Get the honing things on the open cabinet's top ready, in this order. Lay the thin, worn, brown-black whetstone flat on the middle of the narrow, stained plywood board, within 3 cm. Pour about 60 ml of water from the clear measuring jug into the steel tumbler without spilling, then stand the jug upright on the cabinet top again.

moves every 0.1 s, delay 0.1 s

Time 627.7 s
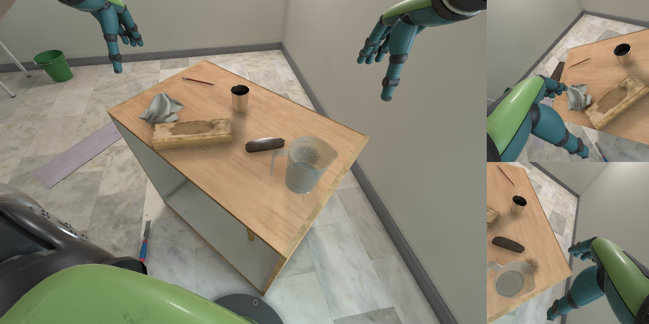C553 R556552343500600501503499600096t515488623i521606624m504606625r487607622l472604602e611545267 L434558372500600500497500400096t515512623i521394624m504394625r487393622l472396602e372554307

hold
Lm500502500
Li498500500m500519499r500511501l500502501
Li496500500m500544485r500542494l502524507
Li495500500m501555462r502563467l506554496
Lm502541456r503551448l507561468
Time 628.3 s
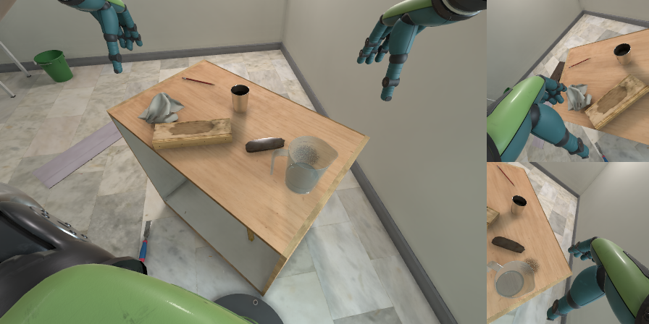C553 R556552343500600501503499600096t515488623i521606624m504606625r487607622l472604602e611545267 L434558372500600500497500400081t515512623i517394624m504439609r488437614l474423609e372554307

Li498500500m502518469l505539455
Lm501504487l501511465
Lm500501494l500499484
Li500501500m500500495r500500495l500499494
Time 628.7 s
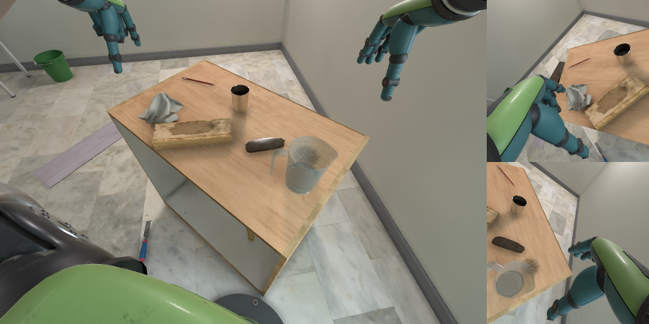C553 R556552343500600501503499600096t515488623i521606624m504606625r487607622l472604602e611545267 L434558372500600500497500400072t515512623i516395624m506456578r490460571l478461563e372554307

L497504502t500494501i500506501l501500497
L493510505500499499500t500489501i500511501
L490523509500498497500t500488501i500514501
L489537514501497495500t500488500i500507500
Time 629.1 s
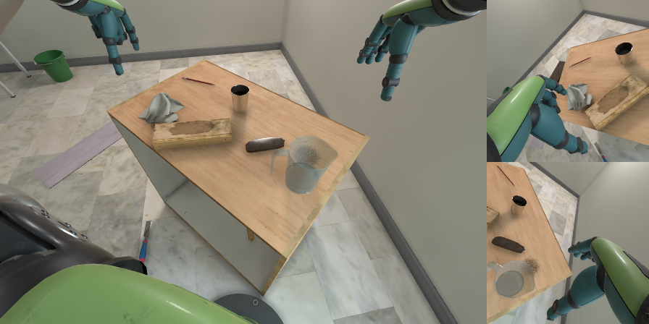C553 R556552343500600501503499600096t515488623i521606624m504606625r487607622l472604602e611545268 L431563374503600500499500400056t515502624i516406625m506456574r490460567l479461560e373562307

L497544515501496493500t500494500i500506500
L510547513501495492500t500498500
L523545510502494492500t500498500
L531542508502494491500
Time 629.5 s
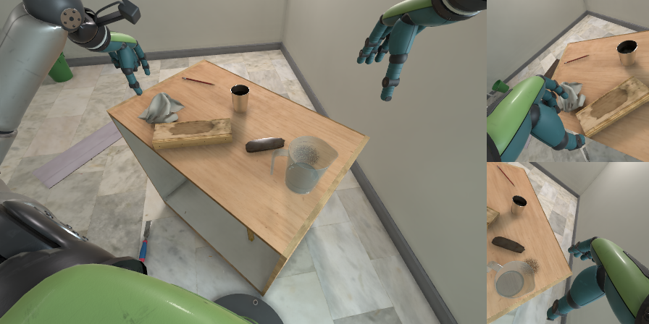C553 R556552343500600501503499600096t515488623i521606624m504606625r487607622l472604602e611545267 L437585381516599503507501400047t515496624i516412625m506456574r490460566l479461560e376580304

L536539507501494491500e505513500
L538536505501495491500e507510504
L541533503501495492500e512514508
L543531503501496493500e519521512
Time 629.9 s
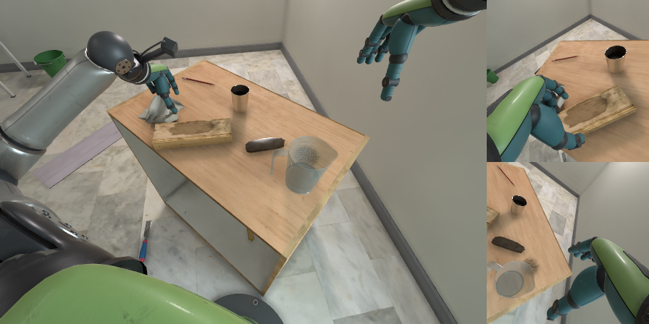C553 R556552343500600501503499600096t515488623i521606624m504606625r487607622l472604602e611545268 L455601383527596505515501401046t515495624i516412625m506456574r490460566l479461560e380585307

L544529503501497495500
L546529503
L546527502
L547526502
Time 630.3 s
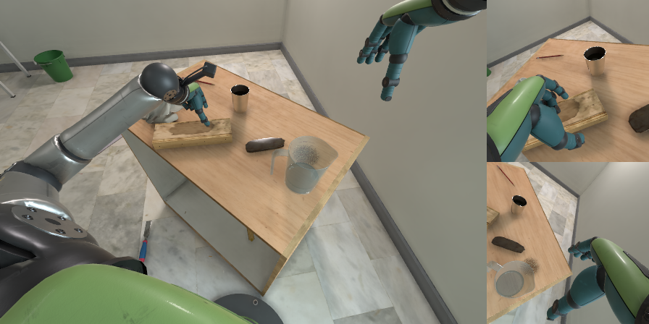C553 R556552343500600501503499600096t515488623i521606624m504606625r487607622l472604602e611544268 L475614384530595506517501402046t515495624i516412625m506456574r490460566l479461560e394597314

L548525501
L547524501
L547525501
L547524502
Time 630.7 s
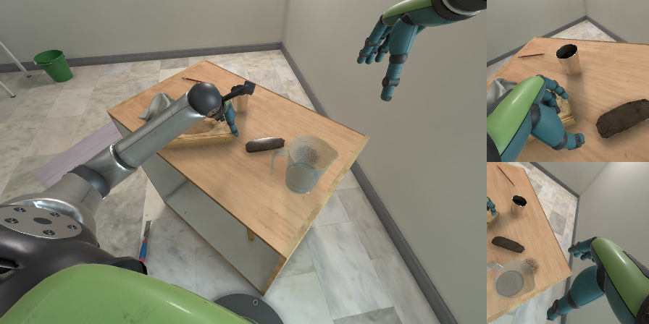C553 R556552343500600501503499600096t515488623i521606624m504606625r487607622l472604602e611544268 L494623385530595506517501401046t515495624i516412625m506456574r490460566l479461560e413608319

L547523502
L545523502
L536519502
L523513502
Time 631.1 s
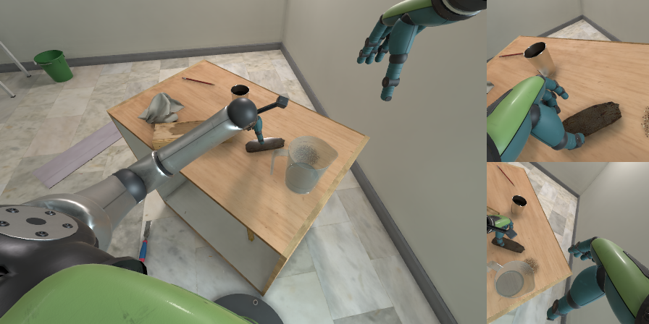C553 R556552343500600501503499600096t515488623i521606624m504606625r487607622l472604602e611545268 L513633385530595506517501401046t515495624i516412625m506456574r490460566l479461560e430614320

L513507501
hold
L500500500
hold
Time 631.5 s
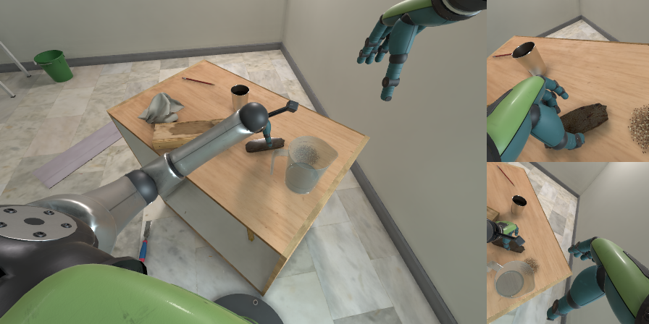C553 R556552343500600501503499600096t515488623i521606624m504606625r487607622l472604602e611545268 L516635386530595506517501401046t515495624i516412625m506456574r490460566l479461560e433615320

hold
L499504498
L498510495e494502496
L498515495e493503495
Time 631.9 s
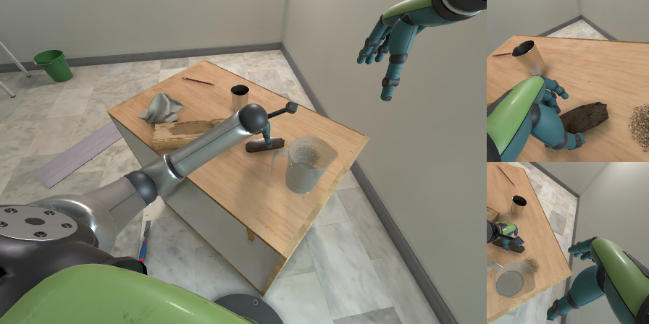C553 R556552343500600501503499600096t515488623i521606624m504606625r487607622l472604602e611545267 L516637385530595506517501401046t515495624i516412625m506456574r490460566l479461560e432616320

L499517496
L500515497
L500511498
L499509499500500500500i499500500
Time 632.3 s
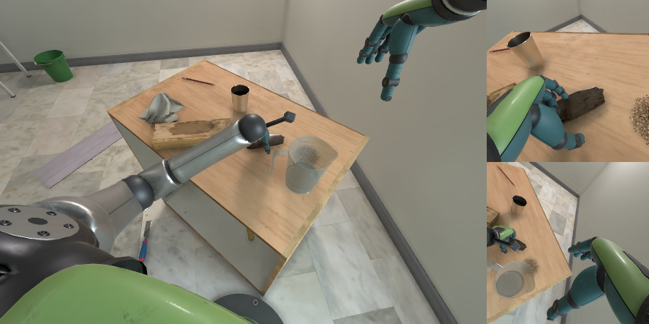C553 R556552343500600501503499600096t515488623i521606624m504606625r487607622l472604602e611545268 L516642384530595508517503402046t515495624i516411625m506456574r490460566l479461560e430617318

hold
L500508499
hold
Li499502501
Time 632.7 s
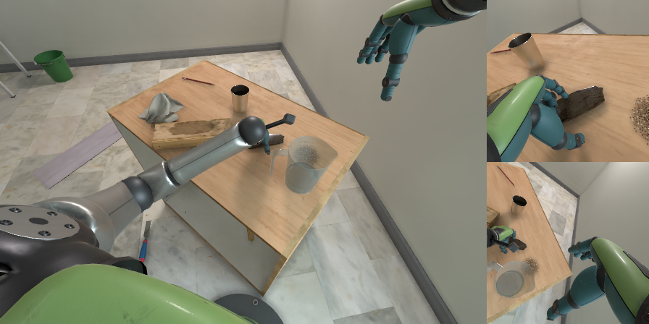C552 R556552343500600501503499600096t515488623i521606624m504606625r487607622l472604602e611545268 L516642384530595509517504402047t515495624i516410625m506456574r490460566l479461560e430617317

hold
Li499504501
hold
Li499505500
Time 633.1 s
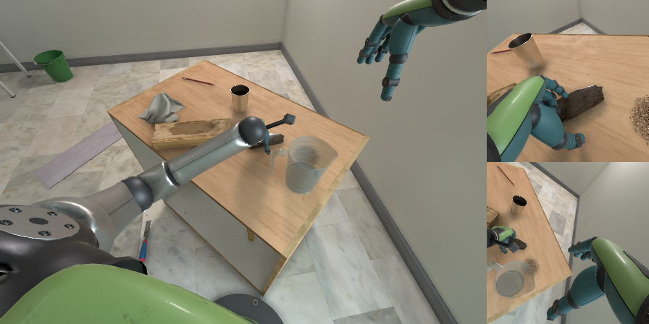C552 R556552343500600501503499600096t515488623i521606624m504606625r487607622l472604602e611545268 L516642384530595510517504402047t515495624i515410625m506456574r490460566l479461560e430617317

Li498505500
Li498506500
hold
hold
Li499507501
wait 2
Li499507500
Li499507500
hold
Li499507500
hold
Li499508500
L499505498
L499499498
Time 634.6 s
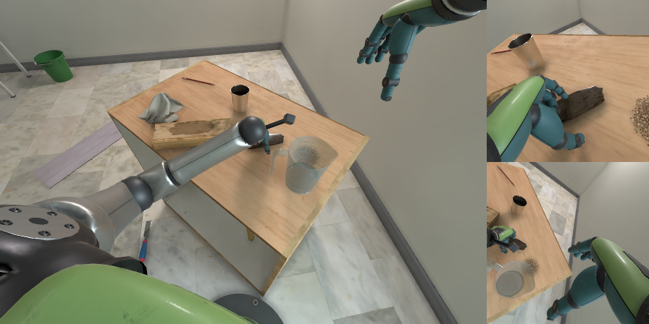C552 R556552343500600501503499600096t515488623i521606624m504606625r487607622l472604602e611545268 L516642384530595509517504402046t515495624i515411625m506456574r490460566l479461560e430617317

L500490501497500502500
L502479505497498506500
L503484508497497508500i501496500
L502504509498498509500i501494500
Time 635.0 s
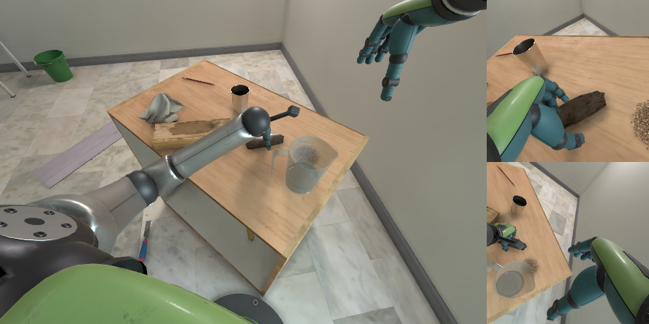C553 R556552343500600501503499600096t515488623i521606624m504606625r487607622l472604602e611545267 L516636385523597506519502402043t515495624i514418625m506456574r490460566l479461560e435614322

L501516508499498507500i501494500
L501516504499499503500
L501511501
L500509500
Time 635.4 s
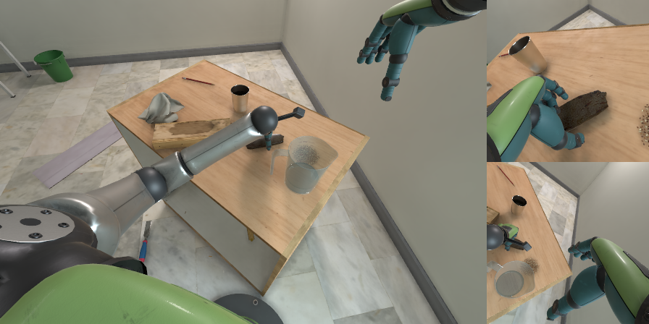C553 R556552343500600501503499600096t515488623i521606624m504606625r487607622l472604602e611545267 L516642387517598505520501402045t515494624i515412625m506456574r490460566l479461560e438615322

L500506500
Le498498502
hold
hold
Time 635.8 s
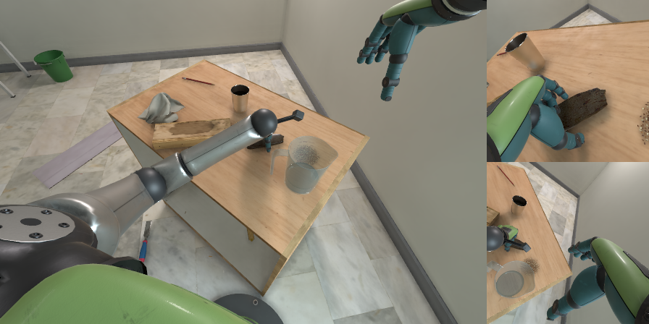C553 R556552343500600501503499600096t515488623i521606624m504606625r487607622l472604602e611545268 L516644388517598505520501402045t515494624i515412625m506456574r490460566l479461560e438614322

hold
L500503500t500501500
L500505500
hold
Lt499500500
hold
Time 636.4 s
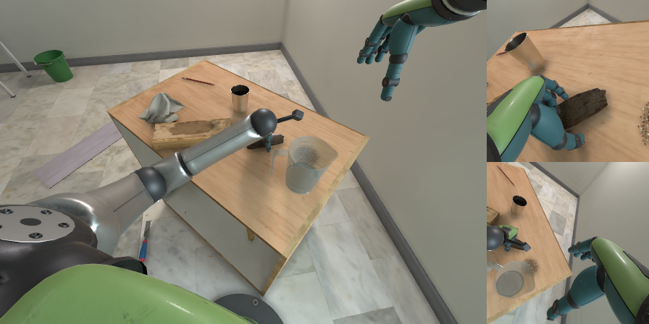C552 R556552343500600501503499600096t515488623i521606624m504606625r487607622l472604602e611545268 L516644388517598504520501402046t515495624i515412625m506456574r490460566l479461560e438614322

hold
L500503501
L500501502
L500500502t500500501
Lt500499501
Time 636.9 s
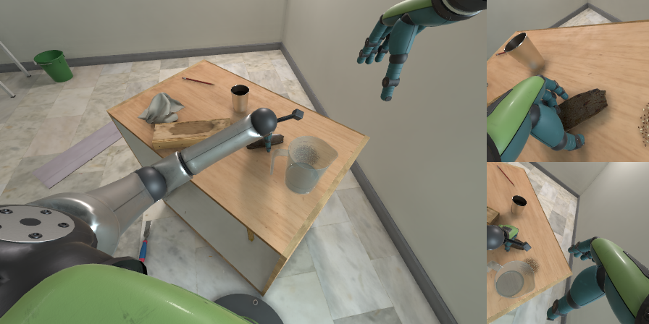C553 R556552343500600501503499600096t515488623i521606624m504606625r487607622l472604602e611545268 L516644388517598504520501402048t515497624i515412625m506456574r490460566l479461560e438614322

hold
Lt500497500
Lt500499500i500503500
Lt500497500i500505500
Lt500497500i500505500
Li500505500
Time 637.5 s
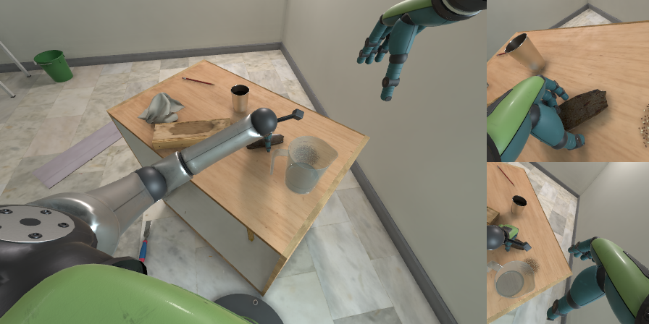C553 R556552343500600501503499600096t515488623i521606624m504606625r487607622l472604602e611545268 L516644388517598505520501402045t515496625i515416625m506456574r490460566l479461560e438614322

Lt500497500i500505500
Lt500496500i500505500
Li500499500
Lt500496500i500498500
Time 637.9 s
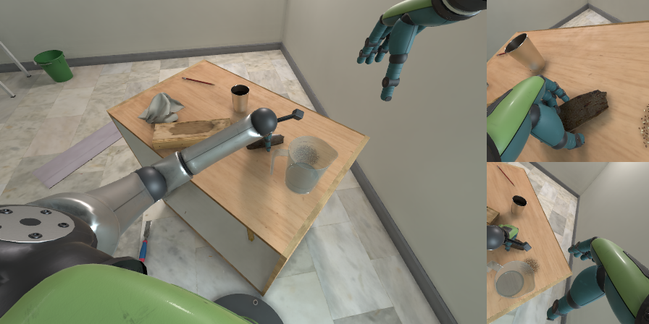C553 R556552343500600501503499600096t515488623i521606624m504606625r487607622l472604602e611545268 L516644388517598505520501402041t515494625i515420625m506456574r490460566l479461560e438614322

Lt500496500
Lt500496500
Lt500496500
Lt500496500
Lt500495500
hold
Lt500496500
Lt500496500
Lt500496500
Lt500496500
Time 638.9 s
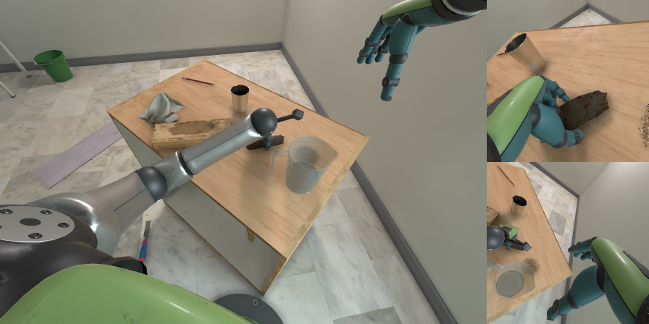C553 R556552343500600501503499600096t515488623i521606624m504606625r487607622l472604602e611545268 L516644388517598505520501402035t515487625i515418625m506456574r490460566l479461560e438614322

Lt500496500
Lt500496500
Lt500496500
Lt500496500
Lt500496500
Lt500496500
Lt500496500
Lt500496500
Lt500496499i500505500l500500499
Lt500489498i501512499m500500497r500500497l500500498
Lt501482496i502519497l500500497
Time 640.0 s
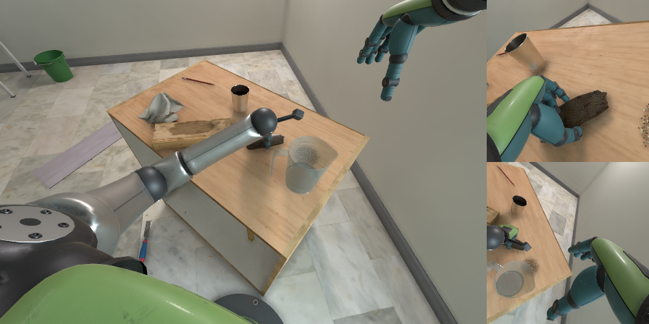C553 R556552343500600501503499600096t515488623i521606624m504606625r487607622l472604602e611545268 L516644388517598505520501402030t515483624i515421625m506456573r490460566l479461559e438614322

Lt501480496i502518497m500500497r500500497l501500497
Lt501478496i502520497m500500497r500500497
L500498500m500500497r500500497l501499497
L500495500t501479496m500500497r500500497
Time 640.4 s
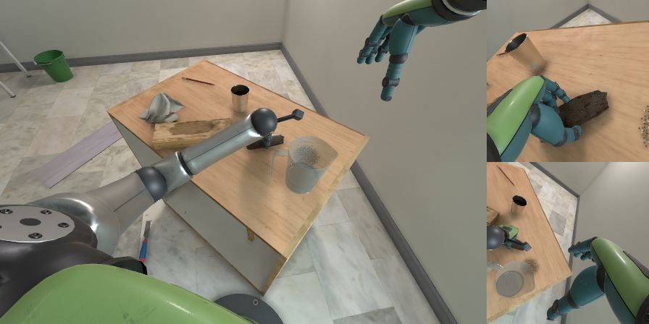C553 R556552343500600501503499600096t515488623i521606624m504606625r487607622l472604602e611545268 L516644388517598505520501402028t515482624i515421626m506456569r490460562l479461556e438614322

L501489501m500500497r500500497l500500498
L501484500i502521496m500500497r500500497l500500498
L500481500
L500483500m500500497r500499498l500499498
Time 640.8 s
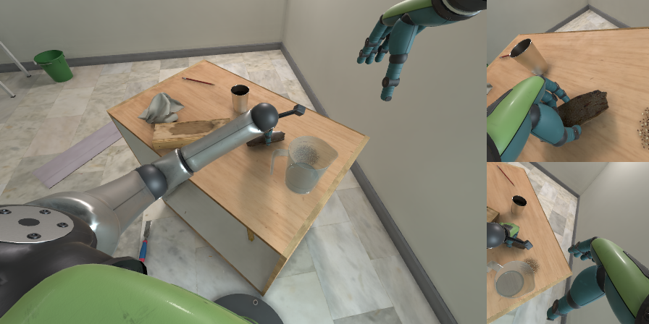C553 R556552343500600501503499600096t515488623i521606624m504606625r487607622l472604602e611545267 L516638388517598505520502402028t515482624i516421626m506456566r491461558l479460553e439613324

L500490500
hold
Lt502480496m500499499r499499499l500499499
L500499500
L499498500
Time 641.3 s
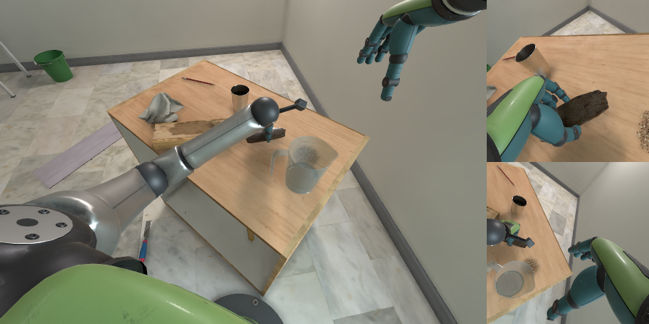C553 R556552343500600501503499600096t515488623i521606624m504606625r487607622l472604602e611545267 L516635388517598505520501402029t515482624i516421626m506455563r490459557l478459551e439612324

L493493501r500498499
L485488501
L470484503500501500500
L458481504500502500500
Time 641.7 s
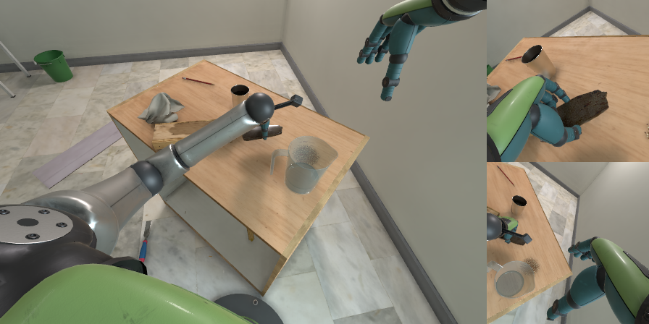C553 R556552343500600501503499600096t515488623i521606624m504606625r487607622l472604602e611545267 L506630389517598505519502402029t515482624i516421626m506455563r490458556l478459551e433611325

L450483505500502500500e455487497
L448486506500502500500e452485495
L446490506500503501500e452484490
L446492506500503500500e452483487
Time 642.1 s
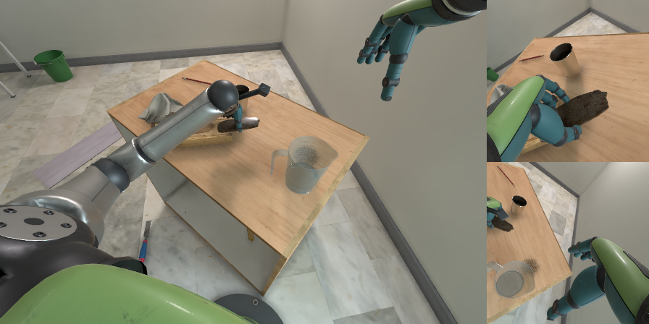C553 R556552343500600501503499600096t515488623i521606624m504606625r487607622l472604602e611545267 L483624392517598505516502401029t515482624i516421626m506455563r490457556l478459551e412605322

L446495506499502500500
L446499506499502500500
L448504505
L451507505
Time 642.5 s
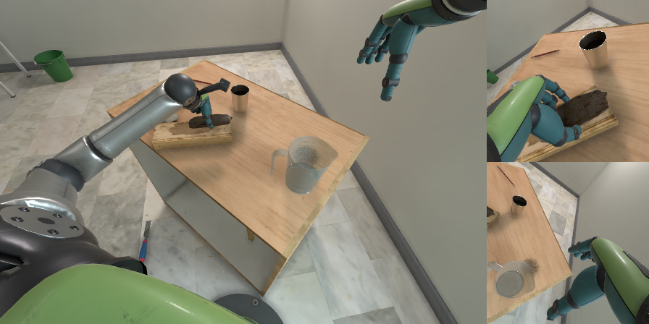C553 R556552343500600501503499600096t515488623i521606624m504606625r487607622l472604602e611545267 L462624394517598503513501401029t515482624i516421626m506455563r490457556l478459551e393596314

L464509504
L477508503
L489505501
hold
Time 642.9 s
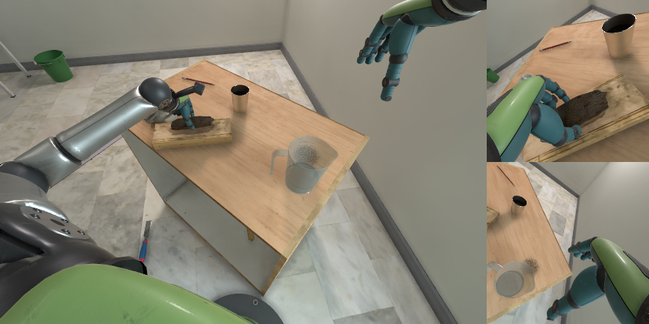C553 R556552343500600501503499600096t515488623i521606624m504606625r487607622l472604602e611545267 L451628395517598503513501401029t515482624i516421626m506455563r490457556l478459551e385591309

hold
hold
L500506500
L499512501501501500500
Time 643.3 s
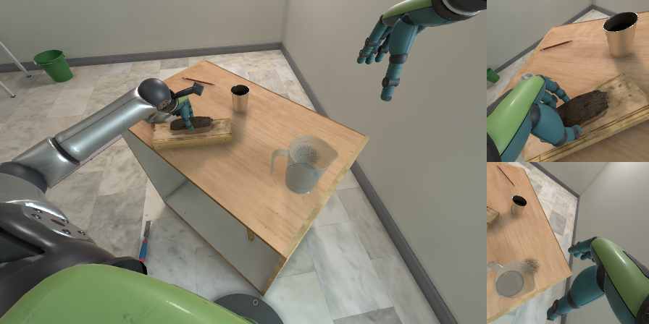C553 R556552343500600501503499600096t515488623i521606624m504606625r487607622l472604602e611545267 L451628395517598504513501401029t515482624i516421626m506455563r490457556l478459551e385592308

L499514501
L499513500
L500511500
L500508500
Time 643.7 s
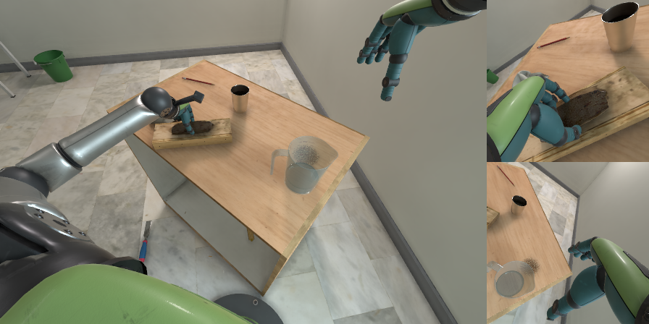C553 R556552343500600501503499600096t515488623i521606624m504606625r487607622l472604602e611545267 L451635395517598504513502401029t515482624i516421626m506455563r490457556l478459551e386594307

L500504500
Lt503479496i501520496
hold
hold
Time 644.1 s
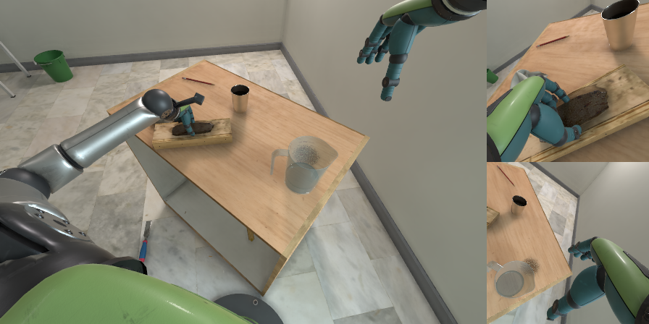C553 R556552343500600501503499600096t515488623i521606624m504606625r487607622l472604602e611545268 L450635396517598504513502401029t516482624i515421625m506455563r490457556l478459551e386594307

L500503500t501490499i501510499
Lt499500500i501500500
Lt500501500i501499500
Lt500502500i501499500
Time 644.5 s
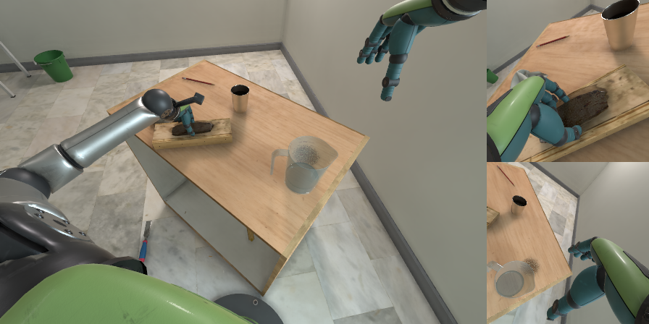C553 R556552343500600501503499600096t515488623i521606624m504606625r487607622l472604602e611545268 L450635396517598504513502401031t516483624i515419625m506455563r490457556l478459551e386594307

Lt500503500i500499500
Lt500504500i500498500
Lt500511500i500493500m500501504r500500503l500500502
Lt500512500i500494500m500500506r500501504l500501503
Lt499512500i500498500m500500506r500502507l501502506
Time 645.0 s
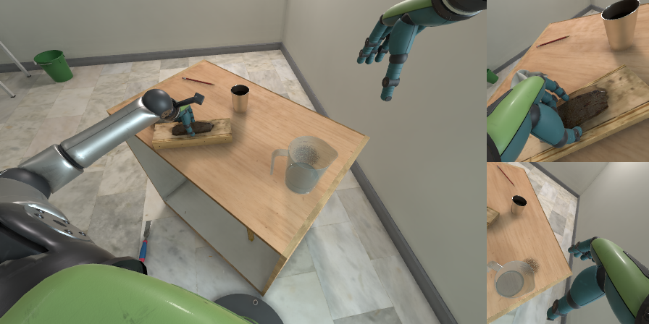C553 R556552343500600501503499600096t515488623i521606624m504606625r487607622l472604602e611545268 L450635396517598504513502401039t516488624i515413626m506456566r490458558l478459553e386594307

Lt499510500i500502500m500500506
L501499497m500501505r500500504l500500503
L503493495t499506500m500501504r500500502l500500502
L508482491t499500500r500500502l500500502e497493503
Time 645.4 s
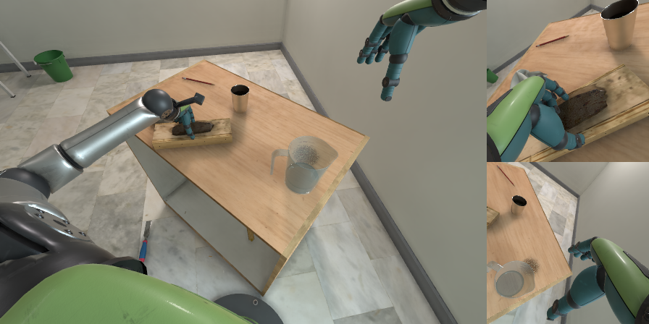C553 R556552343500600501503499600096t515488623i521606624m504606625r487607622l472604602e611545267 L451634395517598504513502401047t515497624i515415625m506456573r490459564l479460558e385594307

L514473484501499499500t500495500m500500501e497492503
L516474482502498497500r500500502e498496501
L513483485502497496500
L508491490502497496500t500498500
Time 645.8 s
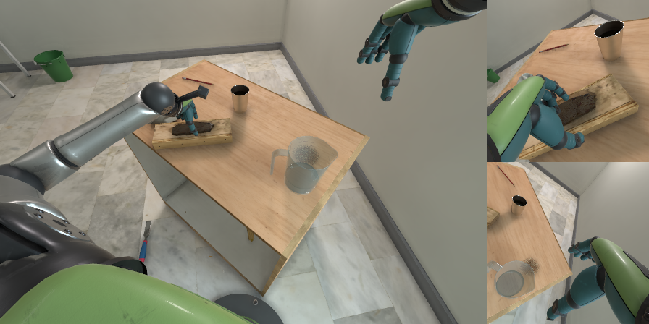C553 R556552343500600501503499600096t515488623i521606624m504606625r487607622l472604602e611545268 L458623388521597508516504401042t515493624i515415626m506456574r490459566l479460559e384592307

hold
hold
hold
L500500500i500499500m500500501
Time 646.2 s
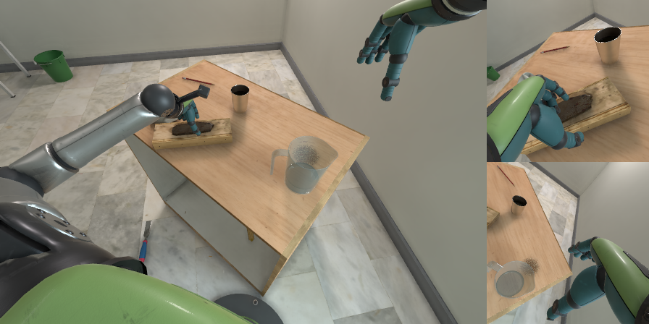C553 R556552343500600501503499600096t515488623i521606624m504606625r487607622l472604602e611545268 L458623387522597509517505402042t515492624i515415626m506456574r490459566l479460559e384593306

Lt500505501i501494501m500499512r500500503l500501501
Lt500512500i503486500m499490532r499499525l502504513
Lt500517499i505486499m498461546r496474550l499491538
Lt500515498i505487498m498441537r497446550l495458547
Lm499448518r498437528l492433527
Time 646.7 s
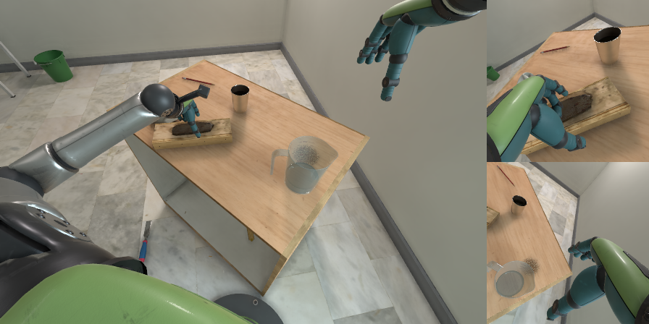C553 R556552343500600501503499600096t515488623i521606624m504606625r487607622l472604602e611545267 L458623387522597509517505402073t515506624i519401625m505435617r488449607l479461587e384592307

Li501495499m500476502r501464507l493445505
Lm500491500r501484498l499477495
Lm500497500r500493499l500495498
Ll500496498
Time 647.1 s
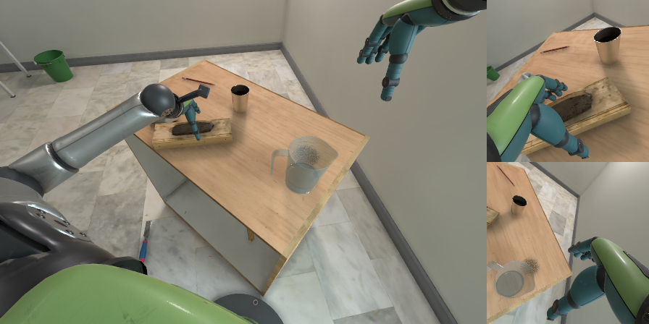C553 R556552343500600501503499600096t515488623i521606624m504606625r487607622l472604602e611545267 L458623387522597509517505402096t515512623i521394624m504396625r488398622l472400604e384592306

L501500499t500493502i500503501m500503500r500502500l500497499
L506500494501498498500t500487502i500508502m500509500r500510500l500504502
L512499486503495495500t500485501i500511501m500511500r500511500l500508504
L520498476507491490500t500489500i500513500m500511500r500511499
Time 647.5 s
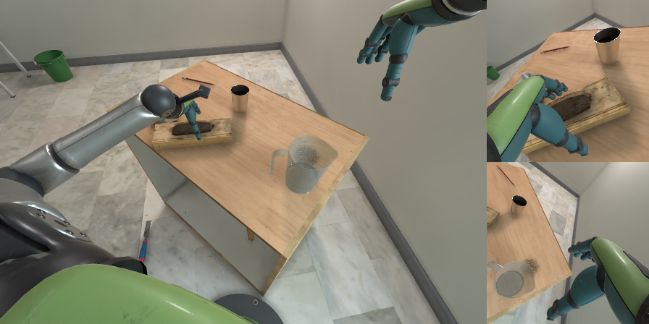C553 R556552343500600501503499600096t515488623i521606624m504606625r487607622l472604602e611545267 L461622384525596512521506402083t515500625i521402626m504402626r488403622l472401605e385595305

L527497468510488485500t500492500i500510500m500512500r500511500l500507503
L528496465512485481500t500490500i500511500m500512500r500511500l501507503
L525496467513484480500t500488500i500512500m500512500r500512500l501510502
L524497469513484480500t500490500i500511500m500512500r500512500l500513501e526543462
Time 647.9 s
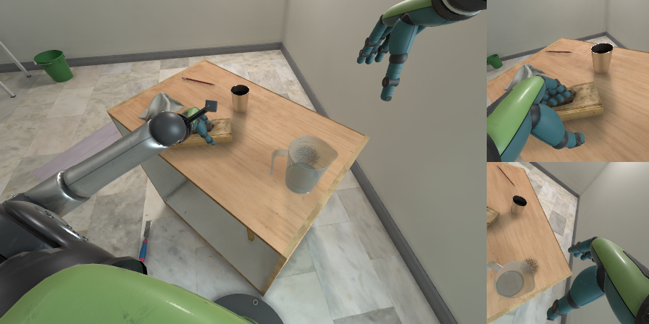C553 R556552343500600501503499600096t515488623i521606624m504606625r487607622l472604602e611545268 L472620373542585532541514410061t515490625i521414626m504415626r488415622l472409608e391612292

L524497470513484480500t500491500i500511500m500512500r500512500l500512500e532541460
L524497471513484480500t500491500i500511500m500511500r500510500l500511500e538540455
L525498471513484480500t500492500i500506500m500506500r500505500l500505500e543536452
L526499470514483480500t500496500i500505500m500503500r500503500l500505500e546530451
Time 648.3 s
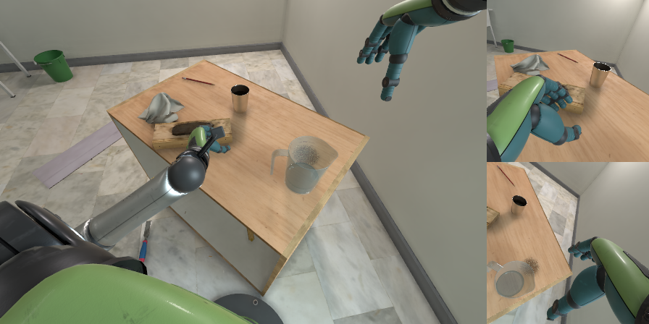C553 R556552343500600501503499600096t515488623i521606624m504606625r487607622l472604602e611545267 L484618359553558562569514428032t515477625i521430626m504430626r488430622l473425609e407629273

L528499469514483480500t500499499m500502499l500504500e548524451
L531500468513484481500t500499500m500501500e548517458
L536502466512486482500t500499500e541511479
L540505467509490487500t500499500e531508502
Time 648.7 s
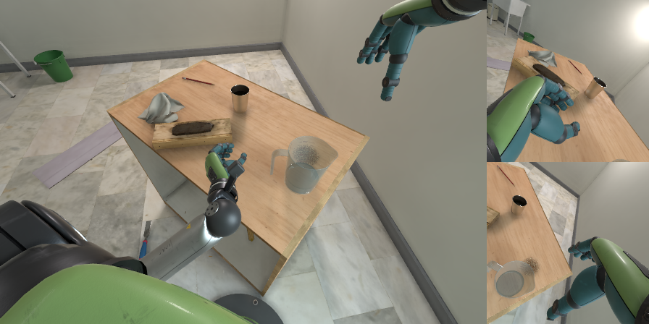C553 R556552343500600501503499600096t515488623i521606624m504606625r487607622l472604602e611545268 L495617347548532581585505448029t515476625i521432626m504432625r488431622l472429609e427637256

L539507472505494493500e529506505
L530509482503497497500
L520509491501500499500
L509507498
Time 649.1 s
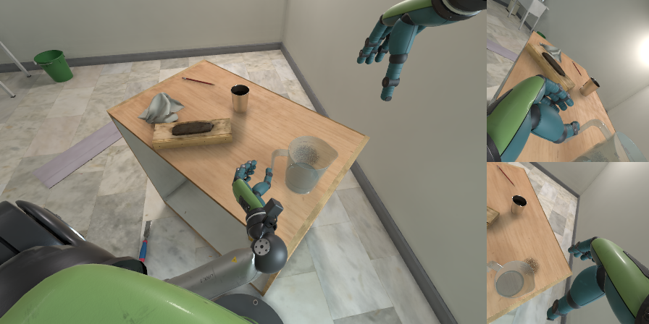C553 R556552343500600501503499600096t515488623i521606624m504606625r487607622l472604602e611545267 L510619336544520587589500455028t515475624i521432626m504432626r488431622l472429609e437639257

L503503500
hold
L500500500
L500500501
L503502504
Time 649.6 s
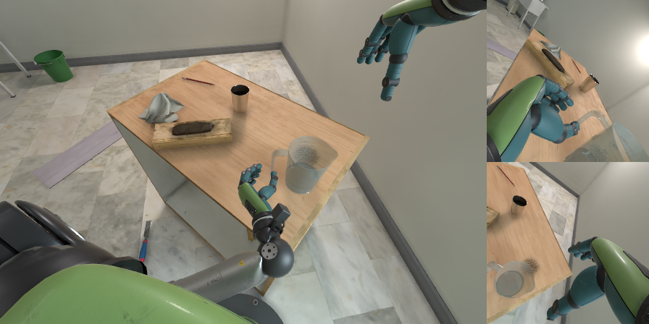C553 R556552343500600501503499600096t515488623i521606624m504606625r487607622l472604602e611545268 L511620336545521587589500454028t515475624i521432626m504432626r488431622l472429609e438639257

L506505508500499500500
L510505515
L512504520
L511503519
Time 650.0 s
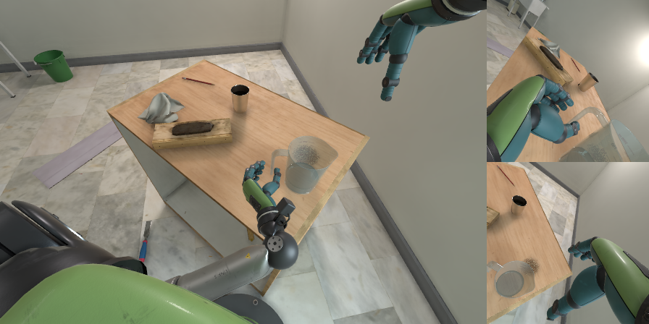C553 R556552343500600501503499600096t515488623i521606624m504606625r487607622l472604602e611545268 L515622343544520588589500455028t515475624i521432626m504432626r488431622l472429609e443639260

L508501515
L506500511e507500510
L504500508e505500509
L502500505
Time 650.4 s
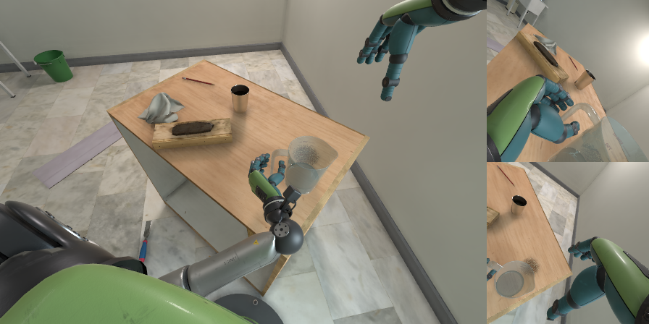C553 R556552343500600501503499600096t515488623i521606624m504606625r487607622l472604602e611545268 L518622348544521588589500455028t515475624i521432626m504432626r488431622l472429609e446639264

hold
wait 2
Lt500495500i500506500m500506500r500505500l500505500
hold
Lt500495500i500506500m500506500r500505500l500505500
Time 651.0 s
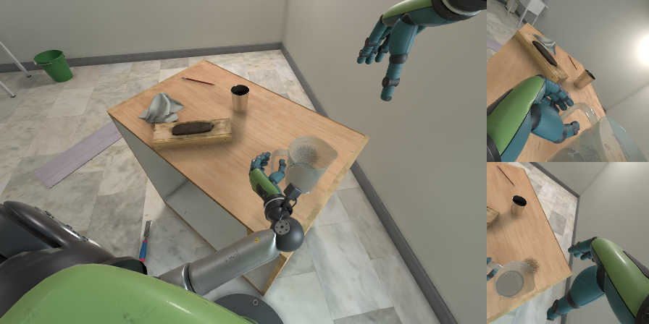C553 R556552343500600501503499600096t515488623i521606624m504606625r487607622l472604602e611545268 L518623348544521587589500455020t515471624i521436626m504436626r488435622l472433609e446639265

Lt500496500i500507500m500506500r500505500l500505500
Lt500496500i500502500m500506500r500505500l500505500
Lt500496500m500500499r500505500l500506500
Lt500495500i500499499m500498499r500506500l500506500
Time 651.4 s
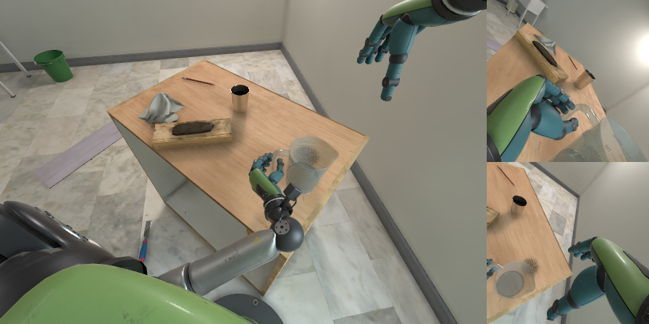C553 R556552343500600501503499600096t515488623i521606624m504606625r487607622l472604602e611545267 L518623348544521587589500455012t515467624i521440626m504441626r488440622l472438609e446639265

Lt500495500r500506500l500506500
Lt500495500r500506500l500506500
Lr500501499
Lt501489496i500506498m500503499l501498500
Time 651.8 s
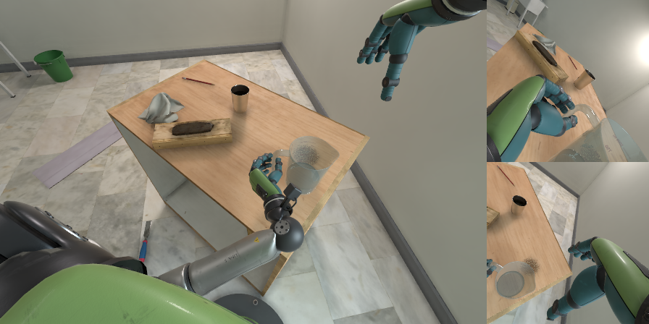C553 R556552343500600501503499600096t515488623i521606624m504606625r487607622l472604602e611545268 L518622348544521587589500455010t515463625i521439625m504438625r487444623l472446609e446639265

Lt502477490i499512496m500506498
Lt504469484i499516494m500508497r501504498
Lt503471485r501506498
Lt503472486i499516494m501507497
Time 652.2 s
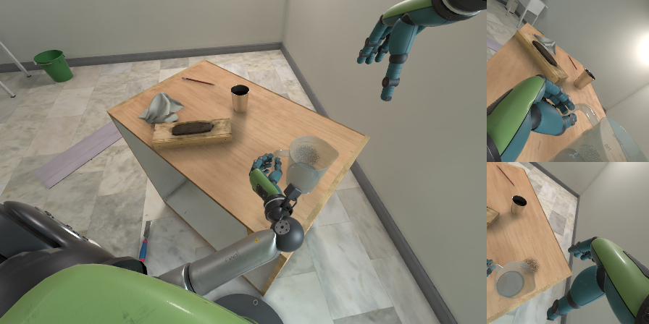C553 R556552343500600501503499600096t515488623i521606624m504606625r487607622l472604602e611545267 L518623348544521587589500455004t516459623i521441625m504441624r488443622l473443609e446639265

hold
hold
L500498499500500498500
L500495499499500495500
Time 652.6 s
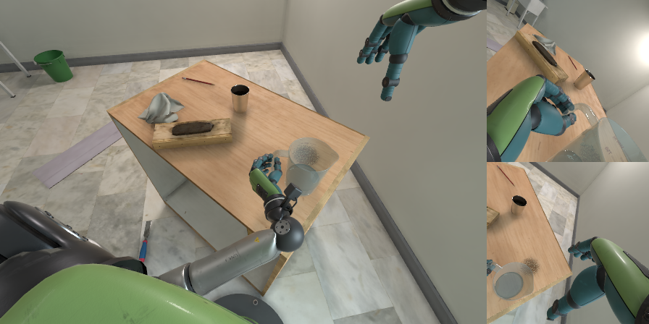C553 R556552343500600501503499600096t515488623i521606624m504606625r487607622l472604602e611545267 L518623348544521588589500455004t515460623i520441625m505441624r487443622l473443609e446639265

L500491500499500491500
L499487500499500488500
L499483500499500489500r501509496
L500482500500500493500t507472487i501513495r501512495
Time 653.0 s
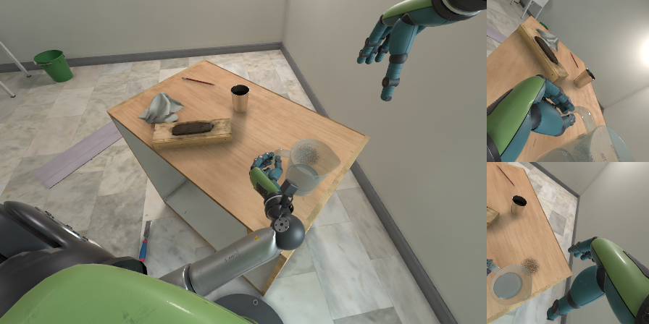C553 R556552343500600501503499600096t515488623i521606624m504606625r487607622l472604602e611545267 L518618348546516587589488456004t512461623i519443624m505440625r487438623l473443609e448639263

L500485500500500496500
L500489500t510471486i500511495r501513495
hold
hold
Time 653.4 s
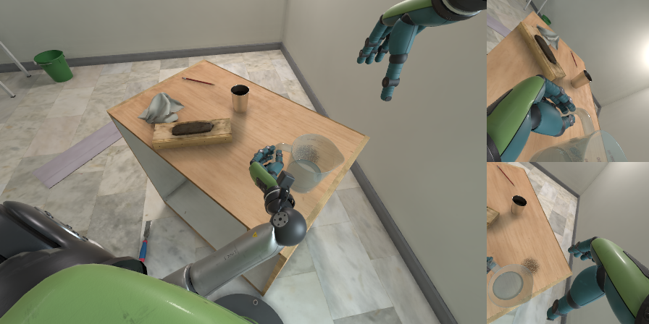C553 R556552343500600501503499600096t515488623i521606624m504606625r487607622l472604602e611545267 L518613348547515587588484456004t512461624i521444624m505440625r487438623l473443609e450639264

hold
L498496503
L495491508
L490485515t510471486i500511496e495499520
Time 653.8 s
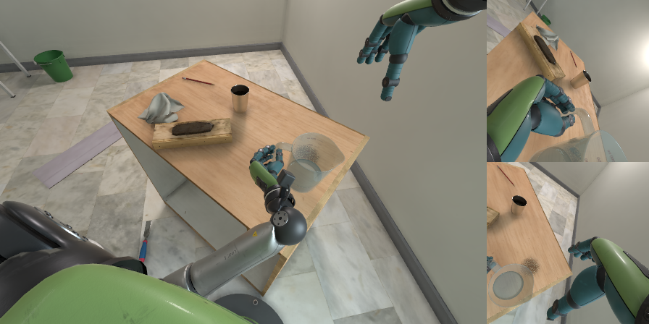C553 R556552343500600501503499600096t515488623i521606624m504606625r487607622l472604602e611545267 L517611350547514587588484456004t512461624i520444624m505440625r487438623l473443609e450639265

L486479522501500501500e489497536
L482474529501501504500e484493547
L480472533501501505500e482490549
L478471535502500507500t511471486e486490539
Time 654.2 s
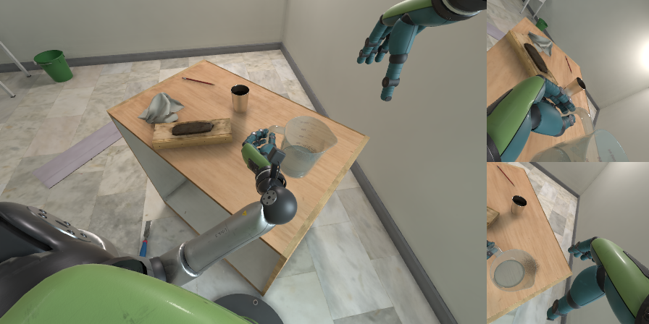C553 R556552343500600501503499600096t515488623i521606624m504606625r487607622l472604602e611545267 L510601362547516587588490454004t513461624i521444625m505440625r487438623l473443609e444636284

L478473535503500508500e491492526
L478474535503501509500
L478475535503501510500
L477476537503500510500
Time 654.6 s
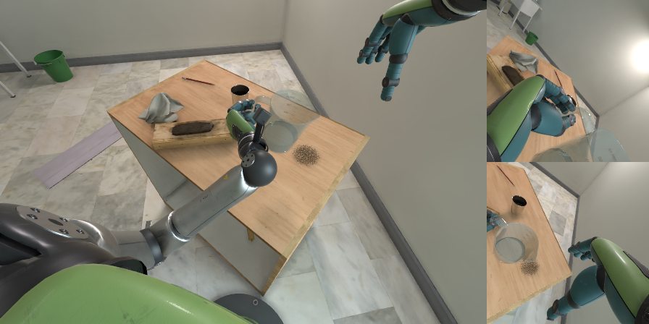C553 R556552343500600501503499600096t515488623i521606624m504606625r487607622l472604602e611545267 L501591376545518587588504453004t514461624i521444625m505441625r487439622l473443609e438632296

L477478537503500510500e479483528
L476480538503501511500
L476481538503501512500
L476483539503501512500
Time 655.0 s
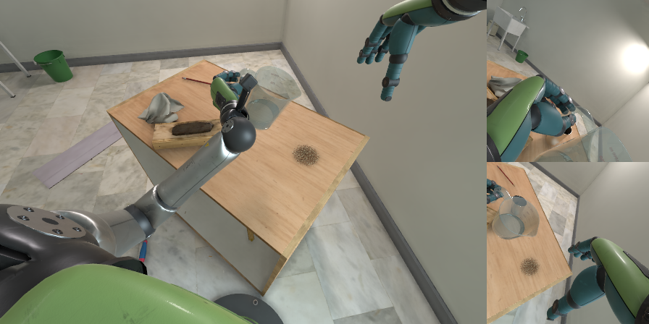C553 R556552343500600501503499600096t515488623i521606624m504606625r487607622l472604602e611545267 L491582393543522588586522453004t514461624i521444625m505441624r487440622l473443609e428624307

L476486539504501511500e474478520
L475489540504501511500
L474491541503501512500t510471486i499512495m499507497
L475495541503500511500e480480512
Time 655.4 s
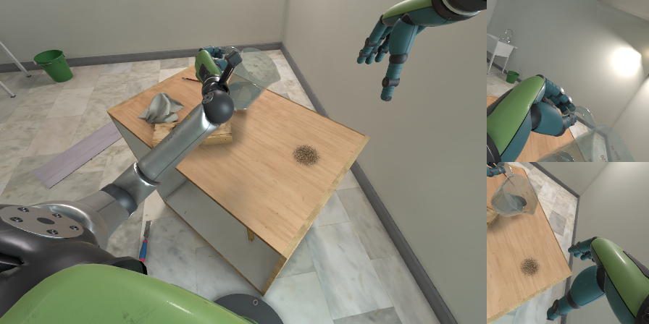C553 R556552343500600501503499600096t515488623i521606624m504606625r487607622l472604602e611545267 L478576413539526588578542453004t515461624i521443625m505441624r487442622l473443609e418614315

L475499541503500511500
L475504541503501510500
L475509540503501509500
L475514540503501509500e493488507
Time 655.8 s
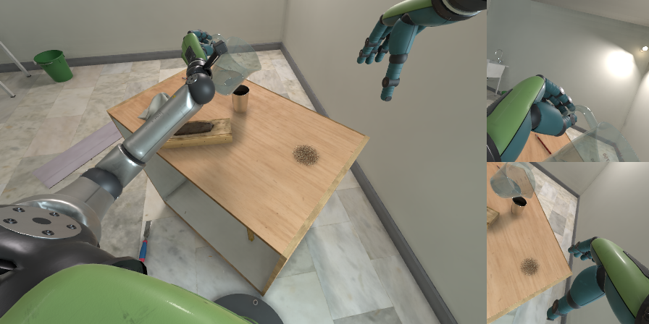C553 R556552343500600501503499600096t515488623i521606624m504606625r487607622l472604602e611545267 L467577432536527589569556455003t516461624i521443625m503442624r487444621l473443609e412607319

L477518537502500508500m501505498r501506498e497490507
L480521532502500506500
L485521525501500505500
L490518517500500503500
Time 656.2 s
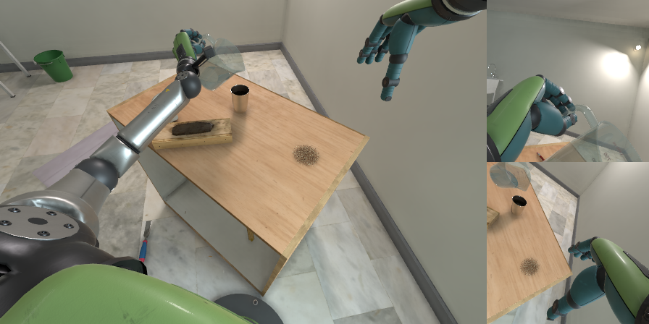C553 R556552343500600501503499600096t515488623i521606624m504606625r487607622l472604602e611545267 L458586446534529590562565456003t516461624i521443625m504442624r487444621l473443609e413605322

L494512510500500501500
L498505504
L500501500500500500500
L500500499
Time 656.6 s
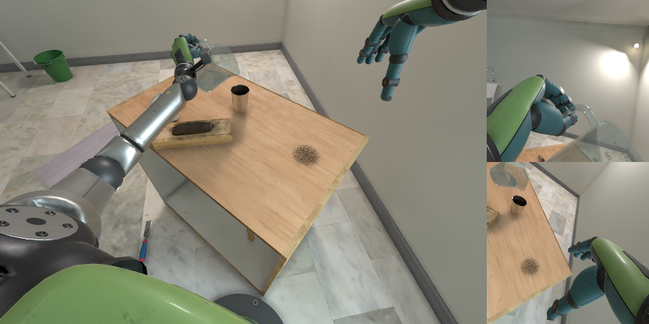C553 R556552343500600501503499600096t515488623i521606624m504606625r487607622l472604602e611545267 L457589449533529590561566456003t517461624i521443625m504442624r487444621l473443609e414605322

Lt507472486i499514494
L500500500500500500500
hold
hold
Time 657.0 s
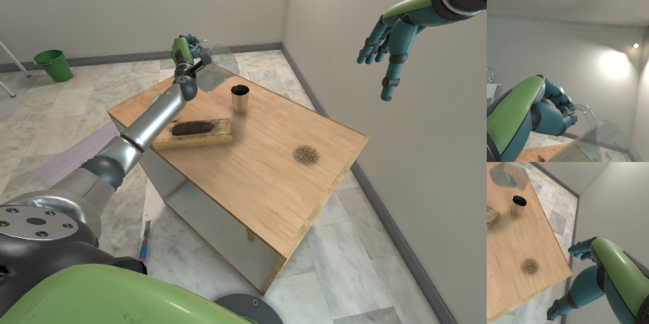C553 R556552343500600501503499600096t515488623i521606624m504606625r487607622l472604602e611545267 L457589449533529590560567456003t517461624i520443625m504442624r487444621l473443609e414605322

hold
Lt506472487
hold
hold
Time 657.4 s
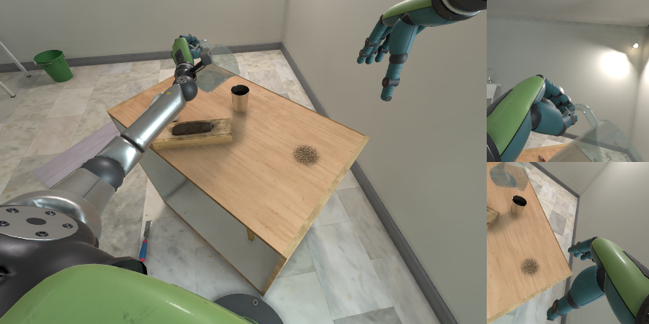C553 R556552343500600501503499600096t515488623i521606624m504606625r487607622l472604602e611545267 L457589449533529590560567456003t517461624i520443625m504442624r487444621l473443609e414605322

hold
L498498501499501501500
L496498503499502503500
L496498504499502505500t505472487
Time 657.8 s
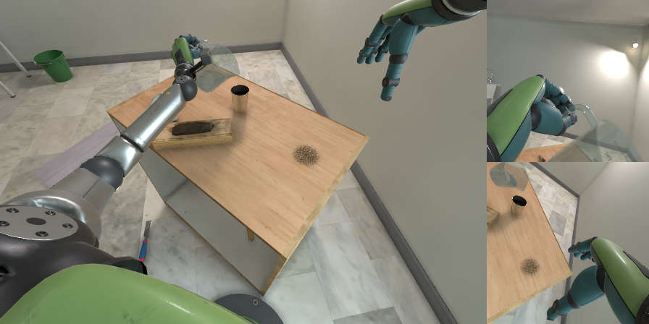C553 R556552343500600501503499600096t515488623i521606624m504606625r487607622l472604602e611545267 L456589449534530589559567455003t517461624i520443625m504442624r487444621l473443609e413604322

L498499504499503507500
L502500503500504508500
L506502501500503509500
L510502499501502510500e497495503
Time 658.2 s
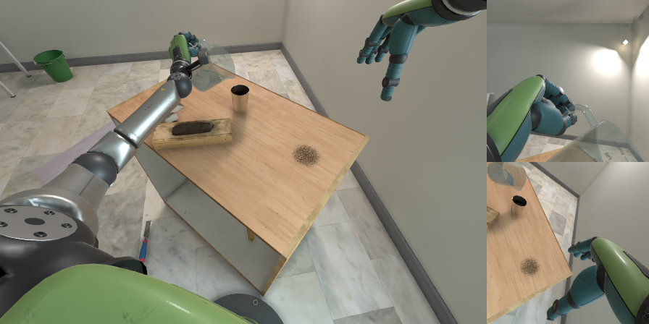C553 R556552343500600501503499600096t515488623i521606624m504606625r487607622l472604602e611545267 L457590451534535587547574452003t516461624i520443625m504442624r487445621l473443609e411602323

L512501497502502510500
L512500496502502509500
L512498496502502508500
L509495497502501507500
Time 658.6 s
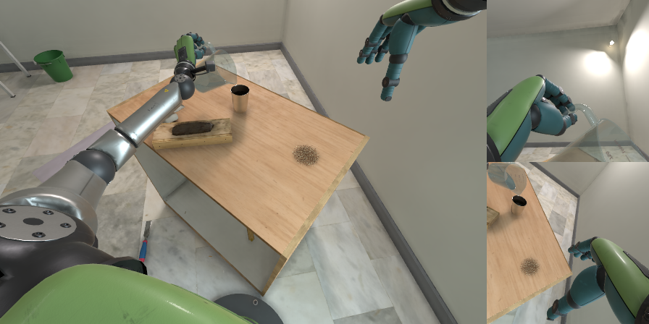C553 R556552343500600501503499600096t515488623i521606624m504606625r487607622l472604602e611545267 L462590450531537588534582453003t517461624i520443625m504443624r487445621l473443609e411601324

L507495497502501506500t504473487
L505495498501501505500
L504495498501500504500
L503495499501500503500
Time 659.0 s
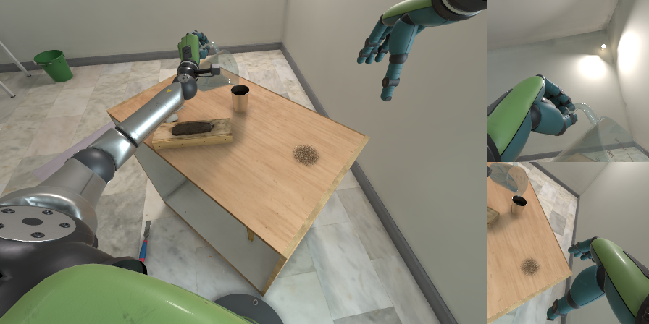C553 R556552343500600501503499600096t515488623i521606624m504606625r487607622l472604602e611545267 L464588449529537588527585455003t517460624i520442625m504443624r487446621l473443609e410600325

L503497499501500503500
L503497499501500503500t502473487i500515493
L503497498501501503500
L503496498501501503500
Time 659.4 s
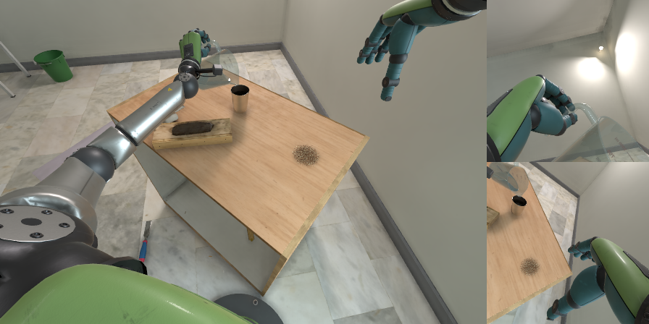C553 R556552343500600501503499600096t515488623i521606624m504606625r487607622l472604602e611545267 L465587448527537589523587456003t517460624i521442625m504443624r487446621l473443609e410599325

L503497498501500503500
hold
hold
hold
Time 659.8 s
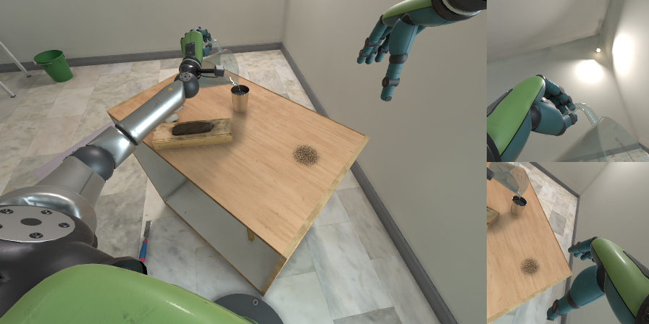C553 R556552343500600501503499600096t515488623i521606624m504606625r487607622l472604602e611545267 L466586448526537589520588457003t517460624i521442624m504443624r487446621l473443609e410599325

hold
L500499500
hold
L501498499500500501500
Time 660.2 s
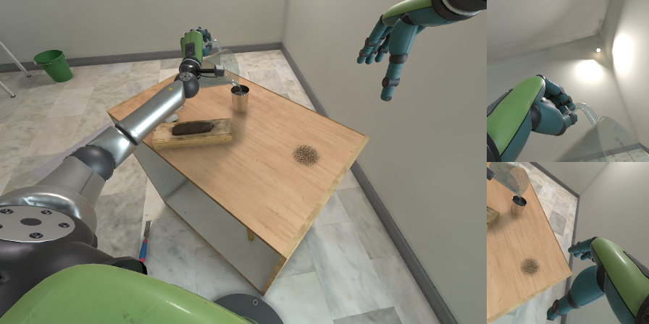C553 R556552343500600501503499600096t515488623i521606624m504606625r487607622l472604602e611545267 L466586448526537589520588457003t517460624i521442624m504443624r487446621l473443609e410599325

L503497498500500503500
L504496498501500504500
L504495499501500504500t501473487r501503499
L503496499501500503500
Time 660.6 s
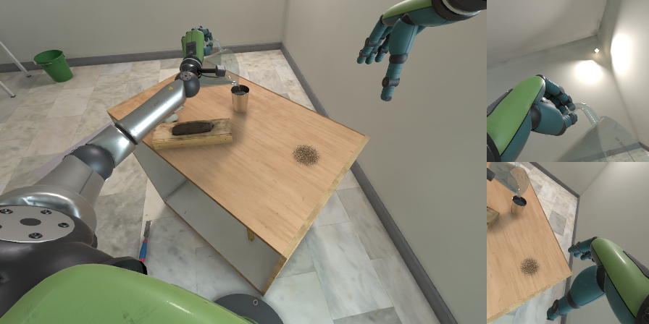C553 R556552343500600501503499600096t515488623i521606624m504606625r487607622l472604602e611545267 L468585447525538589516589458003t517460624i521442624m504443624r488446621l473443609e410598326

hold
hold
hold
hold
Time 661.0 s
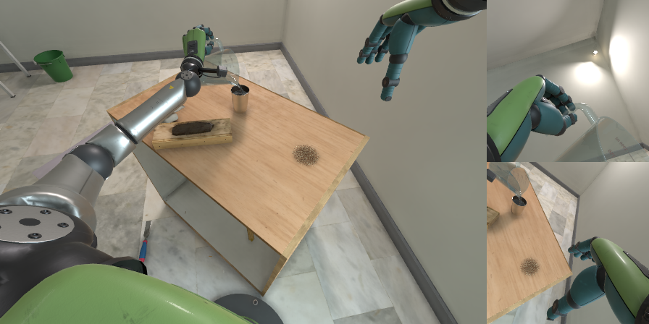C553 R556552343500600501503499600096t515488623i521606624m504606625r487607622l472604602e611545267 L468585447524537590515590459003t517460624i521442624m504443624r488445621l473443609e410598326

hold
L501498499500501502500
L503497498501501503500
L504496498501500504500
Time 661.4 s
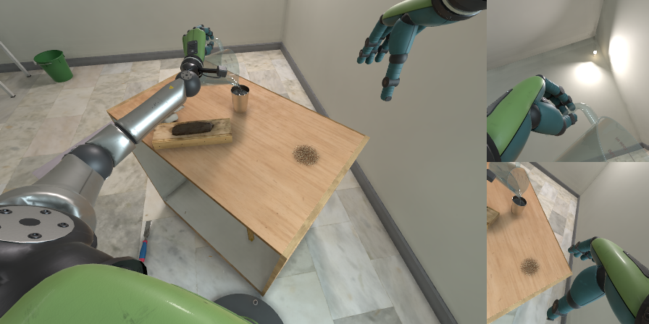C553 R556552343500600501503499600096t515488623i521606624m504606625r487607622l472604602e611545267 L468584447524537590513590459003t517460624i521442624m504443624r488445621l473443609e410598326

L505497498501500504500t500474487
hold
hold
hold
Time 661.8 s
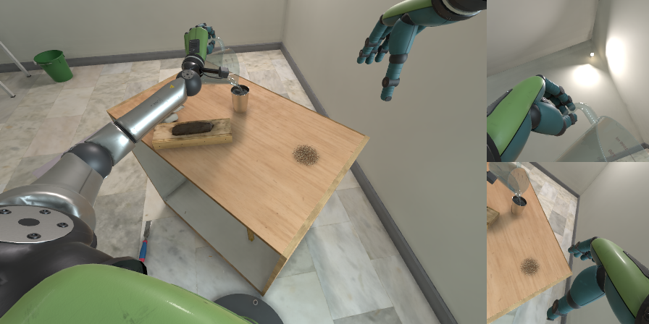C553 R556552343500600501503499600096t515488623i521606624m504606625r487607622l472604602e611545267 L470584447523537590509591460003t516460624i521442624m504443624r488446621l473443609e410597326

hold
L500499500
hold
L501499500500500501500
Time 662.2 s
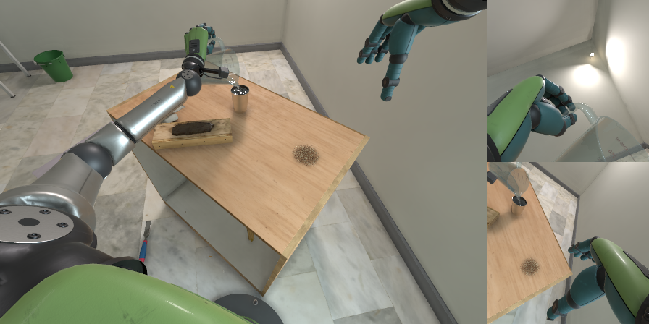C553 R556552343500600501503499600096t515488623i521606624m504606625r487607622l472604602e611545267 L470583447523537590509591460003t516460624i521442624m504443624r488446621l473443609e410597326

L502499499
L502498499500500501500e498496501
L501498499501500501500e498496501
L500498499501500501500
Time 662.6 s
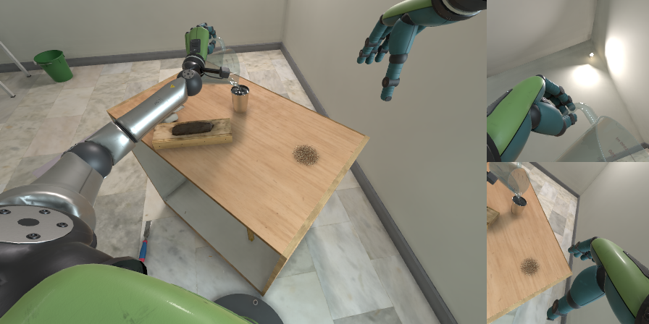C553 R556552343500600501503499600096t515488623i521606624m504606625r487607622l472604602e611545267 L470583447522537590508591460003t516460624i521442624m504443624r488446621l473443609e409596327

hold
hold
L500500500
L498501501499500499500
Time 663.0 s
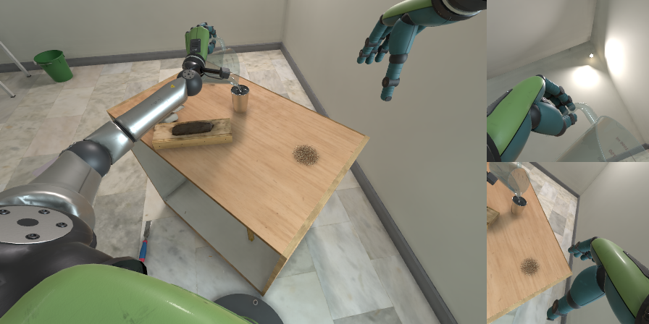C553 R556552343500600501503499600096t515488623i521606624m504606625r487607622l472604602e611545267 L470583446522537590507592461003t516460624i521442624m504443624r488446621l473443609e409596327

L496502502498500496500
L493504502498500494500t499474488i499516493m500505497r500503499
L491506503498499492500
L489508504497499490500
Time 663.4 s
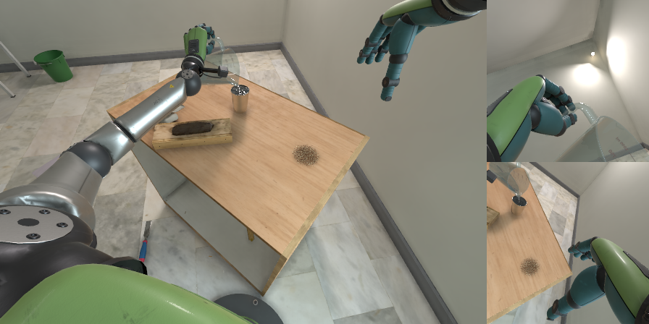C553 R556552343500600501503499600096t515488623i521606624m504606625r487607622l472604602e611545267 L468585447525537589515590458003t516460624i522443624m504443624r488445621l473443609e410598326

L487510504496499488500
L486510504496499487500
L485510505496499486500
L481506507495498486500
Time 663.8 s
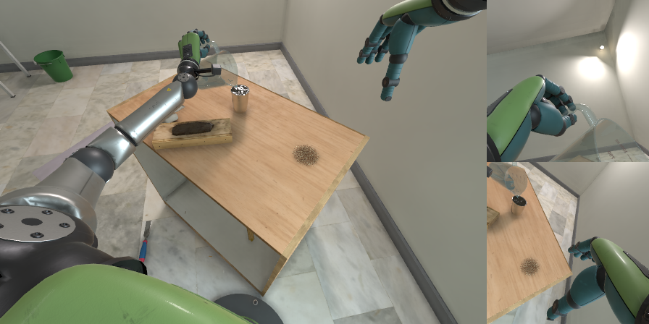C553 R556552343500600501503499600096t515488623i521606624m504606625r487607622l472604602e611545267 L463589449530537588531583454003t515461624i522443624m504443624r488445622l473443609e411601324

L477501508495498486500i498514494r501505498e495497500
L475498508495499486500e493494500
L476498508495499486500e495495500
L482501506496499488500e497498500
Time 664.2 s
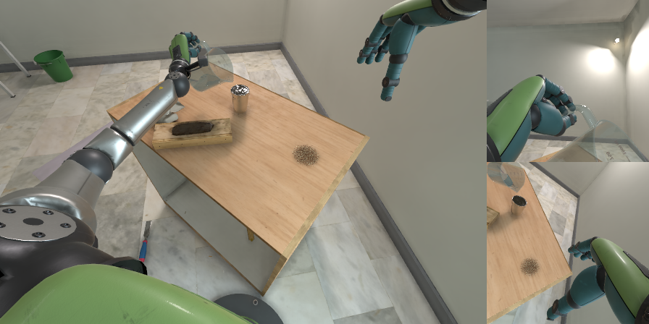C553 R556552343500600501503499600096t515488623i521606624m504606625r487607622l472604602e611545267 L453590453536536586549571449003t515461624i521443624m504443624r488444622l473443609e409599324

L489503504497499491500e499499500
L494503502498499495500
L498501501499499498500
hold
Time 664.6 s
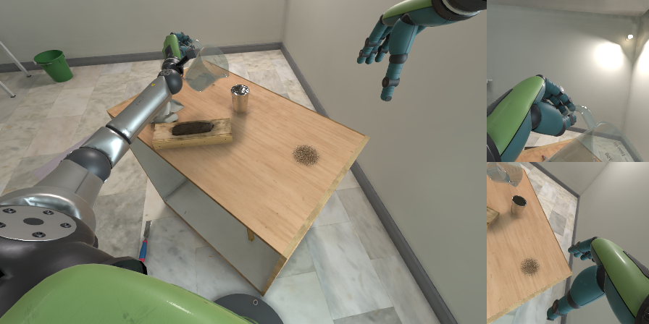C553 R556552343500600501503499600096t515488623i521606624m504606625r487607622l472604602e611545267 L449591454539535585557563448003t514461624i521444624m504442624r488444622l473443609e409599324

hold
Lt502473488
hold
hold
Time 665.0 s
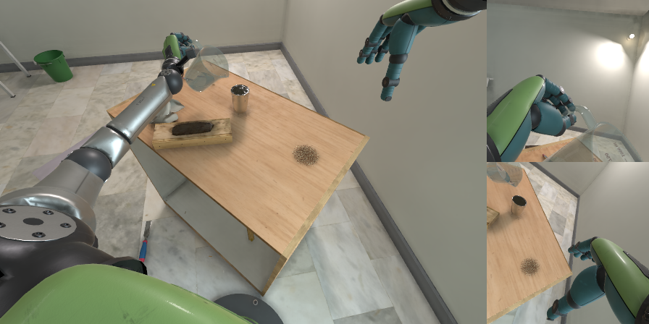C553 R556552343500600501503499600096t515488623i521606624m504606625r487607622l472604602e611545267 L449591454539535585557563448003t514461624i521444624m504442624r488443622l473443609e409599324

L500499499500500499500
hold
hold
L500500500
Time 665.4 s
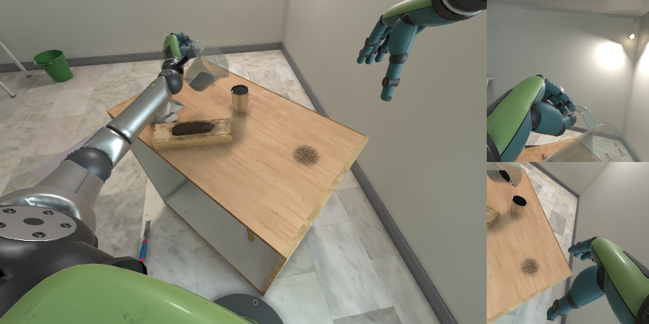C553 R556552343500600501503499600096t515488623i521606624m504606625r487607622l472604602e611545267 L449591454539535585558563448003t514461624i521444624m504442624r488443622l473443609e409600324

hold
L500499499t503473487m501505498r500507497
L502496496
L506492491499500498500
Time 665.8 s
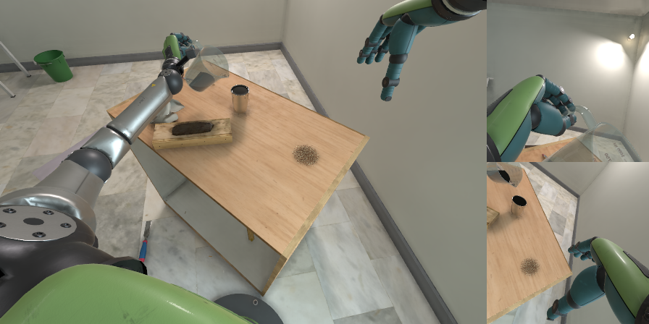C553 R556552343500600501503499600096t515488623i521606624m504606625r487607622l472604602e611545267 L449591453539535585558563448003t515461624i521444624m504442624r487444622l473443609e408600324

L511487483499499496500
L516483475499498495500
L520482469498498493500e491500494
L523482465497497491500e494502494
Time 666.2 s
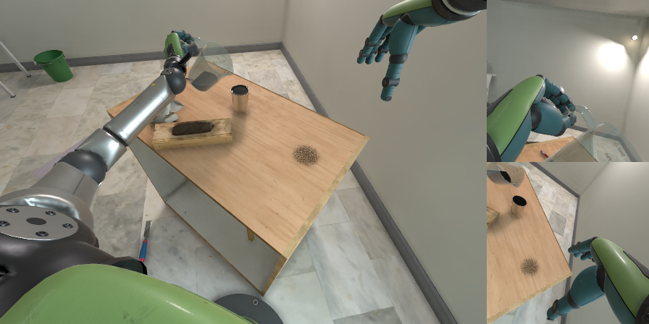C553 R556552343500600501503499600096t515488623i521606624m504606625r487607622l472604602e611545267 L454585445539534586562558448003t515461624i521444624m505442624r487444622l473443609e405600321

L525485462497496490500e501507495
L526487461497496490500
L526490461497496489500
L526492461497496487500e517518496
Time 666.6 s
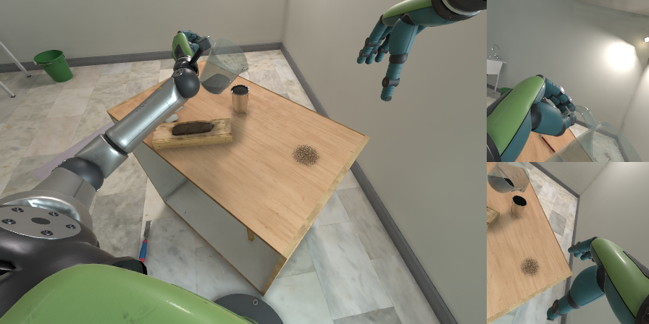C553 R556552343500600501503499600096t515488623i521606624m504606625r487607622l472604602e611545267 L467578426539531587575544450003t514461624i521444624m505442624r487443622l473443609e407605319

L526494461497496487500t504473488e521518496
L526497461497495487500e526520495
L527499460497495487500e530522494
L527501460497495487500e533521493
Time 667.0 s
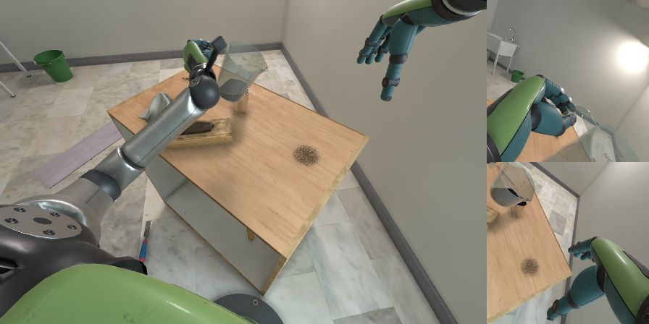C553 R556552343500600501503499600096t515488623i521606624m504606625r487607622l472604602e611545267 L477577411538528588584529454003t514461624i521444624m505442624r487443622l473443609e418613316

L527504461497495486500e535521492
L526505461497495486500e536520490
L527508460497496487500e537519487
L527510461497496487500e536518485
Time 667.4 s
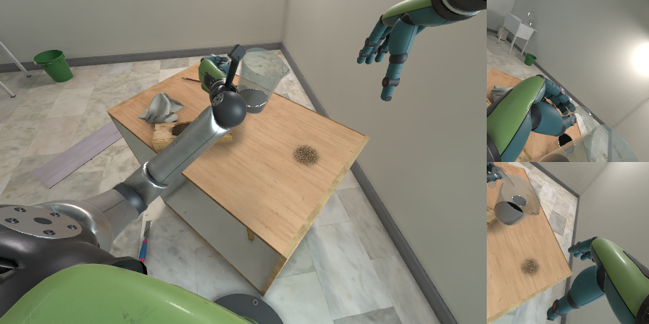C553 R556552343500600501503499600096t515488623i521606624m504606625r487607622l472604602e611545267 L488579393537525590591511460003t514461624i521444624m505442624r487442622l473443609e433622312

L526512462497495487500t505472487i499512495r502509496e535516483
L526514462497495488500e536518477
L526517463498496489500e539521465
L525519464498497490500e533519463
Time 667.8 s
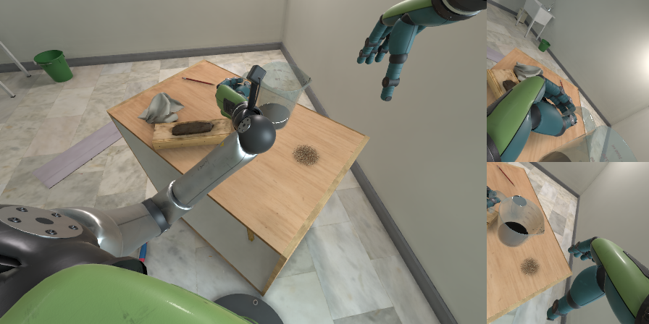C553 R556552343500600501503499600096t515488623i521606624m504606625r487607622l472604602e611545267 L499585377535523591594493466003t514462624i521445624m505442624r488442622l473443609e448630301

L524522465498497491500e523513468
L522525467498497493500e515510472
L521529468499499495500t506472487r501509496e508509472
L520531471e501508474
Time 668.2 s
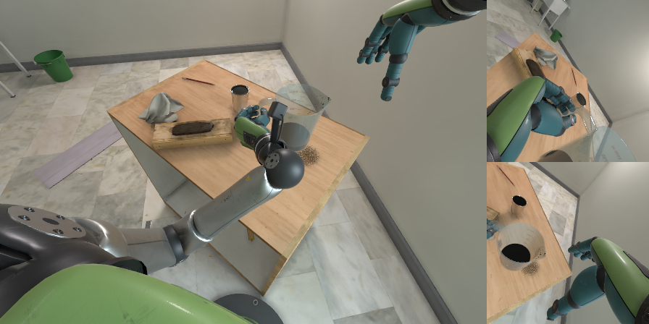C553 R556552343500600501503499600096t515488623i521606624m504606625r487607622l472604602e611545267 L510597359533521592594482470003t514461624i522445624m505442624r488442622l473443609e455635288

L517535475e497507476
L514536479e495506479
L510535485499500499500e494504482
L507530490e494503487
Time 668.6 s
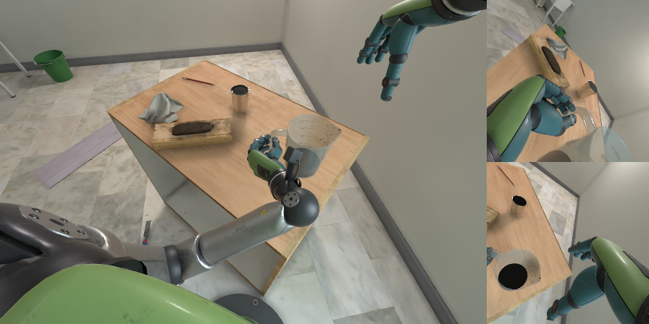C553 R556552343500600501503499600096t515488623i521606624m504606625r487607622l472604602e611545267 L517612350534521592594482470003t514462624i522445624m505442624r488441622l473443609e453637279

L504522495
L501516498500501501500t507472487r501509496
L500512499502502504500
L499509500503503506500
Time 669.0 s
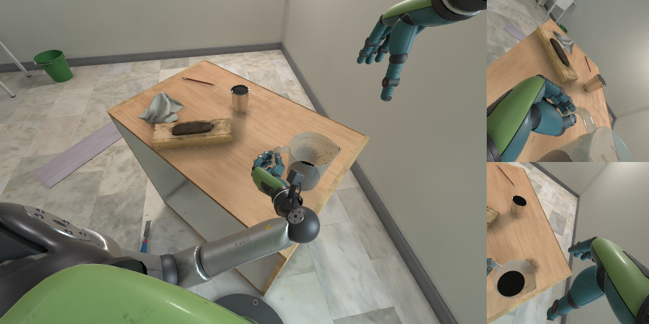C553 R556552343500600501503499600096t515488623i521606624m504606625r487607622l472604602e611545267 L518620349534521592594484469003t515462624i522445624m505442624r488441622l473443609e450638276

L500507500503504507500
L500505500503504506500
Lr500506497
hold
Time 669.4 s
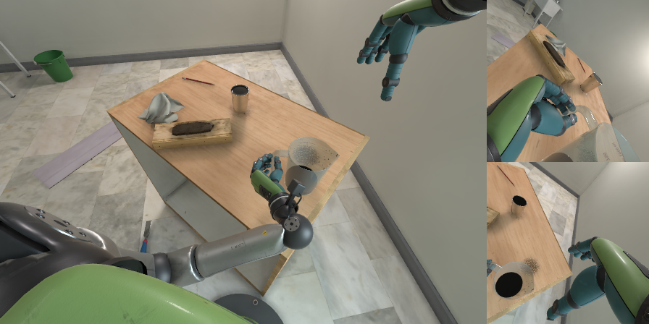C553 R556552343500600501503499600096t515488623i521606624m504606625r487607622l472604602e611545267 L518623349537520591593495464003t516461624i522444624m505442624r488444621l473443609e446638278

hold
L500501500500500500500t503482493i499509497m500503499r501503499
Lt501496499i500502499m500501500r500501500
Lt500501500i500499500m500499500r500499500l500499500
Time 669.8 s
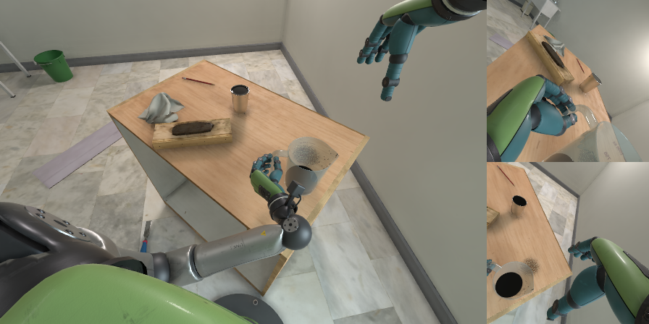C553 R556552343500600501503499600096t515488623i521606624m504606625r487607622l472604602e611545267 L518623349537520591593495464004t517461624i522443625m505442624r488443621l473443609e446638278

Lt500501500i500499500m500499500r500499500l500498500
Lt500501500i500498500m500498500r500498500l500497500
Lt500502500i500498500m500497500r500497500l500497500
Lt499509499i500493500m500492500r500493500l500493500
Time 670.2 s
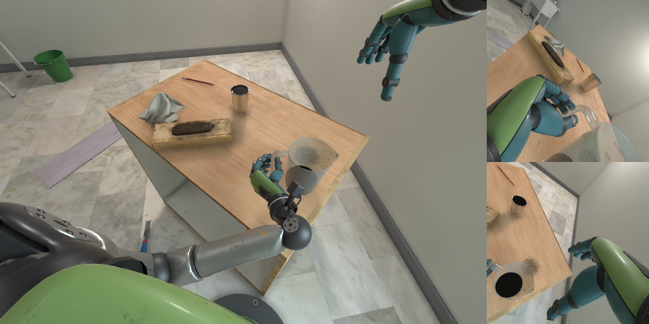C553 R556552343500600501503499600096t515488623i521606624m504606625r487607622l472604602e611545268 L518623349537520591593495464008t517464625i522441625m505440624r488441621l473440609e446638278

Lt499513499i500491501m500491501r500491501l501492500
Lt499509500i499493501m500494501l500492500
Ll500494500
L499500498r500498500
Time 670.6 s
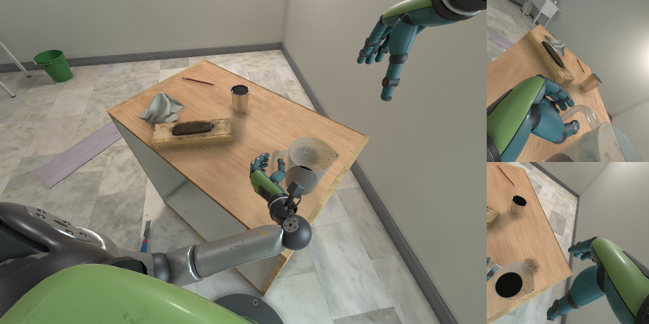C553 R556552343500600501503499600096t515488623i521606624m504606625r487607622l472604602e611545267 L518623349537520591593495464028t516475624i521432626m505432625r488432622l473431610e446638278

L498499494m499500500
L495498487
L491496478e491501491
L488492472e489501488
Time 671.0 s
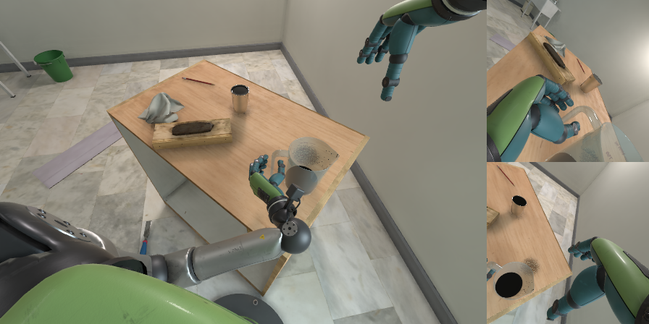C553 R556552343500600501503499600096t515488623i521606624m504606625r487607622l472604602e611545267 L515622343537520591593495464028t516475624i521432626m504432625r488431621l473429610e444638275

L487485469e491501486
L489481472e495501488
L493480483
L497484494
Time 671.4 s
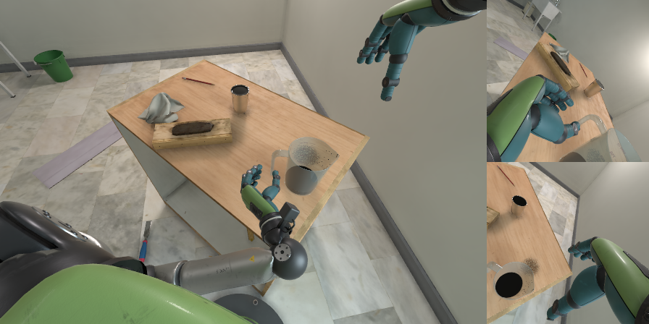C553 R556552343500600501503499600096t515488623i521606624m504606625r487607622l472604602e611545268 L511614332537520591593495463028t516475624i521432626m504432625r488431621l473429610e441639270

L499491498
hold
hold
L497495505500501500500t499501500i500498500m500499500r500499500l500499500
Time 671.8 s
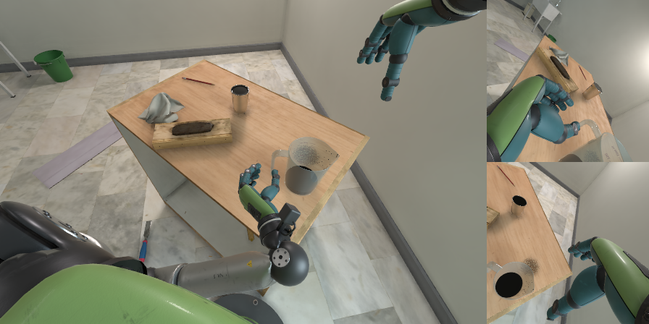C553 R556552343500600501503499600096t515488623i521606624m504606625r487607622l472604602e611545268 L510612331537520591593495464028t516475624i521432626m504432625r488431621l473429610e442639270

L491490511500503501500t499506500i500493500m500493500r500493500l500493500
L484485522500506501500t500512500i500488500m500488500r500488500l500488500e482497508
L479482532500509501500t500516500i500484500m500484500r500484500l500485500e474496508
L476483539500511501500t500518500i500483500m500483500r500485500l500488499e464491517
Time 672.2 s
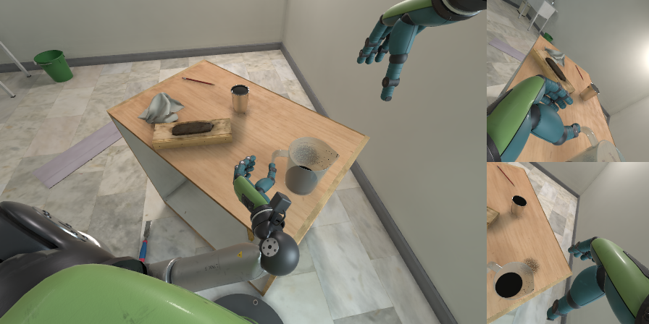C553 R556552343500600501503499600096t515488623i521606624m504606625r487607622l472604602e611545267 L504606340544521587590496456051t515486625i521420626m504420625r487419622l473417610e435638273

L475486543500513502500t500518500i500482500m500483500r500483500l500489497e454485528
L476490545500515502500r500488500l500489496e446477532
L477492547500517502500l500493497e441469531
L478495547499517502500l500496499e440461529
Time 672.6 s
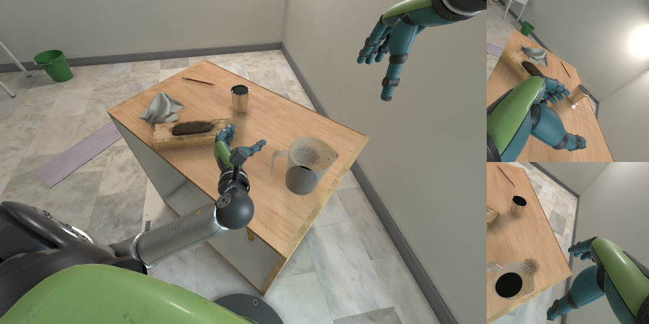C553 R556552343500600501503499600096t515488623i521606624m504606625r487607622l472604602e611545267 L495601360562522575577498437085t515504625i521403626m504404625r487403622l473403606e412628286

L478497548499518502500e441454527
L479499550499518502500e445448523
L480502550499517502500e454447521
L480504551499517503500e464448520
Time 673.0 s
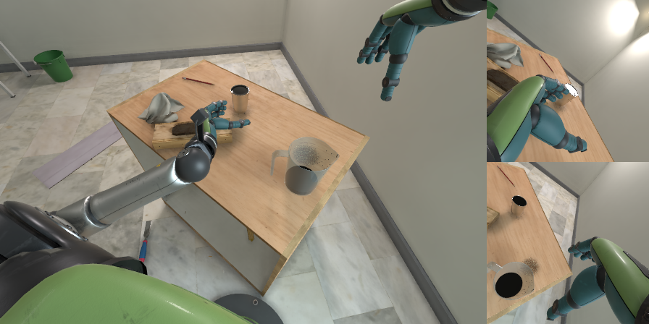C553 R556552343500600501503499600096t515488623i521606624m504606625r487607622l472604602e611545267 L487601381579525556558499418086t515504625i521403626m504403625r487402622l473404607e389607297

L481505550499517502500e474452520
L482506551499516502500e484457522
L483509551499515502500e494464525
L484510547500512502500e501471525
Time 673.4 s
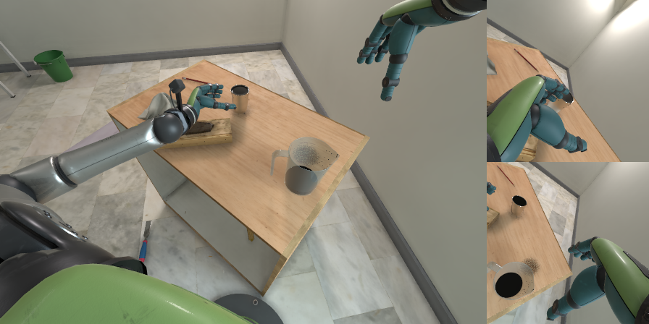C553 R556552343500600501503499600096t515488623i521606624m504606625r487607622l472604602e611545268 L480604402590528533535499406086t515504625i521403626m504403625r487402622l473404607e382588307

L486511541500510501500e506476525
L488514539499508501500
L490517540499506501500
L491520540500504501500
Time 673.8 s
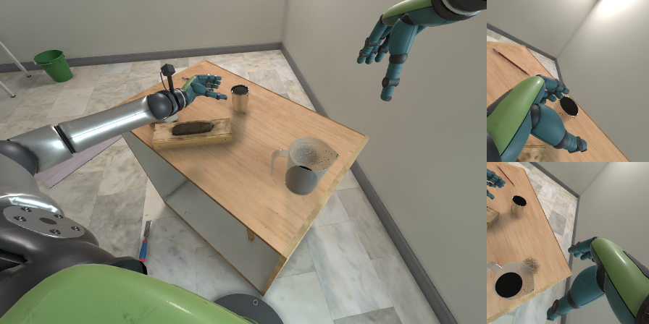C553 R556552343500600501503499600096t515488623i521606624m504606625r487607622l472604602e611545268 L476608417593528522523499403086t515504625i521403626m504403625r487402622l473404607e387579319

L495526536
L500531531500500501500
L504527520
L505519509
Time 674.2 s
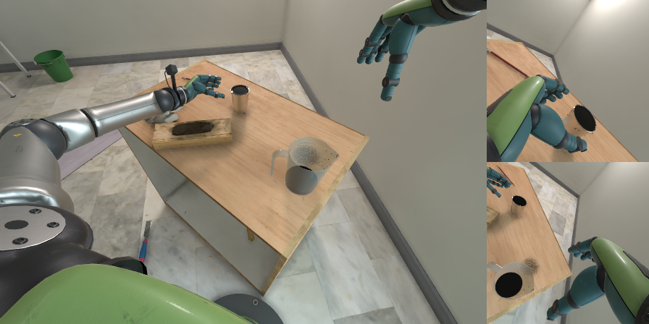C553 R556552343500600501503499600096t515488623i521606624m504606625r487607622l472604602e611545268 L475620431594529519520500402086t515504625i521403626m504403625r487402622l473404607e398582328

L503510502
hold
hold
hold
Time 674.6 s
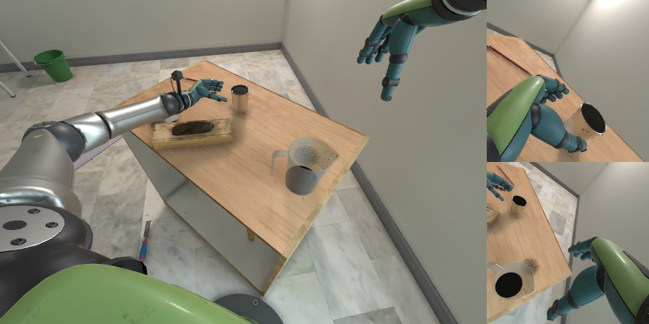C553 R556552343500600501503499600096t515488623i521606624m504606625r487607622l472604602e611545267 L476623432594529519520500402086t515504625i521403626m504403625r487402622l473404607e400583328

L504504500
L508508500
L514510500
L518509501
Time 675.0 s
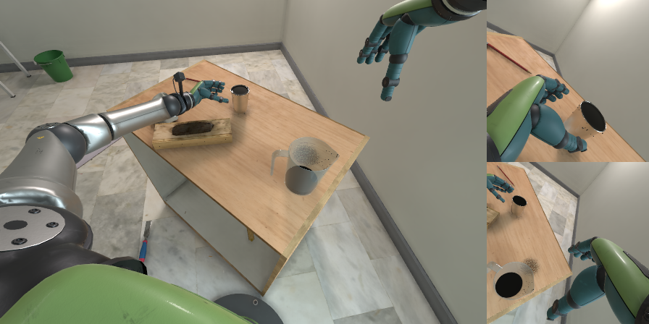C553 R556552343500600501503499600096t515488623i521606624m504606625r487607622l472604602e611545268 L479626432594529519520500402086t515504625i521403626m504403625r487402622l473404607e402586329

L522507502
L521504503
L517502503
L514501503
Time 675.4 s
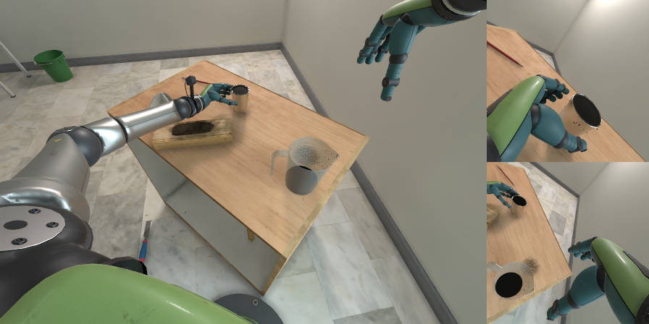C553 R556552343500600501503499600096t515488623i521606624m504606625r487607622l472604602e611545267 L487628433594529519520500402086t515504625i521403626m504403625r487402622l473404607e409589331

L511500503
L509500502
L505500501
hold
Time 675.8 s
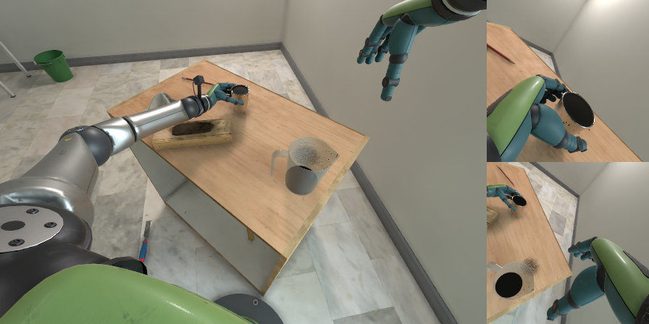C553 R556552343500600501503499600096t515488623i521606624m504606625r487607622l472604602e611545267 L492629434594529519520500402086t515504625i521403626m504403625r487402622l473404607e411590332

hold
hold
L500501499t500496500i500504500m500505500r500505500l500505502
hold
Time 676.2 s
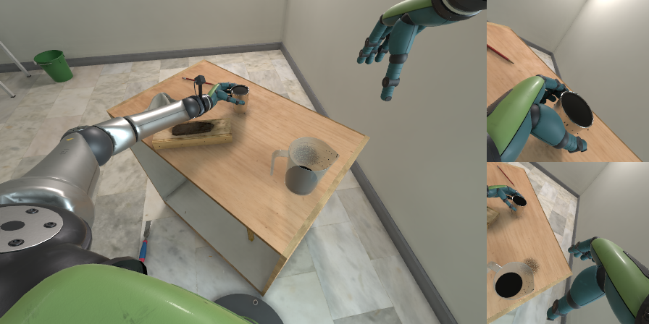C553 R556552343500600501503499600096t515488623i521606624m504606625r487607622l472604602e611545268 L492629434594529519520500402086t515504625i521403626m504403625r487403622l473404607e411590332

L500500499t500496500m500505501r500505500l500505502
Lt500496500i500503500m500505501r500505500l499505501
Lt500496500i500503500m500505500r500505500
Lt500496500i500503500m500505500r500505500l500504500
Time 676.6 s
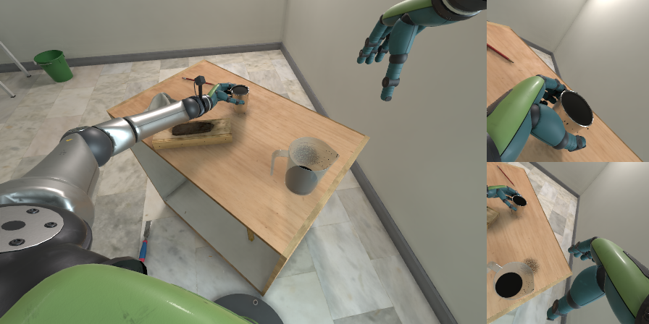C553 R556552343500600501503499600096t515488623i521606624m504606625r487607622l472604602e611545268 L492629434594529519520500402073t515497625i521408626m504411626r488411622l472414610e411590332

Lt500496500i500503500m500505500r500505500l500504500
Lt500496500i500503500m501500500r500505500l500504500
Lt500496500i500503500m500499500r500505500l500504500
Lt500496500i500503500r500505500l500503500
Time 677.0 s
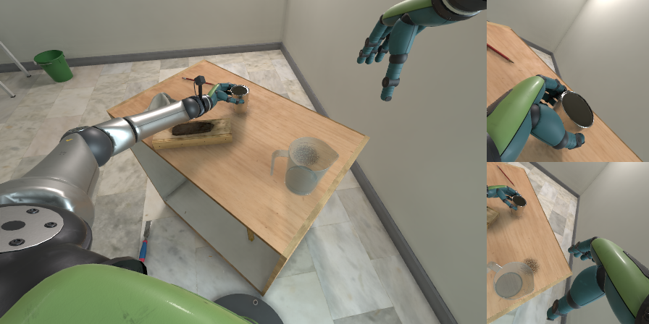C553 R556552343500600501503499600096t515488623i521606624m504606625r487607622l472604602e611545267 L492629434594529519520500402066t515493625i521411626m504412626r488416622l472419610e411590332

Lt500496500i500499500r500501500l500503500
Lt500499500i500499500m500501500l500495500
Lt500495500i500502500m500502500
Lt500491500i500505500m500503499r500501500
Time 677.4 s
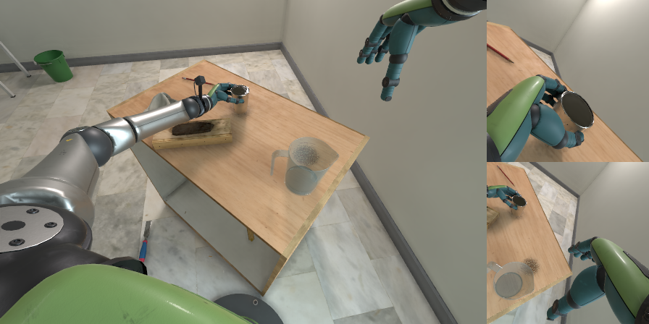C553 R556552343500600501503499600096t515488623i521606624m504606625r487607622l472604602e611545267 L492629434594529519520500402065t515492625i521411626m504412626r487416622l472417610e411590332

hold
Lt500491500i500505500m500503500l500501500
Lm500503500r500502500l500502500
hold
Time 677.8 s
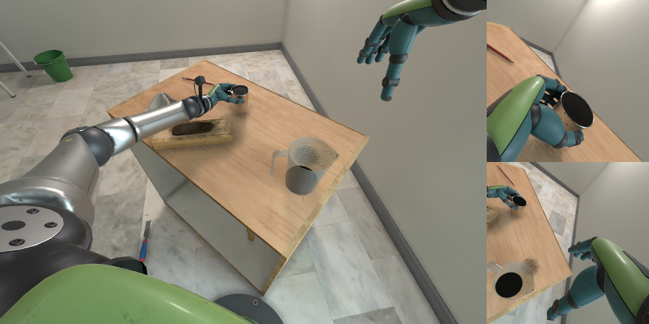C553 R556552343500600501503499600096t515488623i521606624m504606625r487607622l472604602e611545268 L492629434594529519520500402063t515491625i521412626m504414625r487416622l472415610e411590332

hold
hold
hold
hold
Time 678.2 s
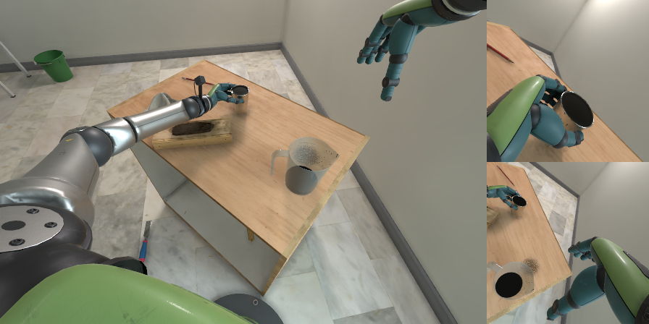C553 R556552343500600501503499600096t515488623i521606624m504606625r487607622l472604602e611545268 L492629434594529519520500402063t515491625i521412626m504414625r487417622l472417610e411590332

hold
hold
hold
hold
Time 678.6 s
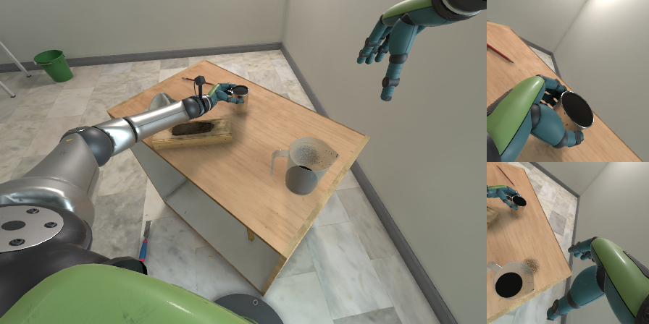C553 R556552343500600501503499600096t515488623i521606624m504606625r487607622l472604602e611545268 L492629434594529519520500402063t515491625i521412626m504414625r487417622l472417610e411590332

hold
Lt501489499i500506500
Lt501482498i500509500m500505500r500503500
Lt501481498i500510500
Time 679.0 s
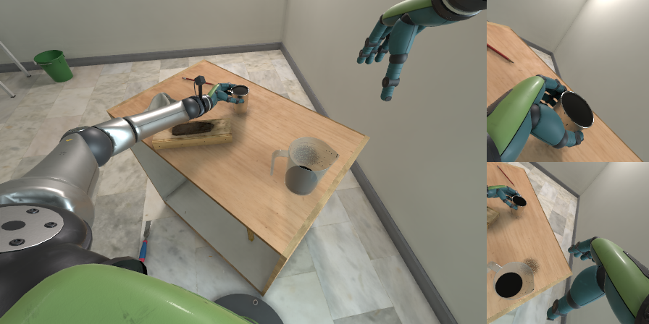C553 R556552343500600501503499600096t515488623i521606624m504606625r487607622l472604602e611545268 L492629434594529519520500402062t515490625i521413625m504414625r487417622l472417610e411590332

Lt501481498i500511500m500506500l500501500
Lt501480498m500507499
hold
hold
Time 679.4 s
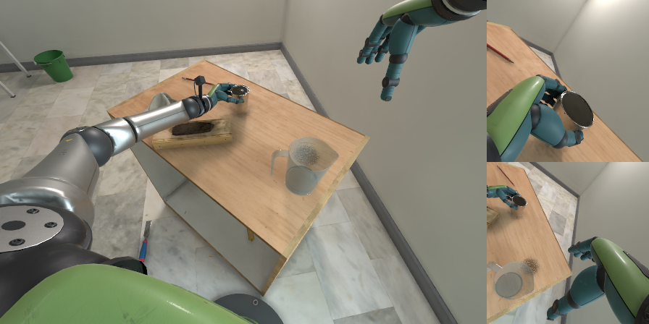C553 R556552343500600501503499600096t515488623i521606624m504606625r487607622l472604602e611545268 L492629434594529519520500402061t515490625i521413626m504415626r487417622l472418610e411590331

hold
hold
L500499500
hold
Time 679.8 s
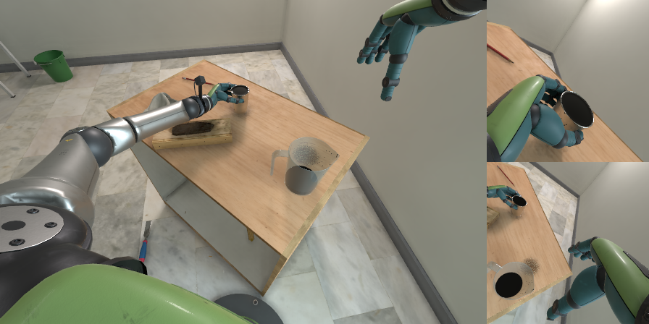C553 R556552343500600501503499600096t515488623i521606624m504606625r487607622l472604602e611545268 L492629434594529519520500402061t515490625i521413626m504415626r487417622l472418610e411590332

L500498500
L500497500
hold
L500497500
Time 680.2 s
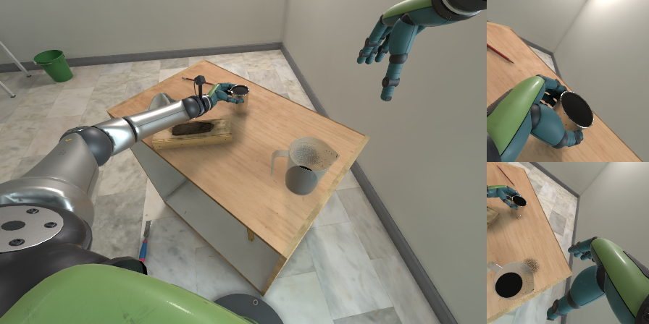C553 R556552343500600501503499600096t515488623i521606624m504606625r487607622l472604602e611545267 L492628434594529519520500402061t515490625i521413626m503415626r487417622l472418610e411590332

hold
hold
hold
hold
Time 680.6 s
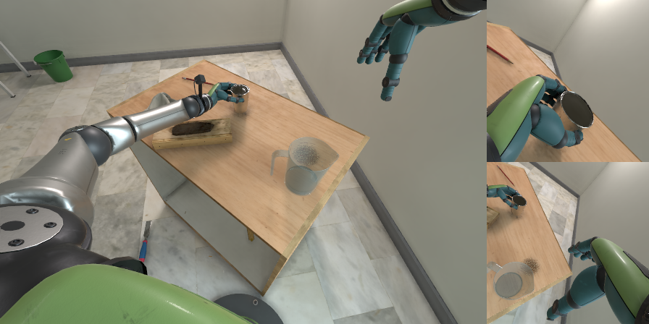C553 R556552343500600501503499600096t515488623i521606624m504606625r487607622l472604602e611545267 L492628434594529519520500402061t515490625i521413626m503415626r487417622l472418610e411589332

hold
hold
hold
hold
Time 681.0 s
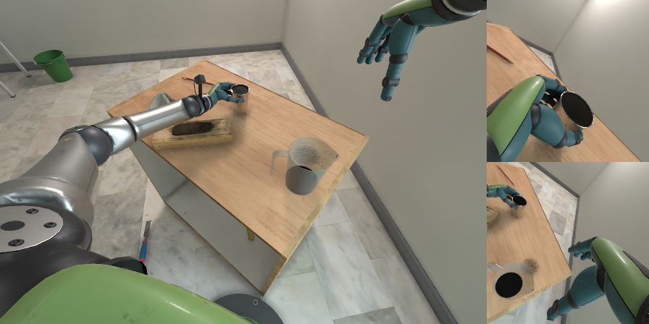C553 R556552343500600501503499600096t515488623i521606624m504606625r487607622l472604602e611545267 L492628434594529519520500402061t515490625i521413626m503415626r487417622l472418610e411589332

hold
hold
L500498500
L500497499
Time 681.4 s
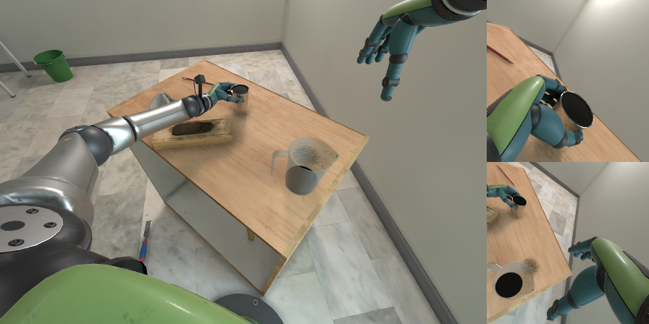C553 R556552343500600501503499600096t515488623i521606624m504606625r487607622l472604602e611545267 L492628434594529519520500402061t515490625i521413626m503415626r487417622l472418610e411589332

L500497499
L500497499
L500496499
L501495498
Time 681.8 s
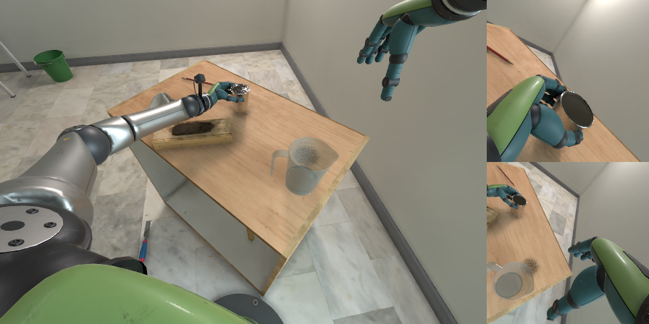C553 R556552343500600501503499600096t515488623i521606624m504606625r487607622l472604602e611545267 L492627434594529519520500402061t515490625i521413626m503415626r487417622l472418610e410589331

L501495498
L501495498
L501493497
L502492496
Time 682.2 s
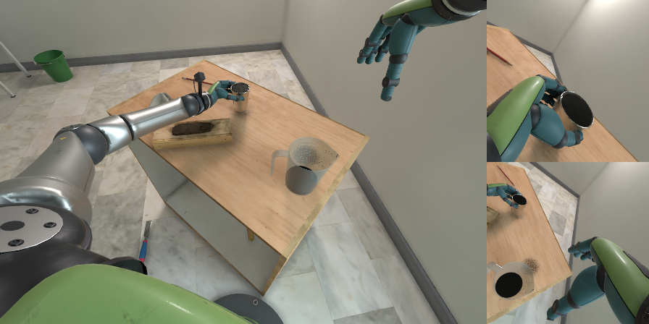C553 R556552343500600501503499600096t515488623i521606624m504606625r487607622l472604602e611545267 L493624433594529519520500402061t515490625i521413626m503415626r487417622l472418610e409588331

L502492495
L502491495
L503489494
L504488493
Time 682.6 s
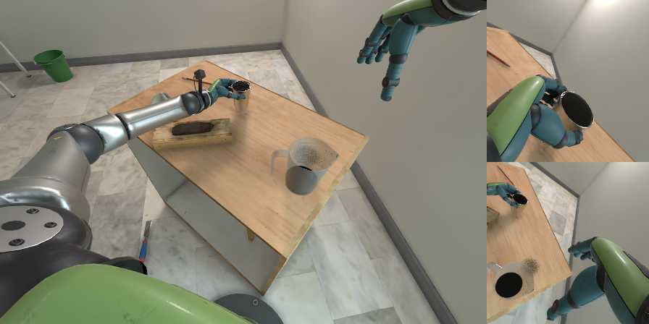C553 R556552343500600501503499600096t515488623i521606624m504606625r487607622l472604602e611545267 L493621431594529519520500402061t515490625i521413626m503415626r487417622l472418610e406587330

L504488491
L504487490
L505485489
L506485487
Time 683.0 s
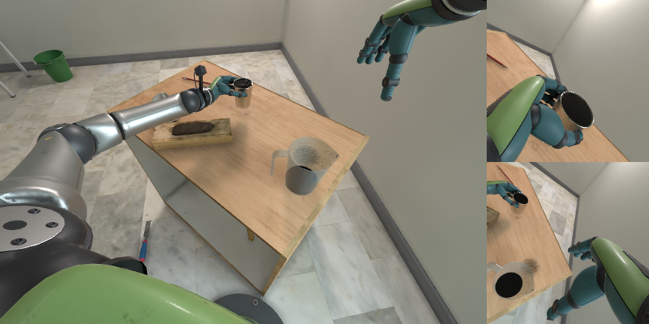C553 R556552343500600501503499600096t515488623i521606624m504606625r487607622l472604602e611545267 L495615427594529519520500402061t515490625i521413626m503415626r487417622l472418610e403586329

L507485485500501500500
L508485484
L508485483500502500500
L509485482
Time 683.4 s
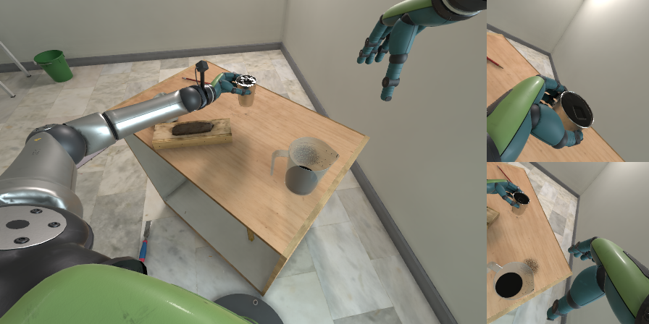C553 R556552343500600501503499600096t515488623i521606624m504606625r487607622l472604602e611545267 L499609420594530519520500402061t515490625i521413626m503415626r487417622l472418610e399584327

L510485480500502500500
L510485478500502499500
L510484478500503499500
L512486477500503500500
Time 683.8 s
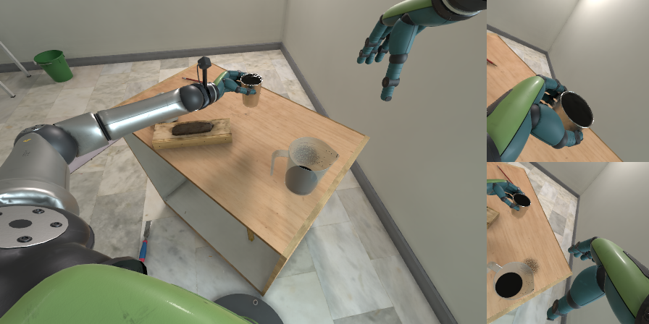C553 R556552343500600501503499600096t515488623i521606624m504606625r487607622l472604602e611545267 L503602410594529515516499401061t515490625i521413626m503415626r487417622l472418610e396583325

L513486476501503500500
L512487475500503500500
L512487474500503500500
L513488474500503500500e497497499
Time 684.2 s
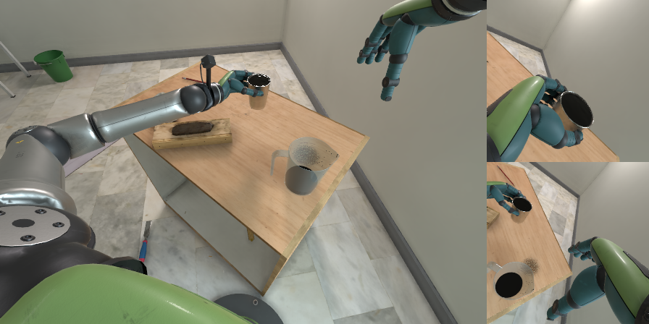C553 R556552343500600501503499600096t515488623i521606624m504606625r487607622l472604602e611545267 L508597401595529512513500401061t515490625i521413626m503415626r487417622l472418610e394583324

L514490473500503500500e498497500
L513490473500503500500
L513491473500503500500
L513491473500503500500
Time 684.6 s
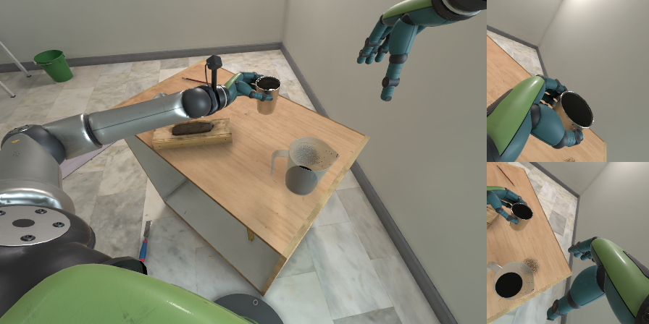C553 R556552343500600501503499600096t515488623i521606624m504606625r487607622l472604602e611545267 L515592387595529508508500400061t515490625i521413626m503415626r487417622l472418610e394582324

L513492473500503500500
L513494473500503500500
L513495475500503499500
L512495476500503499500
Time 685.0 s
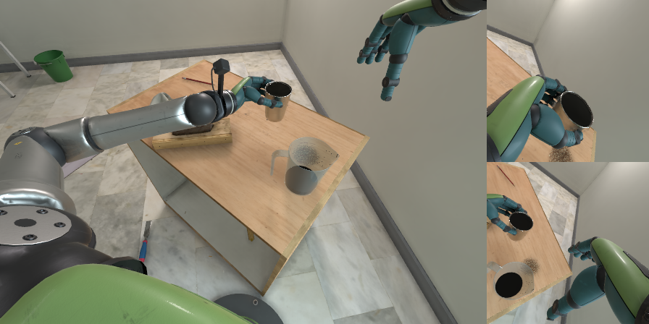C553 R556552343500600501503499600096t515488623i521606624m504606625r487607622l472604602e611545267 L520590377595529504505500400061t515490625i521413626m503415626r487417622l472418610e395585324

L511496476500502500500e505503502
L511497477500502500500e506504503
L511497478500502500500e506506502
L510499479500502500500e507507502
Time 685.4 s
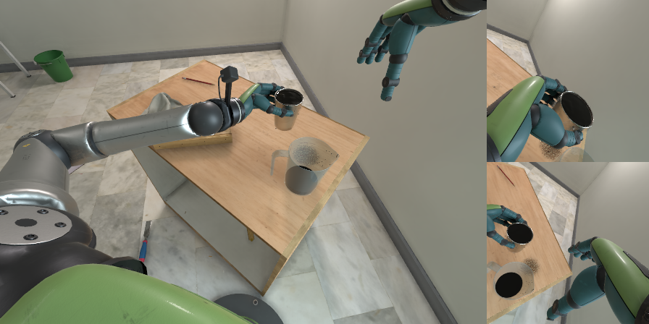C553 R556552343500600501503499600096t515488623i521606624m504606625r487607622l472604602e611545267 L526588365596529501501500400061t515490625i521413626m503415626r487417622l472418610e398587324

L509499481e507507501
L509499482500501500500e508508501
L508500484e508507501
L508500484500501500500
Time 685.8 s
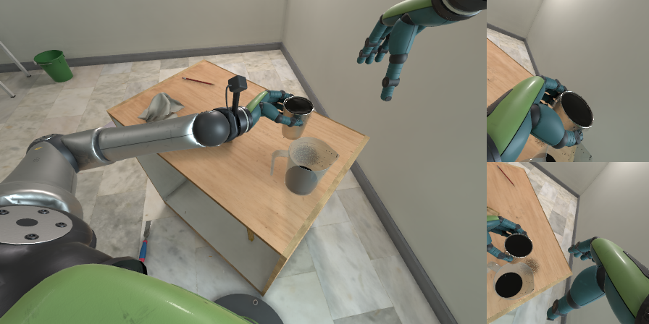C553 R556552343500600501503499600096t515488623i521606624m504606625r487607622l472604602e611545267 L530588357596529500500500400061t515490625i521413626m503415626r487417622l472418610e401590325

L507500486
L506500487
L505500489
L505500490
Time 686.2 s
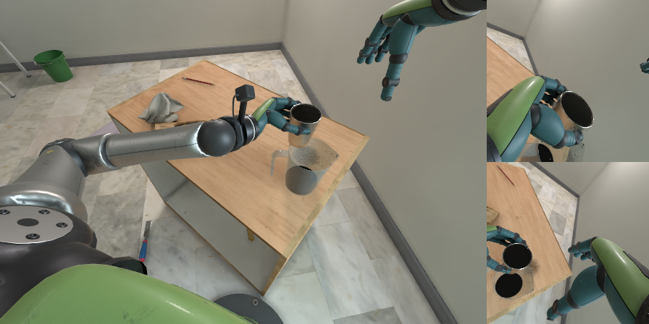C553 R556552343500600501503499600096t515488623i521606624m504606625r487607622l472604602e611545267 L532588352596529499499500400061t515490625i521413626m503415626r487417622l472418610e404594325

L504501491
L503501493
L503500494
L503500495
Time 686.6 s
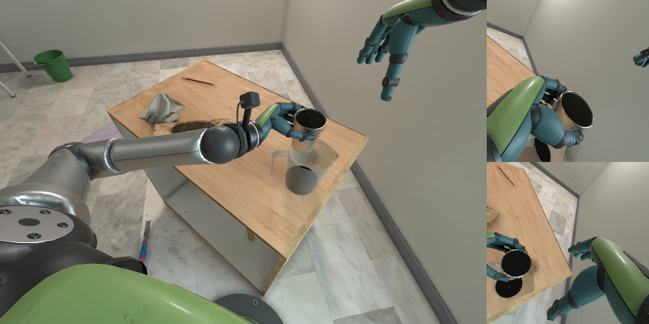C553 R556552343500600501503499600096t515488623i521606624m504606625r487607622l472604602e611545267 L534589348596529499499500400061t515490625i521413626m503415626r487417622l472418610e406596325

L502500496
L501500496
L501500497
L501499498
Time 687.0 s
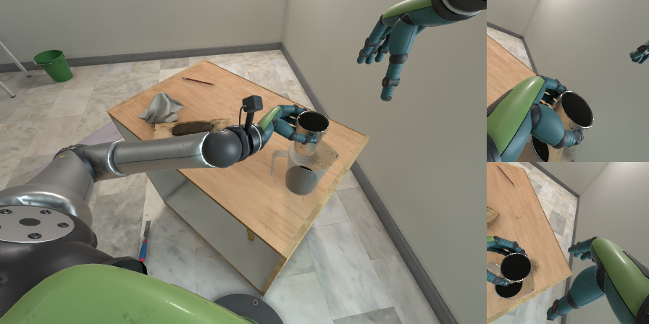C553 R556552343500600501503499600096t515488623i521606624m504606625r487607622l472604602e611545267 L535589346596529499499500400061t515490625i521413626m503415626r487417622l472418610e407597325

L501499498
L501499498
hold
hold
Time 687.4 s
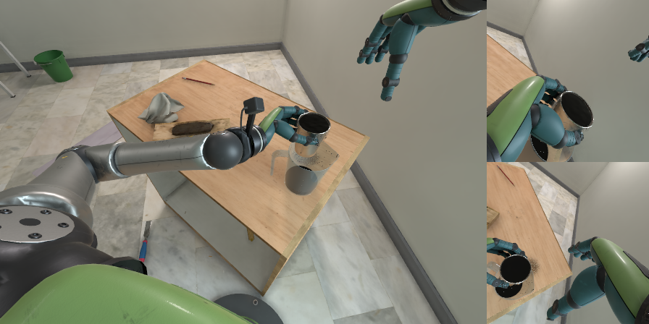C553 R556552343500600501503499600096t515488623i521606624m504606625r487607622l472604602e611545267 L536589346596529499499500400061t515490625i521413626m503415626r487417622l472418610e407598325

hold
hold
hold
hold
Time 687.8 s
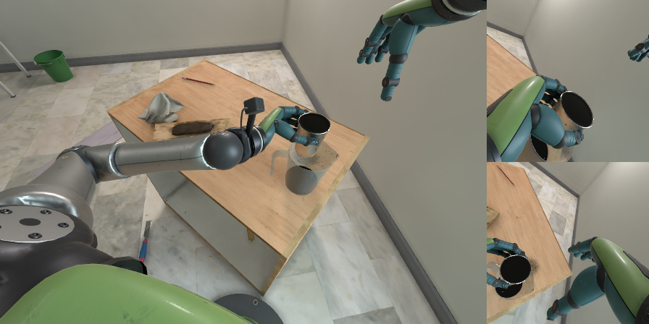C553 R556552343500600501503499600096t515488623i521606624m504606625r487607622l472604602e611545267 L536589346596529499499500400061t515490625i521413626m503415626r487417622l472418610e407598325

hold
hold
hold
hold
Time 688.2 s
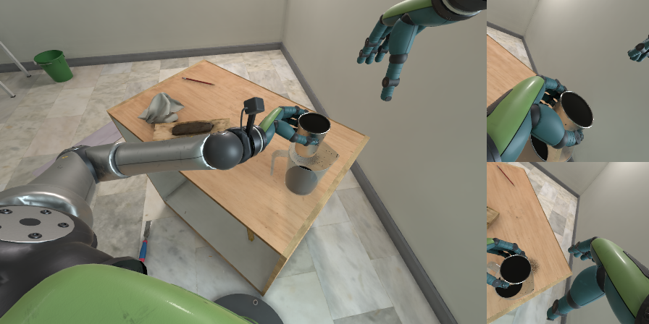C553 R556552343500600501503499600096t515488623i521606624m504606625r487607622l472604602e611545267 L536589346596529499499500400061t515490625i521413626m503415626r487417622l472418610e407598325

hold
hold
hold
hold
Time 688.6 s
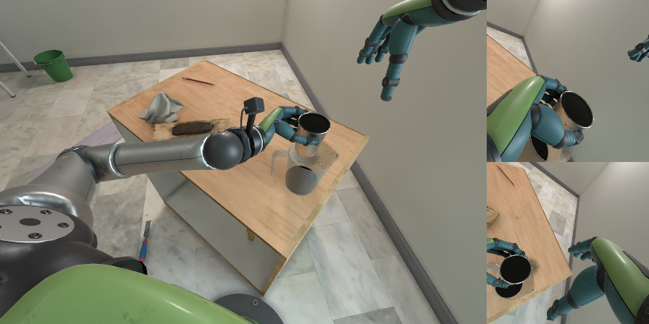C553 R556552343500600501503499600096t515488623i521606624m504606625r487607622l472604602e611545267 L536589346596529499499500400061t515490625i521413626m503415626r487417622l472418610e407598325

hold
hold
hold
hold
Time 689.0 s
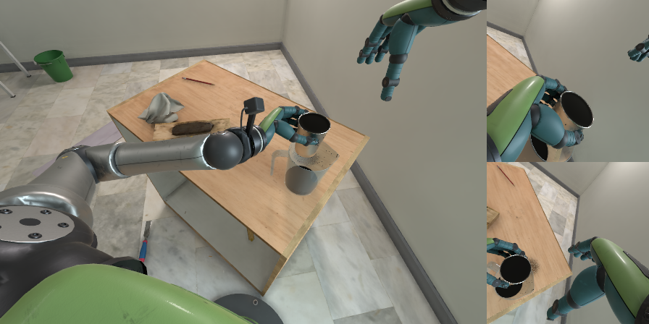C553 R556552343500600501503499600096t515488623i521606624m504606625r487607622l472604602e611545267 L536589346596529499499500400061t515490625i521413626m503415626r487417622l472418610e407598325

hold
L500500500500500501500
L500500500500500502500
L500499500500500502500
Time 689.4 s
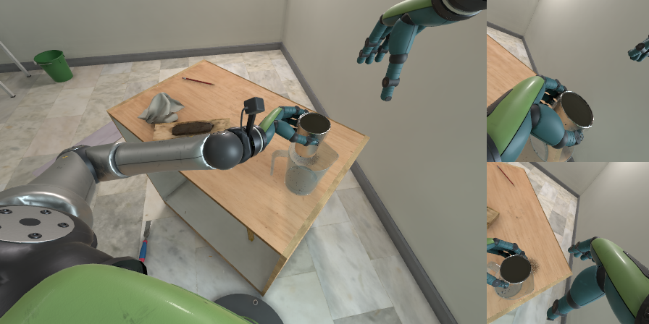C553 R556552343500600501503499600096t515488623i521606624m504606625r487607622l472604602e611545267 L536589346595531499499500400061t515490625i521413626m503415626r487417622l472418610e408597325

L500499499500500503500
L501499499500500504500
L502499500500500504500
L502499500500500504500
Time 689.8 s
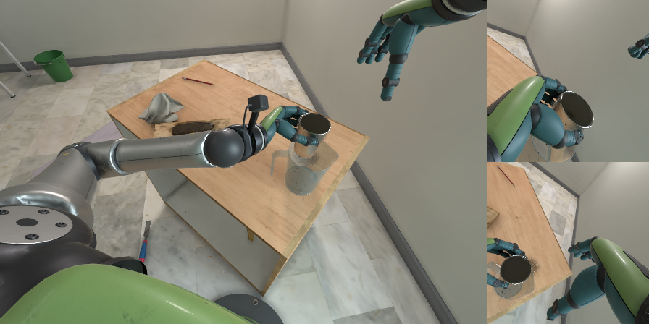C553 R556552343500600501503499600096t515488623i521606624m504606625r487607622l472604602e611545267 L536589346594535499499500400061t515490625i521413626m503415626r487417622l472418610e409596327

L501499500501500505500
L502498500501500505500e505493508
L502499500500500505500
L502499500500500504500
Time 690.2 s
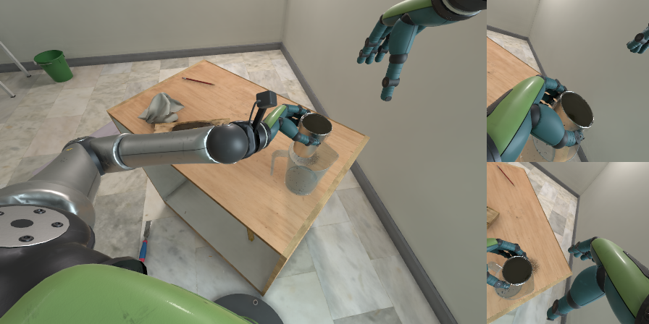C553 R556552343500600501503499600096t515488623i521606624m504606625r487607622l472604602e611545267 L537589346591541499499500400061t515490625i521413626m503415626r487417622l472418610e412593330

L501498500500500504500
L501499500500500504500
L501499500500500504500
L500499500500500504500
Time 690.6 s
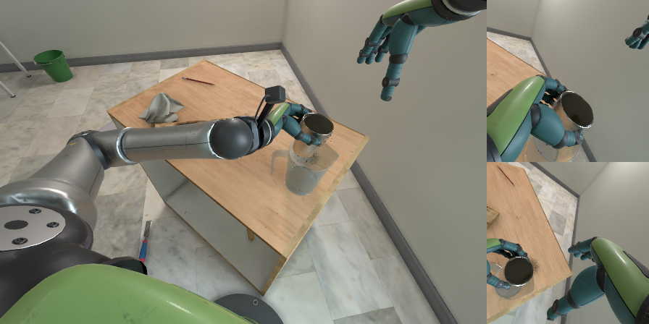C553 R556552343500600501503499600096t515488623i521606624m504606625r487607622l472604602e611545267 L537589346588547499499500400061t515490625i521413626m503415626r487417622l472418610e414592332

L500499500500500503500
L500499500500500503500
L500499500500500503500
L499499500500500502500
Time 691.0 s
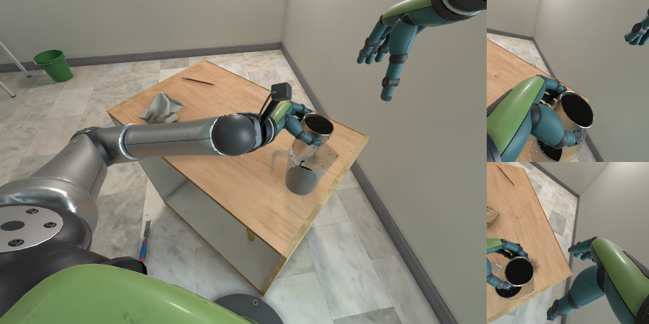C553 R556552343500600501503499600096t515488623i521606624m504606625r487607622l472604602e611545267 L537589346586551499499500400061t515490625i521413626m503415626r487417622l472418610e415591333

hold
L500499500500500501500
hold
L500499500
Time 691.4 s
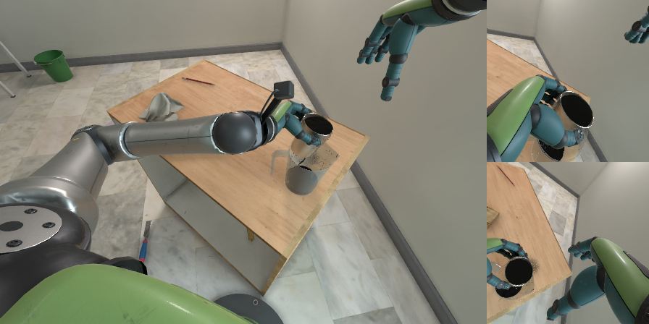C553 R556552343500600501503499600096t515488623i521606624m504606625r487607622l472604602e611545267 L537589346585553499499500400061t515490625i521413626m503415626r487417622l472418610e416590334

hold
hold
hold
hold
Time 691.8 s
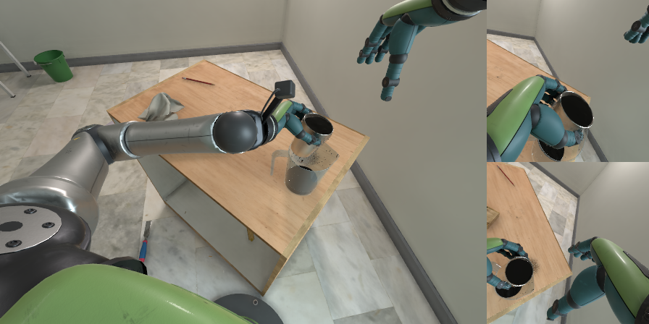C553 R556552343500600501503499600096t515488623i521606624m504606625r487607622l472604602e611545267 L537589346585553499499500400061t515490625i521413626m503415626r487417622l472418610e416590333

hold
hold
hold
hold
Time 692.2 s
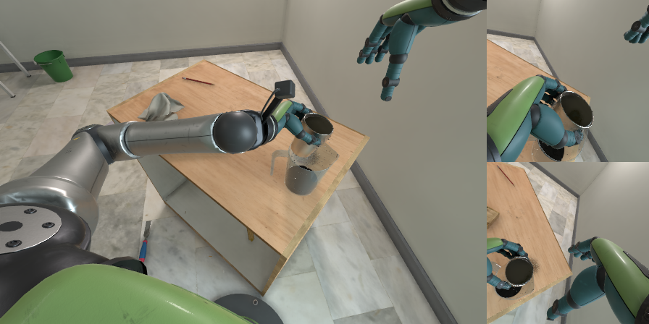C553 R556552343500600501503499600096t515488623i521606624m504606625r487607622l472604602e611545267 L537589346585553499499500400061t515490625i521413626m503415626r487417622l472418610e416590333

hold
hold
hold
hold
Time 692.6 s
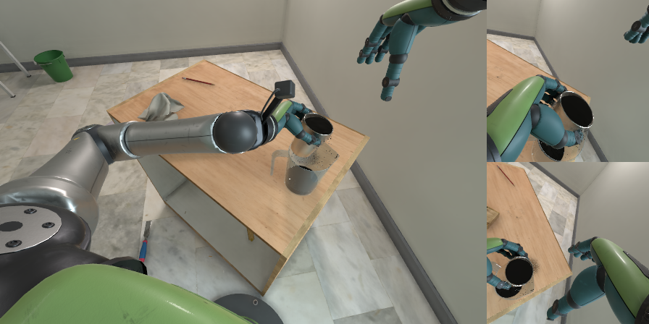C553 R556552343500600501503499600096t515488623i521606624m504606625r487607622l472604602e611545267 L537589346585553499499500400061t515490625i521413626m503415626r487417622l472418610e416590333

hold
hold
hold
hold
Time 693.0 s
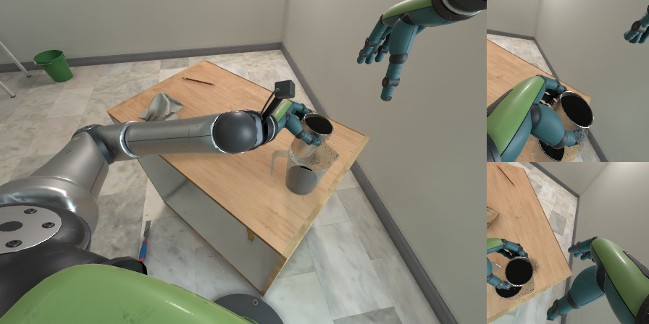C553 R556552343500600501503499600096t515488623i521606624m504606625r487607622l472604602e611545267 L537589346585553499499500400061t515490625i521413626m503415626r487417622l472418610e416590333

hold
hold
hold
L500499500500500501500
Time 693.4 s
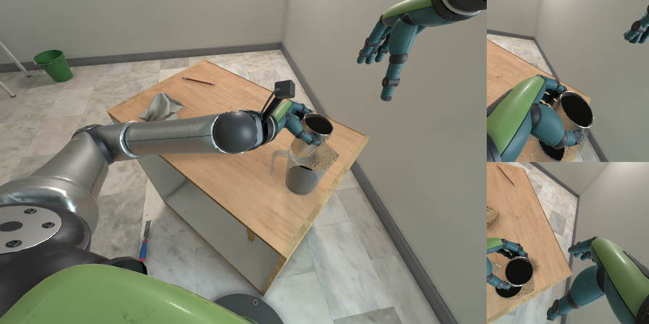C553 R556552343500600501503499600096t515488623i521606624m504606625r487607622l472604602e611545267 L537589346585553499499500400061t515490625i521413626m503415626r487417622l472418610e416590333

L500499500500500502500
L500499500500500503500
L499499500500500503500
L500499500500500503500
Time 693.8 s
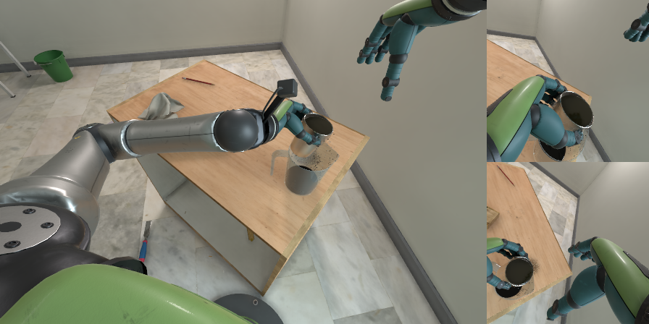C553 R556552343500600501503499600096t515488623i521606624m504606625r487607622l472604602e611545267 L537589346583556499499499400061t515490625i521413626m503415626r487417622l472418610e417589334

L500499500
L500499499501500502500
hold
L500499500
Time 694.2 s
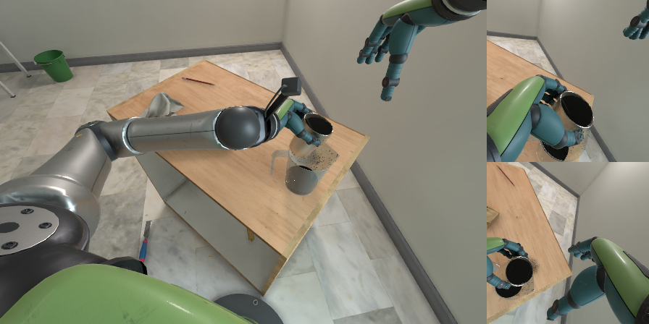C553 R556552343500600501503499600096t515488623i521606624m504606625r487607622l472604602e611545267 L537589345581559500499500400061t515490625i521413626m503415626r487417622l472418610e418589335

hold
hold
hold
hold
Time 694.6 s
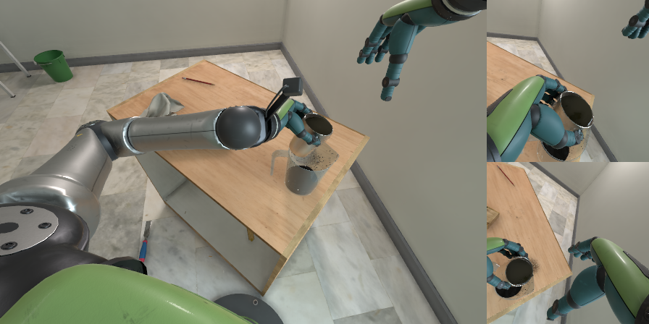C553 R556552343500600501503499600096t515488623i521606624m504606625r487607622l472604602e611545267 L537589346581559500499500400061t515490625i521413626m503415626r487417622l472418610e418589335

hold
hold
hold
hold
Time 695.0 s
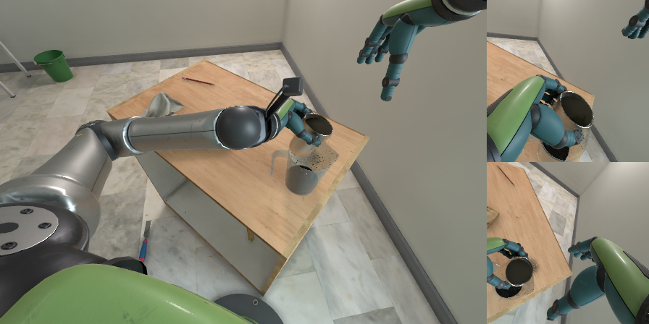C553 R556552343500600501503499600096t515488623i521606624m504606625r487607622l472604602e611545267 L537589346581559500499500400061t515490625i521413626m503415626r487417622l472418610e418589335

hold
hold
hold
hold
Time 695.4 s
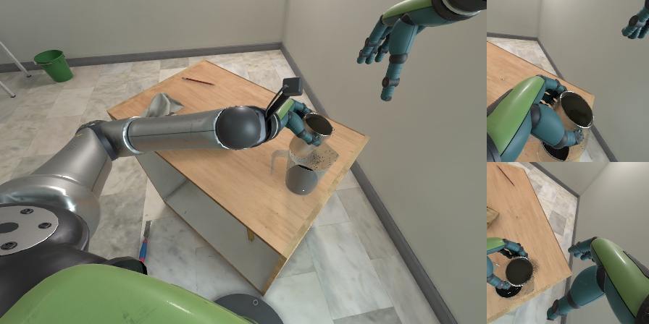C553 R556552343500600501503499600096t515488623i521606624m504606625r487607622l472604602e611545267 L537589346581559500500500400061t515490625i521413626m503415626r487417622l472418610e418589335

hold
hold
hold
hold
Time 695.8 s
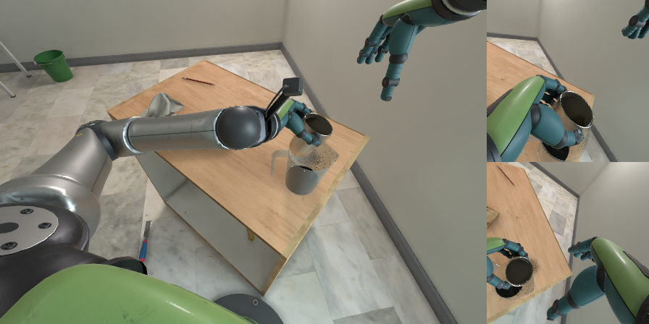C553 R556552343500600501503499600096t515488623i521606624m504606625r487607622l472604602e611545267 L537589346581559500500500400061t515490625i521413626m503415626r487417622l472418610e418589335

hold
hold
hold
L500499500500500499500
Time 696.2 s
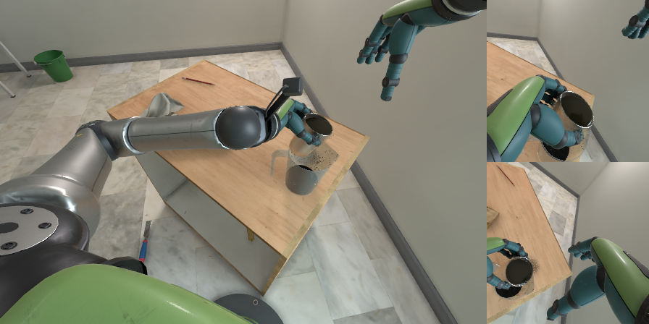C553 R556552343500600501503499600096t515488623i521606624m504606625r487607622l472604602e611545267 L537589346581559500500500400061t515490625i521413626m503415626r487417622l472418610e418589335

L500499500500500498500
L499500500500500497500
L499500499500500496500
L500500499499500495500
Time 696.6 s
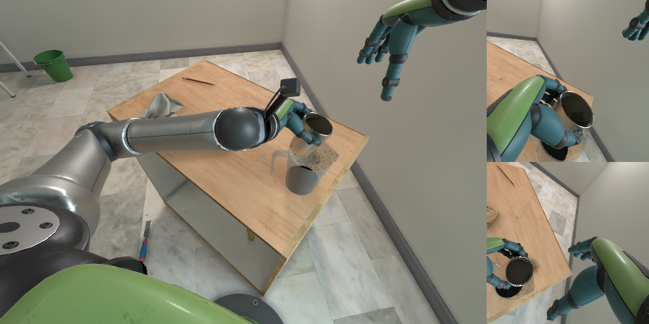C553 R556552343500600501503499600096t515488623i521606624m504606625r487607622l472604602e611545267 L537589346583555500500500400061t515490625i521413626m503415626r487417622l472418610e417590334

L500500500500500493500
L499501501500500492500
L499501500500500492500e491504493
L498500500500500492500
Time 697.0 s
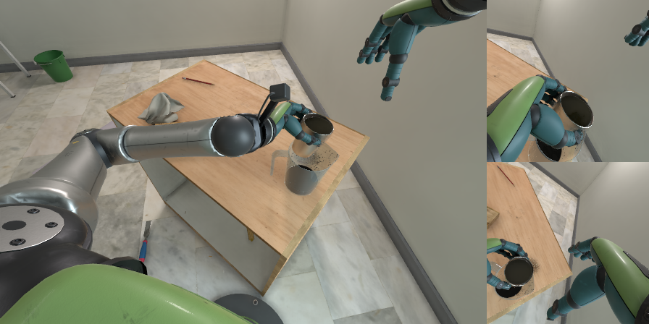C553 R556552343500600501503499600096t515488623i521606624m504606625r487607622l472604602e611545267 L537589346588547500499500400061t515490625i521413626m503415626r487417622l472418610e413593331

L497500500500500492500
L496500500500500493500
L496500500500500493500
L497500500500500494500
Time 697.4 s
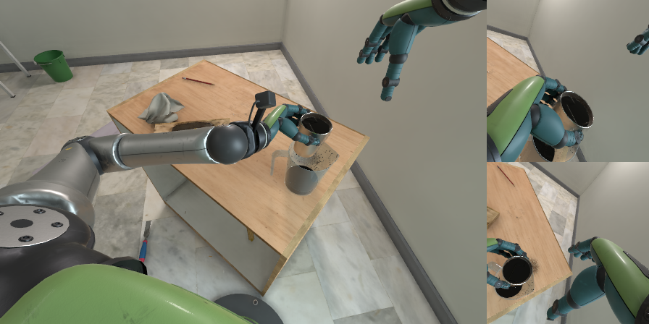C553 R556552343500600501503499600096t515488623i521606624m504606625r487607622l472604602e611545267 L536589346594535499499500400061t515490625i521413626m503415626r487417622l472418610e409595327

L498500500500500495500
L500500500500500496500
hold
L500500500500500499500
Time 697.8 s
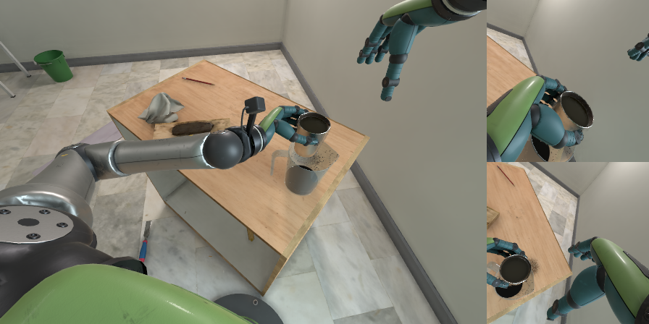C553 R556552343500600501503499600096t515488623i521606624m504606625r487607622l472604602e611545267 L536589346595530499499500400061t515490625i521413626m503415626r487417622l472418610e407597325

hold
hold
hold
hold
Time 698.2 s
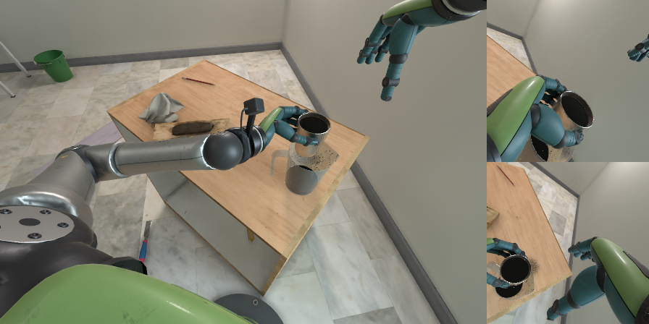C553 R556552343500600501503499600096t515488623i521606624m504606625r487607622l472604602e611545267 L536589346596529499499500400061t515490625i521413626m503415626r487417622l472418610e407597325

hold
hold
hold
hold
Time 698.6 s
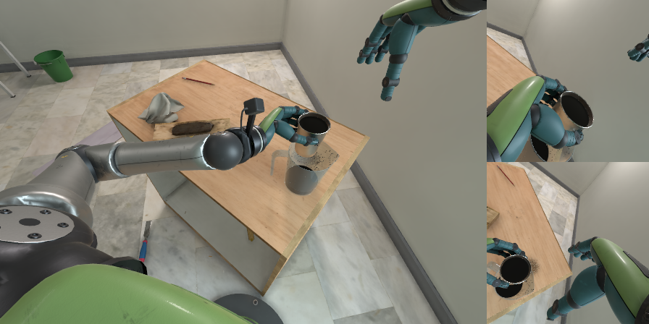C553 R556552343500600501503499600096t515488623i521606624m504606625r487607622l472604602e611545267 L536589346596529499499500400061t515490625i521413626m503415626r487417622l472418610e407597325

hold
hold
hold
hold
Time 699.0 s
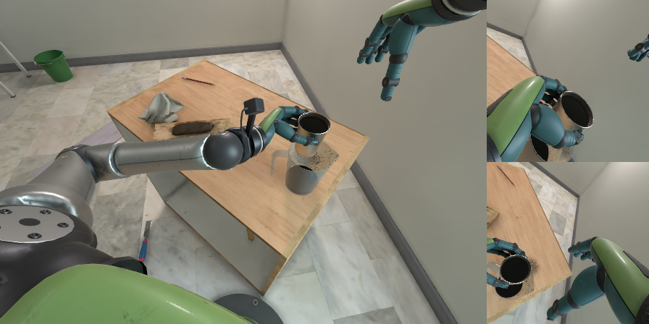C553 R556552343500600501503499600096t515488623i521606624m504606625r487607622l472604602e611545267 L536589346596529499499500400061t515490625i521413626m503415626r487417622l472418610e407597325

hold
L499499501
L498499504
L496498508
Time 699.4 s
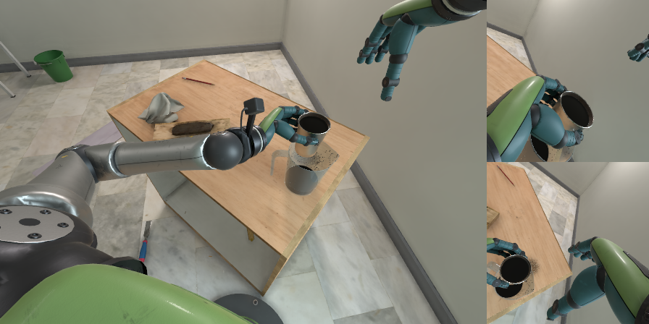C553 R556552343500600501503499600096t515488623i521606624m504606625r487607622l472604602e611545267 L535589346596529499499500400061t515490625i521413626m503415626r487417622l472418610e407597325

L494498511
L492498515
L490498520
L488498524500499500500e487484501
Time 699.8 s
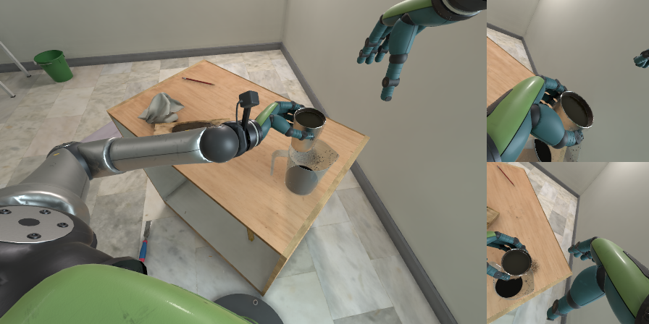C553 R556552343500600501503499600096t515488623i521606624m504606625r487607622l472604602e611545267 L532588353596529499499500400061t515490625i521413626m503415626r487417622l472418610e403593325

L486498527
L485499530500499500500
L484501532500498500500
L484502533500497500500
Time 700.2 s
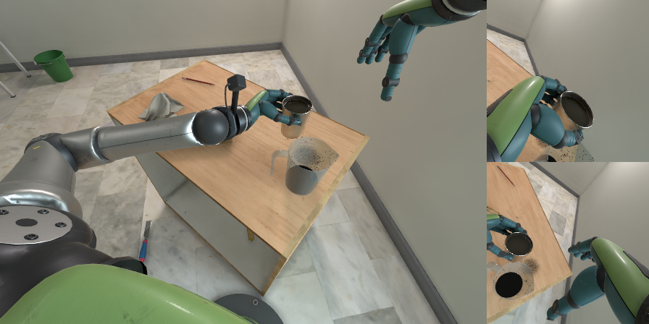C553 R556552343500600501503499600096t515488623i521606624m504606625r487607622l472604602e611545267 L525588366596529501501500400061t515490625i521413626m503415626r487417622l472418610e397586324

L484503532500497500500
L483505532500497500500
L484506532500497500500e495491500
L484507532500496500500
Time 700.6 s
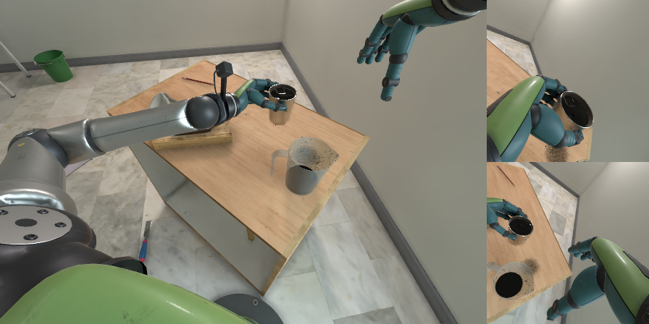C553 R556552343500600501503499600096t515488623i521606624m504606625r487607622l472604602e611545267 L518590381595529505505500400061t515490625i521413626m503415626r487417622l472418610e394583324

L484507532500496500500
L484509531500497500500
L485510531500497500500
L485511530500496500500
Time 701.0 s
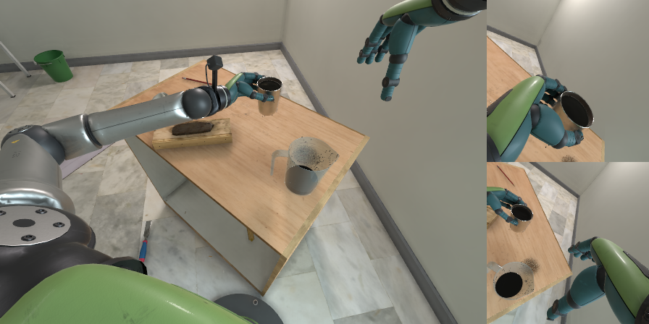C553 R556552343500600501503499600096t515488623i521606624m504606625r487607622l472604602e611545267 L511595395595529510510500401061t515490625i521413626m503415626r487417622l472418610e394582324

L485512530500496500500
L485513530500496500500
L485514530500497500500
L485516529500497500500
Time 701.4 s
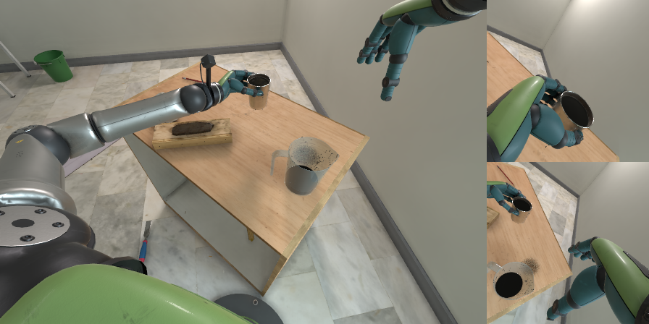C553 R556552343500600501503499600096t515488623i521606624m504606625r487607622l472604602e611545267 L505601408595529514515500401061t515490625i521413626m503415626r487417622l472418610e396583325

L486516528500497500500
L487518527500497500500
L487520527500497500500
L487522525
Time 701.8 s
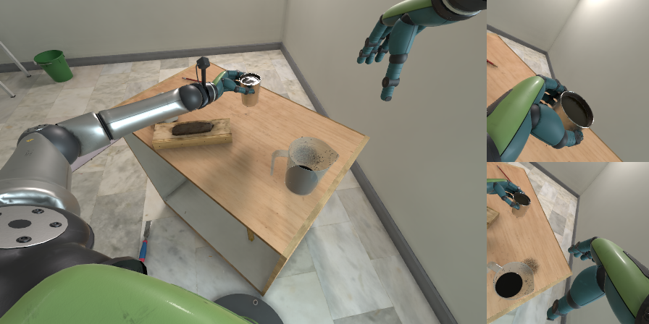C553 R556552343500600501503499600096t515488623i521606624m504606625r487607622l472604602e611545267 L498609421594529518519500402061t515490625i521413626m503415626r487417622l472418610e400585327

L488523524500498500500
L490522521
L492521517
L493519513
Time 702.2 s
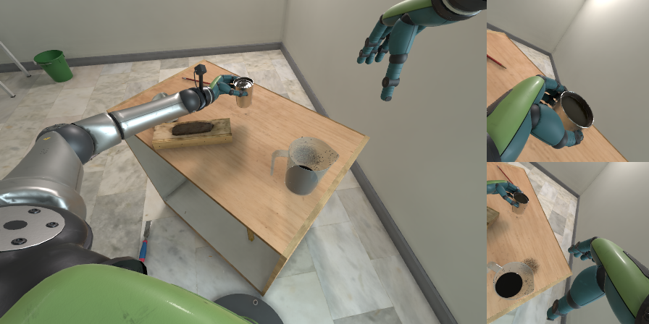C553 R556552343500600501503499600096t515488623i521606624m504606625r487607622l472604602e611545267 L494618429594529519520500402061t515490625i521413626m503415626r487417622l472418610e406586330

L495517510
L497513506
L498510504
L498508503
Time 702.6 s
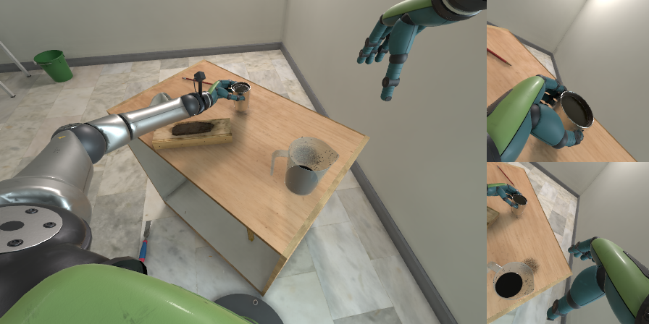C553 R556552343500600501503499600096t515488623i521606624m504606625r487607622l472604602e611545267 L492626433594529519520500402061t515490625i521413626m503415626r487417622l472418610e409588331

L499506502
L499505501
L499503501
hold
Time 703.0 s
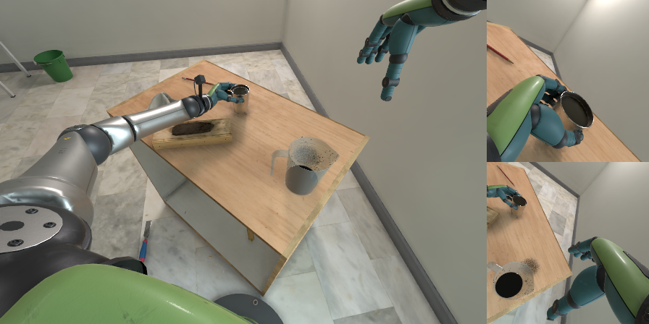C553 R556552343500600501503499600096t515488623i521606624m504606625r487607622l472604602e611545267 L492628434594529519520500402061t515490625i521413626m503415626r487417622l472418610e411589332

hold
L500500500
hold
hold
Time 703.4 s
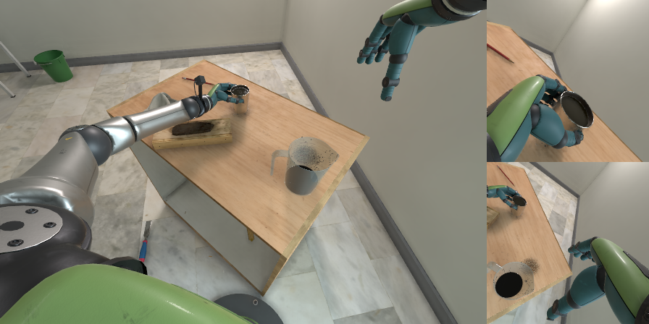C553 R556552343500600501503499600096t515488623i521606624m504606625r487607622l472604602e611545267 L492629434594529520521500402061t515490625i521413626m503415626r487417622l472418610e411589332

hold
hold
hold
Lm501506499
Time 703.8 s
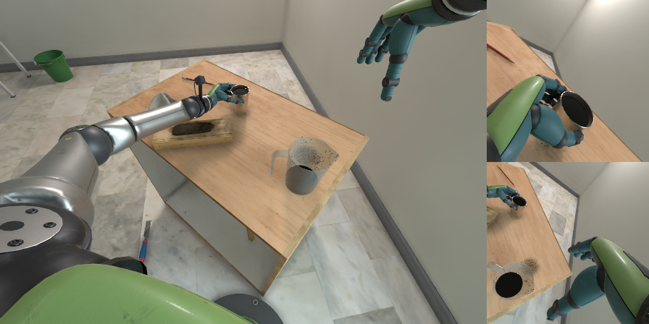C553 R556552343500600501503499600096t515488623i521606624m504606625r487607622l472604602e611545267 L492629434594529520521500402061t515490625i521413626m503415626r487417622l472418610e411589332

Lt501488499i500506500m501502499r500498500l500496499
Lt500503501i500496501m501493500r500492500l500489498
Lt500514500i500491500m500488500r501491500l500486497
Lt500516500i500490500m500488500r500487500
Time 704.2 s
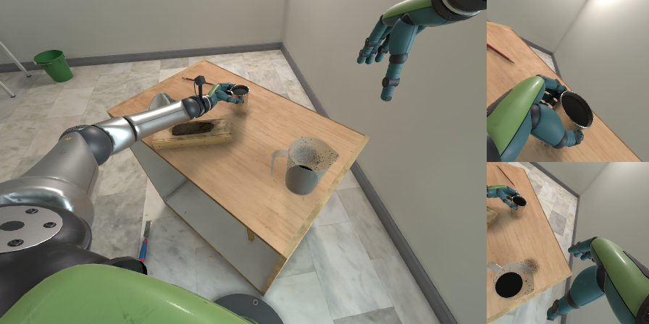C553 R556552343500600501503499600096t515488623i521606624m504606625r487607622l472604602e611545267 L492628434594529520521500402070t515494625i521409626m504408626r487410622l472407608e411589332

Lt500512499i500492499m500493500l500495498
Lt500504499i500497499l500497499
hold
hold
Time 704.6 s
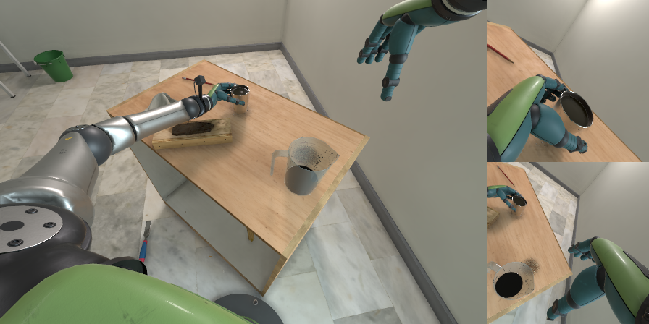C553 R556552343500600501503499600096t515488623i521606624m504606625r487607622l472604602e611545268 L492628434594529520521500402089t515505624i521402625m504401626r487401622l472402605e411589332

hold
hold
hold
L499500500
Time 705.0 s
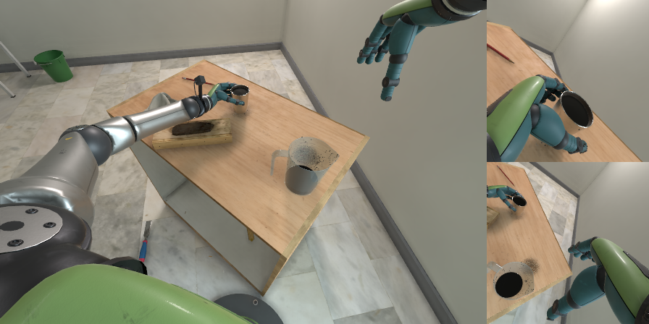C553 R556552343500600501503499600096t515488623i521606624m504606625r487607622l472604602e611545268 L492628434594529520521500402089t515505624i521402625m504401626r487401622l472402606e411589332

L495500499
L489499497
L480496496
L473493495
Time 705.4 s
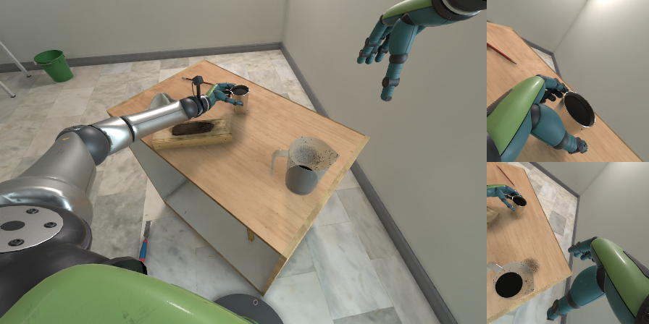C553 R556552343500600501503499600096t515488623i521606624m504606625r487607622l472604602e611545267 L488628433594529520521500402089t515505624i521402625m504401626r487401622l472402606e407588330

L469486493
L468479493e472483489
L474473494
L482469496
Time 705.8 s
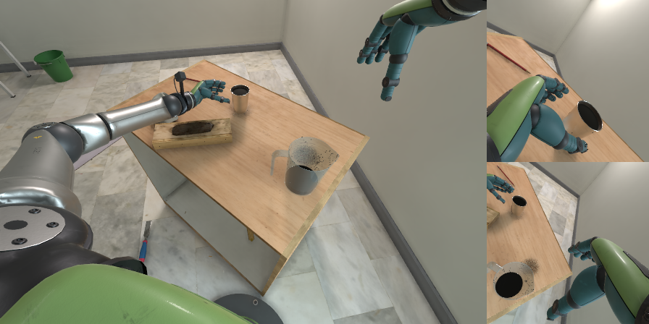C553 R556552343500600501503499600096t515488623i521606624m504606625r487607622l472604602e611545267 L474619430594529520521500402089t515505624i521402625m504401626r487401622l472402606e396581326

L489472498
L496480499
L499490500
L499497500
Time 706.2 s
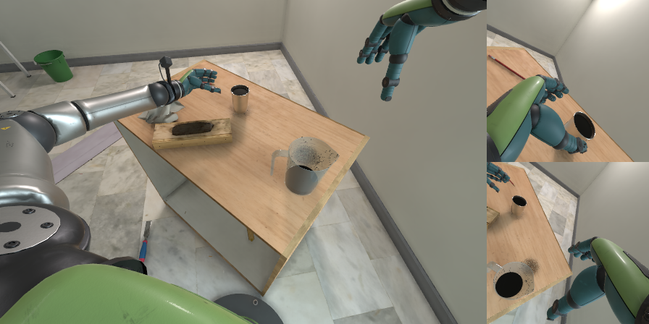C553 R556552343500600501503499600096t515488623i521606624m504606625r487607622l472604602e611545268 L471610430594529520521500402089t515505624i521402625m504401626r487401622l472402606e392573326

hold
hold
hold
hold
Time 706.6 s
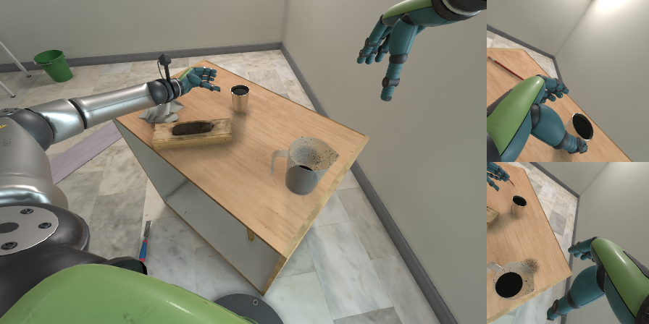C553 R556552343500600501503499600096t515488623i521606624m504606625r487607622l472604602e611545268 L471610430594529520521500402089t515505624i521402625m504401626r487401622l472402606e392573326

hold
hold
hold
hold
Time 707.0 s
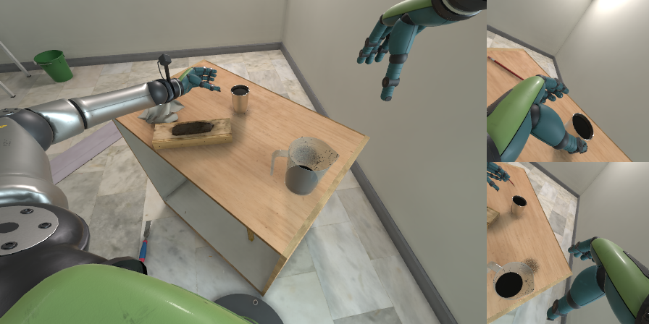C553 R556552343500600501503499600096t515488623i521606624m504606625r487607622l472604602e611545268 L471610430594529520521500402089t515505624i521402625m504401626r487401622l472402606e392573326

hold
hold
hold
hold
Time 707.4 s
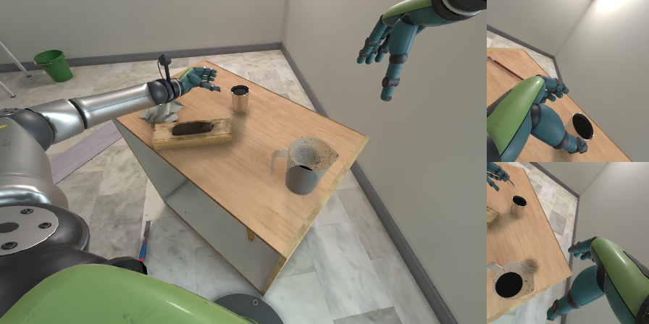C553 R556552343500600501503499600096t515488623i521606624m504606625r487607622l472604602e611545268 L471610430594529520521500402089t515505624i521402625m504401626r487401622l472402606e392573326

hold
hold
hold
hold
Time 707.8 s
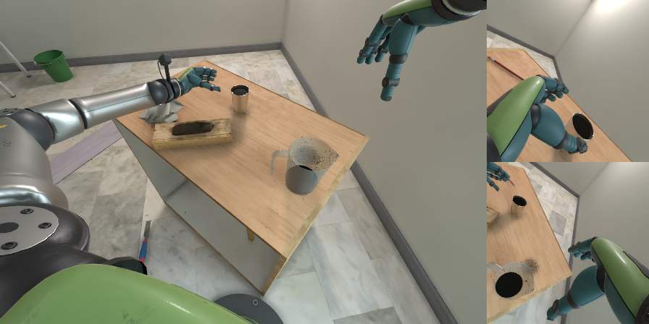C553 R556552343500600501503499600096t515488623i521606624m504606625r487607622l472604602e611545268 L471610430594529520521500402089t515505624i521402625m504401626r487401622l472402606e392573326

done
